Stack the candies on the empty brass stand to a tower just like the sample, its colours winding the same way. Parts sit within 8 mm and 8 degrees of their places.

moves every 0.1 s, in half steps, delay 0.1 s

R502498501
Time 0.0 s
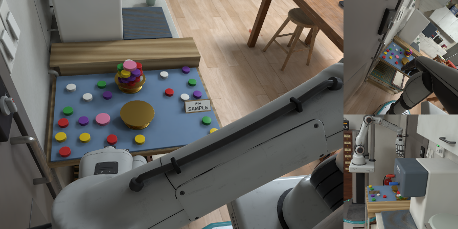C549 R482635309500600500488500599136t521485675i530648677m506649678r482650673l460647646e583542313

Ri499500500m500497500
Ri497500500m500473498r500485502l500497502
Ri494500500m501438479r501441491l502469509
Ri493500499m502423446r502416458l509424494
Rm503445439r503430424l511414454
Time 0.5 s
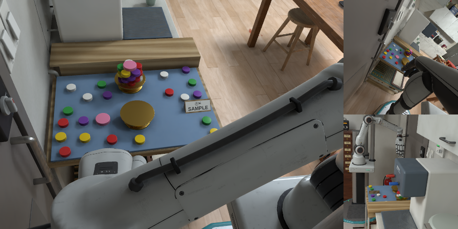C549 R482635309500600500488500599126t521485675i527648677m506617674r482626674l461638650e583542313

Rm502477457r501468434l507445436
Rr501494466l501486451
Rm500498491r501500492l499502478
Rm500500493r501500497l500502493
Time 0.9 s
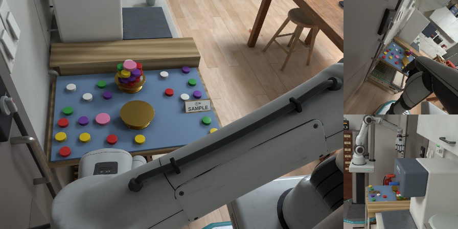C549 R482635309500600500488500599097t521484675i522643678m509562612r485557596l470554593e583542313

Rm500500495l501500497 B501502505
Rl501500498 B502506519
Rl501500498 B504512536
B505518550
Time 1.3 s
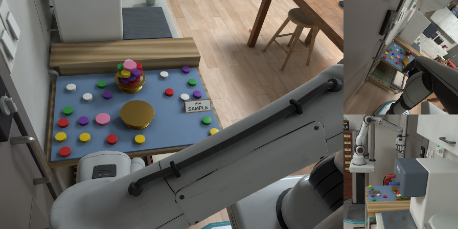C549 R481635306500600500485500599097t521484675i522643678m509562605r486557594l469555586e582542312

B506521558
B506522562
B506521561
B505518551
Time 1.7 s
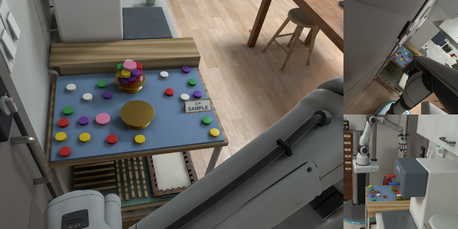C549 R474635286500600500469500595097t521484675i522643678m509562605r486557593l470555585e572542309

B504513536
B502507520
hold
hold
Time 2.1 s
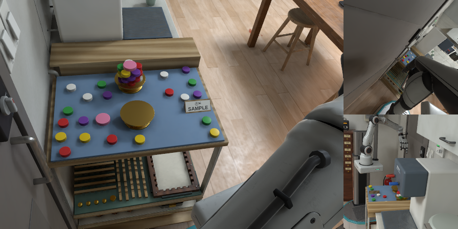C549 R471635271500600501458499591097t521484675i522643678m509562605r486557593l470555585e566542305

hold
R500500503
hold
hold
R501498506i500501500
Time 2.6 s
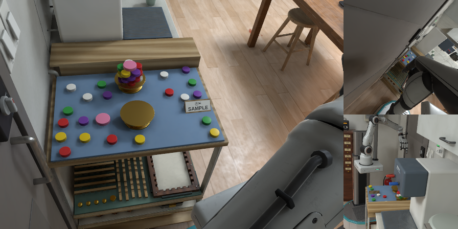C549 R471635271500600500458500591097t521484675i522643678m509562605r486557593l470555585e567542305

R501500523t500506501i500496500
R500502547500498500500t500511501i500490500
R500502574500494500500t500513501i500488500
R500502594500492500500t500513500i500489499
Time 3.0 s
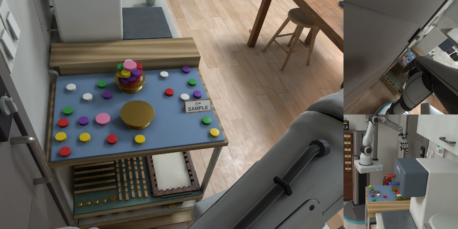C549 R471636276500600500458500591088t522490676i522638678m509562605r486557593l470555585e568541308

R499502606500492503500t499513500i499488500
R499502606500494503500t499513500i499488500
R500502609502494501500t500513500i500487500
R501504607503492502500t500512500i500488500
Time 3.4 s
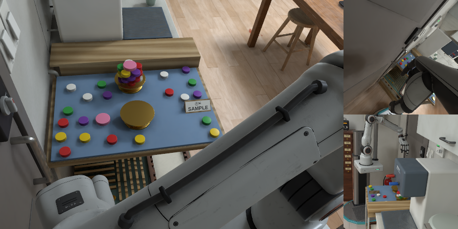C549 R471637297500600499452501588063t521507676i521622678m509562605r486557593l470555585e577538317

R500504609503492502500t500511500i500488500
R501502607503494502500t500510500i500488500
R501502607504494501500t500510500i500494500
R501504610504494501500t500510500i500495500
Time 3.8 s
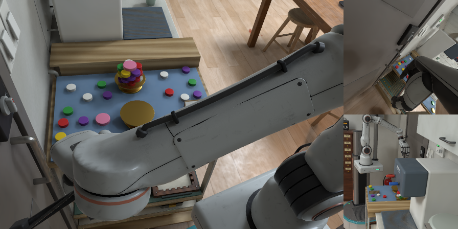C549 R470638321500600499447501585041t521521677i521606678m509562605r486557593l470555585e586538321

R500504609503494502500t500499500i500499500
R501502607503492502500t500501499i500493499m500500499r500501499l500500499
R503502608505492504500t501501500i500498500m500501500r500501500l501500500
R503504608505494504500t500505500i499498500m500500501l501500500
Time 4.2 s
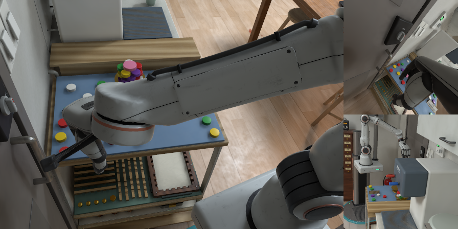C549 R470639344500600500442501581034t521526676i522602678m509561605r486557593l470556585e589538321

R501504607503494502500r500500501
R501502607503494502500t500501500i500498500
R501502610503494502500t501505499i501492499m500500498r500500498l500500498
R503502608505492504500t500501500i500499500m500501500r500500501l499500500
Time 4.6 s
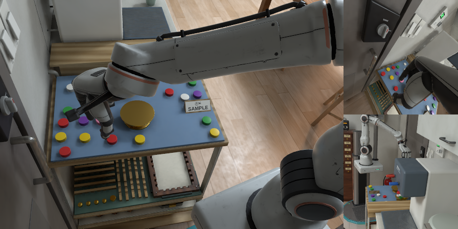C549 R469641367500600500437500578028t521531676i521601678m509561606r486557594l470556585e587538321

R503504608505492504500t500505499i500495499m500501499r500500499l500500499
R502504606503494502500t499499501i499504501m500501501r500500501l500500501
R501502587504496501500m500500501
R502500568504496501500t500498501
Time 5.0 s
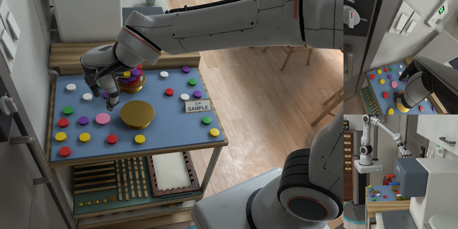C549 R469642390499600500432499574023t521535676i522597678m509562604r486557593l470556584e580538324

R503498537
hold
R503498500
hold
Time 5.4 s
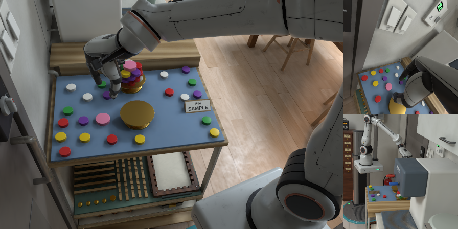C549 R469642399499600501431498572027t521532677i521600679m509562605r486557593l469556584e577539327

hold
hold
R503498500
R504498498
hold
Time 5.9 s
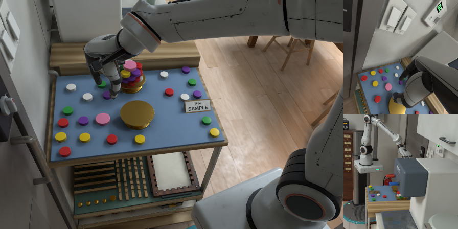C549 R469642399498600502431498572027t521532677i521600679m509562605r486557593l469556584e577539327

hold
hold
R503500500
R503508500e500510500
R503518500e500522500
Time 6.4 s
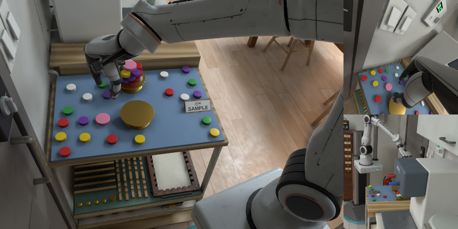C549 R469642399498600502431498572027t521532677i521600679m509562605r486557593l469556584e577539327

R503530500e500534500
R502538501e500540500
R502548501e499542502
R503550500e496542502
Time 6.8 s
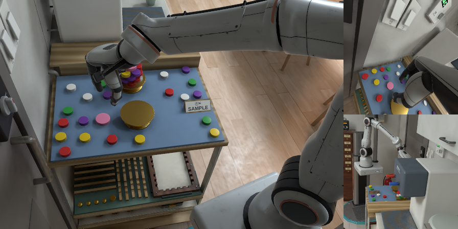C549 R469650399498600502431498572027t521532677i521600679m509562605r486557593l469556584e577545327

R503544500e500540500
R503536500e501540498
R503536500e501540498
R503538500e500540500
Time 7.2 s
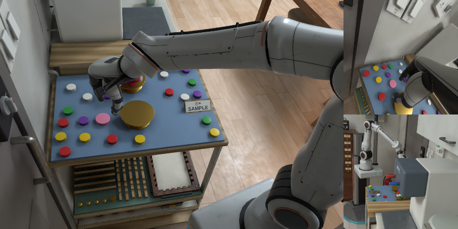C549 R469660399499600502431498572027t521532677i521600679m509562605r486557593l469556584e577554327

R503540500e500540500
R503538500e500540500
R503538500e500540500
R502540501e500540500
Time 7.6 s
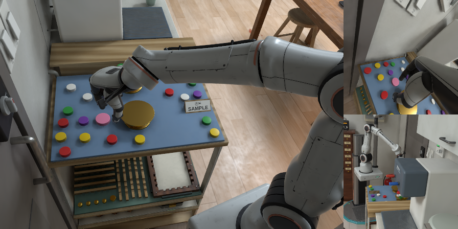C549 R469669399499600502431498572027t521532677i521600679m509562605r486557593l469556584e577563327

R502538501e500540500
R503536500e501540498
R501536498e501540498
R501540498e500542500
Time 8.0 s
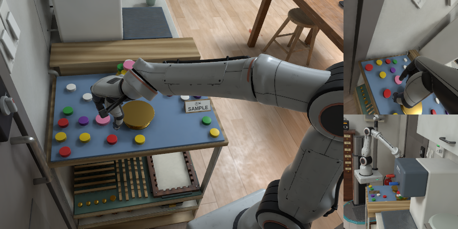C549 R469678399498600502431498572027t521532677i521600679m509562605r486557593l469556584e577572327

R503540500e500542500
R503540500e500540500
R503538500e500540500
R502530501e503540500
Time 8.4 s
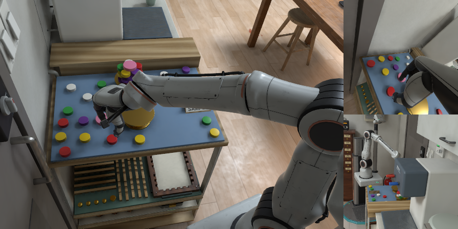C549 R469688399499600502431498572027t521532677i521600679m509562605r486557593l469556584e577581327

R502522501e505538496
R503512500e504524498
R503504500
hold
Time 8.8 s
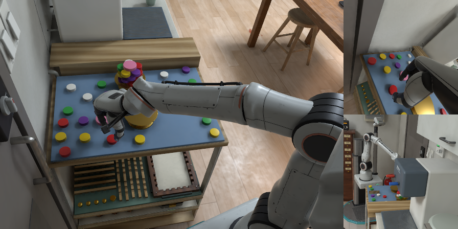C549 R469692399498600502431498572027t521532677i521600679m509562605r486557593l469556584e577589327

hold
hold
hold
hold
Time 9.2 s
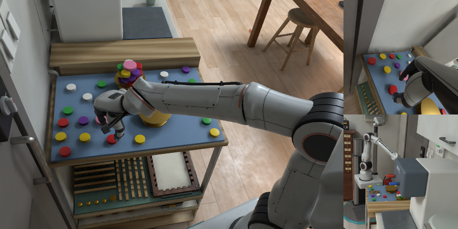C549 R469692399498600502431498572027t521532677i521600679m509562605r486557593l469556584e577589327

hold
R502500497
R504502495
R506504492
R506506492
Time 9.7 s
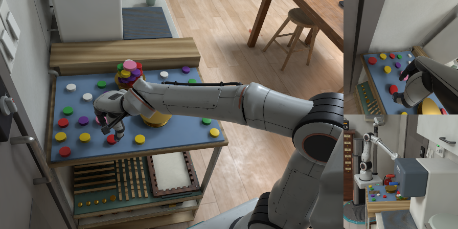C549 R470692398499600502431498572027t521532677i521600679m509562605r486557593l469556584e578589327

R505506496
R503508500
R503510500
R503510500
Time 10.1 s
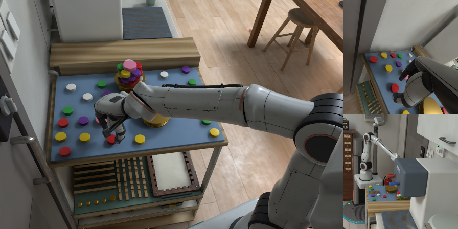C549 R470694397498600502431498572027t521532677i521600679m509562605r486557593l469556584e578588326

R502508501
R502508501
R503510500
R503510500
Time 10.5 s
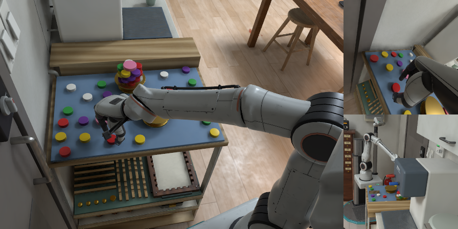C549 R470696397499600502431498572027t521532677i521600679m509562605r486557593l469556584e577589327

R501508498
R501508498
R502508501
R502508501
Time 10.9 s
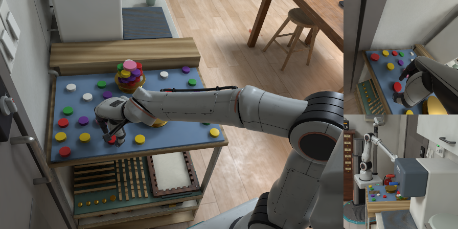C549 R470699397499600502431498572027t521532677i521600679m509562605r486557593l469556584e576589328

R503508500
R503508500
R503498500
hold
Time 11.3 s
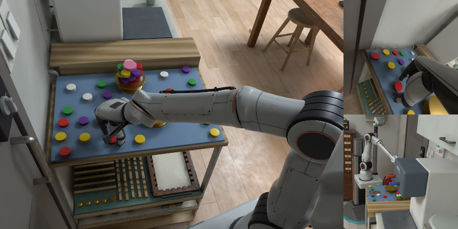C549 R470700397498600502431498572027t521532677i521600679m509562605r486557593l469556584e575589328

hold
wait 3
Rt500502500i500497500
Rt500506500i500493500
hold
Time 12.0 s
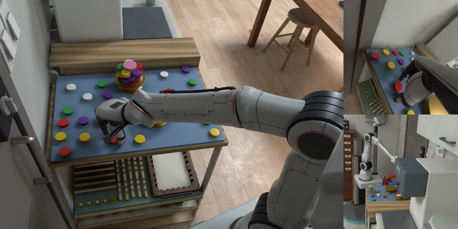C549 R470700397499600502431498572026t521533677i521599679m509562605r486557593l469556584e575589328

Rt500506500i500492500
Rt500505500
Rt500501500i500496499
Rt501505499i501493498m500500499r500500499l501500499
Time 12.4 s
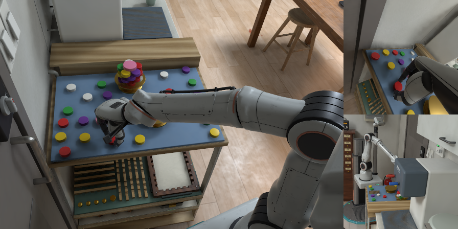C549 R470700397499600502431498572016t521539677i521592679m509562605r486557593l469556584e575589328

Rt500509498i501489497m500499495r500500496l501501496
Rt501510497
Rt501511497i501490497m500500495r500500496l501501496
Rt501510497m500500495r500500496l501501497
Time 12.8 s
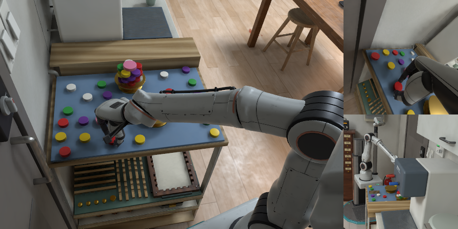C549 R470700397499600502431498572015t521539677i521590678m509561601r486557590l470556581e575589328

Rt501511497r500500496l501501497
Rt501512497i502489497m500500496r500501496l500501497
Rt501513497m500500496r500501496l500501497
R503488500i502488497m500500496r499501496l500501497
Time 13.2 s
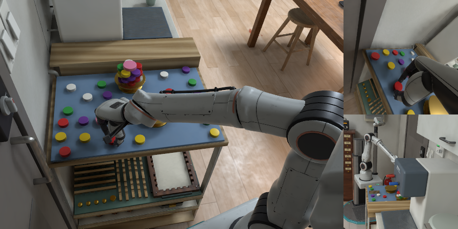C549 R470700397499600502431498572014t522540676i522590678m509562596r486558585l470558577e575589328

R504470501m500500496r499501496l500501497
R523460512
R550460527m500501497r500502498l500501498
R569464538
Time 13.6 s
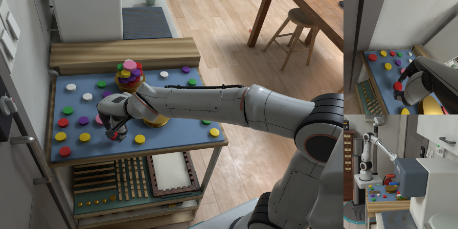C549 R473694399498600502431497572014t522540676i522590678m509562591r486558581l469559573e578588326

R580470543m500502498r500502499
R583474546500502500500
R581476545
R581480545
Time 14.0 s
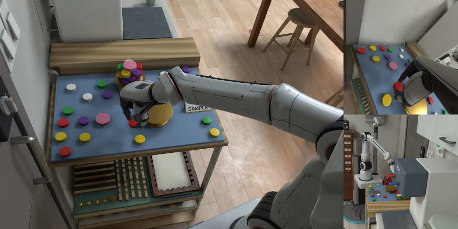C549 R490688408497600502431497573015t522540676i522590678m510564589r486560580l469560572e587588321

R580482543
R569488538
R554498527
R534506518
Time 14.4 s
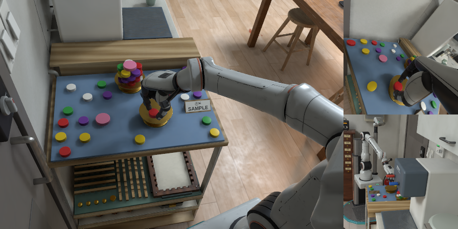C549 R505685417497600501431497573016t522540676i522590678m510564589r486560580l469560572e590588316

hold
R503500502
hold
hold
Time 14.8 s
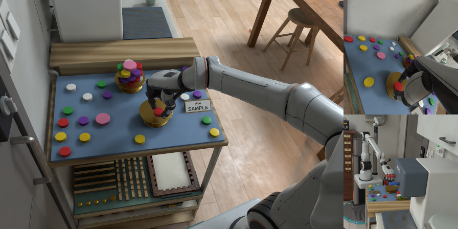C549 R508685419497600502431497573016t522540676i522590678m510564589r486560580l469560572e590588316

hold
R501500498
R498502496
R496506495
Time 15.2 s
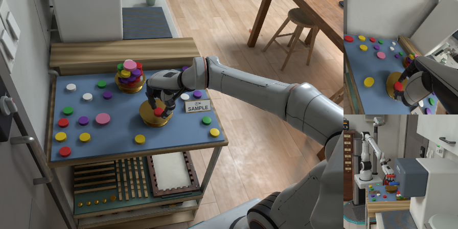C549 R508686419498600502431497573016t522540676i522590678m510564589r486560580l469560572e590588316

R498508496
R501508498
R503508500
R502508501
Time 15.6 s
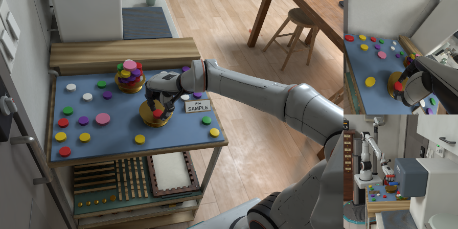C549 R508688418498600502431497573016t522540676i522590678m510564589r486560580l469560572e589588316

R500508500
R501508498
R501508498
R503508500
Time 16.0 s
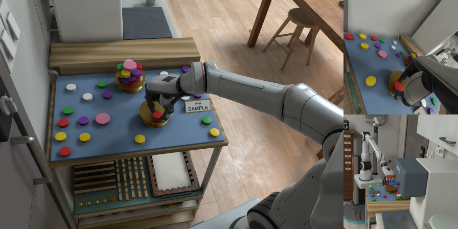C549 R508690418498600502431497573016t522540676i522590678m510564589r486560580l469560572e589588317

R502508501
R500508500t501510498i501491498
R501498498t500504499i500496499
Rt500499500i500501500
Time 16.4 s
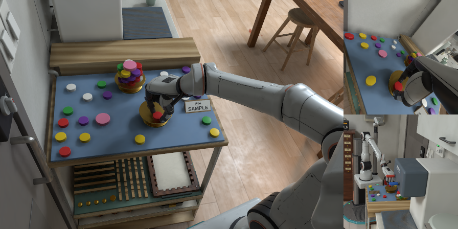C549 R508690418498600502431497573016t522540676i522591678m510564589r486560580l469560572e588588318

Ri500501500
Rt500498500i500502500
Rt500498500i500502500
Rt500495500i500506500m500499502r500499501l500499501
Rt500494500i500507500m500499507r500499502l501497504
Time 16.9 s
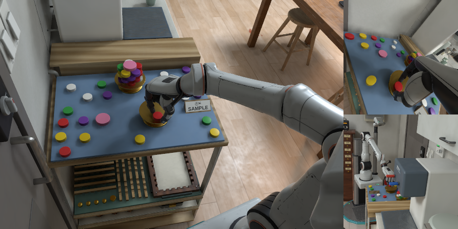C549 R508690418498600502431497573020t521537676i522594678m510564589r486560580l469560572e589588317

Rt500497500m500499508r500498509l501496506
Rt500499500m499500509r500498507l500499506
R500490500m499500508l500499504
R494472501m499499507r500500503l501500502
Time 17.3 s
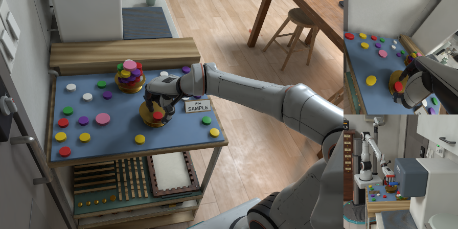C549 R508690418498600502431497573027t521533676i522600678m509562599r486558588l469557579e589588317

R471466499500502500500m500499505r500500503l501500502
R432480498500504500500m500500503r500500503l501500502
R405500498500506500500r500500503l500500502
R394510497500506500500r500500503l500500503
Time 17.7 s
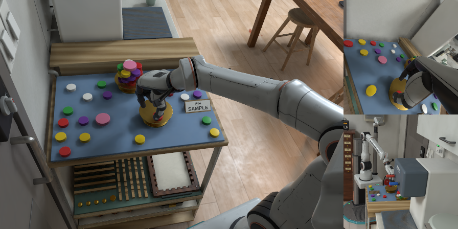C549 R498685418498600502433498574027t521533676i522601678m509561605r486557591l470556582e588588319

R394512497500506500500
R392514495500506503500l501500502
R392514495502506504500l501499501
R392514495500506503500
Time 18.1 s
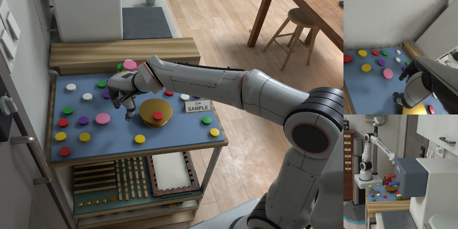C549 R474688417499600501437499578027t521533676i522601678m509562605r486557594l470556584e576589331

R395514495500506503500
R395516498
R408518497503504502500
R430522498
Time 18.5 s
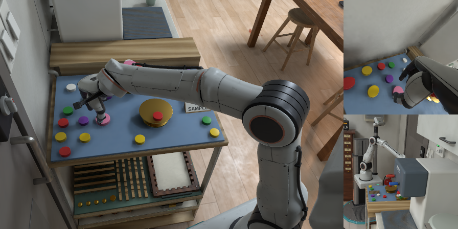C549 R451692417500600501440499580027t521533676i522601678m509562605r486557594l470555585e559594339

R457518498502504504500
R483508500
R498500499500500503500
hold
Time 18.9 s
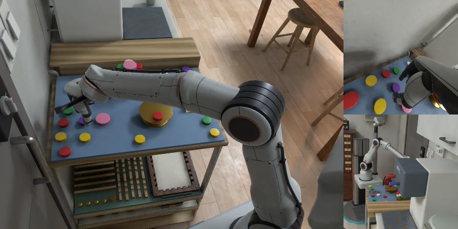C549 R442696416499600502442498582027t521533676i522601678m509562605r486557594l470555585e551598342

hold
R503512500i499498499
R503524500t500504500i500494499m500500499r500500499l500500498
R503524500t500501500i499497500m500500501r499500500l500501500
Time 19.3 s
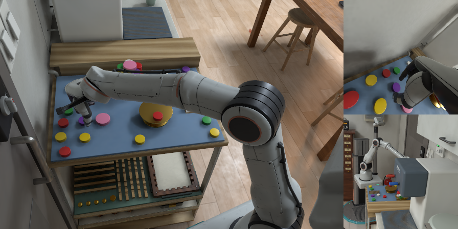C549 R442698416499600502442498581026t521533676i522600678m509562605r486557594l470555585e550598342

R503514500t500506500i500493500m500500501l500500501
Rt500503500i500496500r500500501l500500501
Ri500495500
Rt500504500i500496500
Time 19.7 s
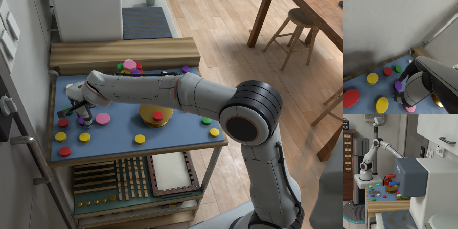C549 R442700416499600502442498581020t521536677i522594678m509561606r486557594l469555585e550599343

Rt500505500
hold
R502500501t500506500
R504484501t500506499i500496499m500500499r500500499l501500499
R512468501502502501500t501510498i501491498m500500496r500500496l501500496
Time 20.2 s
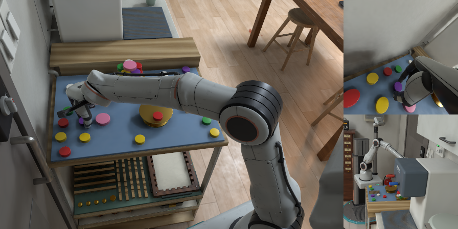C549 R442700416499600502442498581017t521537677i522591678m509561606r486557594l469555585e550599343

R541458505502512501500t501512496i502486496m500499495
R571462507500520500500t501511497m500500495r500500496l501501496
R589470508500524500500t501513497i502486497m500500495r500500496l501501496
R595476510500526500500i501487497m500500495r500500496
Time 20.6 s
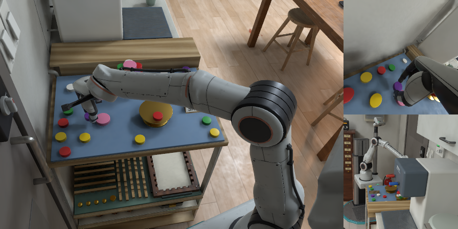C549 R451693418498600502449497586015t521539676i522590678m509561601r486557590l470556581e556595340

R597478509498528499500m500500496r500501496l500501497
R597480509498528499500t501513497i501488496m500500496r500501496l500501497
R597482509500526497500t501511497i502489497m500500496r499501496l500501497
R599480510498526496500t501510498i502491498m500500496r499501496l500501497
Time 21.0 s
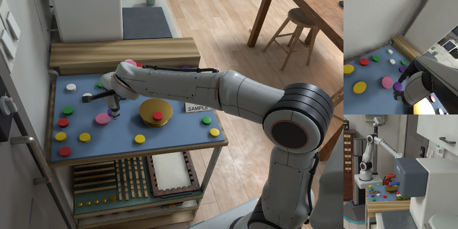C549 R471688420497600503467497594015t521539677i522589678m509562595r486558585l470557577e568591334

R596482511498526496500t501511498i502490498m500501496l500501497
R592486510500526497500t500513498i501488497r500502498l500501498
R577496507500522497500t500512498i501488497m500502498r500502498
R556504504500516497500t501510498i501490497l500501499
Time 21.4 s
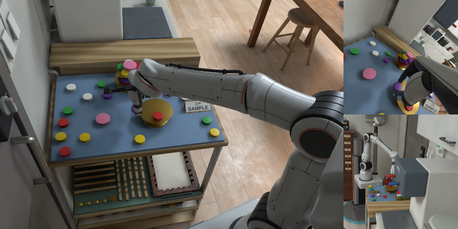C549 R491685422498600503486497599015t521539677i522590678m509562590r486559581l469559573e579588327

R530504502500508497500t501507498i501493498r499502499
Rt501505498i501494498m500500501r499501500l501500501
Rt500504499i500496499m500499503r500500502l501499503
R500500500500500497500t500506499i501494499m500499504r500499504l501498503
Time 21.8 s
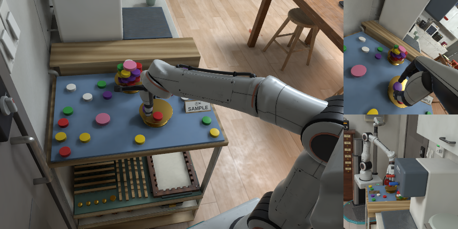C549 R499685423498600503494497600017t521539677i522590678m509564589r485561580l469560572e581588325

Rt500510498i501490498r500499502
Rt501513497i502487496m500501500r500500499l501500500
R503500500t501511498i502488497m500501498r500501497l500501498
R503512500t501510498i502490497m500501497
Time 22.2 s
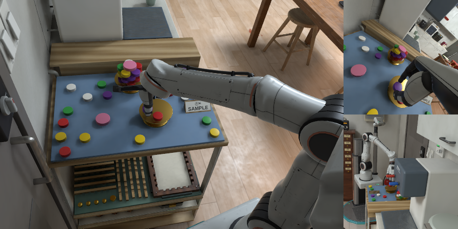C549 R499685423500600502494498600016t521539677i522590678m510563593r486560583l469558575e581588326

R503522500t500508498i501493498
R502522501t500503499i500497499m500500501r500500501l501500501
R503514500t500499500i499500500
R503506500t500499500i500501500
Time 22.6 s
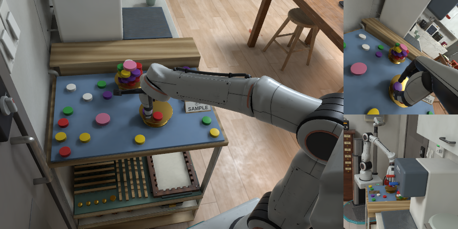C549 R499689423500600502493498600017t521539677i522590678m510564590r486560581l469559573e580588327

Rt500498500i500502500
Rt500498500i500502500
Rt500495500i499507500m500499502r500499502l500499502
Rt500495500i499508500m499501505r500497505l500500504
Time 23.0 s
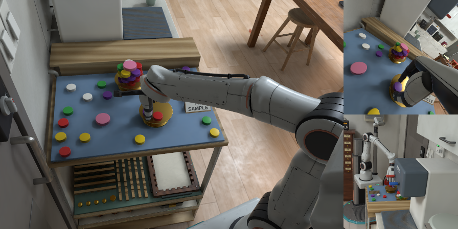C549 R499690423500600502494498600020t521536677i522592678m510564592r486560582l469559574e580588327

Ri500506500m499499509r500499504l501497507
Rt500499500m499500506r500499503
R501496498t500501500r500500503l500499502
R501478496500498500500m500500503l500500503
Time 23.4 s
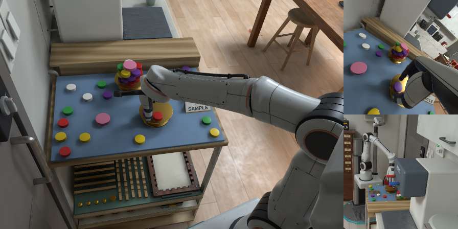C549 R499690423500600502494498600028t521532677i522601678m509563599r486558587l470556581e580588327

R499464487500492500500m500500503r500500503
R495472466500480500500m500500503r500500503
R492492447500468500500m500500503r500500503l501500502
R489506440500464500500r500500503
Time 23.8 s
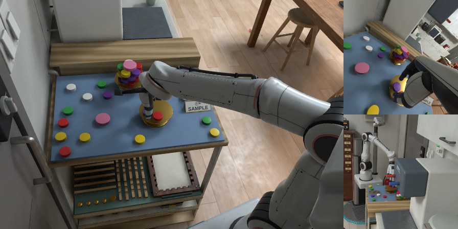C549 R498685419500600503486497599027t521533677i522601678m509562602r486558591l469556583e583588324

R488512439500462500500m500500502r500499502
R488520439499462502500m500500502
R488526445499464502500
R490536456499468502500m500500501
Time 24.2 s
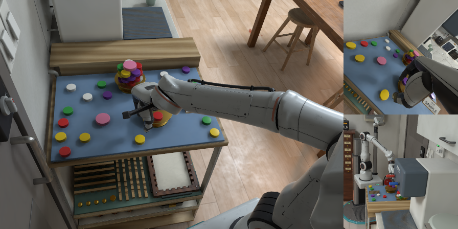C549 R495688406500600503459497591027t521533677i522601678m509562605r486557593l470556585e591588318

R493540465499474502500
R497528483498486503500
hold
R503500500497500500500
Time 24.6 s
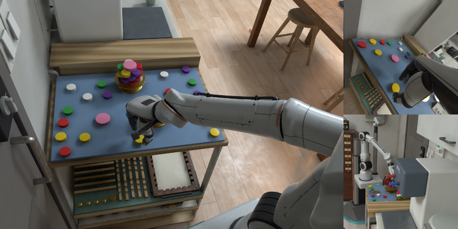C549 R494695399499600503442497582027t521533677i522601678m509562605r486557593l470556585e592588317

hold
hold
R502514501i500499500
R502526501t501505499i500495499m500500499r500500499l500500499
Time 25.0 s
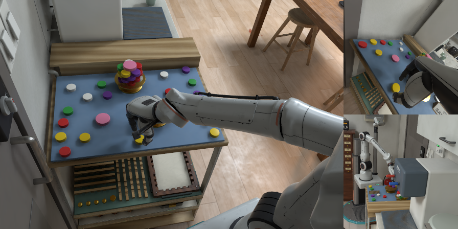C549 R494695399499600502442498582027t521533677i522601678m509562605r486557593l470556585e592588317

R503526500t500503500i499497500m499500500r500500501l500499500
R503516500t500505500i499495500m500500501r500500501
Ri500496500m500500501
Rt500504500i500494500
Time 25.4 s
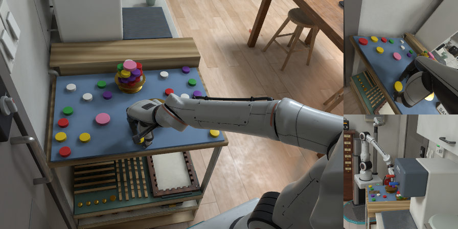C549 R494700399499600502442498582022t521536676i521598678m509562605r486557594l470555585e590588318

R500502500t500505500i500494500
Rt500505500
Rt501503499
R502500501t501508498i500493498m500500498r500500498l501501498
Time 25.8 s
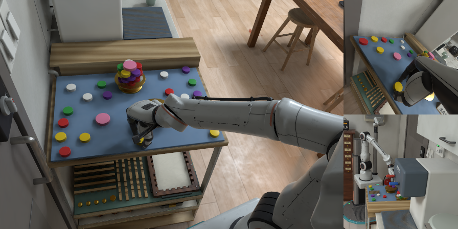C549 R494700398499600502442498582018t520537677i522592679m509562606r486557594l470555585e590588318

R503480502t502512497i502489497m500499495r500500496l501501496
R504456505502498501500t501513497i502487496r500500496
R505440521502490501500t501513497m500500495r500500496l501501496
R509436539500484500500m500500495r500500496l501501496
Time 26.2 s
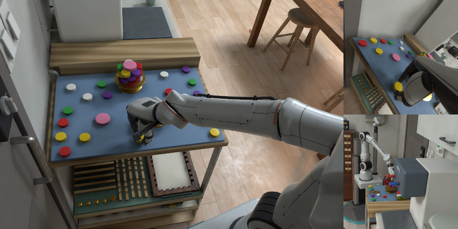C549 R494696399498600502442497581015t521539676i522590678m509561602r486557591l470556581e592588317

R511442553500480500500r500500496
R512462561500480500500m500500496r500501496l500501497
R515476568500478500500m500500496r500501496l500501497
R516482573500476500500
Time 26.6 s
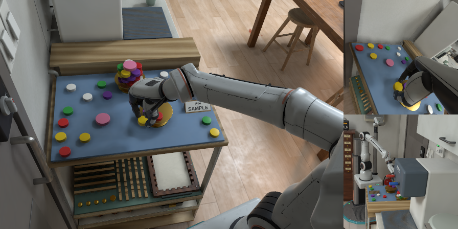C549 R496685409498600502431497572015t521539676i522590678m509561596r486557586l470557577e590588317

R516488576500476500500m500500496r499501496l500501497
R517496579503474500500
R515512568503478500500m500501497r499502498l500501498
R512524548502484501500
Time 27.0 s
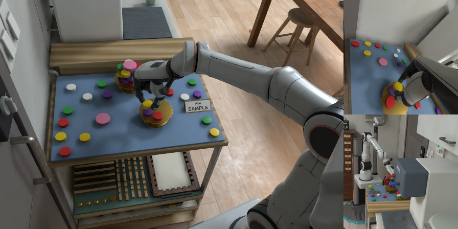C549 R498682426498600501418498557015t521539676i522590678m509561592r486558581l469559574e582588327

R507520525502490501500m500502498r500502499
hold
R501498498r500502499l500500499
hold
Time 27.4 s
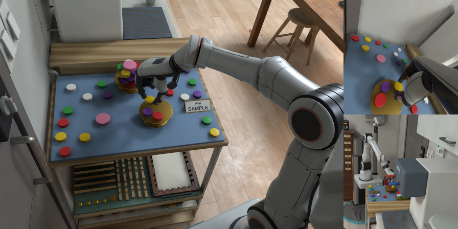C549 R499686433498600501414497550016t521539676i522590678m509563589r486560580l469559573e579589334

hold
R501504498
R500510497
R500514497
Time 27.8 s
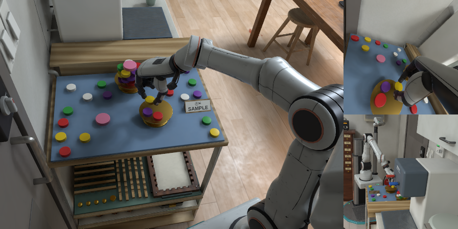C549 R499686433497600501414497551016t521539676i522590678m509564589r486561580l469559572e579589334

R500516497t500510498i501491498
R501512498t500504499i500496499
R501508498t500499500i500501500
Ri500501500
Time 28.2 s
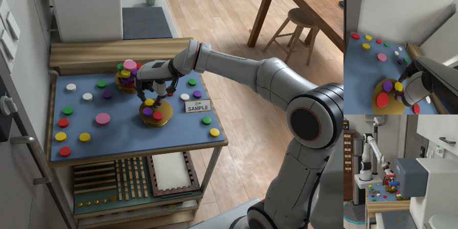C549 R499689432498600501414497550016t521539676i522590678m509564589r486561580l469559572e579589335

Rt500498500i500502500
Rt500498500i500502500
Rt500495500i500506500m500500502r500499501l500499501
Ri500507500m500499507r500496504l501498505
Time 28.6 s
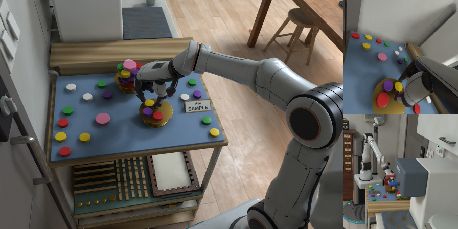C549 R499690432498600501414497551020t521537676i522593678m509564589r486561580l469559572e578589335

Rt501497500m500499506r500496506
Rm499500509r500498508l501498508
R501490498i500501500m499500509l500499505
R497472498500502500500m500500503r500500504l500500504
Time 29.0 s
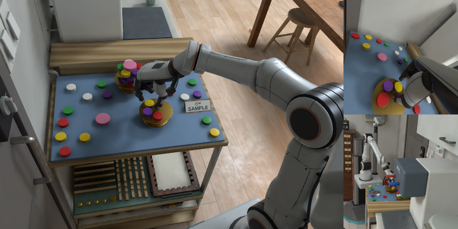C549 R499690432498600501414497551026t521533676i522599678m509563596r486557586l469557578e578589335

R477466498m500500503r500500503l501500502
R439478495500504500500m500500503r500500503l501500502
R410496494500508500500m500499505r500500503l501500502
R397506492500508500500m500500503r500500503l500500502
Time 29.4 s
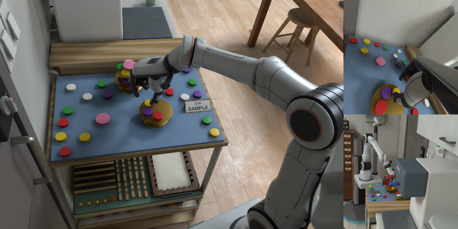C549 R493685432498600501415497552027t521533676i522600678m509562602r486557591l470556582e577590335

R397510492502508501500l500499502
R399512493500508503500
R397510492500508503500
R397512492500508503500
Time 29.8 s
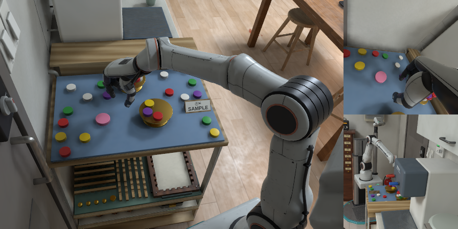C549 R470687430499600501418499558027t521533676i522600678m509562605r486557594l469555585e567593342

R398512490503508502500
R400512491503508502500
R400512491502508504500
R400514491502508504500
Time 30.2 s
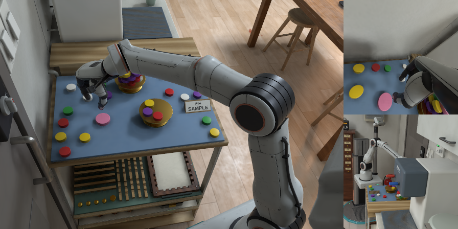C549 R448690429499600501422499563027t521533676i522600678m509562605r486557594l469555585e554598348

R411518492502508504500
R433520493500506503500
R458518497500504503500
R481508499
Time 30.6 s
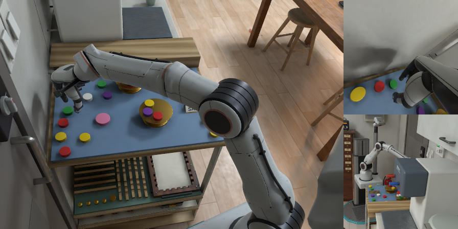C549 R429694427499600501426499567027t521533676i522600678m509562605r486557594l469555585e541607352

hold
hold
R504498501502500501500
R503498500
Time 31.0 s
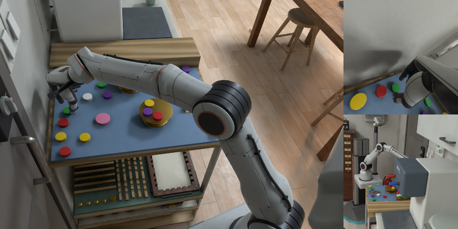C549 R426695427498600501426498568027t521533676i522600678m509562605r486557594l469555585e539608353

hold
R501504498t500501500i500499500
R503518500t500505499i500495499m500500499r500500498l501500498
R502526497t500504500i500495500m500500501r499500500l501500500
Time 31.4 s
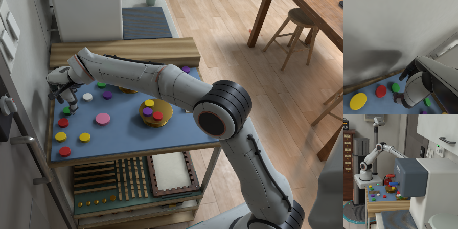C549 R426696427498600502426497568027t521533676i522600678m509562605r486557594l469555585e539608353

R502520497t500508500m500500501
R503510500t500502501i500497501r500500501
Rt500503500i500495500
Rt500504500i500494500
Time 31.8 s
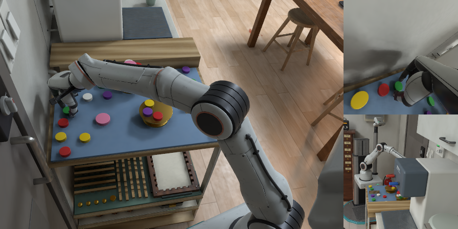C549 R426700427498600502426497568018t522539677i522596678m509562606r486557594l470555585e538609353

Rt500503499i500496499m500500499l500500499
Rt500507498i500493498m500500497r500500497l500501497
R504492501t500512497i501489497m500499495r500500496l501500496
R507474500t500513497i501489497r500500496l501501496
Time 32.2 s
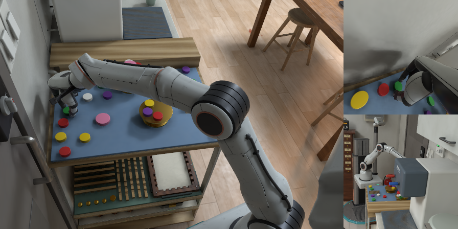C549 R426700427498600501426498568016t522539676i522592678m509562605r486557593l470555584e538609353

R526458502502502501500m500500495r500500496l501501496
R562458503500506500500m500500495r500500496l501501496
R591466507500508500500r500501496
R603472508500510500500i502489497m500500496r500501496l500501497
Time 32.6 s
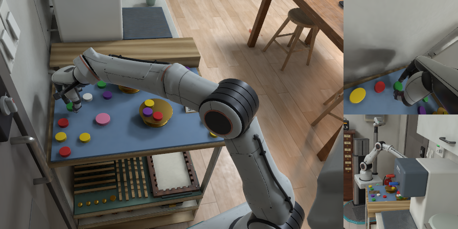C549 R432694428498600502428497569014t522540676i522591678m509562598r486557588l470557579e544604351

R604478507498510499500m500500496r500501496l500501497
R604480507498510499500
R603480508500510497500t501512497m500500496r499501497l500501497
R605480509500510497500
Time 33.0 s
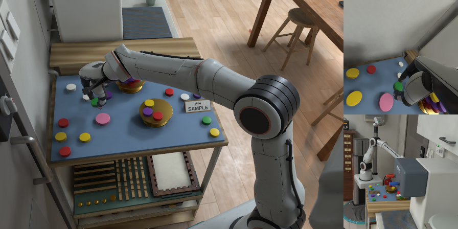C549 R455689430497600502433496574014t522540676i522591678m510561593r486558583l470558575e559595344

R606480508498510496500m500501497r499502498
R607480506498510496500
R606480508500510497500m500502498r500502498l500501499
R606480508500510497500
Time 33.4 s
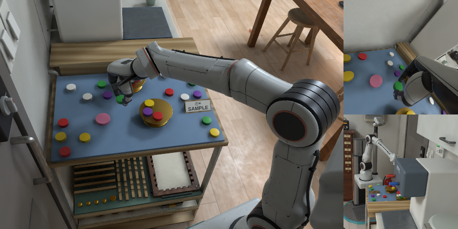C549 R477685431497600503439496579015t522541676i522591678m510562590r486559581l469559573e572590336

R605484509500508497500
R603490508498508496500
R591500507497510498500
R566516504498508499500
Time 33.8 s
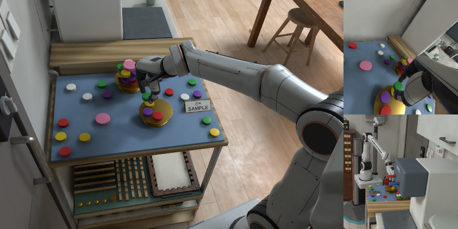C549 R500682433498600503445496583015t522541676i522591678m510564589r486560579l469560572e582588327

R540524502500504497500
R518514503
R504502501
hold
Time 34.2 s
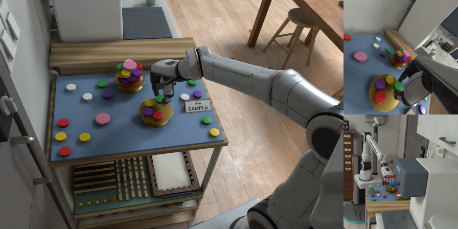C549 R509685434498600502448497585015t522541676i522591678m510564589r486560579l469560572e584588325

hold
R500510500
R500522500t501509498i501492498
R503524500t500503499i500497499
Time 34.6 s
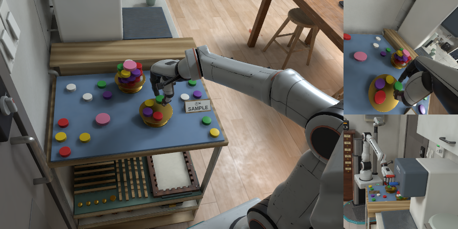C549 R509686434498600502448497585015t522541676i522591678m510564589r486560579l469560572e584588325

R503514500t500499500i500501500
R501506498t500499500i500501500
Rt500498500i500502500
Rt500498500i500502500
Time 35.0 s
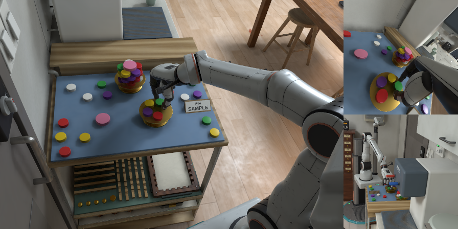C549 R509690434498600502448498585018t522539676i522593678m510564589r486560579l469560572e583588326

R503498500t500494500i500506500m500499503r500499502l500499502
Rt500495500m500499508r500496504
Rm500497510r500498509l501497507
R500496500m499498510r500499506l502496506
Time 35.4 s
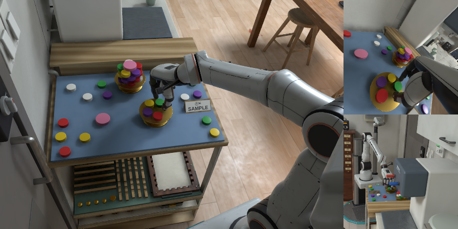C549 R510690434498600502448497585025t522534676i522598678m510563592r486559581l468559573e583588326

R502480504m499500508r500500504l501498507
R502466514501498498500r500500503l501499505
R506474546502492497500m500501503l500501504
R507494582504486495500m500500502r500500503l500500503
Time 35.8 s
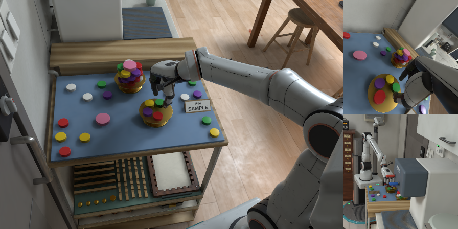C549 R510686436499600503447497585026t521533676i522600678m509561603r486557588l470555582e583588326

R509510600504486495500m500500502r500500503
R509514603504486495500r500500503
R510516601505484496500
R512518603507484498500l501500500
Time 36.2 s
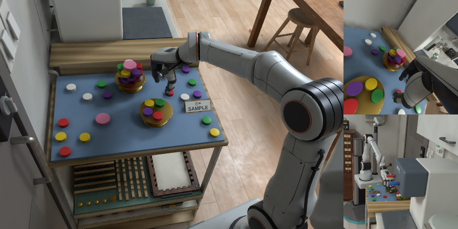C549 R511687455503600504438499579026t522533676i522600678m509561605r486557592l469555584e576591342

R510520601507486498500r500500501
R508520595507486498500
R506522576507488498500
R507522555506492499500
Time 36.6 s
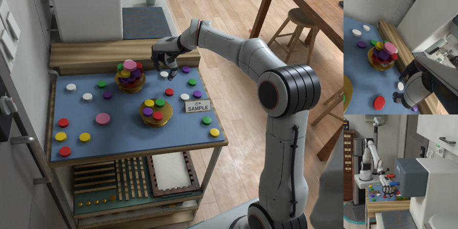C549 R512691478505600507429499570026t522533676i522600678m509561605r486557594l470556585e571599361

R503512527
R502504507
hold
hold
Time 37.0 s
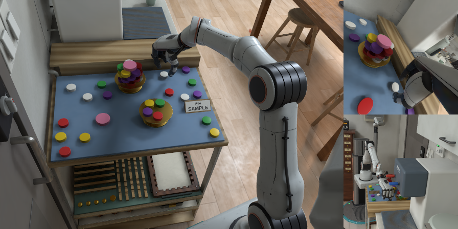C549 R513695485505599509426498568026t522533676i522600678m509561605r486557594l470556585e570603368

R500512500t500502501i500498500
R497526500t500502500i500497499m500500499r500500499
R498526499t500501500i500498500m500501500r499500500
R501516498t499505500i499496500
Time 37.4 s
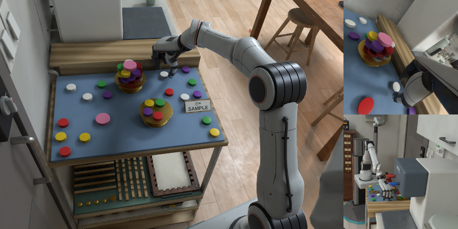C549 R513698486505599509427497568024t522534677i522599678m509561605r486557594l470556585e570603368

Ri499493500
Rt500504500i500496500
Rt500505500i500495500
Rt501502500i500498500
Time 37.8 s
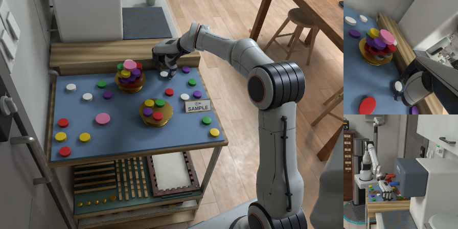C549 R513700486505599510427497568017t521539677i522594678m509562605r485557594l470555585e570603369

R501496498t501507498i501493498m500500498r500500498l500500498
R501480496500498500500t501511497i501489497m500499495r501500496l501500496
R501462486500494500500t501512497i501489497l501501496
R501454454500486500500m500500495r500500496l501501496
R503458421500478500500m500500495r500500496l501501496
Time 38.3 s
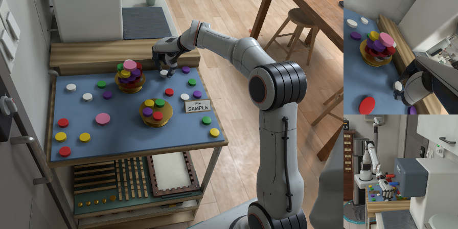C549 R513696484505599510425497566014t521541676i522591678m509561601r486557590l470556581e570602367

R505466402500472500500i502489497r500500496
R504472399498470499500m500500496r500501496l500501497
R503476398497470500500m500500496r500501496l500501497
R503476398496470499500
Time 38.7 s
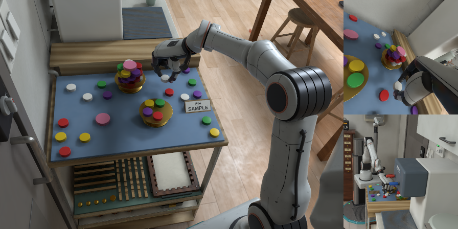C549 R513689465503599512414497550014t521541676i522591677m509562596r486557585l470557577e575594353

R504474396496470499500m500500496r499501497l500501497
R504476396496470499500
R502480395496468499500m500501497r499502498l500501498
R501488400496470499500
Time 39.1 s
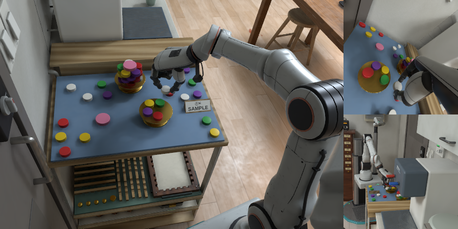C549 R514683443501599513405497530014t521541676i522591677m509562591r486558581l469559573e580590338

R502506422496476499500m500502499r500502498l500501499
R504522451496484499500
R502520477496492499500
R500506493
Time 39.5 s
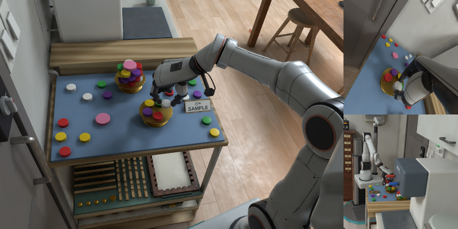C549 R514684426499599513401497512015t521541676i522591677m509564589r486560580l469560572e584588328

hold
hold
R500506500497500500500
R497514500
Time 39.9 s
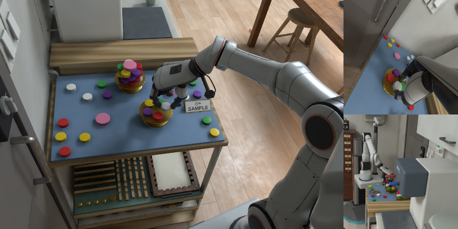C549 R514685425499599511401497511015t521541676i522591677m509564589r486560579l469560572e583588328

R499520502
R500518500t500509498i500492498
R501512498t500503499i500497499
R501508498t500499500i500501500
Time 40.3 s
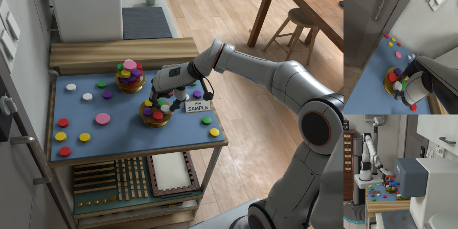C549 R514689425499599510401497512015t521541676i522591677m509564589r486560579l469560572e583589331

Rt500499500i501501500
Rt500498500i500502500
Rt500498500i500502500
Rt500494500i500505500m500499502r500499502l500499502
Ri500505500m500499508r500496504
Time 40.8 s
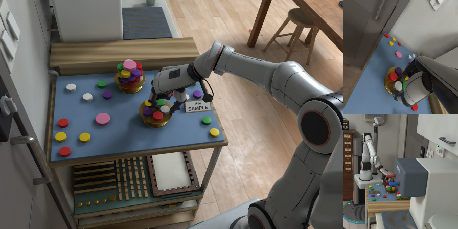C549 R514690425499599510401497512019t521538676i522594678m509564589r486560579l469560572e582589331

Rm500497511r500498509l500498506
R500496500i499502500m500498510r500499506l501497508
R498480499m499500508r500500504
R491464496500502500500m499500503r500500503l500501504
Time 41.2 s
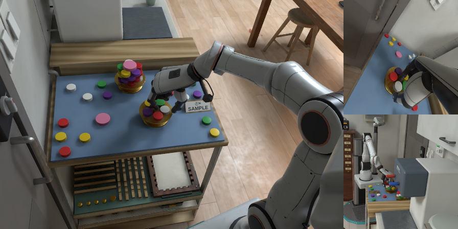C549 R514690425498599510401497512025t521533676i522599678m509561600r486558587l469557578e582589331

R458468487496506502500m500501503r500500503l501500502
R426484476493510502500r500500503l501500502
R411496472490514503500m500501502r500500503l501498502
R405500470491516506500r500500503l501499501
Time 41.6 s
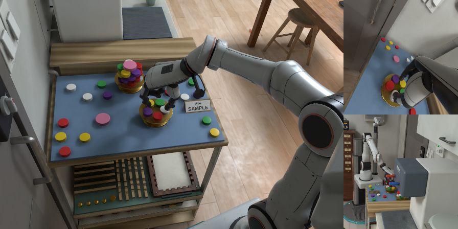C549 R505685423498600508401497516026t521533676i521600678m509562604r486557591l469556583e582588330

R405504470491516506500l501499501
R408506470492514507500
R406504469492514507500
R405504468492514507500
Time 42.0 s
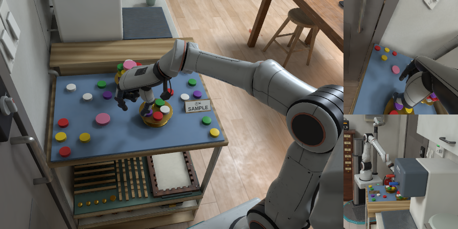C549 R484686416497600500404497528026t521533676i521600678m509562605r486557593l470555584e577589333

R406506469492514507500
R408506470492516507500
R405504470492516507500
R405504470492514507500
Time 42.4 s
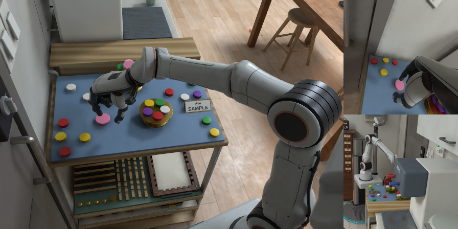C549 R463687409495600494408497539026t521533676i521600678m509562605r486557593l470555585e570591337

R408506470492514507500
R408506470491514509500
R409512468490514507500
R414520472492514507500
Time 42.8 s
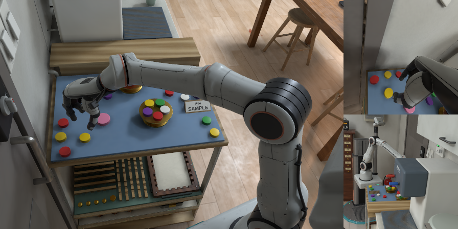C549 R442689403491599488413498549026t521533676i521600678m509562605r486557593l470555585e559595341

R435528477495512506500
R463532486496508505500
R483520493
R497506498500502503500
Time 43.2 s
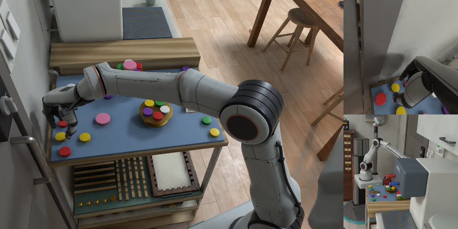C549 R428694398488598484417499556026t521533676i521600678m509562605r486557593l470555585e550599344

R503498500
hold
R503500500t500502500i500499500
R503512500
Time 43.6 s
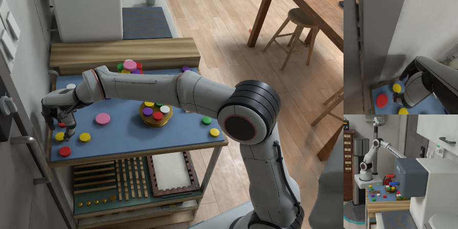C549 R427696398487598484418498557026t521533676i521600678m509562605r486557593l470555585e549599344

R502524497t501506499i501495499m500500497r500500497l500501497
R502522497t500503500i500497500m500500501r500500501l500501500
R501514498t500503501i500492501m500500501r500500501l500500501
Ri500493501
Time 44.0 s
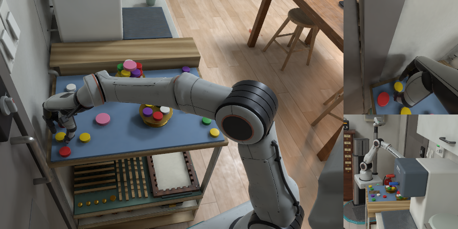C549 R427700397487598484418498557020t522537676i522597677m509562603r486557592l470556583e548600344

Rt500503500i500496500
Rt500505500i500497500
Rt500505499i500495499m500500499r500500499l500500499
R503500500t500509498i501490498m500500496r500500496l501500496
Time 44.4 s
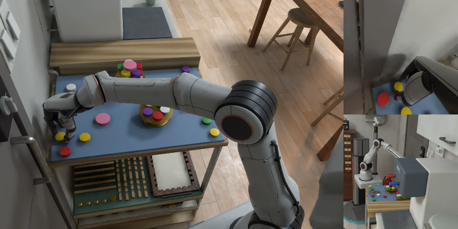C549 R427700397487598484418498557017t522538677i522592678m509562605r486557594l470555585e548600344

R507484500t500513496i501487496m500499495
R518464506m500500495r500500496l501501496
R547456520502504501500t501512497m500500495r500500496l501501496
R580462533500508500500t500509499i501493499m500500496r500500496
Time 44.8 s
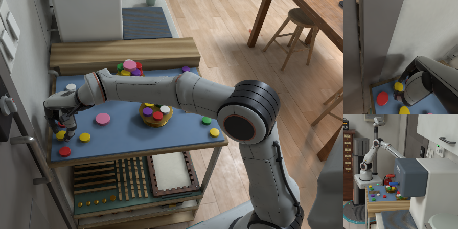C549 R428697398486598484418498557015t521539676i522590678m509561600r486557590l470556581e550599343

R593468538499508502500t500507499i501494499m500500496r500501496l500501497
R599474540498508499500t500509498i501492498m500500496r499501496l500501497
R601478541500508497500m500500496r499501496l500501497
R600478543500508497500t501509498m500500496r499501496l500501497
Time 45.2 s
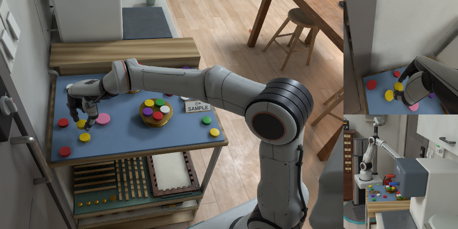C549 R447690406484598485421497562015t521539677i522591678m509562595r486558585l470557576e562593340

R599478540500508497500t501510498i502490498m500501496l500501497
R603478543500508497500t501512497i502488497r500502498l500501498
R601478541500508497500t501513497m500502498l500501499
R601478541500508497500t501512498r500502499
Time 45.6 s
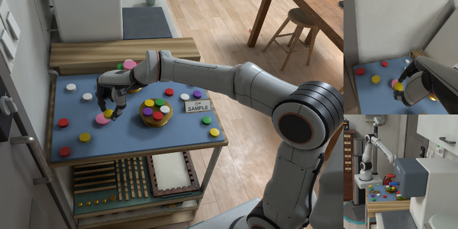C549 R468685415483598486426497567015t521539677i522590678m510563590r486559581l469559573e573590335

R601480541500508497500t501511498i501489497r499502499
R597482541500506497500t501510498
R580494533500506497500t501509498i501491498
R561502525t500508498i501492498
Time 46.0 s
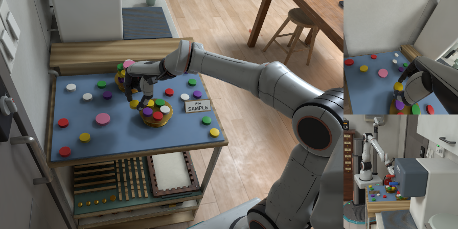C549 R489681424482598487430497571016t521540677i521590678m510564589r485561580l469559572e580589330

R532504514500502497500t500507498i501493498
Rt500505499i501494499m500499502r500500501l501499501
Rm499499503r500499502l501499502
Rt501506499m499499503r500499502
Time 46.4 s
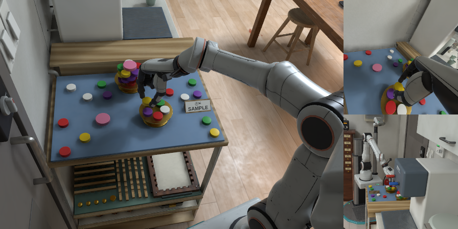C549 R497682428482598487431497573016t521539677i522590678m510564589r485561580l469559573e582588330

R501500498t500505499i500495498m500500503r500499503l501499503
R501510498m500500504r500499503
R501522498t500503499i500496499m500500502r500500502
R501522498t500501500i500499500m500500499r500500499l500500499
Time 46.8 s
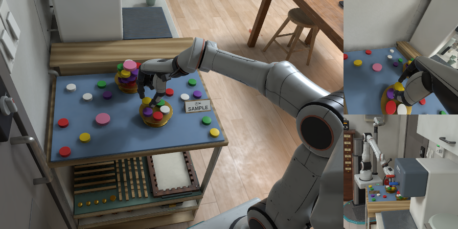C549 R497683428483598487431498573016t521539677i521591678m509563593r486559584l469558576e581589330

R501512498t500499500i500500501r500501498l500501498
R501504498t500499500i500501500
Rt500498500i500502500
Rt500497500i500503500
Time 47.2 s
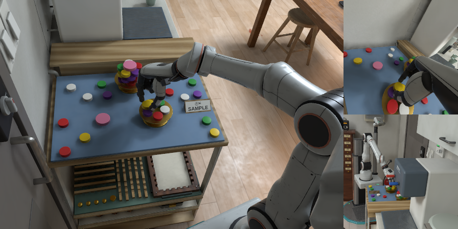C549 R497686428483598487431498573018t521538677i521592679m509563592r486560583l469558575e581589331

Rt500495500i500507500m499500502r500499501l500499501
Rt500495500i500507500m500498505r500497504l501497504
Rt500498500m500497506r500497505l500499503
Rm500497506r500497505l501500502
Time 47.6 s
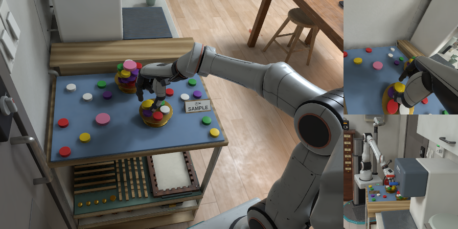C549 R497686428483598487431498573026t521533677i522599679m509562595r486558584l469557576e581589331

R503496500m500499505r500500503l501500502
R508480503r500500503l501500502
R515464513501502498500i500499499m500501503r500500503l500500502
R538474540504504495500r500500503l500500502
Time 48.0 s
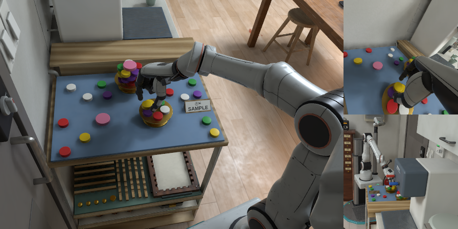C549 R498685428483598487431498573026t521533677i522601679m509559601r486556589l470556579e581589331

R563496563505508494500m500501502r500500503l500500502
R575514577506510492500m500501502r500501502l500500502
R573518576506510492500m500501502r500501502l500500502
R575520577506510492500m500501502l501500502
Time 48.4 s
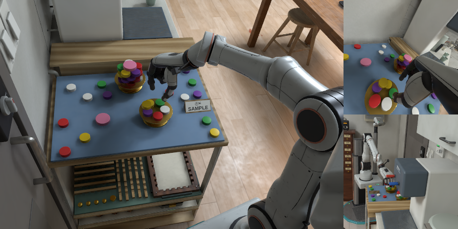C549 R509683440487599491435498576026t521533677i522600678m509560604r486556593l469557582e581589334

R577522578507510490500
R573522576507510490500l501499501
R575520577509510491500l500499501
R575522577509512491500l500499501
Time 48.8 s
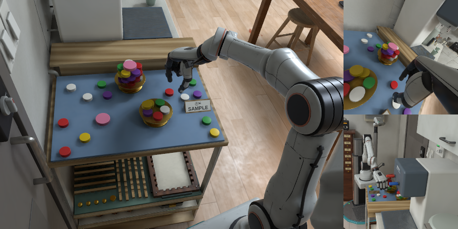C549 R525688458492600496441499580026t521533677i522600678m509561605r486557594l470556584e580591343

R573524573509512491500
R556526558508508493500
R541524539506506495500
R522516521
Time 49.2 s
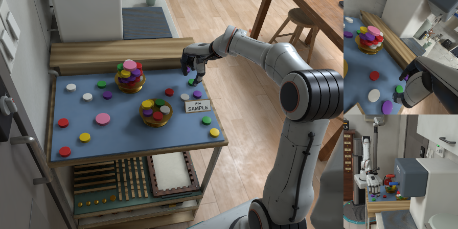C549 R540693474497600500446498584026t521533677i522600678m509561605r486557594l470555585e581594353

hold
hold
R500498497501500498500
hold
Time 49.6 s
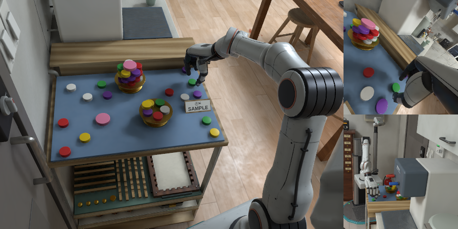C549 R543695477498600502448498585026t521533677i522600678m509561605r486557594l470555585e581595355

hold
R500510500t500502500i499498500
R500524500t501504499i500498500m499501500r500500499
R498524499t501508498i501494499m500501497r500500497l501501498
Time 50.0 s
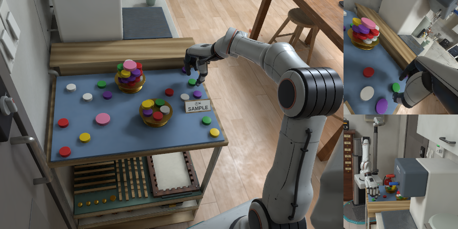C549 R543696477499600502448498585026t521533677i521600678m509561605r486557594l470555585e581595356

R501514498t500505500i500496500m500501500r500500499l501500500
R501506498t500502501m500500501r500500501
Rt499501501i499498501
Rt500503500i500496500
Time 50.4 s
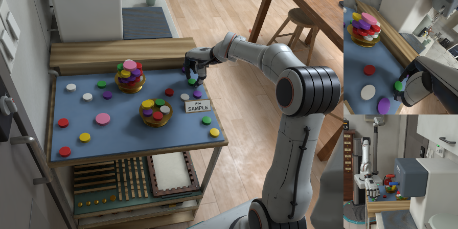C549 R543700477499600502448498585018t522539676i522596678m509562605r486557593l470555584e581596357

Ri500495500
Ri500496499
R500498497t500508498i501493498m500500497r500500497l500501497
R499484494t500512497i501489497m500499495r500500496l501500496
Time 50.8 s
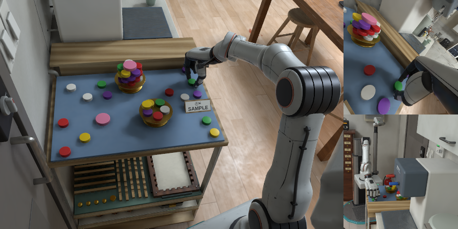C549 R543700477499600502448498585016t522540677i522593678m509562605r486557594l470555585e580596357

R494466491t501513497r500500496l501500496
R474454471i501489497m500500495r500500496l501501496
R453458446500498500500m500500495r500500496l501501496
R441466432500496500500r500500496
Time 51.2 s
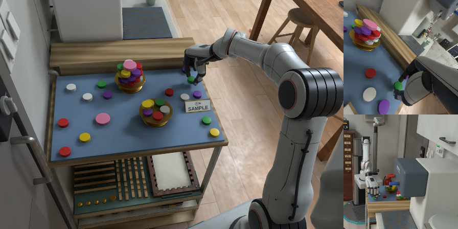C549 R540694474499600502448498585013t522542676i521592678m509561600r486557589l470556580e580594353

R436470431500496500500m500500496r500501496l500501497
R436472428500496500500m500500496r500501496l500500497
R436472428500496500500m500500496r499501496l500501497
R434472427497496500500m500501496r499501497l500501497
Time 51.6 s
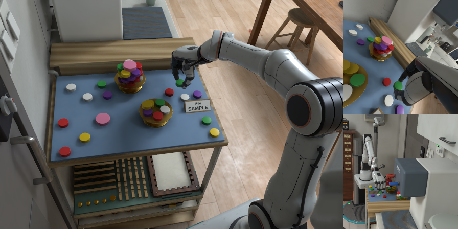C549 R527688459499600503446497584014t522542676i521592678m509561594r487557584l470557576e580590340

R436474428497496500500
R437476430497496500500m500502498r500502498l500501499
R438478432499496502500
R450490443499496502500
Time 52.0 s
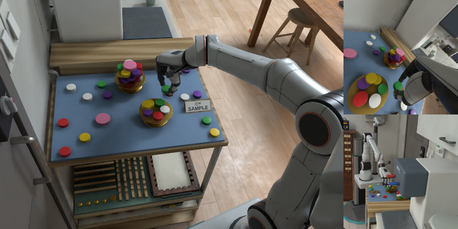C549 R513682444499600503444497583014t522542676i521592678m509563590r486559581l469559573e582589330

R465500460m500501499r499502499
R483502480497498500500
R495500494
hold
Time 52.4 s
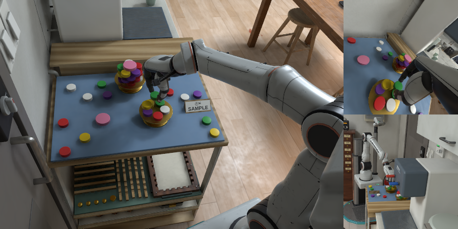C549 R504682434499600503442497582015t522542676i521592678m510564589r486561580l469559573e583588327

hold
R502510501499500502500
R502522501t500509498i501492498
R503524500t500503499i500497499
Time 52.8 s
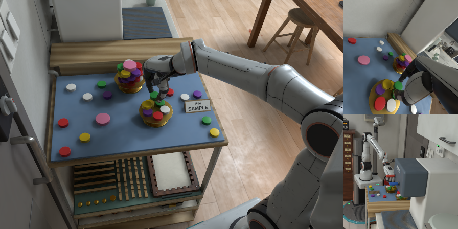C549 R504683435499600502442498581015t522542676i521592678m510564589r485561580l469559573e582588327

R501514498t500499500i500501500
R501506498i500501500
Rt500498500i500502500
Rt500498500i500502500
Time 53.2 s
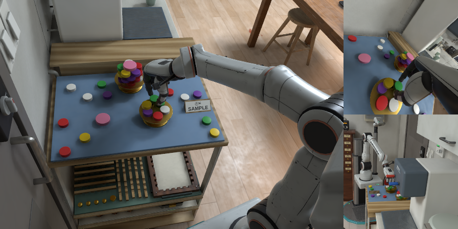C549 R504686435499600502442498581017t521540676i521594678m510564589r485561580l469559573e582588328

Rt500493500i500505500m500499503r500499502l500499502
Rt500494500m500499508r500498506l500498505
Rm499499508r500498505
R500496500m499500509r500498509l501498507
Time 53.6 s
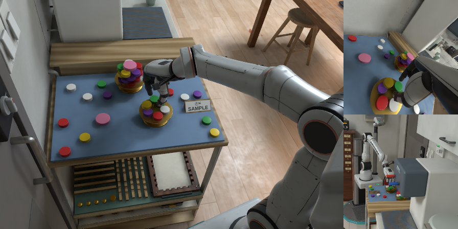C549 R504686435499600502442498581025t521534676i521598678m510563592r486559582l469558575e582588328

R497480500i500501500m499501505l501499506
R488466503m500500503r500499507l501499506
R455470514499502502500m500500503r500500503l501500503
R419488523498502503500m500500503r500500502
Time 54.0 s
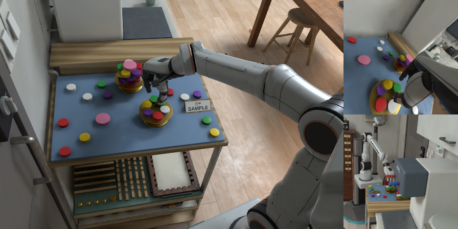C549 R503683435499600502442498581027t521533676i521601678m509563600r486557591l469556583e582588328

R402504525498502503500m500500503
R400508529499502504500m500500503
R400508529499502504500
R401510527499502504500m500500502
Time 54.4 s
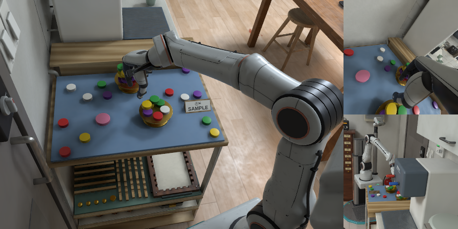C549 R483682441497600500443499582027t521533676i521601678m509562603r486557593l470556584e571591340

R401510527501502506500
R401510527500502507500
R400510529500502507500m500500501
R401510527501502506500
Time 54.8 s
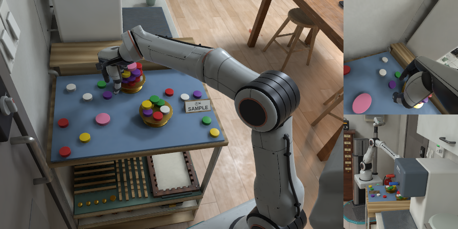C549 R461685447495600498445499583027t521533676i521601678m509562605r486557593l470556584e557599352

R402508525501502506500
R403510528500502507500
R404516529500502507500
R408522527501504506500
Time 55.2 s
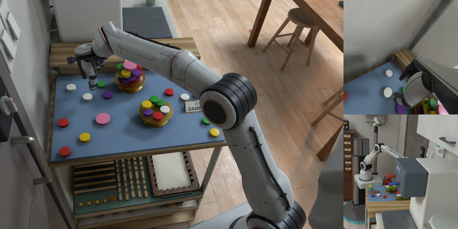C549 R439687453493600496446500584027t521533676i521601678m509562605r486557593l470556584e542611362

R433530518502502507500
R459534512
R482520507
R494506501
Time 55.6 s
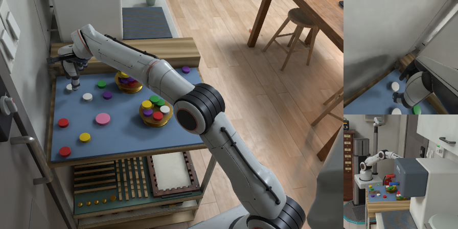C549 R423694457491600496447499585027t521533676i521601678m509562605r486557593l470556584e530626368

hold
R503498500
hold
hold
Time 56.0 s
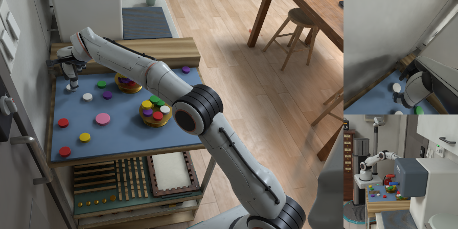C549 R422695457490599497447497585027t521533676i521601678m509562605r486557593l470556584e530626368

R503496500
R503494502
hold
hold
hold
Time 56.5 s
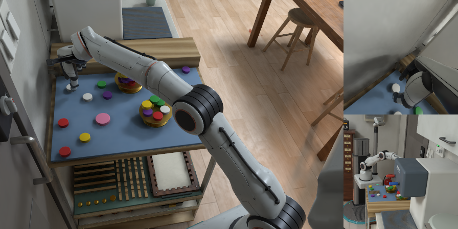C549 R422695458490599497447497585027t521533676i521601678m509562605r486557593l470556584e530627368

R502512497
R501526496500502500500t500504499i500496499m500500498r500500499l500500499
R500526497t500502500i500498500m499500500r500500501l500500501
R501514498t500507500i500494500
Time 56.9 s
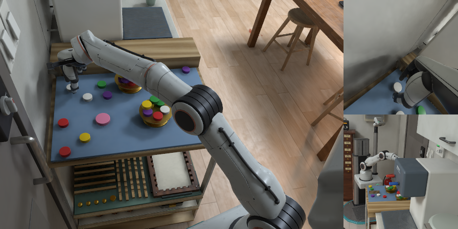C549 R422699458490599497448497585024t521535676i521599677m509562604r486557593l469556584e530627368

R503504500t500500501i500498501m500500501r500500501l501500501
Rt500503499i500496499m500500499r500500499l501500499
Rt501509498i501491498m501500496r500500496l501500496
Rt501512497i501488497m500500495r500500496
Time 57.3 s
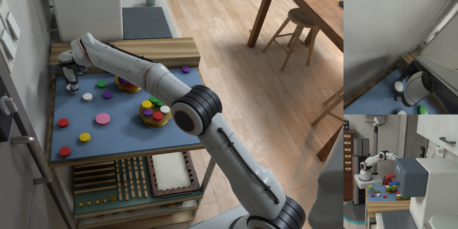C549 R422700458490599497448497585019t521538676i522596677m509562604r486557593l470556584e529627369

Rm500500495r500500496l501501496
Rm500500495r500500496l501501496
Rm500500496r500500496
Rm500500496r500501496l500501497
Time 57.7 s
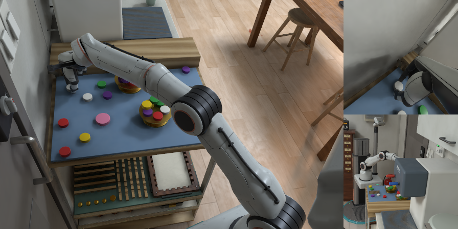C549 R422700458490599497448497585014t522541675i522592677m509562597r486557588l470557579e529627369

R504486498t500509498i501492498m500500496r500501496l500501497
R510468497
R531456491500504500500i501491498m500501496r500501496l500501497
R563460482500510500500
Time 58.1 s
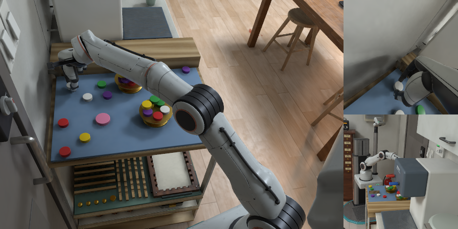C549 R423696457490599497448497586014t521541675i522592677m509562593r486558583l470558575e530626368

R589464473500514500500
R598472470498514499500m500502498r499502498l500501498
R601476470498514499500
R601480470498514499500
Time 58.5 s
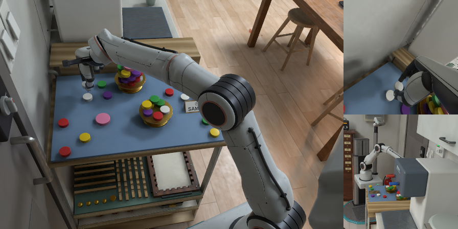C549 R442690452488599498458496590015t521541675i522592677m509564590r486560580l469559573e543609359

R602478468498514496500
R601480470498516496500
R603480471498516496500
R600480471498514496500
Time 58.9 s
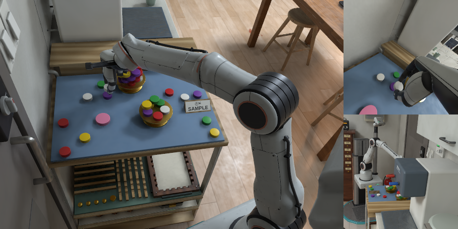C549 R464685445488599500468496595015t521541675i522592677m509565589r486560580l469559572e558597348

R601478470498514496500
R601478470497514498500
R601478470497516498500
R600478471498516496500
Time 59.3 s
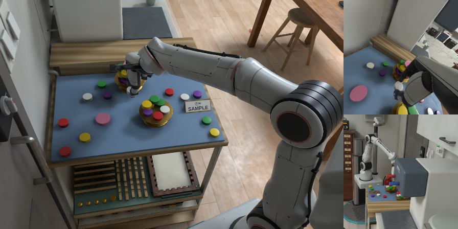C549 R486681439488599501479497598015t521541675i522592677m509565589r486560580l469559572e572590336

R601482470498514496500
R601488470498514496500
R589500473500514497500
R563518482500510497500
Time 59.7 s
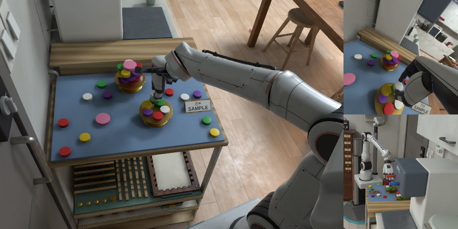C549 R507678432488599502490497599015t521541675i522592677m509565589r486560580l469559572e584588323

R537524490498506496500
hold
hold
hold
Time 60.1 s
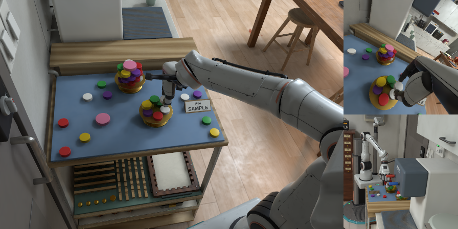C549 R514682430489599502494497600015t521541675i522592677m509565589r486560580l469559572e588588319

hold
hold
hold
R501502498
hold
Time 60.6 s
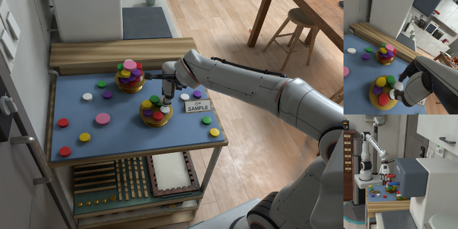C549 R514682430490599502494498600015t521541675i522592677m509565589r486560580l469559572e588588319

hold
R502498501
hold
R502500501
R500512500
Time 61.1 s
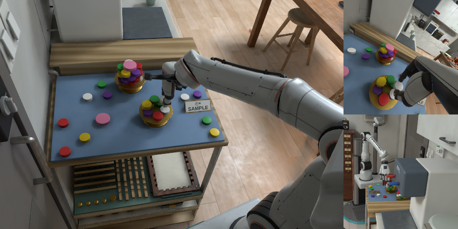C549 R514682430490599502494498600015t521541675i522592677m509565589r486560580l469559572e588588319

R502522501t501507499i501493499
R502522501t500502500i500498500
R502512501t500499500i500501500
R501506498t500499500
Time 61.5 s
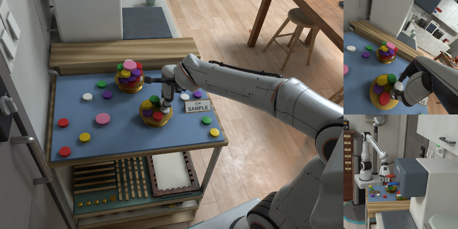C549 R514686431490599502494498600016t521541676i522593677m509565589r486560580l469559572e587588320

Rt500498500i500502500
Rt500498500i500502500
Rt500498500i500502500
Rt500496500i500502500m500499505r500499502l501498503
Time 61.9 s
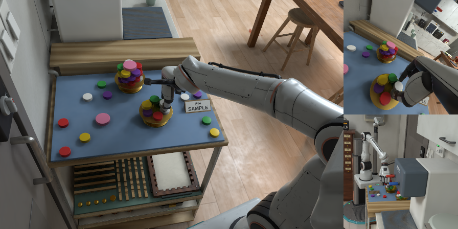C549 R514687431490599502494497600020t521539676i522595677m509565589r486560580l469559572e587588321

R502496501t501496500i500503500m500498510r500499505l500498505
R502480504500498500500t501496501m500497511r501496507l501497508
R506466509500494500500i500502501m500499509r500498508l501498507
R513472529502482497500i500501501m500499505r500500505l501500504
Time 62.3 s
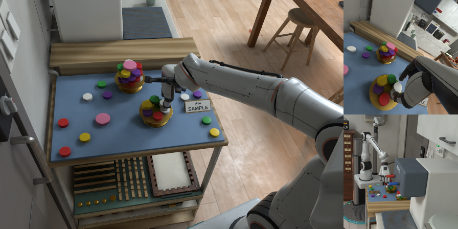C549 R514684431490599502493498600025t522534676i522599677m509561599r486557586l469556579e587588320

R519488551506472495500m500500503r500501505l501500502
R522504561506466495500m499500503r500500503l500500503
R525508560506466495500r500500503
R525508560508468493500r500500502
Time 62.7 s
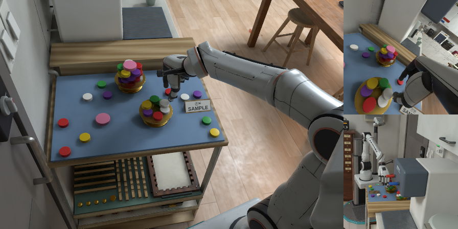C549 R517682442493600503471495596026t522533677i522600678m509561604r486557592l469556583e585588324

R523508557508470493500l501500501
R522510555508470496500
R522510555508470496500
R524510555506470495500
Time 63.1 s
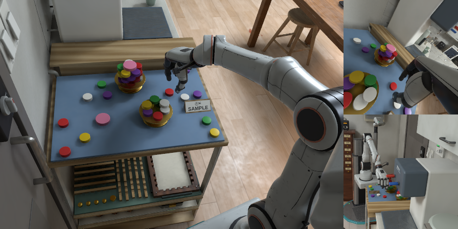C549 R522685455497600506448493585026t522533677i522600678m509561605r486557594l470556585e581589333

R523512557506468495500
R522512558508466496500
R524512559509466494500
R523512557508466493500
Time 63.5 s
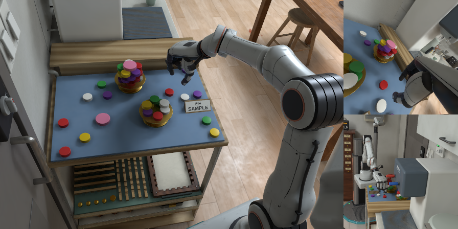C549 R526687468500599510428493569026t522533677i522600678m509561605r486557594l470556585e579592346

R523512557506466495500
R523512557506468495500
R525512558506466495500
R523514557506466495500
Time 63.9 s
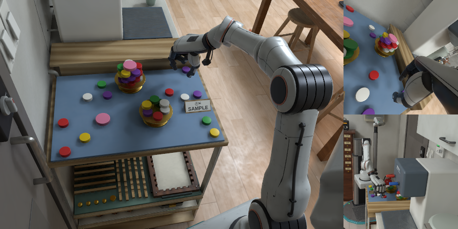C549 R531690481501599515412494548026t522533677i522600678m509561605r486557594l470556585e579597361

R523516557506466495500
R521518553506470495500
R520522544506474495500
R512518528504482495500
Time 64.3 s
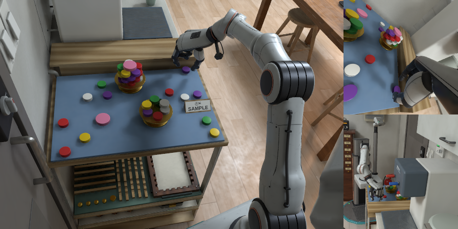C549 R536694493501598520403496524026t522533677i522600678m509561605r486557594l470556585e580607376

R506508512501492498500
hold
hold
R500498497
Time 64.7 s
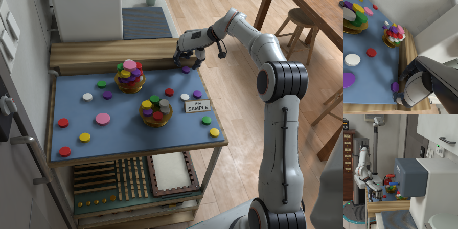C549 R537695496501598520402497518026t522533677i522600678m509561605r486557594l470556585e580612382

hold
hold
R500496497
R498496496
hold
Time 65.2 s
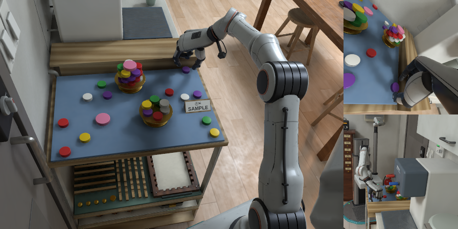C549 R536695496501598521402497518026t522533677i522600678m509561605r486557594l470556585e580612381

hold
hold
R502506501
R502512504t500501500i500498500
R502518501
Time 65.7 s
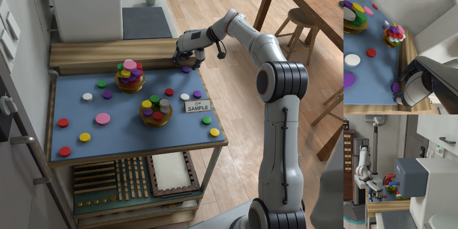C549 R536696496501598520402497518026t522533677i522600678m509561605r486557594l470556585e580612381

R501516498t500503500i500496500
R500512497t499505500i499494500
R500508500t499505500i499494500
Rt500505500i500494500
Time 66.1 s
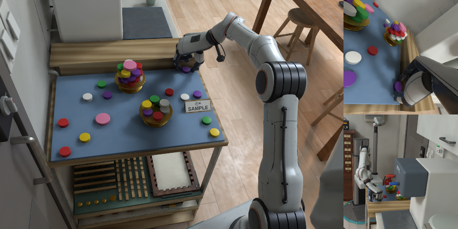C549 R536700496501598520402497518021t521536677i522596679m509561605r486557594l470556585e580613382

Rt500506500
Rt500503499i500496499
Rt500508498i500492498m500501499r500500499l500500499
R500500497t500512497i501488497m500500496r500500496l500500496
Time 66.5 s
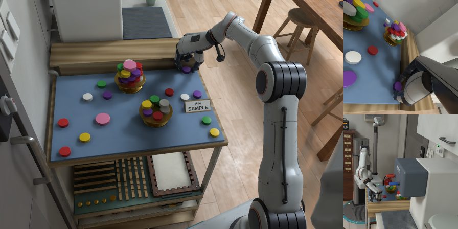C549 R537700496502598520402498519017t522537677i522591678m509561605r486557594l470556585e580613383

R498482496t500515497i501488497m500500495l501500496
R495458489t501515497m500500495r500500496l501501496
R483442463502496501500t501513497m500500495r500500496l501501496
R471444432500494500500t501508498i501493498m500500496r499500496
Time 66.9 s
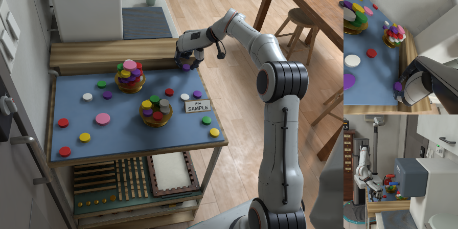C549 R536694495501598521402497518015t521539677i522590678m509562599r486557589l470557580e580611381

R460456412500494500500t501506499i501495499m500500496r499501496l500501497
R458470405500492500500m500500496r500501496l500501497
R456478401498492499500t501507498i501494498m500501496r500501497l500501497
R456480401498492499500t501508498i501493498m500501497r500501497
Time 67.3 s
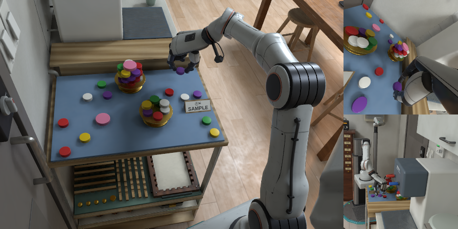C549 R526686473500598522401497512016t521539677i522590678m509562593r486558583l470558575e578598362

R455480398497492500500i501492498m500501497r499502498l500501498
R456480401497492500500t501511498i501489498r499502498
R456482401497492500500t501513497i501488497m500501498
R456482401497492500500i501487496r500502498l500500499
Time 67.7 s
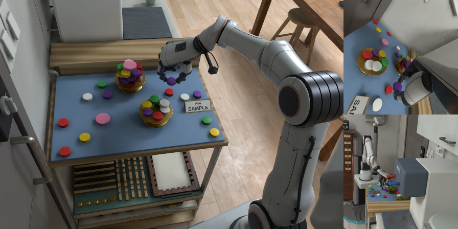C549 R517682454499598522400497507016t521539677i522590678m509563590r485560581l469559573e579593349

R458480402497492500500t501512498i501488497
R458480402497492500500t501511498i501490497m500500499
R458484402497492500500
R458494408497492500500t501509498i501491498
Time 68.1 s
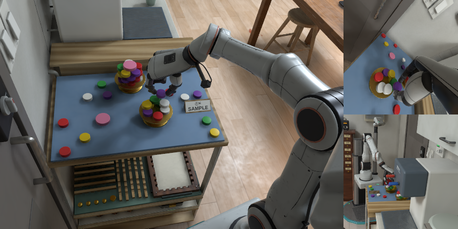C549 R508678432498598522400497502016t521539677i521590678m509564589r486561580l469559572e581589333

R467510429497494500500t501508498i501492498
R478524452497496500500i501493498
R492518477t501507498m500500501
Rt501506499i501494499m500499502r500499501l501500501
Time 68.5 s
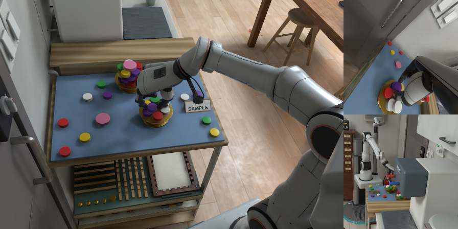C549 R502682418498598521400498498016t521539677i521590678m509564589r486561580l469559572e584588325

Rt501509498i501491498
Rm500500501
R500500500t501506499i501493498
Rt501505499i501494498m500500502r500500501l501499501
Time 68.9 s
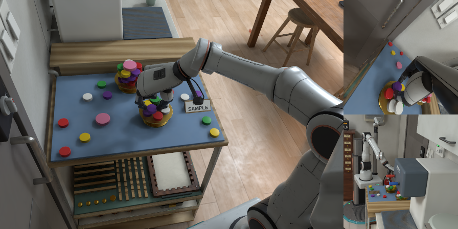C549 R502682418497598521400498498016t522539677i521590678m509563590r486560581l469559573e584588325

R501506498t500505499i501494499m500500503r500499502l501499502
R503516500t500506499m500500503r500499502l501499502
R503522500t500503499i500497499m500500501r500500501l500500501
R503518500t501500500i500500499m500500498r500501498l500501499
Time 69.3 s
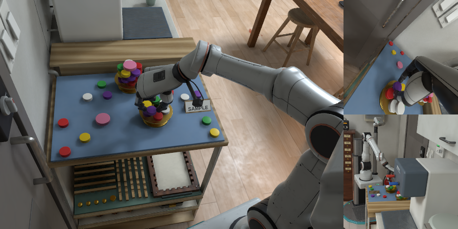C549 R501684418497598521400498498016t522539677i522591679m509563593r486559583l470558575e584588325

R503510500t500499500i500501500
Rt500498500i500502500
R500500500t500498500i500502500
Rt500497500i500502500
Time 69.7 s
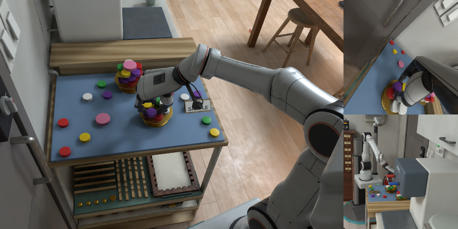C549 R502686418497598521400498498019t522537677i522593678m509563591r486560581l469559574e583588326

Rt500494500i500507500m500498504r500499502l500499502
Rt500494500m500496506l500500504
Rt500494500m499499509r500497509l501498507
R504500501m499501509l500499505
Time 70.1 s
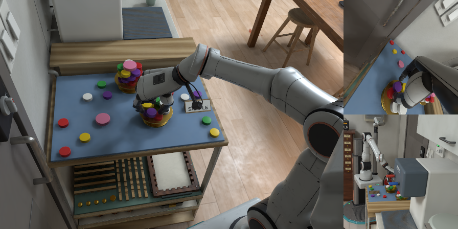C549 R501686418497598521400498498026t522531677i522599678m509560596r486559583l469558577e583588326

Rt500498500m500502508r500500505
R503500500t500502500m500500503r500500503l500500502
Rt500503500m500501503r500500503l501500502
Rt500503500l501500502
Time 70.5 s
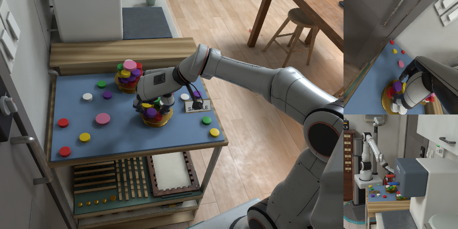C549 R502687418497598521400498498029t522530677i522600678m509561604r486558591l469557582e583588326

R501494498r500500502l501499502
R497478498
R486466492499502502500
R455476477496508502500
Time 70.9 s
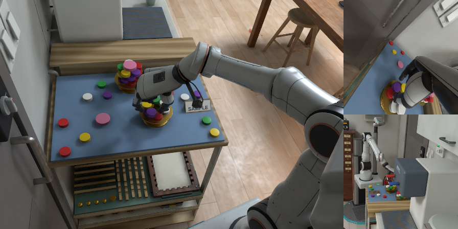C549 R501684418497598521400497498027t522532677i522600678m509562605r486557594l470556584e584588326

R425494460493514502500l500500501
R407506452492518501500
R405512450493520502500
R405516450492520504500
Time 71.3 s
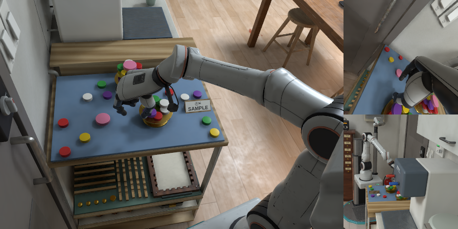C549 R484683409499599515401498510027t522532677i522600678m509562605r486557594l469556585e582588326

R405514450492518507500
R403516449492518507500
R407516452494518505500
R407516452494518505500
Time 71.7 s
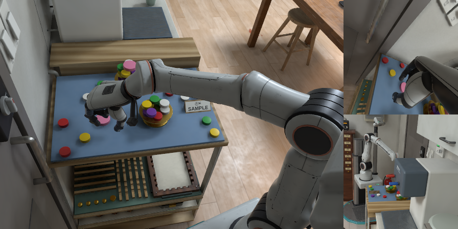C549 R464687398500600509403497525027t522532677i522600678m509562605r486557594l469556585e576589330

R405516450491518506500
R408518450491518506500
R413520454494518505500
R429522461496514505500
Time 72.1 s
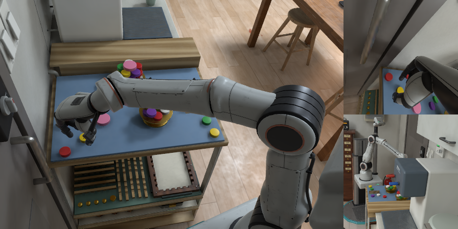C549 R443691388500600503408498539027t522532677i522600678m509562605r486557594l469556585e564592333

R451522472496510505500
R475514484
hold
hold
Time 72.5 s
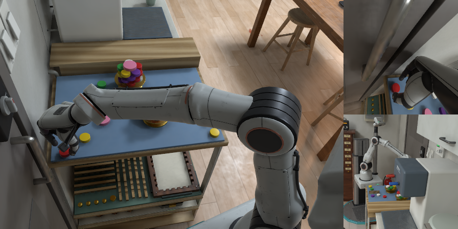C549 R434695383498600501410498544027t522532677i522600678m509562605r486557594l469556585e555594334

hold
hold
hold
R502512501t500502500i500498500
R502526501t500505499i500495499m500500498r500500498l501500498
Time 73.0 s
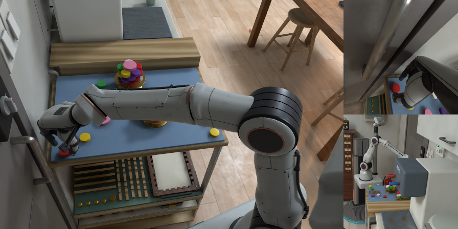C549 R434695383498600501410497544027t522532677i522600678m509562605r486557594l469556585e556594334

R503524500t500505500i500495500m499500500r499500500l501500500
R503514500i499495500m500500501
Rt499503500m500500501r500500501
Rt500504500i500495500
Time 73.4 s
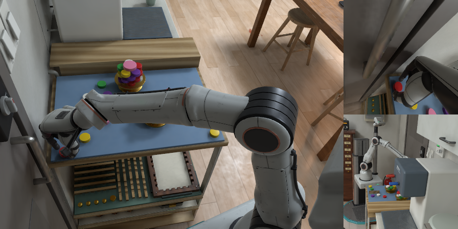C549 R434700383498600501410497544020t522537676i522596678m508562605r486557593l470556584e554595335

Ri500495500
Rt500504500
R502498501t500501500i500498500
R506482502500502500500t500506498i500494498m500500499r500500499l500500499
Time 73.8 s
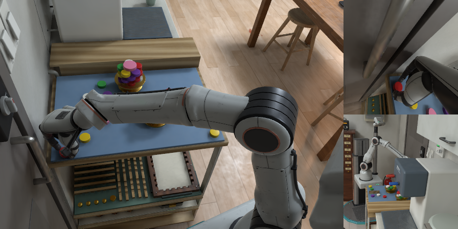C549 R434700383498600501410498544017t522538677i522592678m509562605r486557594l470556585e554595335

R517464507t500510497i501490497m500500495r500500496l500500496
R546454521500504500500t501513497i502488496l501500496
R577460537500508500500m500500495r500500496l501501496
R593468543500510500500m500500496r500500496l501501496
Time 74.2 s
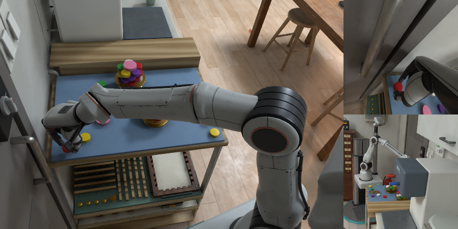C549 R438694385498600501411498546015t522539676i522590678m509562601r486557590l470556581e559593334

R596474545500510500500m500500496r500500496
R597476546498510499500m500500496r500501496l500501497
R600476546500510497500m500500496r499501496l500501497
R597478544500508497500m500500496r499501496l500501497
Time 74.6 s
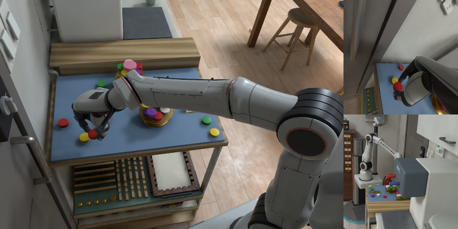C549 R459688395496600501415496553015t522540676i522590677m509562596r486557586l470557577e573589329

R597478546500510497500m500500496r499501496l500501497
R599478548500510497500m500501496l500501497
R601476549501510496500
R597476546501510496500m500502498r500502499
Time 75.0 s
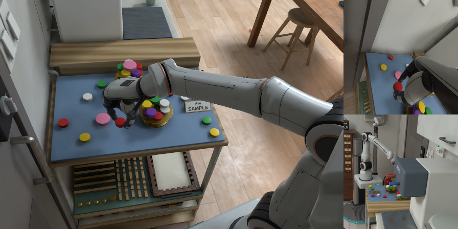C549 R480683405496600501419496559015t522540676i522590677m509562591r486558581l469559573e584588323

R599478548500510497500
R600484546500510497500
R596490545501510496500r500502499
R576508535501508496500
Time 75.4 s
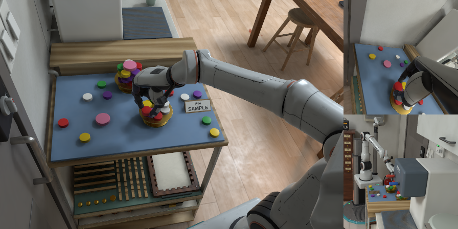C549 R500679415496600501424497564016t522540676i522590677m509564589r486560580l469559572e589588317

R550522524500506497500
R526518512
hold
hold
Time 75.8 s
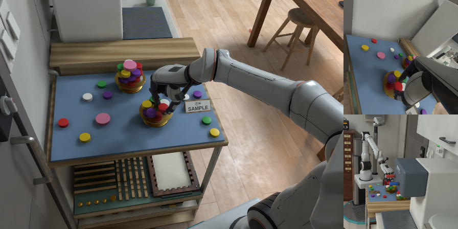C549 R512682420497600501426497568016t522540676i522590677m509564589r486561579l469559572e589588315

R500500500501500498500
hold
hold
R502510501
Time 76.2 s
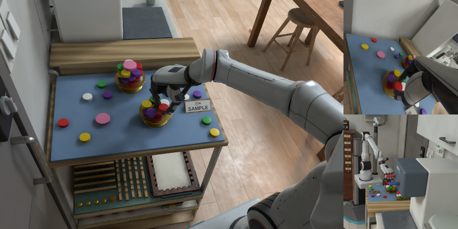C549 R512682420498600502426498568016t522540676i522590677m509564589r486561579l469559572e589588315

R500522500t501509498i500492498
R501524498t500503499i500497499
R501516498t500499500i500501500
Rt500499500i501501500
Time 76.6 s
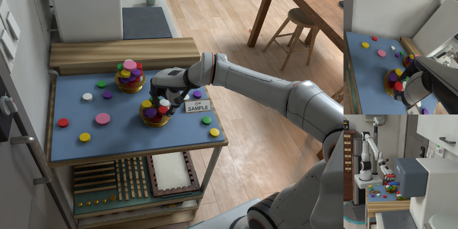C549 R512686420498600501426498568016t522539676i522591678m509564589r486561579l469559572e589588316

Rt500498500i500502500
Rt500498500i500502500
Rt500495500i500506500m500499502r500499502l500499502
Ri500506500m500499508r500500505
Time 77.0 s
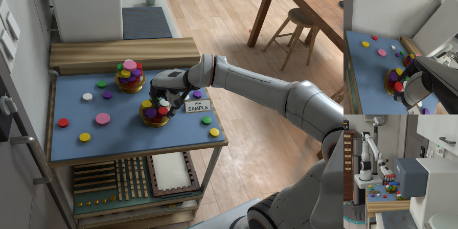C549 R512687421498600502426498568020t521537676i522593678m509564589r486561579l469559572e589588317

Rm500499508r500499506l501497507
R502496501i499502500m499500509r500495507l501498505
R503482502m499499508r500496506l501497505
R508468506500498500500i499501500m500498506r500498506l501498504
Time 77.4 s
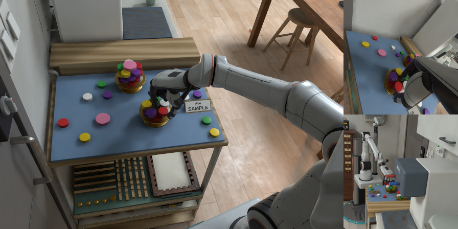C549 R512686421498600502426498568026t521533676i522599678m509563598r486559586l469556578e589588317

R529472528500494500500m500499505r500501505
R553484553500488500500r500500503l501500502
R565498567500486500500r500500502l500501502
R569504572500486500500m500501501
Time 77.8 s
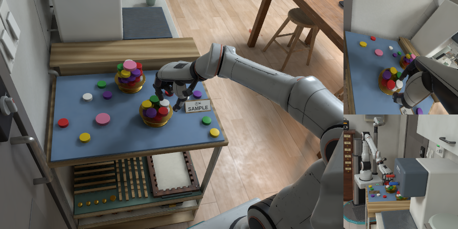C549 R518681427498600502423497564026t521533676i521601678m509561605r486557593l470554582e587588318

R567510571498486499500l500501502
R567510571500486497500
R566512568501488498500
R565516567501488498500
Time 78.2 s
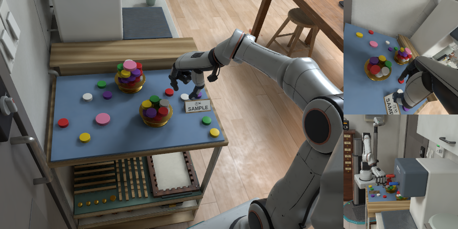C549 R534683444498600501416498554027t521533676i521601678m509562605r486557594l470555584e584589336

R561530562501488498500
R553542553500488500500
R536550536500492500500
R515546516501496498500
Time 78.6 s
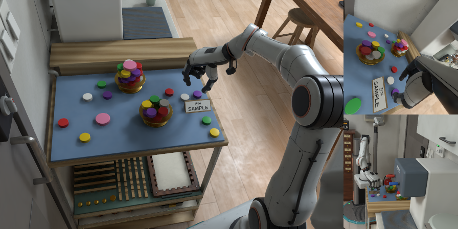C549 R545689456497600501411497546027t521533676i521601678m509562605r486557594l470555585e585592348

R505526504
hold
hold
hold
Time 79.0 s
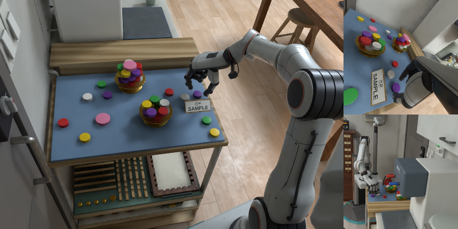C549 R547696459498600501410498545027t521533676i521601678m509562605r486557594l470555585e585594353

hold
hold
hold
R500498497
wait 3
R500510500i500501500
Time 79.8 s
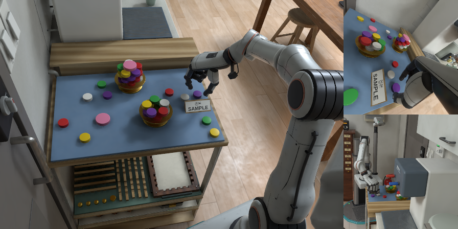C549 R547695459498600501411498545027t521533676i521601678m509562605r486557594l470555585e585594353

R500524500t500504500i500497500m500500499r500500499l500500499
R501524498t500502500i500499500m499500500r499500500l501500500
R501514498t500506500i500493500
R501506498t500504500i500490500m500500501r500500501
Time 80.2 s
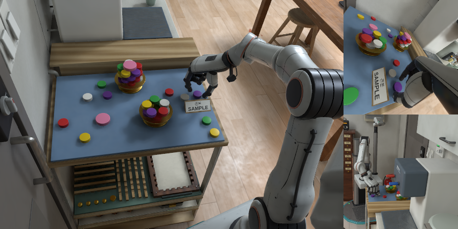C549 R547699459498600501411498545024t521535676i521600678m509562605r486557593l470555584e585594354

Ri500495500
Rt500504500i500495500
Rt500504500
Rt500505500
Rt500502500
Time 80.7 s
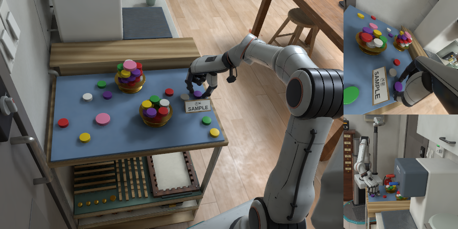C549 R547700459498600501411498545018t522537677i522592678m509561605r486557594l470555585e585594354

Rt500507498i500494498m500500498r500500498l500500499
R497488498t500512497i501490497m500499495r500500496l500500496
R495468494t501514497i502488497r500500496l501500496
R476452475502504501500m500500495r500500496l501501496
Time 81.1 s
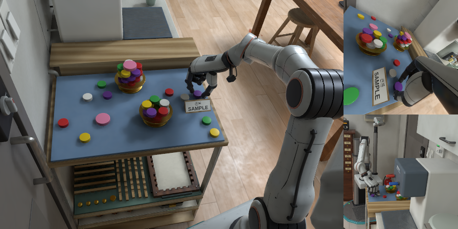C549 R546698459498600501411498545015t521539676i522590678m509561602r486557591l470555582e585594354

R454448451502510501500m500500495r500500496l501501496
R440452436500512500500t501512497r500500496
R436456431500512500500m500500496r500501496l500501497
R432460430500514500500m500500496r500501496l500501497
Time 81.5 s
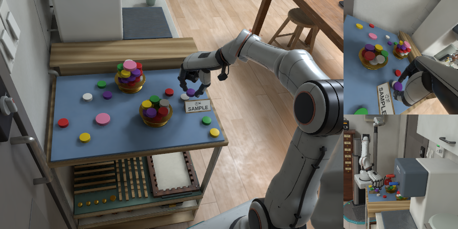C549 R536688448498600501414498551014t521540677i522590678m509561597r486557586l470556578e584590341

R432460430499514502500
R433462429499512502500m500500496r499501496l500501497
R435462430499512502500
R434466432499512502500m500501497r499502498l500501498
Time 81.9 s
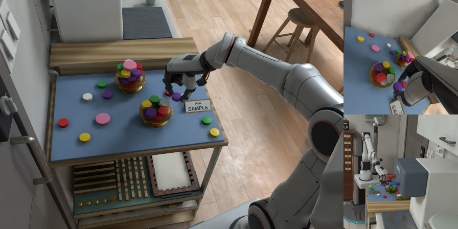C549 R522680433498600502420498560014t521540676i522590678m509561592r486558582l470558574e585588325

R434472432499512502500
R445490443499510502500m500502499r500502499l500501499
R462510460500506503500
R481516479499504502500m500502499r500502499
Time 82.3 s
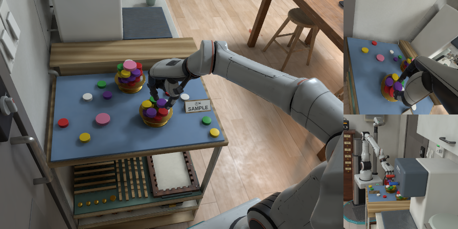C549 R509677420499600502425498567015t521540676i522590678m509563590r486560580l469559572e590588315

hold
hold
hold
hold
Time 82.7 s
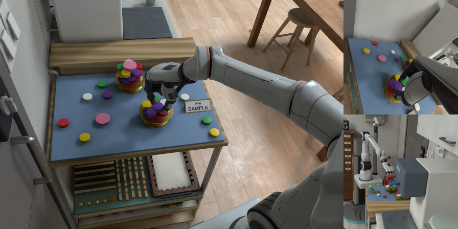C549 R507678418498600502426498568016t521540676i522590678m509564589r486561580l469559572e590588315

hold
hold
R502500501
hold
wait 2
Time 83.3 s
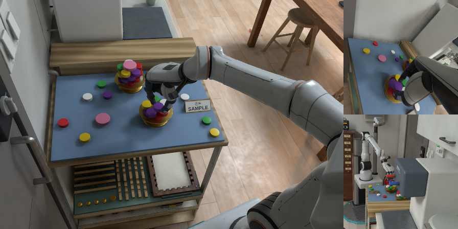C549 R507678418498600501426498567016t521540676i522590678m509564589r486561580l469559572e590588315

R501512498t502511498i501488497
R501524498t502509498i501491497
R501524498t500503499i500497499
R503514500t499500500i500501500
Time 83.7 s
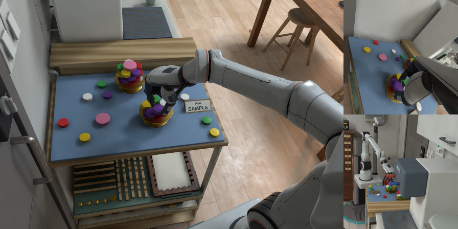C549 R507682418498600501426498568016t522539677i522590678m509564589r486561580l469559572e590588316

R503506500t499499500i500501500
Rt500498500i501502500
Rt500498500i500502500
Rt500495500i500507500m500499502r500499502l500499502
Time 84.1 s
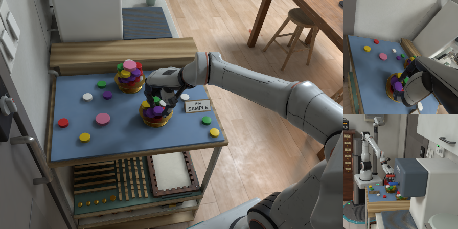C549 R508683418498600501426498567020t521537677i522593678m509564589r486561580l469559572e589588316

Rm500499508r500500505
Rr500499506l501497507
R500496500i499502500m499500509r500499504l501499504
R495480496m499500508r500496506l501498507
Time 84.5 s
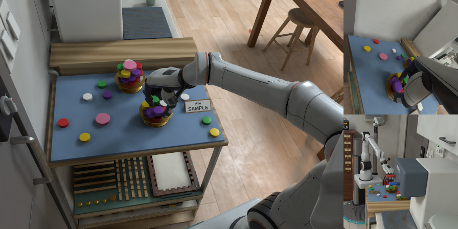C549 R508683418498600502426498567026t521533677i522599678m509563596r486560585l469557577e589588316

R485468494m500500503r500498507l501499506
R453478483500502500500m500500503r500499506
R418500473m500500503r500500503
R403518466500502500500m500499504r500500502l500500501
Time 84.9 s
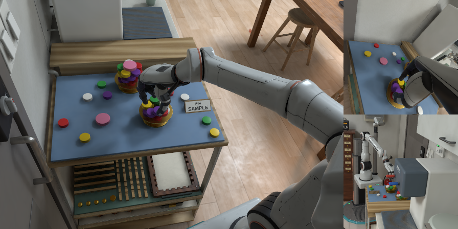C549 R500679415498600501427498568027t521533677i521600678m509563602r486558592l470556584e590588316

R400524467500504503500
R400526464500504503500
R402526465
R400526464500502503500
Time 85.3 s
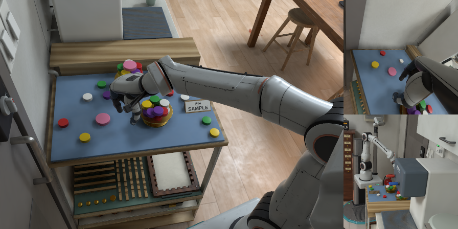C549 R478684408499600502429498570027t521533677i521600678m509562605r486557594l469556584e583588324

R402526465
R403528466500502503500
R409530468500504503500
R426530473
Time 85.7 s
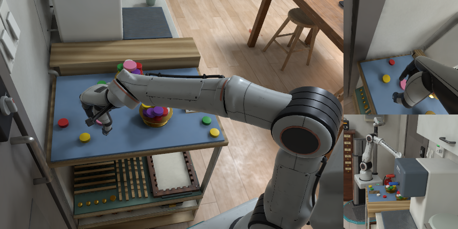C549 R457690401500600502430498572027t521533677i521600678m509562605r486557594l469556584e570590331

R449528482
R474516491
hold
hold
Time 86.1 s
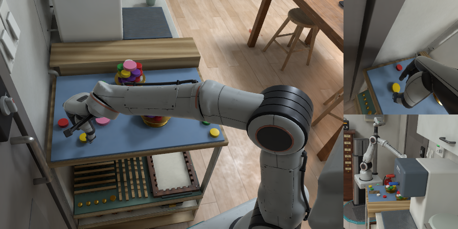C549 R447695398499600502431498572027t521533677i521600678m509562605r486557594l469556584e560593334

hold
R503500500
hold
R503506500t500502500i500499500l501500500
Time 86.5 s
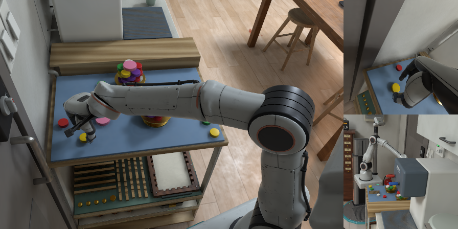C549 R447695398499600502431497572027t521533677i521600678m509562605r486557594l469556584e560593334

R503518500499502502500t501506499i501495499m500500499r500500498l501500499
R503524500t500505500i500496500m500500501r500499500l501500500
R503520500500500500500t500504500i500491500
R503512500t499503501i499498501r500500501l500500501
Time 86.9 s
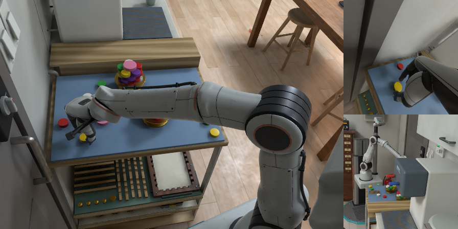C549 R447699398498600502431497573020t522537676i522597678m509561605r486557593l470556584e559593335

Rt500503500i500496500
Rt500504500i500497500
Rt500503499i500496499m499500500
Rt501508498i501492498m500500497r500500497l500500497
R504492501t501513497i501488497m500499495r500500496l501500496
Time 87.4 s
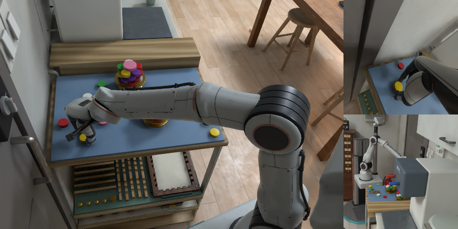C549 R447700398498600501431498573016t521539677i522592678m509561606r486557594l470556585e559593335

R506474502t501514497r500500496l501501496
R523458512502508501500m500500495r500500496l501501496
R552454523500520500500i502489497m500500495r500500496l501501496
R577454534500530500500r500500496
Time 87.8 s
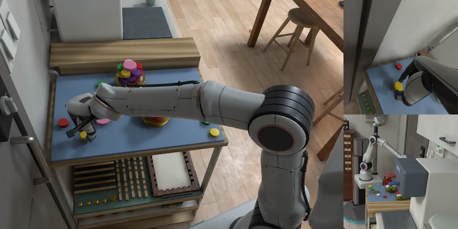C549 R449696399498600502433497574014t521540676i521591678m509561600r486557589l470556580e561592334

R586460538500532500500m500500496r499501496l500501497
R588466539500532500500m500500496r499501496l500501497
R588470539500534497500
R589468540500534497500m500501496r500501497l500501497
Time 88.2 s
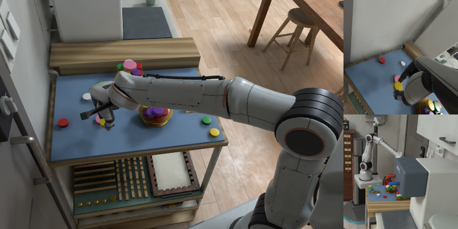C549 R466687407497600502452497588014t521540677i522591678m509561595r486558584l470558576e572589330

R587468541500534497500
R589470540500534497500
R588472539500532497500m500502498r500502498l500501499
R578478535501530496500
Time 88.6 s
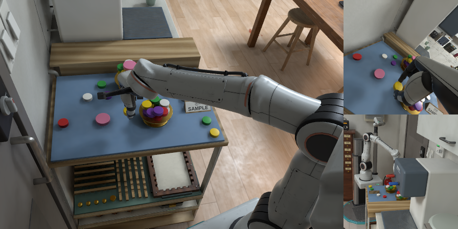C549 R485681416498600502476498597015t521540677i522591678m510562591r486558581l469559573e580588326

R563490529501524496500
R540500519500514497500r499502499
R519502509501506498500
hold
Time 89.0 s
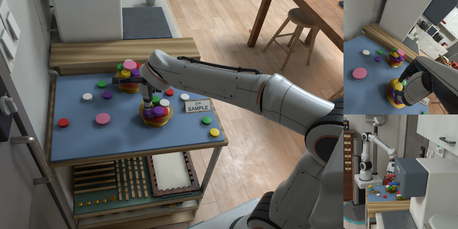C549 R499678422499600502493498600015t521540677i522591678m510564589r486560580l469560572e583588324

hold
hold
R500512500500500497500
R500522500t501509498i501492498
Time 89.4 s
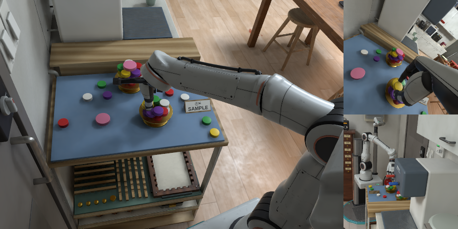C549 R499678422499600503494497600015t521540677i522591678m510564589r486561579l469560572e583588324

R501522498500500500500t500503499i500497499
R503514500t500499500i500501500
Rt500499500i500501500
Rt500498500i500502500
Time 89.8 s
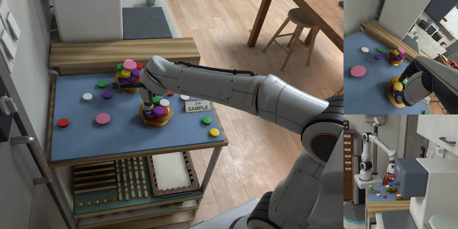C549 R499683422500600502494498600017t521539677i522592678m510564589r485561579l469560572e581588325

Rt500498500i500502500
Rt500494500i500506500m500499502r500499502l500499502
Ri500506500m500499508l500500504
Rm500497511r500497508l500498505
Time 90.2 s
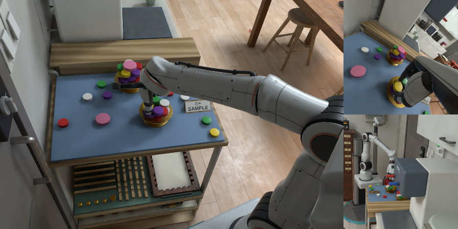C549 R499683423500600502494498600024t521535677i522597678m510563590r486560580l468559573e581588325

R503496500m499498510r500498505l501497508
R503480500m499500508r501496506l501498505
R505462506500498500500m500500503r500497505
R521462535500492500500m500501503l501500502
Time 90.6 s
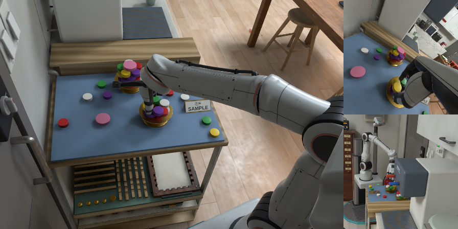C549 R499680423500600503494497600027t521533677i522600678m509561603r486556588l469557581e582588325

R539478565500488500500r500500503l501500502
R548500584500484500500r500501502
R550518588500482500500m500500501r500501502l500499502
R551528587502484501500r500501502
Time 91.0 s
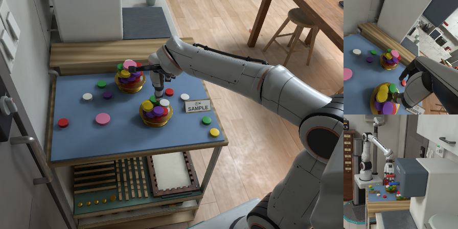C549 R507678437500600501483499599027t521532677i522600678m509562605r486556592l470557583e581588327

R552532585503484502500
R548544577504484501500r500501501l501500501
R541556569503486500500
R527560544502490501500
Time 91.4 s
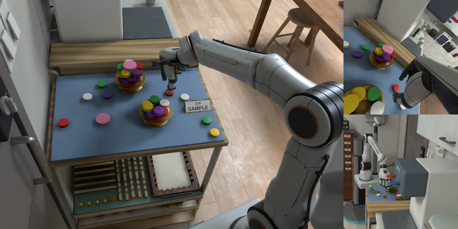C549 R516686455500600501470499596027t521532677i522600678m509561605r486557594l470556585e578590336

R515552521
R506528505504498501500
R503508500
hold
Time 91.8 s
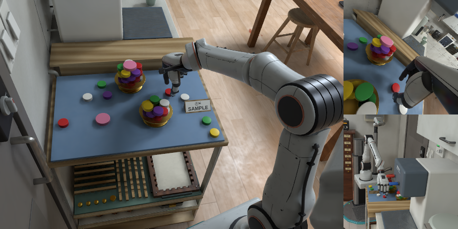C549 R519695459499600502466498594027t521532677i522600678m509561605r486557594l470556585e576591343

hold
hold
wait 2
R500498497
hold
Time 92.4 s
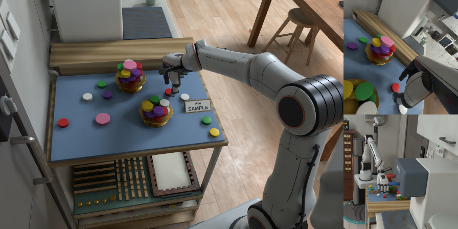C549 R519695459499600502467498594027t521532677i522600678m509561605r486557594l470556585e576591343

hold
hold
R503512500t501502500
R503526500t501506499i500495499m500500498r500500498l500500498
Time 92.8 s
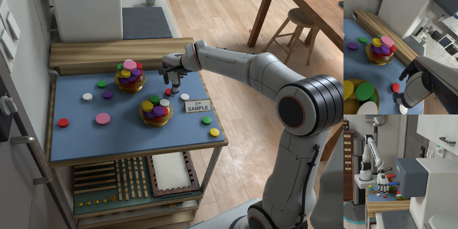C549 R519695459499600502467497594027t521532677i522600678m509561605r486557594l470556585e576591343

R503526500t500505500i499496500m500500501r499500500l500499500
R503516500t500504500i500491500
Rt500502501i500497501r500500501l500500501
R501500498t500503500i500495500
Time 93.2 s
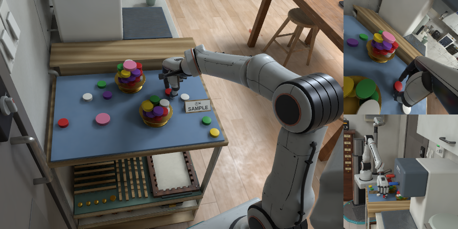C549 R519700460499600502467498594018t521538676i522594678m509561605r485557594l470555585e575592345

Rt500504500i500497500
Rt500503499i500497499m500501500
R500498500t501507498i501493498m500500497r500501498l501500498
R501478498t501512497i501489497m500499495r500500496l501501496
R501454496t501513497i501488497m500499495r500500496
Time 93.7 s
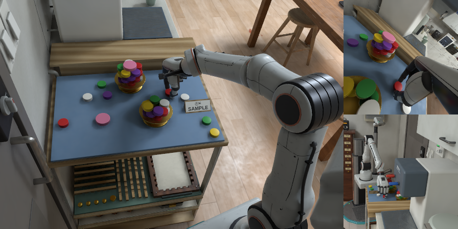C549 R519700459499600502467498594016t521539676i522592678m509562605r486557593l470556584e575592345

R498430476500494500500m500500495r500500496l501501496
R495424452500490500500m500500495r500500496l501501497
R491428427500486500500m500500496r500500496l501501497
R490446409500484500500m500500496r500501496l500501497
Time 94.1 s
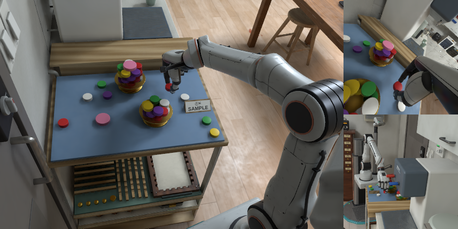C549 R518687454499600503463497593015t521540676i522591678m509561598r486557588l470557579e579590337

R489462400498484499500m500500496r500501496l500501497
R489474400497484500500m500500496r500501496l500501497
R488488415497486500500m500500496r499501496l500501497
R493498438496488499500
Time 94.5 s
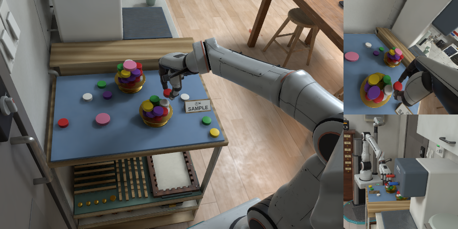C549 R516678434499600504452496588014t521540676i521591678m510561593r486558583l470558575e587588319

R496502468m500502498r499502498l500501498
R500502490
hold
Rm499501499r500502499
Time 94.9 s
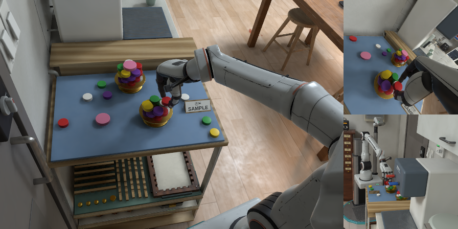C549 R515678425499600503448497585015t521540676i521591678m510563590r486560580l469560573e590588314

R500500500
R500510500
R500522500t500509498i501492498
R502524501t500503499i500497499
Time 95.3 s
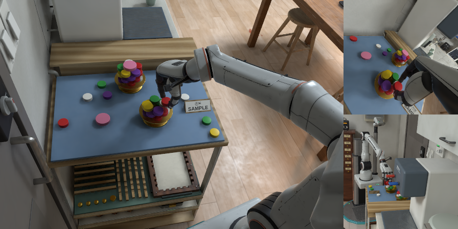C549 R514679425499600502448498585016t521540676i521591678m509564589r486561580l469560572e590588315

R502514501t500499500i500501500r500499500
R501506498t500499500i500501500
Rt500498500i500502500
Rt500498500i500502500
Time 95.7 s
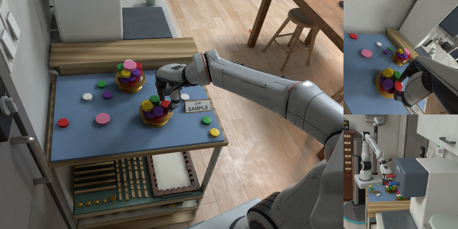C549 R514683426499600502448498585018t521538676i521593678m509564589r486560580l469560572e589588316

Rt500494500i500506500m500499503r500500502l500499502
Rt500496500m500500503r500499502
Ri500504500m500498510r500498508l501497507
R503496500i500502500m500500508r500498506l502496506
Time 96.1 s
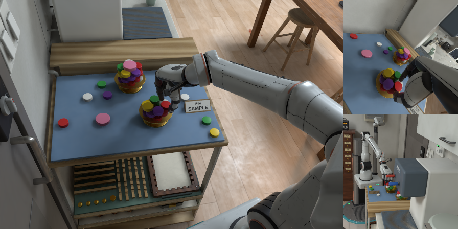C549 R514683425499600502448498585025t521534676i521598678m509563591r486560581l469559574e589588316

R503482502500498500500m500499505l501498507
R507468508500494500500m500500503r500500503l501499506
R517478520500484500500m500500503r500500503l500501504
R527498534500476500500m500500503r500500503l500500502
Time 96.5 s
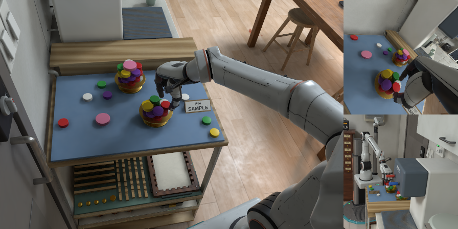C549 R515680426499600502446498584026t521533676i521600678m509562599r486558588l470555582e590588315

R532512541500470500500m500500503r500500503l500500501
R533514544500468500500m500500503r500500503
R534516545500468500500m500500503
R534520545500468500500m500500503r500499502
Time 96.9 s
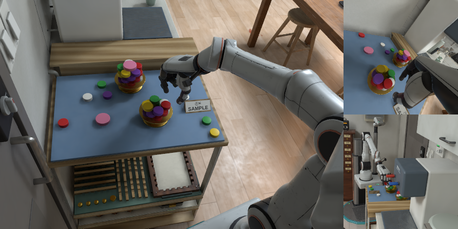C549 R521681434499600502429498570026t521533676i522600678m509562603r486558592l469555584e586588322

R534524545500466500500
R534524545500464500500
R534526542500466500500
R532532541500466500500
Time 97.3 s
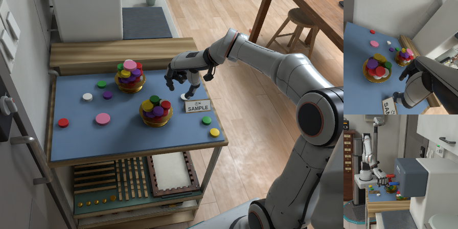C549 R528685444498600501413498549026t521533676i522600678m509561605r486557594l469555585e583589337

R528538536500470500500
R520542527500476500500
R512532514500484500500
R506514505
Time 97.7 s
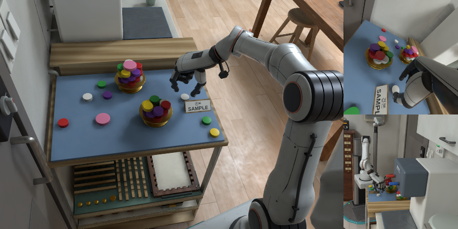C549 R533693452497600501404497528026t521533676i522600678m509561605r486557594l469555585e582594352

hold
hold
R501500498
R501512498t501501500i500499500
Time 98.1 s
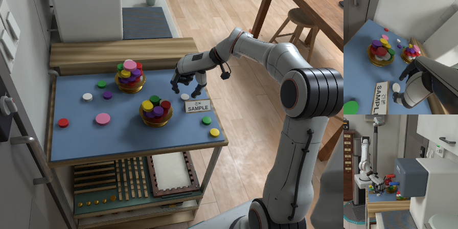C549 R534695453497600500403497525026t521533676i522600678m509561605r486557594l469555585e582595355

R500524500t501505499i501495499m500500498r500501498l501500498
R500524500t501504500i500496500m500501500r500501500l501500500
R501514498t500508500i500491500
R501506498t499502501i499496501r500500501l500500501
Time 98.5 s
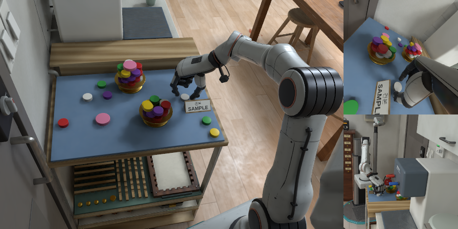C549 R534699453497600500403498525021t522537676i522597677m509561604r486557593l470555584e582595356

Rt499502500i499496500
Rt500504500i500497500
Rt500502499
R501500498t500507498i501492498m500500498r500500497l500500498
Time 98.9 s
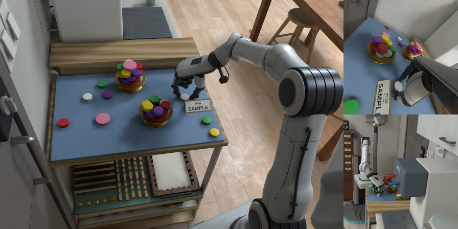C549 R534700453498600500403498525017t522539677i522592678m509562605r486557594l470555585e581595356

R500484497t500511497i501488497m500499495r500500496l501500496
R495464494500498500500t500512498r500500496l501501496
R474448478500494500500t501512498i502489497m500500495r499500496l501501496
R453442463500488500500i502489497m500500495r499500496l501501496
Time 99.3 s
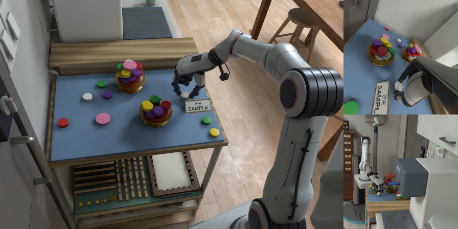C549 R533695452498600500403498524015t521540676i521590678m509562601r486557590l470556581e582595355

R441444455500486500500r500500496
R435446450500484500500m500500496r500501496l500501497
R433452449499484502500m500500496r500501496l500501497
R437456451499486502500
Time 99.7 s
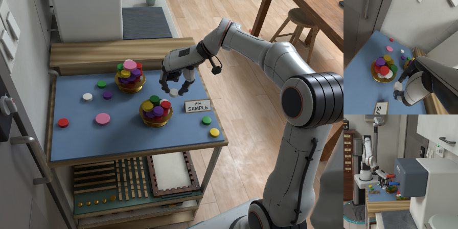C549 R519683442498600501401498513015t521540676i522590678m509562595r486558585l470557576e580592348

R448470459499488502500t502512497m500500496r500501496l500501497
R462484470499490502500
R480494483m500501497r499502498l500501498
R495498494499498502500
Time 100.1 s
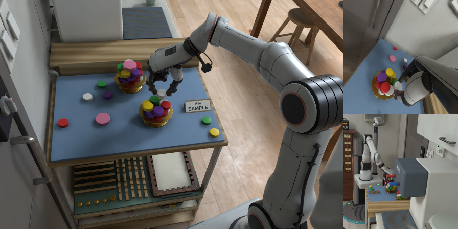C549 R509678434498600501400498505015t522540676i522590678m510562591r486559581l469559573e578591344

Rm500502499r499502499l500501499
hold
hold
hold
R500510500
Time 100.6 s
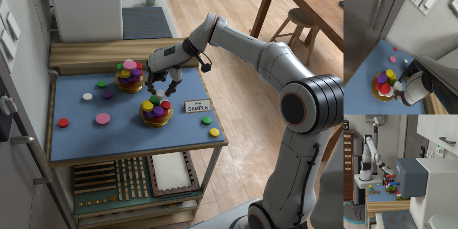C549 R509678434498600500400498504016t522540676i522591678m510564589r485560580l469560572e578591344

R502522501t501509498i501491498
R503522500t500503499i500497499
R501512498t500499500i500501500
R501504498t500499500i500501500
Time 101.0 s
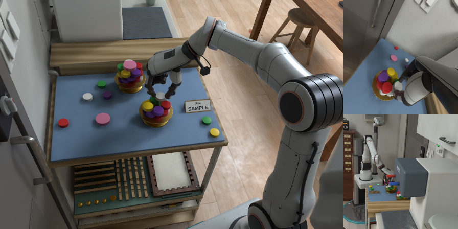C549 R509682434498600500400498504016t522540676i522591678m510564589r485560580l469560572e578592345

R501500498t500498500i500502500
Rt500498500i500502500
Rt500494500i500506500m500499502r500499502l500499502
Rt500495500i500506500m499501505r501496505
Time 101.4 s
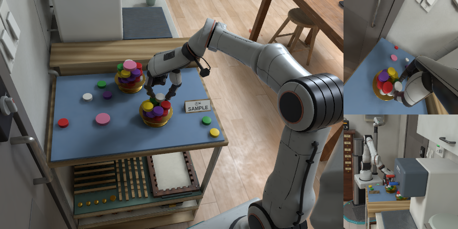C549 R509683434497600500400497504020t522537676i522593678m510564589r485560580l469560572e578592345

Rt500497500i500505500m499497511r500498508l501498506
Rm500498511r500499506l502497508
R500486500m500498509r500500504l501499505
R496468499500502500500m500500503r500500503l500500504
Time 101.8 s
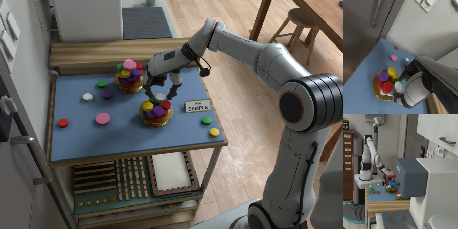C549 R509683434497600500400497504026t521533676i522600678m509561600r486558587l469557578e578592345

R469468505500508500500m500500503r500500503l500500502
R433482513500516500500r500500503l500500502
R410500521500520500500r500500503l501500502
R404506524502522501500r500500503l501500502
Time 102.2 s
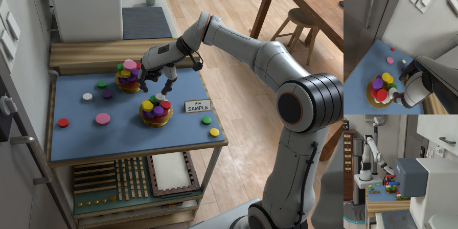C549 R501678436498600500401498511026t521533676i522600678m509561604r486557591l469557582e576592346

R403510528502524501500l501499501
R405510532503524502500l500499501
R408512542505524504500l500499501
R413512548504524505500
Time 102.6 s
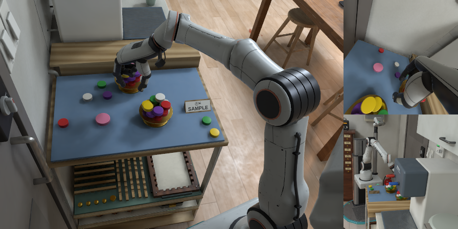C549 R480680442499600499404500528026t521533676i522600678m509561605r486557594l470556584e567596353

R417512556502524504500
R422514562503524502500
R430524563505524504500
R435538559505522504500
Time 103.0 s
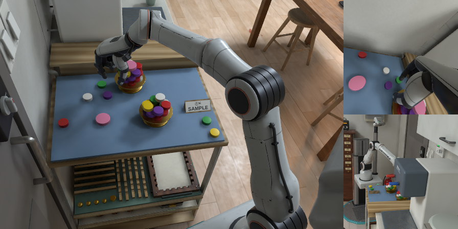C549 R462683455499600499411500545026t521533676i522600678m509561605r486557594l469555585e555605363

R450550545505518504500
R471552526505512504500
R492534511
R500514503503502502500
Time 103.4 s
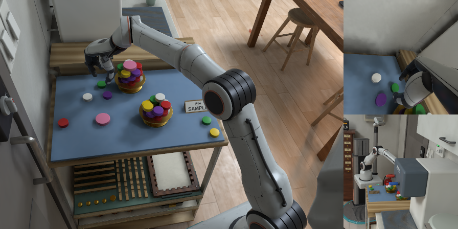C549 R450693464499600500417499556026t521533676i522600678m509561605r486557594l469555585e546615371

hold
R503498500
hold
hold
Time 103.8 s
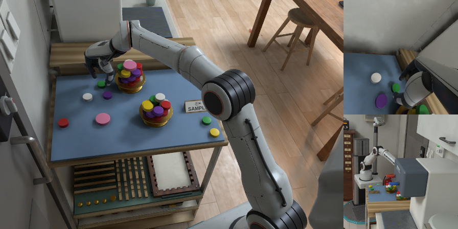C549 R450695465498600501418498557026t521533676i522600678m509561605r486557594l469555585e546615371

hold
R504498501
hold
hold
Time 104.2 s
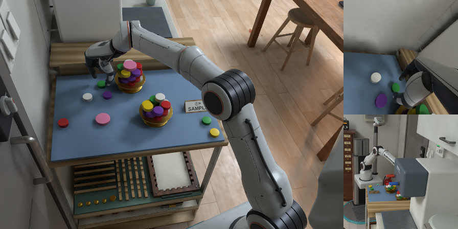C549 R450695465498600502418498557026t521533676i522600678m509561605r486557594l469555585e546615371

R503500500
R503510500t500502500i500497500
R501522498t500506499i500494499m500501498r500500498l501500498
R501522498t500504500i500495500m499501501r500499500l501500500
R501514498t500504500i499495500
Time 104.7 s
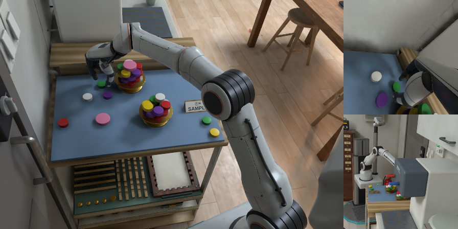C549 R450698465498600501418498557023t522535676i522598678m509561604r486557593l470555585e546615371

R503506500r500500501l500500501
Rt500503500i500495500
Rt500503500i500496500
Rt500504500
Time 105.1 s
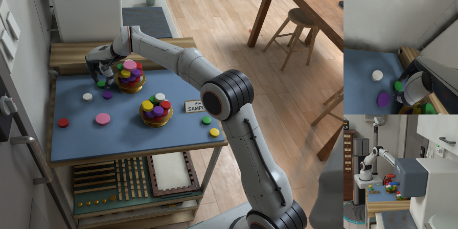C549 R450700465498600501418498557018t522538676i522593678m508562605r486557594l470555585e546615371

R503498500t500502500i500497499
R504480498t500507499i501492498m500500497r500500498l500500498
R508458493t500511497i501488496m500499495r500500496l501500496
R526440472500502500500t500512497i501488497r500500496l501501496
R546440447500506500500t501513497i502487497m500500495r500500496l501501496
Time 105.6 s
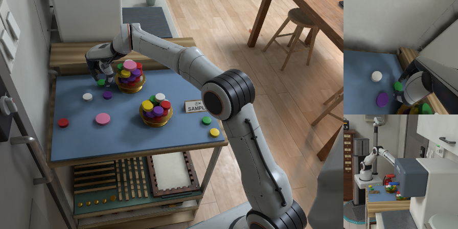C549 R451696464498600501418498557015t522539677i522590678m509562603r486557592l470555583e547614370

R560450432500506500500t501512497i501489497m500500495r500500496l501501496
R567462425500506500500t501513497i501488497r500500496
R576472427498506499500i501488497m500500496r500501496l500501497
R582474431497506498500m500500496r500501496l500501497
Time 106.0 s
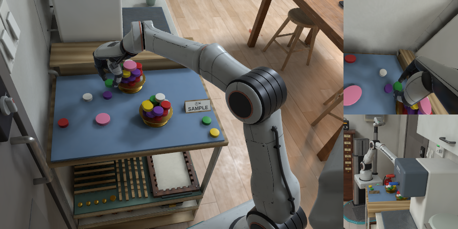C549 R462686451497600502420496560015t521539676i521590678m509562597r486557587l470557578e558600356

R588474443497506498500m500500496r500501496l500501497
R591474453497506498500m500500496r499501496l500501497
R595474461497506498500
R598478468498506496500t502512497m500501497r499502498l500501498
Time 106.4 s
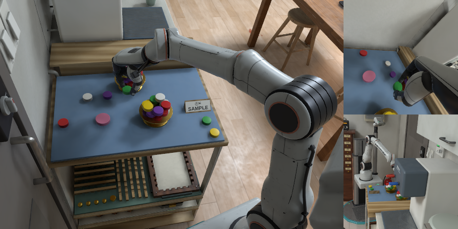C549 R481680438496600503424496565015t521540676i521590678m509562592r486558582l470558574e572591340

R582490476498504496500
R559500481498504496500
R533504489t501512497m500501499r500502499
hold
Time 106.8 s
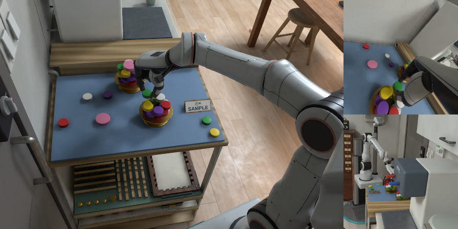C549 R498678433497600503427496568015t522540676i521590678m509563589r486559580l469559572e582588328

Rt500511497i502490497
Rt500507498i501493498
R503500500t500506499i501495499m500500502r500500501l500500501
R502510501m500500503
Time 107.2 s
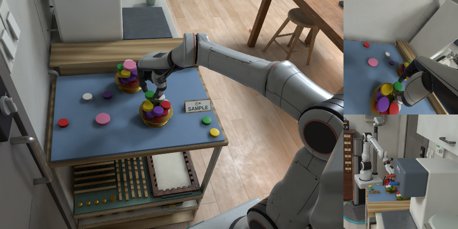C549 R500678432498600502427497568016t522539676i522590678m509564589r486561579l469559572e582588328

R502522501t500505499i500496499m500500502
R500522500t500501500i500498500m500500499
R502512501t500499500i500500499m500500498r500500499l500500499
R503504500t500498500i500501500
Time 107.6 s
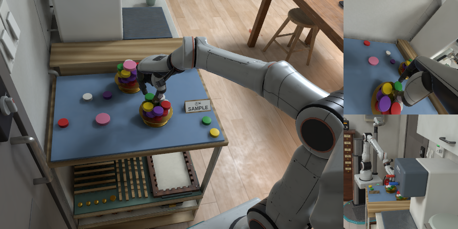C549 R500682433499600502427498568017t522539676i521592678m509564590r486561580l469559573e581588329

Rt500498500i500501500
R501498498t500498500i500502500l501500500
Rt500495500i500507500m500500502r500499502l501499502
Rt500496500m500496505l501498505
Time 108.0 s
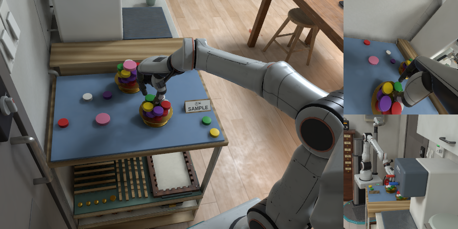C549 R500683433498600502427498568020t521537677i522593678m509563589r486560580l468559572e581588330

Ri500505500m500497510r500498508l501498504
Rm500498510r500498506l501498507
R501498498m500501509l501499505
Rm500500503r500500503l500500504
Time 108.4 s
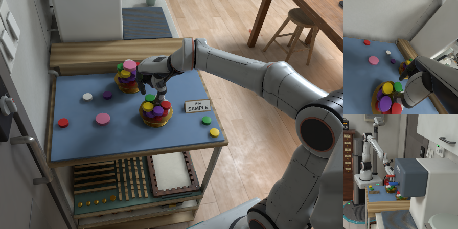C549 R500683433498600502427498568025t521533677i522600678m509560598r486558586l469557578e581588330

Rm500500503r500500503l500500502
Rm499501503l500500503
Rr500500503
R500486500r500500503l501500502
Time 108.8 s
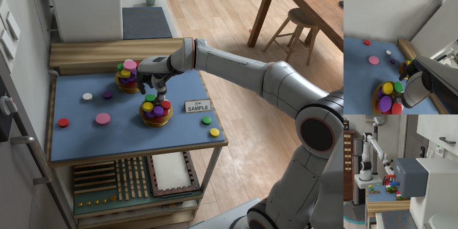C549 R500683432498600502427498568026t521533677i522600678m509561604r486558590l469556583e581588330

R498466499m500501501l501499501
R476460505r500499502
R439476512
R411500520498502499500
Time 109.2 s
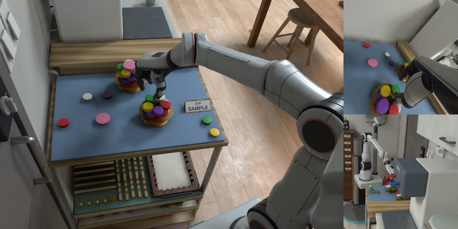C549 R497677433498600502427497568027t521533677i522601678m509561605r486557593l470555584e581588329

R400518521499504502500
R400530521500504503500
R403532521
R400534521502502501500
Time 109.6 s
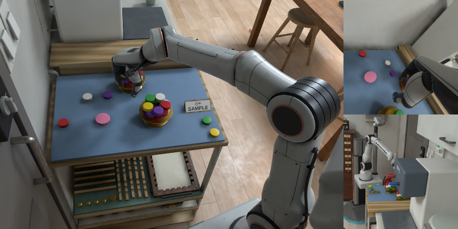C549 R477680438499600501428499570027t521533677i522601678m509562605r486557594l470555584e569592341

R400534521503504502500
R404534519502504504500
R406534520502504504500
R417534519
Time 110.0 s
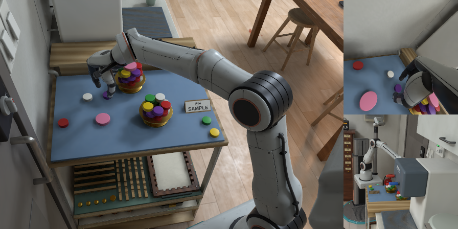C549 R455688442500600500430500571027t521533677i522601678m509562605r486557594l470555584e554600352

R438534514502502504500
R462524507
R486510502
hold
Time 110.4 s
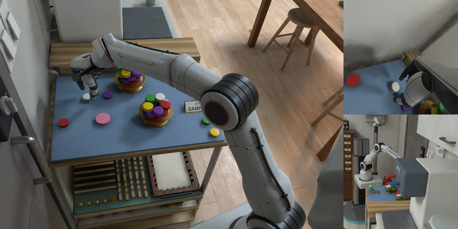C549 R440695446500600500431500572027t521533677i522601678m509562605r486557594l470555584e543608359

hold
hold
hold
R504498501
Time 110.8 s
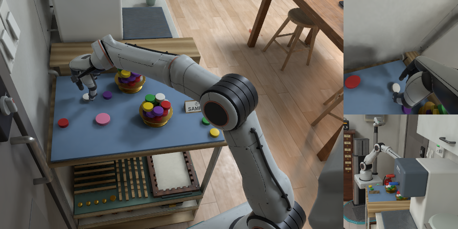C549 R440695446498600501431498572027t521533677i522601678m509562605r486557594l470555584e543608359

hold
hold
hold
R503512500t500502500i500497500
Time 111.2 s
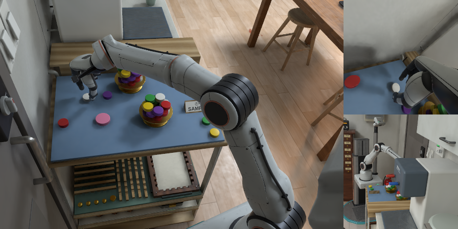C549 R440695446498600501431498572027t521533677i522601678m509562605r486557594l470555584e544608359

R501524498t500506499i500494499m500500498r499501498l500501498
R501524498t500505500i500495500m500500501r499500500l500501500
R503514500t500504500i499495500m500500501l500500501
Ri499496500r500500501
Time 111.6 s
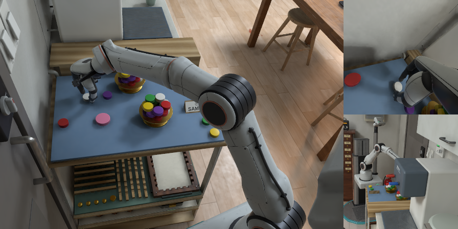C549 R440700446498600501431498572019t521538676i522596678m509561605r486557593l470556584e543609359

R503500500t500503500i500495500
Rt500503500i500496500
Rt500504500
R503496500t500502499i500497499
R507480498t500507498i501492498m500500497r500501497l501500497
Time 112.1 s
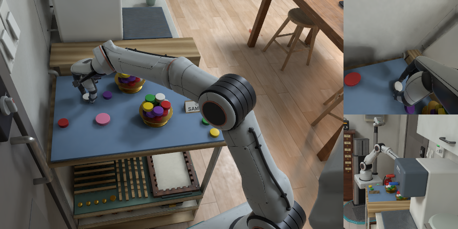C549 R440700446498600501431498572017t522539677i522592679m509561605r486557594l469555585e543609359

R518458496502502501500t501511497i502488496m500499495r500500496l501501496
R551446491502504501500t501512498i502488497r500500496
R585448485500506500500t501512497m500500495r500500496l501501496
R601456484500506500500i501489497m500500495r500500496
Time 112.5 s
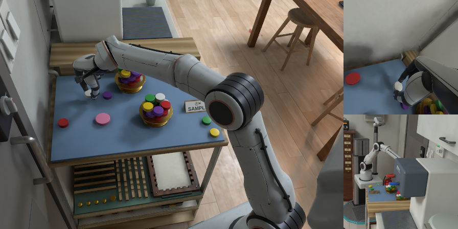C549 R445693445498600502432497573014t522539676i522590678m509561601r486557590l470556581e547605356

R606460483500506497500t501512497r500501496l501501497
R607462482498506496500m500500496r500501496l500501497
R606462481498506499500m500500496r500501496l500501497
R607462482498506499500
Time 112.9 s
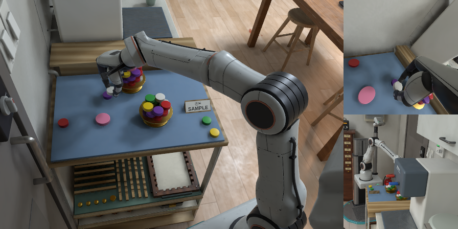C549 R467685441498600503436496577014t522540676i522590678m509561596r486558585l470557577e563595346

R607464482498506496500m500501496r500501496l500501497
R607464482498506496500
R602468483497506498500
R587480486497506498500m500502498r499502499l500501499
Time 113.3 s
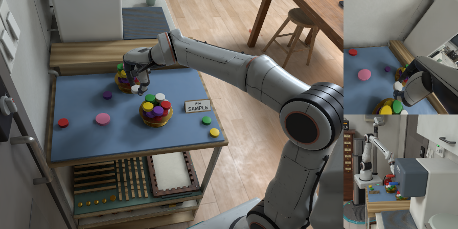C549 R490677438497600503439496579015t522540676i522590678m509562591r486559581l469559574e577589333

R567492490498504496500
R538498493
hold
hold
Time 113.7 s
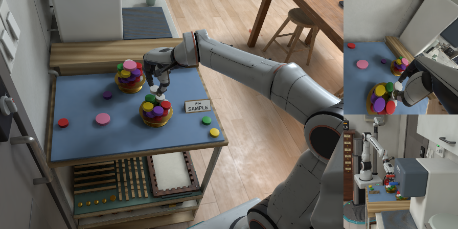C549 R504674435498600503442496581016t522540676i522590678m509564589r486560580l469560573e584588325

hold
R502512501
R502524501t501509498i501491498r500501499
R500524500t500503499i500497499
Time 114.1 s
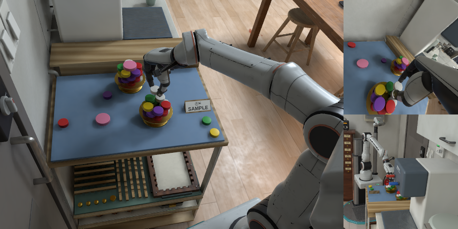C549 R504675435499600502442498581016t522540676i522590678m509564589r486560580l469560573e583588326

R501514498t500499500i500501500r500499500
R501506498t500499500i500501500r500499500
Rt500498500i500502500
Rt500498500i500502500
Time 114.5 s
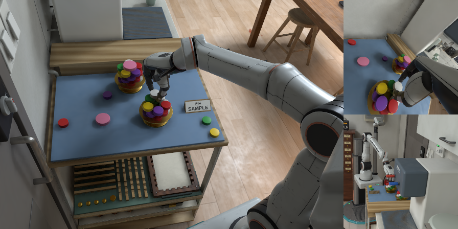C549 R504679435499600502442498581018t521538676i522592678m509564589r486560580l469560573e582588327

Rt500494500i500507500m500499502r500500502l500499502
R503498500t500496500m500500503r500499502l500500504
Rm500497511r500498508l500498505
R501496498m500498512r500498506l502497508
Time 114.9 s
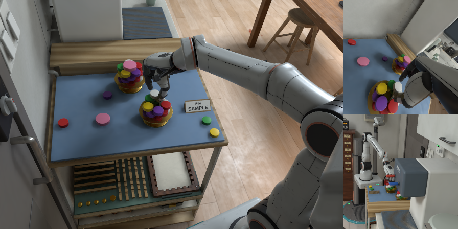C549 R504679435499600502442498581026t521534676i522598678m509563591r486559581l468559574e582588327

R498480499m499499511
R488466496m500500503r500500503l501499503
R458478487499500502500m500501503r500500503l500500503
R425498477498500503500r500500503
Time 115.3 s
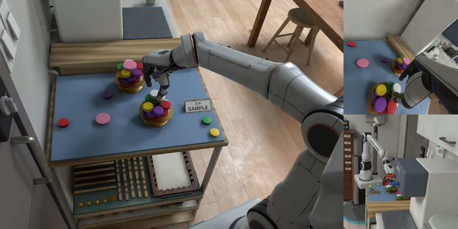C549 R503676435499600502442498581026t521533676i522600678m509561603r486557588l470556582e583588326

R408516473r500500503
R404520472498500503500r500500503l501499501
R404524472
R408522473498500506500
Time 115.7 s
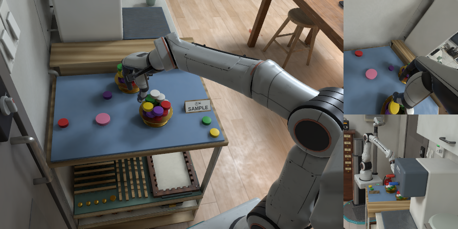C549 R484678430498600500442498582026t521533676i522600678m509562605r486557592l469556584e577589332

R407524472r500500501
R406524473498500506500
R406524473498498506500
R407522472498498506500
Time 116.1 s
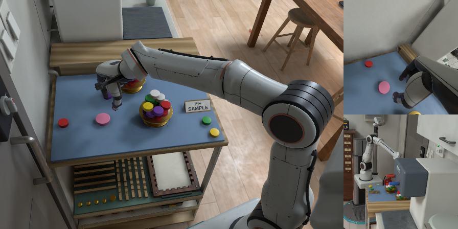C549 R463683424496600499442499582026t521533676i522600678m509562605r486557594l470555585e566592338

R407522472498500506500
R408524473498500506500
R410526474498500506500
R416524476
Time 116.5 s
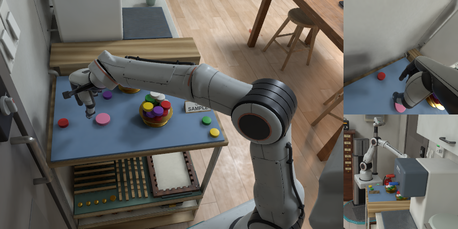C549 R442689418493600497442499581026t521533676i522600678m509562605r486557594l470555585e553597342

R433524480499500504500
R452524485
R479514495501500506500
hold
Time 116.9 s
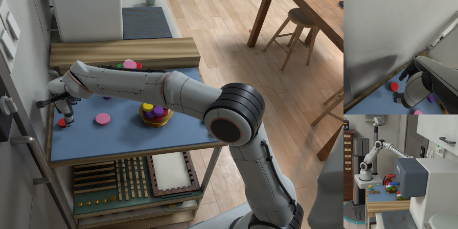C549 R426695413492600496442499582026t521533676i522600678m509562605r486557594l470555585e542603345

R504498501
hold
R503500500t500502500i500498500
R503510500i500497499r500500499
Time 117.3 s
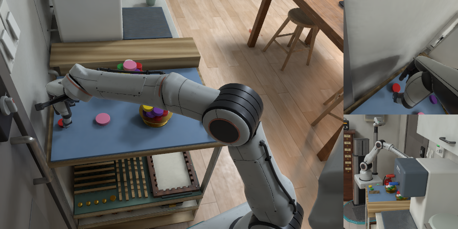C549 R425695413490599496442498581026t521533676i522600678m509562605r486557594l470555585e542603345

R503522500t500501500i500498500r499500500
R502524501t500503500i500496500
R503516500r500500501
Rt500503500i500496500
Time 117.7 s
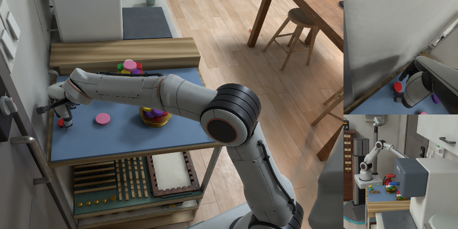C549 R425700413490599496442498581023t521535676i522598678m509562605r485557593l470555585e541604346

Rt500503500i500496500
Rt500503500i500496500
Ri500496500
Rt500504500
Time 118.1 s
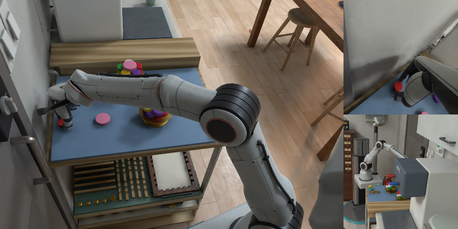C549 R426700413490599496442498581018t522537676i522593678m509562605r486557594l470555585e541604346

R502498501i499500500
R504482501t500503499i500497499r500500499
R513464502500502500500t500507498i500492498m500500497r500500497l500501497
R544452507500508500500t501510497i502487496m500499495r500500496l501500496
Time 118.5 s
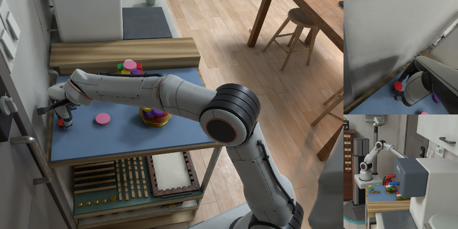C549 R426699413490599496442498582016t522539677i522592678m509562605r486557594l470555585e542604346

R575454513500512500500t501511498i502487497r500500496l501501496
R591460517499516502500t501512498m500500495r500500496l501501496
R596468518500518500500m500500496r500500496l501501496
R599472518500518497500m500500496r500501496
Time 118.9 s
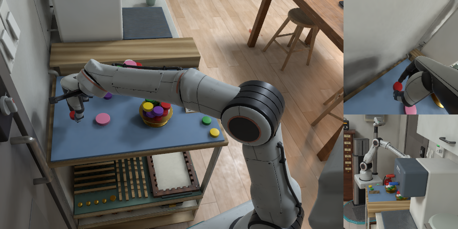C549 R439690416489599497449497586015t522539676i522590678m509562600r486557589l470556580e552597342

R599470518500516497500m500500496r500501496l500501497
R599470518500516497500m500500496r500501496l500501497
R599470518500518497500m500500496r499501496l500501497
R600470519500518497500m500501496r499501497l500501497
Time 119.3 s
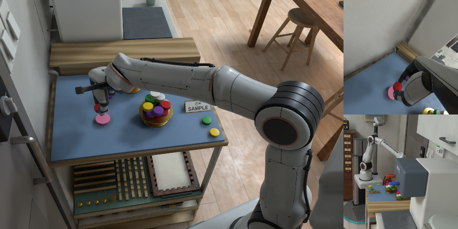C549 R460684420488599498461497592015t522539677i522590678m510562594r486558584l470558576e566592336

R597472519500516497500
R597472519500518497500m500502498r500502498l500501498
R602470520500518497500
R600472519500518497500
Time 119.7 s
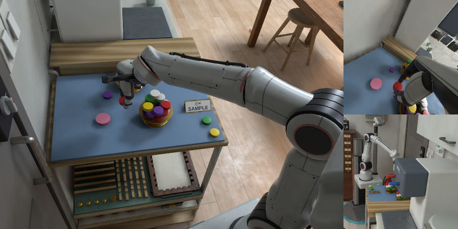C549 R481678424488599500474497596015t522539677i522590678m510563590r486559581l469559573e578589329

R599474518500518497500m499500499r499502499
R596478518500516497500
R593484518500516497500
R574504514500514497500
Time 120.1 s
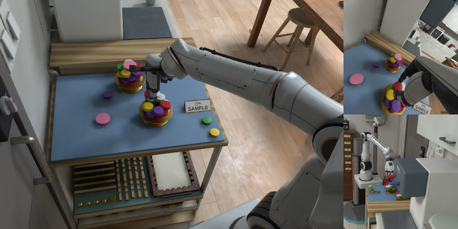C549 R503672429488599501486497599016t522539677i522590678m509564589r485561579l469559572e587588321

R549520508500510497500
R526516504
R509504501
hold
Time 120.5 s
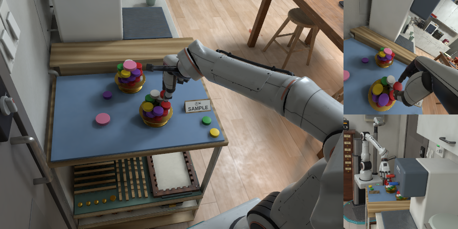C549 R514675431488599502494498600016t522539677i522590678m509564589r485561579l469559572e589588317

hold
hold
R500512500
R502524501t500509498i501491498
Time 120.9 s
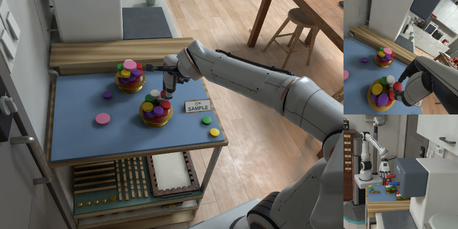C549 R514675431489599502494498600016t522539677i522590678m509564589r485561579l469559572e589588317

R502524501t500503499i500497499
R502514501t500499500i500501500
Rt500499500i500501500
R501500498t500498500i500502500
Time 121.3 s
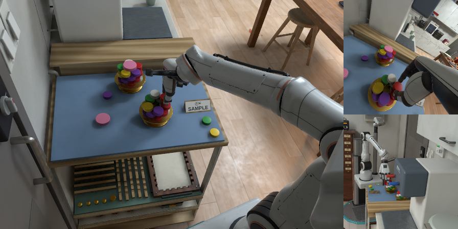C549 R514679431489599502494498600017t521538677i522591678m509564589r485561579l469559572e588588319

Rt500498500i500502500
Rt500494500i500507500m500499502r500499502l500499502
Rt500495500i500507500m500500503
Rt500497500m500498510r500497508l500499506
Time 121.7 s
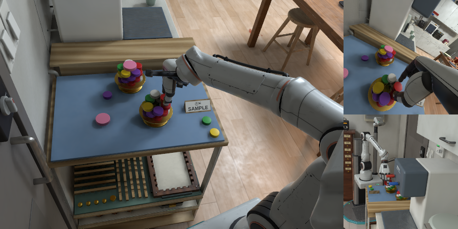C549 R514679431489599502494498600022t521535677i522595678m509564589r485561580l469559572e588588319

Ri499502500m500501510r500498505l502496506
R503490500m500500509r501496506l501498508
R506474499m500501505r501497505
R524476495500506497500r500498504l500501504
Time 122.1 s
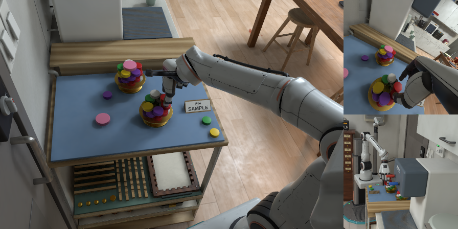C549 R514679431489599502494498600028t521532677i521600678m509563600r486557587l469555580e588588318

R554498490499514494500m500500503r500500503l501500502
R577522487499518494500l501500502
R585534485499520494500r500501502
R585540485499522494500m500499502l500500501
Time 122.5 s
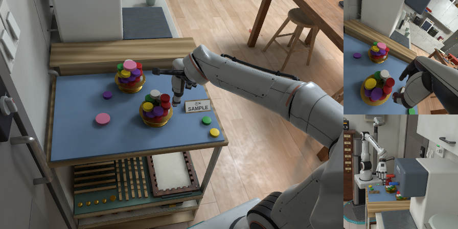C549 R524678429492600502502498600027t521532677i521600678m509562604r486556592l470556584e591588314

R583542484499522492500r500501502
R581542485499520492500
R579544486499520492500
R568542488499518492500
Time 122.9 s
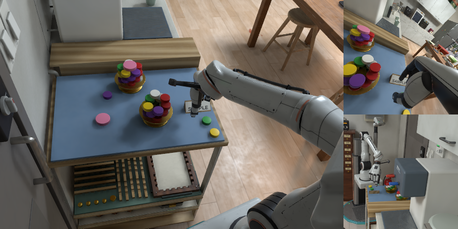C549 R543687426496600503518498598027t521532677i521600678m509561605r486557594l470556585e594589308

R551540491499514494500
R529528494501508496500
R514514498
R503502500
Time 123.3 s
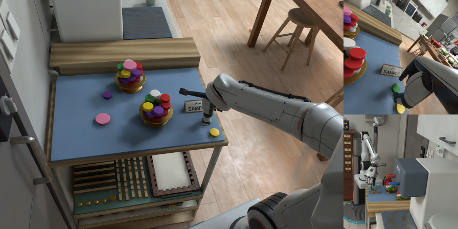C549 R554695424500600503528497596027t521532677i521600678m509561605r486557594l470556585e594590306

hold
hold
hold
hold
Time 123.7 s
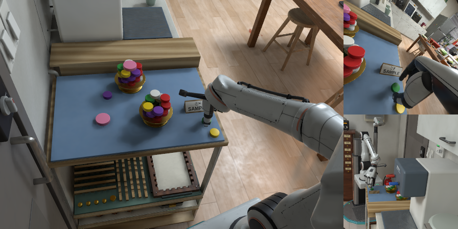C549 R555695424501600503528497596027t521532677i521600678m509561605r486557594l470556585e594590307

R500500500
hold
R500500500
R500500500
hold
R500502500
R502508501
R503514502t500502500i500498500
R504518501t500504499i500495499m500500499r499500499l501500499
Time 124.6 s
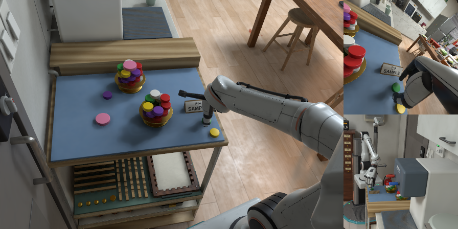C549 R554696424501600503528497596027t521532677i521600678m509561605r486557594l470556585e594589307

R503520500t500502500i500497500m500501500r499500500l501500500
R500516500t500504500i500495500
R500510500i500496500
Rt501504500i500494500
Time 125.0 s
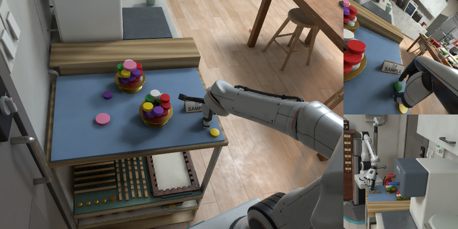C549 R555700424501600503528497596023t521535676i521597678m509562605r486557594l470556585e592589309

R502506501t501504500i500495500
R502506501t501505500
hold
R502504501t501506500
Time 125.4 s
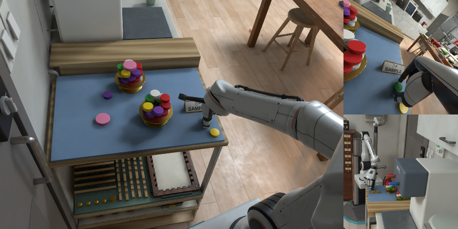C549 R555700424500600502528498596019t520536677i522591678m509562605r486557594l470556585e592589309

R502486501t501504499i500497499
R499464502501498498500t502508498i501492498m500500498r500501498l500500498
R484438501501492498500t501511497i502487496m500499495r500500496l500500496
R464424501500484500500t501512497i502486496r500500496l501500496
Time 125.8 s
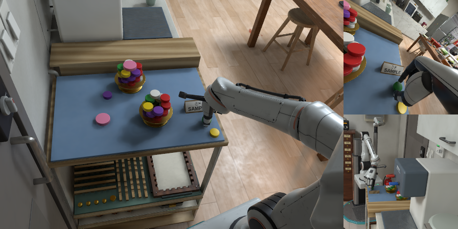C549 R555697425501600502528498596016t521539677i522591678m509562605r486557594l470556584e593589308

R440426504500478500500m500500495r500500496l501501496
R425440505500474500500m500500495r500500496l501501496
R414452506499470502500r500501496
R408460507499468502500m500500496r500501496l500501497
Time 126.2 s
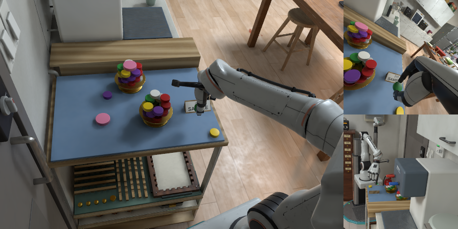C549 R543682425501600503513497599015t521539676i522589678m509562598r486557588l470557579e595590306

R406464506499468502500m500500496r500501496l500501497
R405464505499468502500
R405464505500468503500t500512497m500500496r500501496l500501497
R405468505500468503500
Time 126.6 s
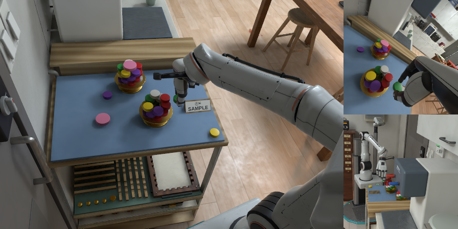C549 R523674426501600502489498599015t521539676i522589678m510562594r486558583l469558575e592589313

R408480504499468504500m500501497r500502498l500501498
R409496506499470504500
R438520504500478503500m500502498r499502499
R469536502500486503500
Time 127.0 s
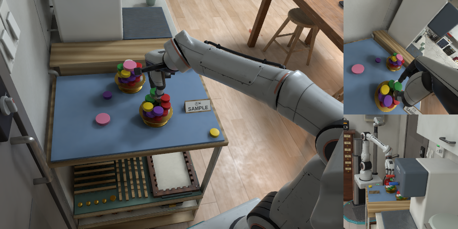C549 R502670428501600502466498594016t521539676i522589678m510563590r486559580l469559573e586588322

R490526500
R498510499
hold
R503498500500500503500
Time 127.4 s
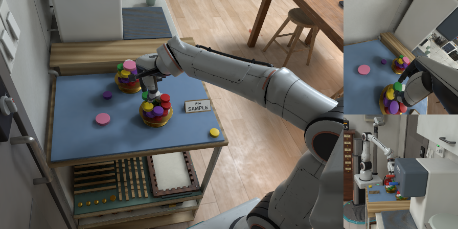C549 R497675428500600502460498592016t521539676i522589678m510564589r486560580l469559573e583588324

hold
hold
R500512500
R500524500t501509498i501491498r500501499
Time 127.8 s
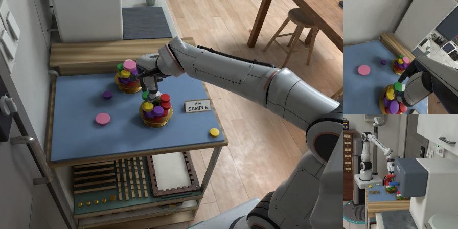C549 R497675428499600502460498592016t521539676i522589678m510564589r486560580l469559573e584588324

R501524498t500503499i500497499
R503514500t500499500i500501500r500499500
R503508500t500499500i500501500r500499500
Rt500498500i500502500
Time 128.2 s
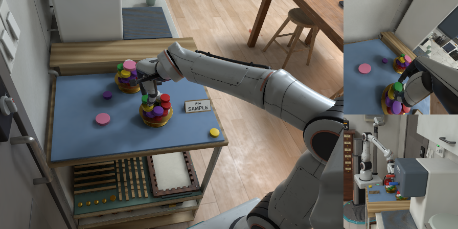C549 R497679428499600502460498592018t521538676i522590678m510564589r486560580l469559573e583588325

Rt500498500i500502500
Rt500494500i500507500m500499502r500500502l500499502
Rt501493500i500507500m500500503r500499502
Rt501493500i500506500m499497510r500498508l501497507
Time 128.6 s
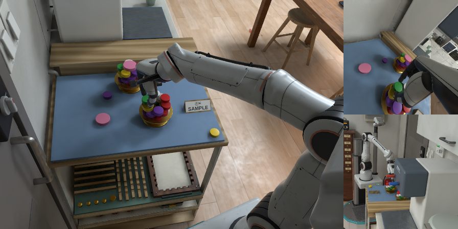C549 R497680428499600502460498592022t520535676i522594678m510564589r486559580l469559573e583588325

R503494500m499498512l501499504
R503474500500498500500t500501500m499498511l502497505
R513458502500496500500t500503500m500501507r500500503l501498504
R549466511500488500500t500504500m500500503r500500503l501498504
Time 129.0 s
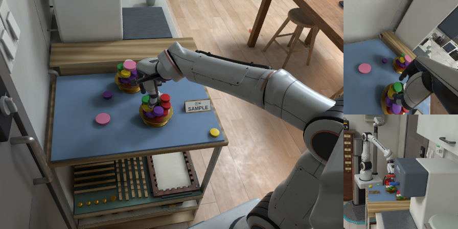C549 R497678428499600502460498592030t521529676i522600678m509561602r486557588l469556579e583588325

R582484520500480500500m500501502r500500503
R594504524500478500500i499500500r500500503l500501502
R592520523500478500500r500500503
R593530516500478500500l500501502
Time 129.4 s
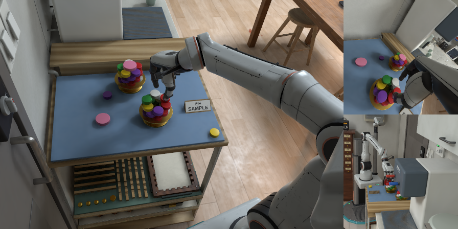C549 R512674431499600502449498586027t521533676i522600678m509562605r486557592l470555583e587588319

R595532505501478498500
R594532490500478497500
R593534474500476497500
R591536457498474499500
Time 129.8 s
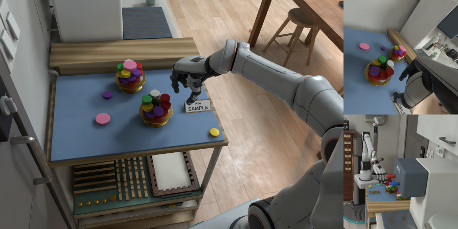C549 R532681432498600502435497576027t521533676i521601678m509562605r486557594l469556585e588588315

R584536442498474499500
R578536433500476497500
R573536430498476496500
R560536438495478496500
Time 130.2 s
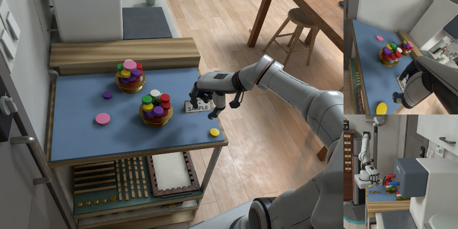C549 R550688421497600503422495562027t521533676i521601678m509562605r486557594l469556585e587589307

R544536453495482496500
R527528470495488496500
R511512488
hold
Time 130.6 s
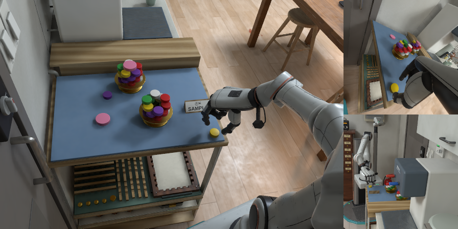C549 R560695411496600503414495551027t521533676i521601678m509562605r486557594l469556585e584590304

hold
hold
R498506499
R496514499t500502500i500497500
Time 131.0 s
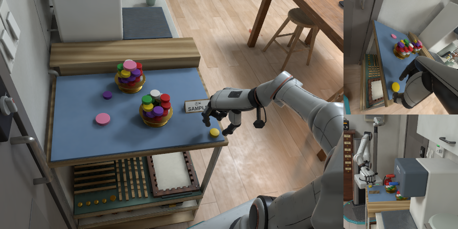C549 R560696411498600501414497551027t521533676i521601678m509562605r486557594l469556585e584590304

R496520499l501500499
R498518499t501506499i501493499m500500497r500500497l501500497
R500514500t500503501i500496500m500500501r499500500l501500500
R500508500t500503501i500496500m500500501r500500501l500500501
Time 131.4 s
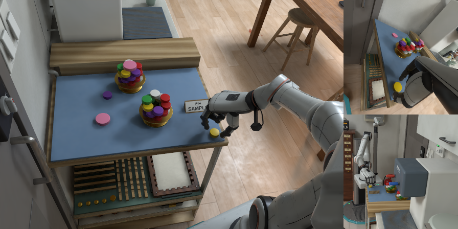C549 R559699410498600501414498551023t522535676i522598678m509562604r486557593l470556584e585589306

R500504500t499502501i499497501
Rt499504500i499495500
Rt500501500i500499500
Rt500507498i501494498m500500499r500500499l500500499
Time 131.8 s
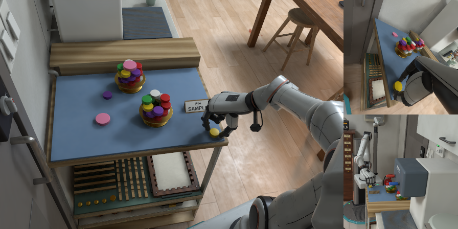C549 R559700410498600501414498551018t522538677i521593679m509562605r486557594l470555585e585589307

R500500500t500512497i501490497m500500496r500500496l501500496
R497484500500498500500t500515497i501488497m500500495
R487462501500496500500m500500495r500500496l501501496
R458450507500488500500i502488497m500500495r500500496l501501496
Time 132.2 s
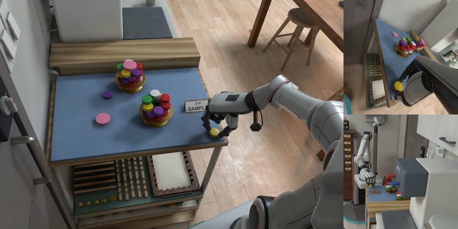C549 R559699410498600501414498550015t521540676i522591678m509562602r486557591l470556582e585589306

R427448511500480500500t502512497m500500496r500500496
R411452514500476500500m500500496r500501496l501501497
R405454512500474503500m500500496r500501496l500501497
R403456514500472503500
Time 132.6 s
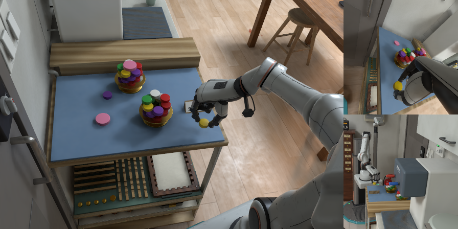C549 R546688412499600501408499539014t522541677i522592678m509562596r486557586l470557577e587589308

R403458514500474503500m500500496r499501496l500501497
R402458515499474504500
R403458514499474504500m500501497r499501497l500501498
R403462514499474504500
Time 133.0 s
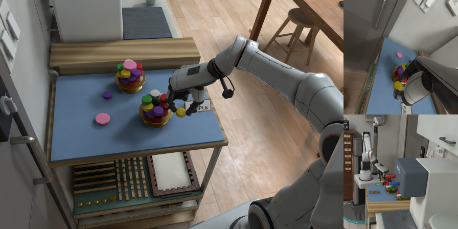C549 R524679415499600500402499519014t522541677i522592678m509562592r486558582l470558574e587588319

R407470512500474503500m500502498r500502498l500501499
R429492510500480503500
R450512508499486504500
R475514504499492504500
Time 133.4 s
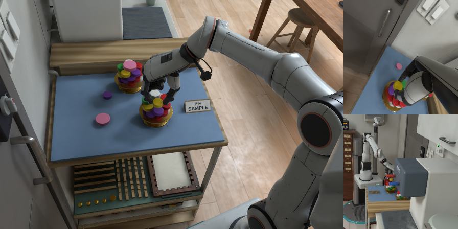C549 R505673418500600500400500501015t522541676i522592678m509564589r486560580l469559572e581589332

hold
hold
hold
hold
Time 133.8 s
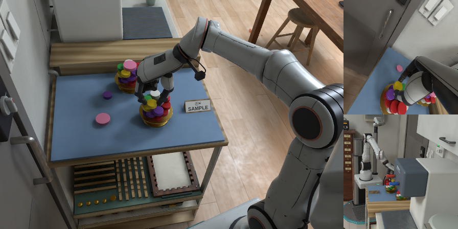C549 R502675418498600499400498497015t522541676i522592678m509564589r486560579l469560572e580589335

hold
R503512500
R504522501t501509498i501491498r500501500
R503522500t500503499i500497499
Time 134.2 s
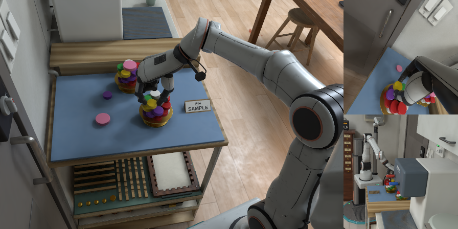C549 R502676418498600500400498497015t522541676i522592678m509564589r486560579l469560572e580589335

R503514500t500499500i500501500r500499500
Rt500499500i500501500r500499500
Rt500498500i500502500
R501500498t500497500i500502500
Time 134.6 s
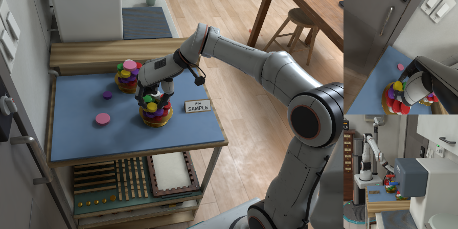C549 R502679419498600499400498497018t521539677i522594678m509564589r486560580l469560572e579589336

Rt500494500i500506500m500499502r500500502l500499502
Rt500492500m500499508r500497504l500500504
Rt500493500r500498508l501497507
Rt500494500m499500509r500499506l501498504
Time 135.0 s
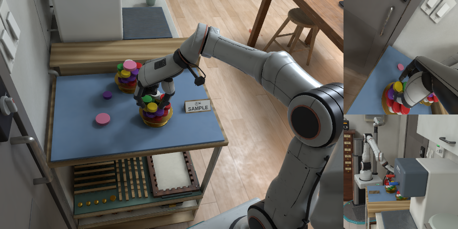C549 R502680419498600499400498497026t521534676i522599678m509563594r486558583l469559575e579589336

Rm499499508r500500504l501497506
Rm500500503r500500503l501499505
R501492498t500499501m500500503l501498504
R500472500t500500501m500500503r500500503l500500503
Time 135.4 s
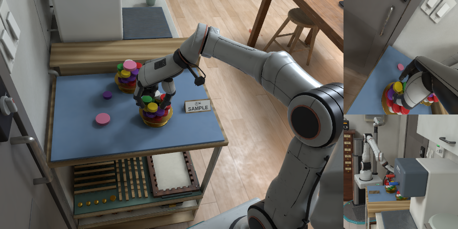C549 R502679419498600499400498497030t521530676i522600678m509562601r486557589l470556583e579589336

R489456509502502501500t500502500m500500503r499500503
R458460531502504501500t500503500m500500502r499500503
R430478548500506500500
R418500559498508499500t500502500m500500501l501500500
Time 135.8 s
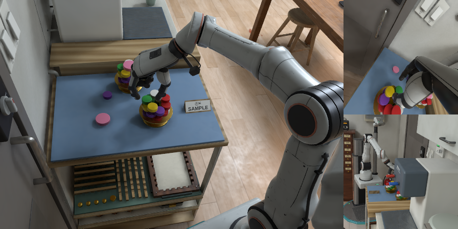C549 R493672425498600500400498500028t521532677i522600678m509562605r486557593l469556585e576591341

R415512562499508502500r500500501
R412520562502508504500
R415522562503508502500
R416526560503508502500
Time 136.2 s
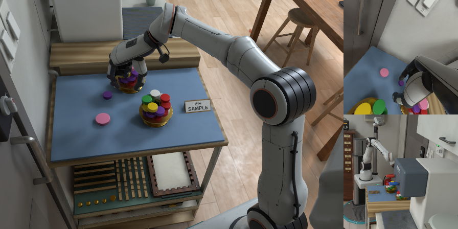C549 R477675436499600498400499505027t521533677i522600678m509562605r486557594l470556585e567596353

R419538557504506505500
R434558546504506505500
R450574535503506502500
R472572522503504502500
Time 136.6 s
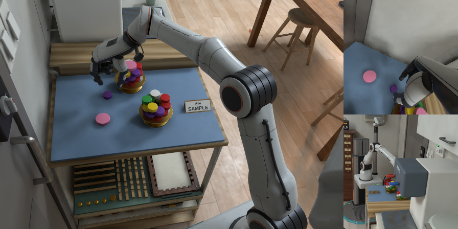C549 R460685448499600499400499509027t521533677i522600678m509562605r486557594l470556585e555607366

R490556510
R502530501
R503508500502502504500
hold
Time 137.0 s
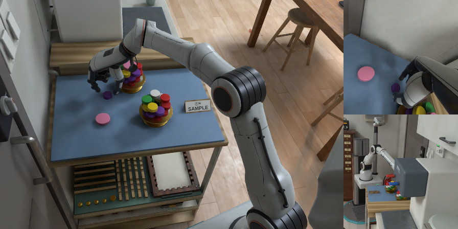C549 R458695450498600499401498511027t521533677i522600678m509562605r486557594l470556585e551611370

hold
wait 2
R503496500
R504496498
hold
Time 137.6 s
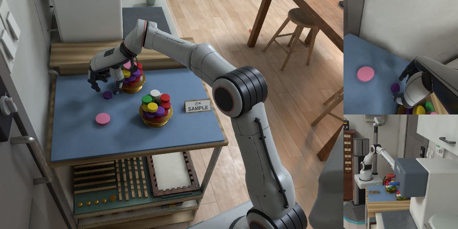C549 R458695450497600500401497511027t521533677i522600678m509562605r486557594l470556585e552611370

hold
R502506501
R502514501t500502500i500498500
R502518501t500504499i500496499r500500499l500500499
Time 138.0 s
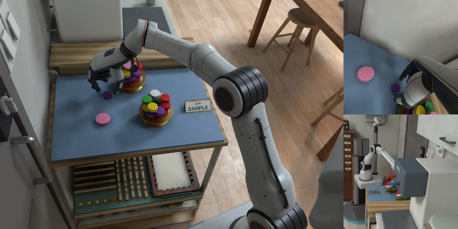C549 R458696450497600500401497511027t521533677i522600678m509562605r486557594l470556585e552611370

R503516500t500502500i500498500r501500500l501500500
R503514500t500505500i499496500r500500501l501500500
R503510500t500503500r500500501
Rt500504500i500495500
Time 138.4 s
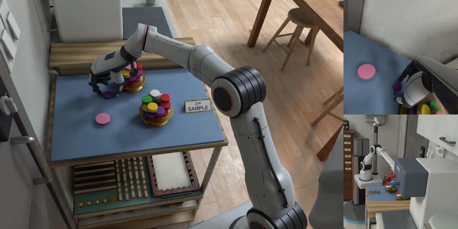C549 R458700450497600500401497511022t522536677i522598678m509562605r486557594l470555585e551612371

Rt500505500i500495500
Ri500495500
Rt500502500i500499500
R501500498t500506499i501495499m500500499r500500499l500500499
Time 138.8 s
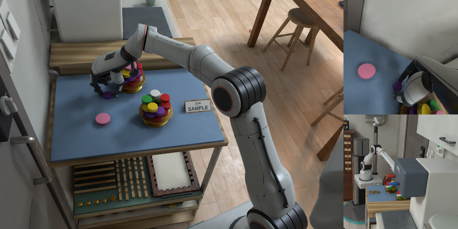C549 R458700450498600500401498511018t522538677i522592678m509562605r486557594l470555585e551612371

R501482498t500511497i501491497m500500496r500500496l500500496
R502458497502502501500t500515496i501487496m500500495
R512426494502508501500i501488497m500500495r500500496l501501496
R525410486500512500500m500500496r500500496l501501496
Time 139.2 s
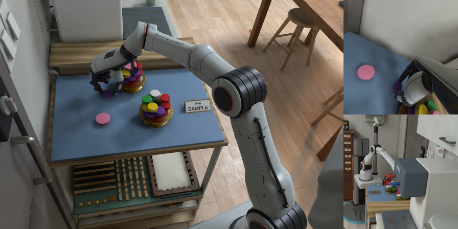C549 R458696450498600500401498512015t522540676i522591678m509562602r486557591l470556582e552610370

R546412474500518500500t501512497m500500496r500500496
R566430464500522500500m500500496r500501496l500501497
R581452457500524500500m500500496r500501496l500501497
R589470453498526499500m500500496r500501496l500501497
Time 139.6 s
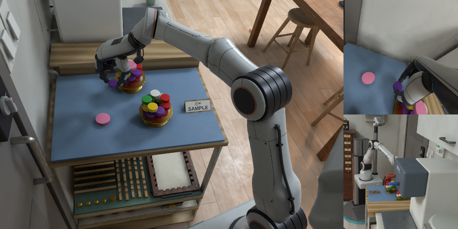C549 R467679445497600501403497525015t521541676i521591678m509563596r486557586l470557578e561600358

R595478448498528499500m500500496r499501496l500501497
R592482448500528497500m500500496l500501497
R592482448498528496500m500501497r499502498l500501498
R591484450498526496500
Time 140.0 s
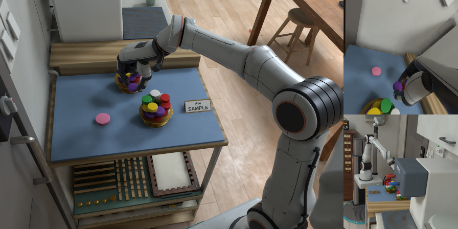C549 R487673435496600502411496545015t521541676i521591678m510563591r486558581l469558574e576590338

R594488450500526497500
R591494450500526497500m500501499r500502499
R570510462498520496500
R545524476498514496500
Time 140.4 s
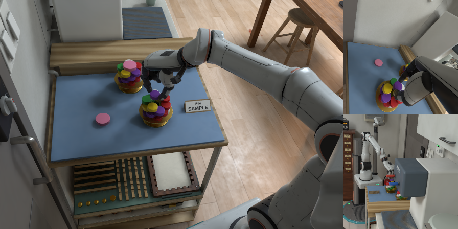C549 R506671424496600503422495563015t521541676i521591678m510564589r486560580l469559573e588588318

R521522488
R508508496498502496500
hold
R500500500t501507499i501491498
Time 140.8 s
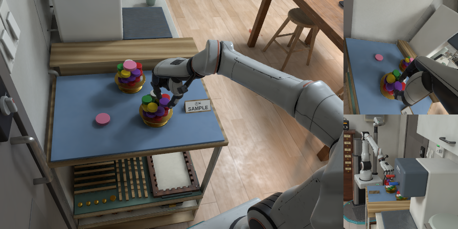C549 R513675421498600502427497568015t521541676i521591678m510564589r486561580l469559572e591588313

Rt501504499i501494498
Rm499499502r500500501l501500501
Ri501495499
R500500500t500506499m500499503r500499502l501499502
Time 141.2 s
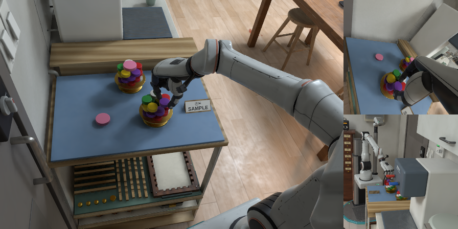C549 R512675421498600501426498568017t522539677i522591677m509564589r486561580l469559573e590588314

hold
hold
hold
R502512501
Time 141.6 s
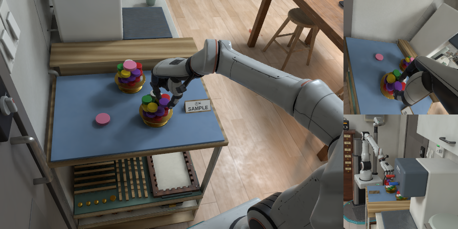C549 R512675421498600501426498568016t522540677i522592678m510563592r486560582l469558574e590588314

R502524501t500504499i500495499
R503522500t500501500i500498500
R503514500t500499500i500501500
Rt500499500i500501500
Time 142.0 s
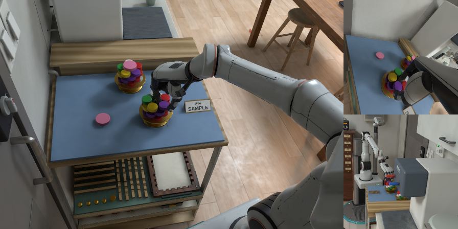C549 R512679421499600501426498568017t522539677i521592678m510563592r486560582l469558574e590588315

R501500498t500498500i500502500
R501498498t500497500i500503500
Rt500494500i500506500m500499502r500499502l500499502
Rm500500503r500498506l500500504
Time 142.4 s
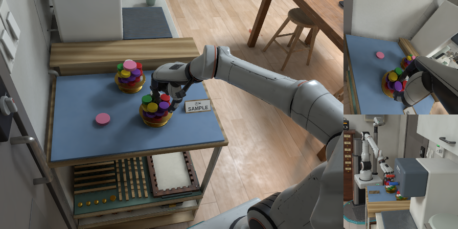C549 R513680421498600502426498568021t521537677i522595678m510563592r486560582l469558575e590588315

Rt500497500m500496506r500498506l500499505
Rm499500509r500499506l500500504
R500492500m499500509r500499506
R500474500m500500503r500500503l500500502
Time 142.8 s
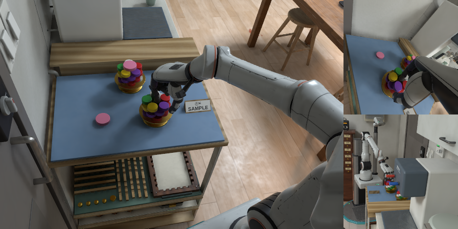C549 R513680421498600501426498568026t521533677i522600678m509561600r486557590l469557580e590588315

R489462495t500498500i500503500m500500503r500500503l500500502
R457472484t500492500i500508500m500501502l500500502
R427492474l501500502
R412516471l501499501
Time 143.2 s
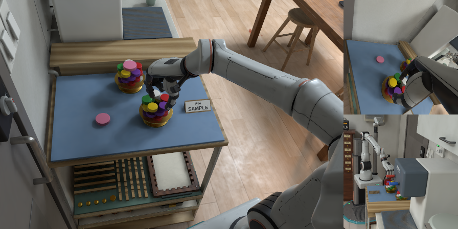C549 R506674419498600502427498568034t521528677i522605678m509562605r486557593l469557582e590588314

R410532474l501499501
R407540482
R407540492l500499501
R409540503
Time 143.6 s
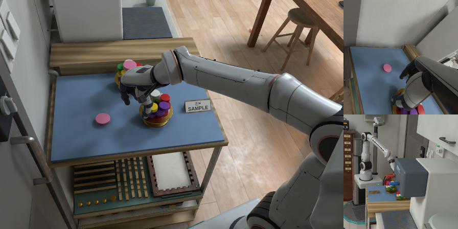C549 R486681414500600501427499568039t521525677i522608678m509562605r486557594l470556584e585588323

R409540513
R411540520l501500501
R419540523501498506500
R440540518
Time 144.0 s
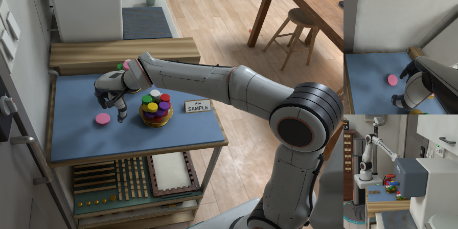C549 R466690417500600501426499568039t521524677i522608678m509562605r486557594l470555585e571590334

R463530513
R484514505
R498502503
hold
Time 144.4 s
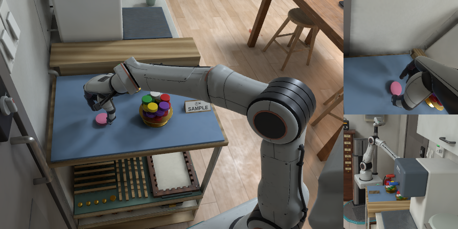C549 R458695419499600501426498567039t521524677i522608678m509562605r486557594l470556585e562593341

hold
hold
hold
R506496499
hold
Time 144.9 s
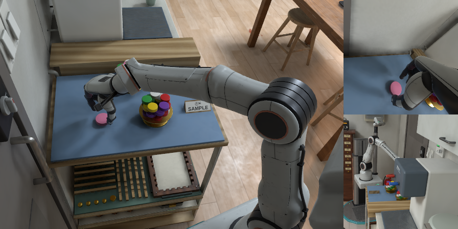C549 R458695419498600502426498567039t521524677i522608678m509562605r486557594l470556585e562593340

hold
hold
R502512501t500503500i500498500
R502524501t500506499i500494499m500500498r500500497l500500498
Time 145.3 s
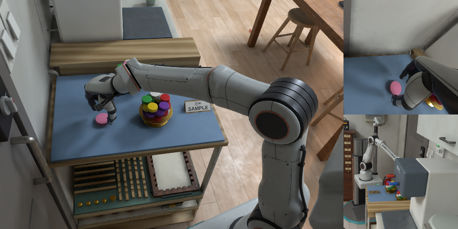C549 R459695419498600502426498567039t521524677i522608678m509562605r486557594l470556585e563593340

R503524500t500506500i500494500m500500501r499500500l500500499
R503514500t500505500i500495500m500500501r500500501l500500501
R503506500t500503500i500496500l500500501
R504502498500502500500t500499500i500499500
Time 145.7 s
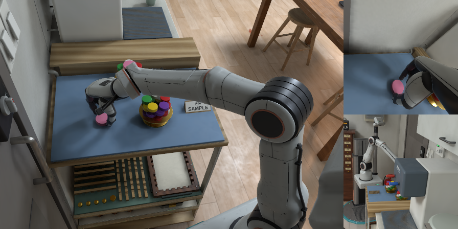C549 R459700420498600502426498567030t521530677i522603678m509562605r486557593l470556584e561594342

Rt500504499i500495499m500500499r500500499l500500499
Rt500509499i500491498m500499495r500500496l501500496
R503496500t501512498i501487497l501501496
R503478500i501489498m500500495r500500496l501501496
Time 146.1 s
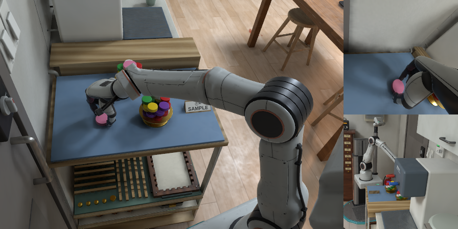C549 R459700419498600501427498568027t521532676i522599678m509562604r486557593l470556583e561594341

R504456501t501512498i501489498m500500495r500500496l501501496
R512428501r500500496
R525412503500502500500m500500496r500501496l500501497
R547410507500506500500m500500496r499501496l500501497
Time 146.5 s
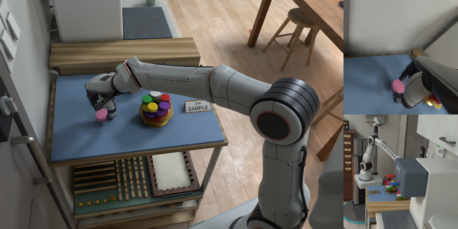C549 R460692420498600502427498568025t521533676i522599678m509561597r486557587l470557578e564593339

R569426508500506500500
R585444510500506500500m500500496r499501496l500501497
R595460512498508499500
R601470514500508497500m500501497l500501497
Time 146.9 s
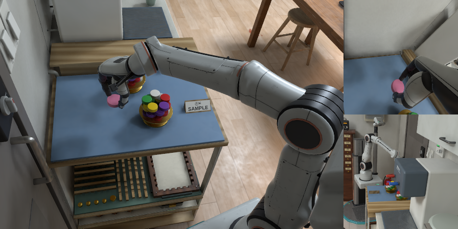C549 R473676422497600502430496571025t521533676i521599678m509561593r486558583l469558575e575589332

R601474514500508497500m500502498r500502498
R603480515500508497500
R599488513500508497500
R577506509t500511498r500502499
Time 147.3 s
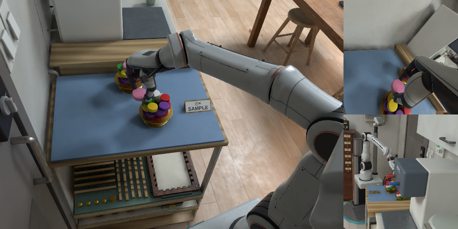C549 R494670425497600503434496575026t521533676i521599678m509563589r486560580l469559572e585588323

R552520506498504496500
R526520504
hold
R503500500
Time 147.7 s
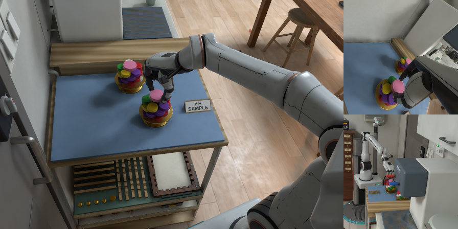C549 R506673426498600502437497577026t521533676i521599678m509563589r486561579l469559572e588588319

hold
hold
hold
R500500500
hold
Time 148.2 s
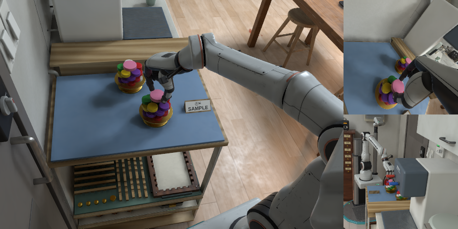C549 R506673426499600502437498577026t521533676i521599678m509563589r486561579l469559572e588588319

hold
hold
R501506498
R501514498502500501500t500509499i501492499
R501514498t500503500i500497500
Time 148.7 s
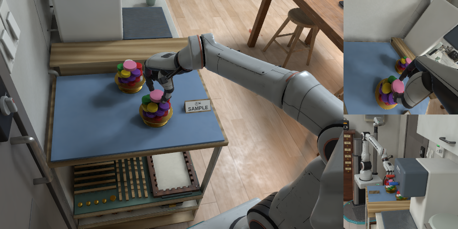C549 R506674426499600502437498577026t521533676i521599678m509563589r486561579l469559572e587588319

R500508500t500499500i500501500
Rt500498500
Rt500498500i500502500
Rt500498500i500502500
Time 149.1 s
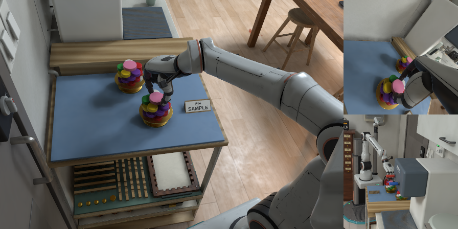C549 R506676426499600502437497577029t521531677i521600678m509563589r486561579l469559572e587588320

Rt500495500i500506500m500499503r500499502l500499502
Rt500495500i500506500m500499508
Rm500499508r500497508l500499506
Rt501498500i500502500m500500509r500498505l502496506
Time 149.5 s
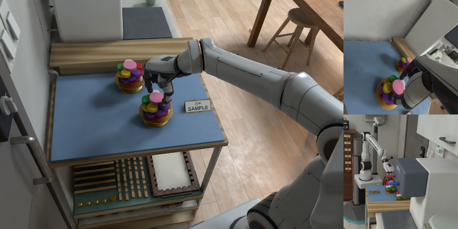C549 R506676426499600502437497577035t521527677i521606678m509562593r486560581l468558573e587588319

R501492498t501497500i500503500m500500508r500496506l501498508
R502472494t500492500i500508500m500500507r500499507
R499450482t500490500i500510500l500501504
R496434455r500501505l501500503
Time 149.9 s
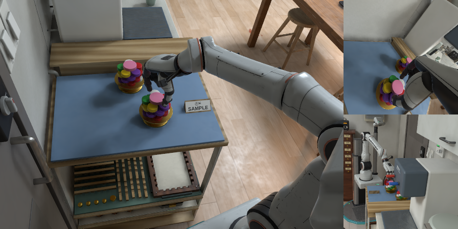C549 R506674426499600502437497577042t521523677i521610678m509562604r486556589l469556582e588588319

R493430428
R490430416
R490442419
R492460430
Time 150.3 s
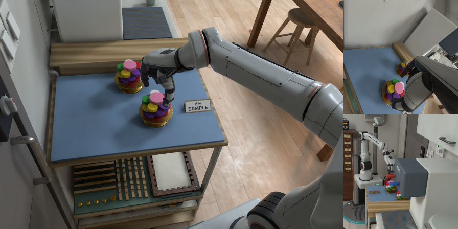C549 R504659413498600503437496577053t521515677i521618678m509562605r486557594l470556585e596589309

R495480449
R498494476
hold
hold
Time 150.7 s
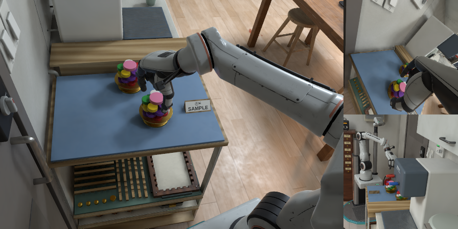C549 R503654402499600503437496577053t521515677i521618678m509562605r486557594l470556585e602591305

R502500501497500500500
hold
hold
hold
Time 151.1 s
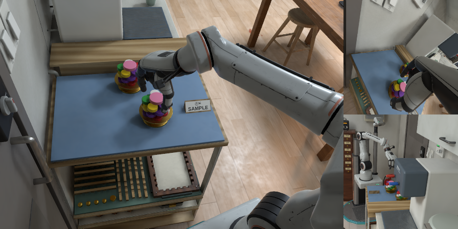C549 R503654402498600502437497577053t521515677i521618678m509562605r486557594l470556585e602591305

hold
hold
hold
hold
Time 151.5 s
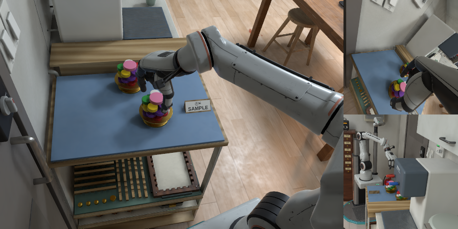C549 R503654402499600502437498577053t521515677i521618678m509562605r486557594l470556585e602591305

hold
hold
hold
hold
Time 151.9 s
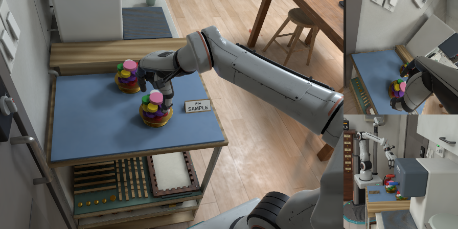C549 R503654402499600502437498577053t521515677i521618678m509562605r486557594l470556585e602591305

done
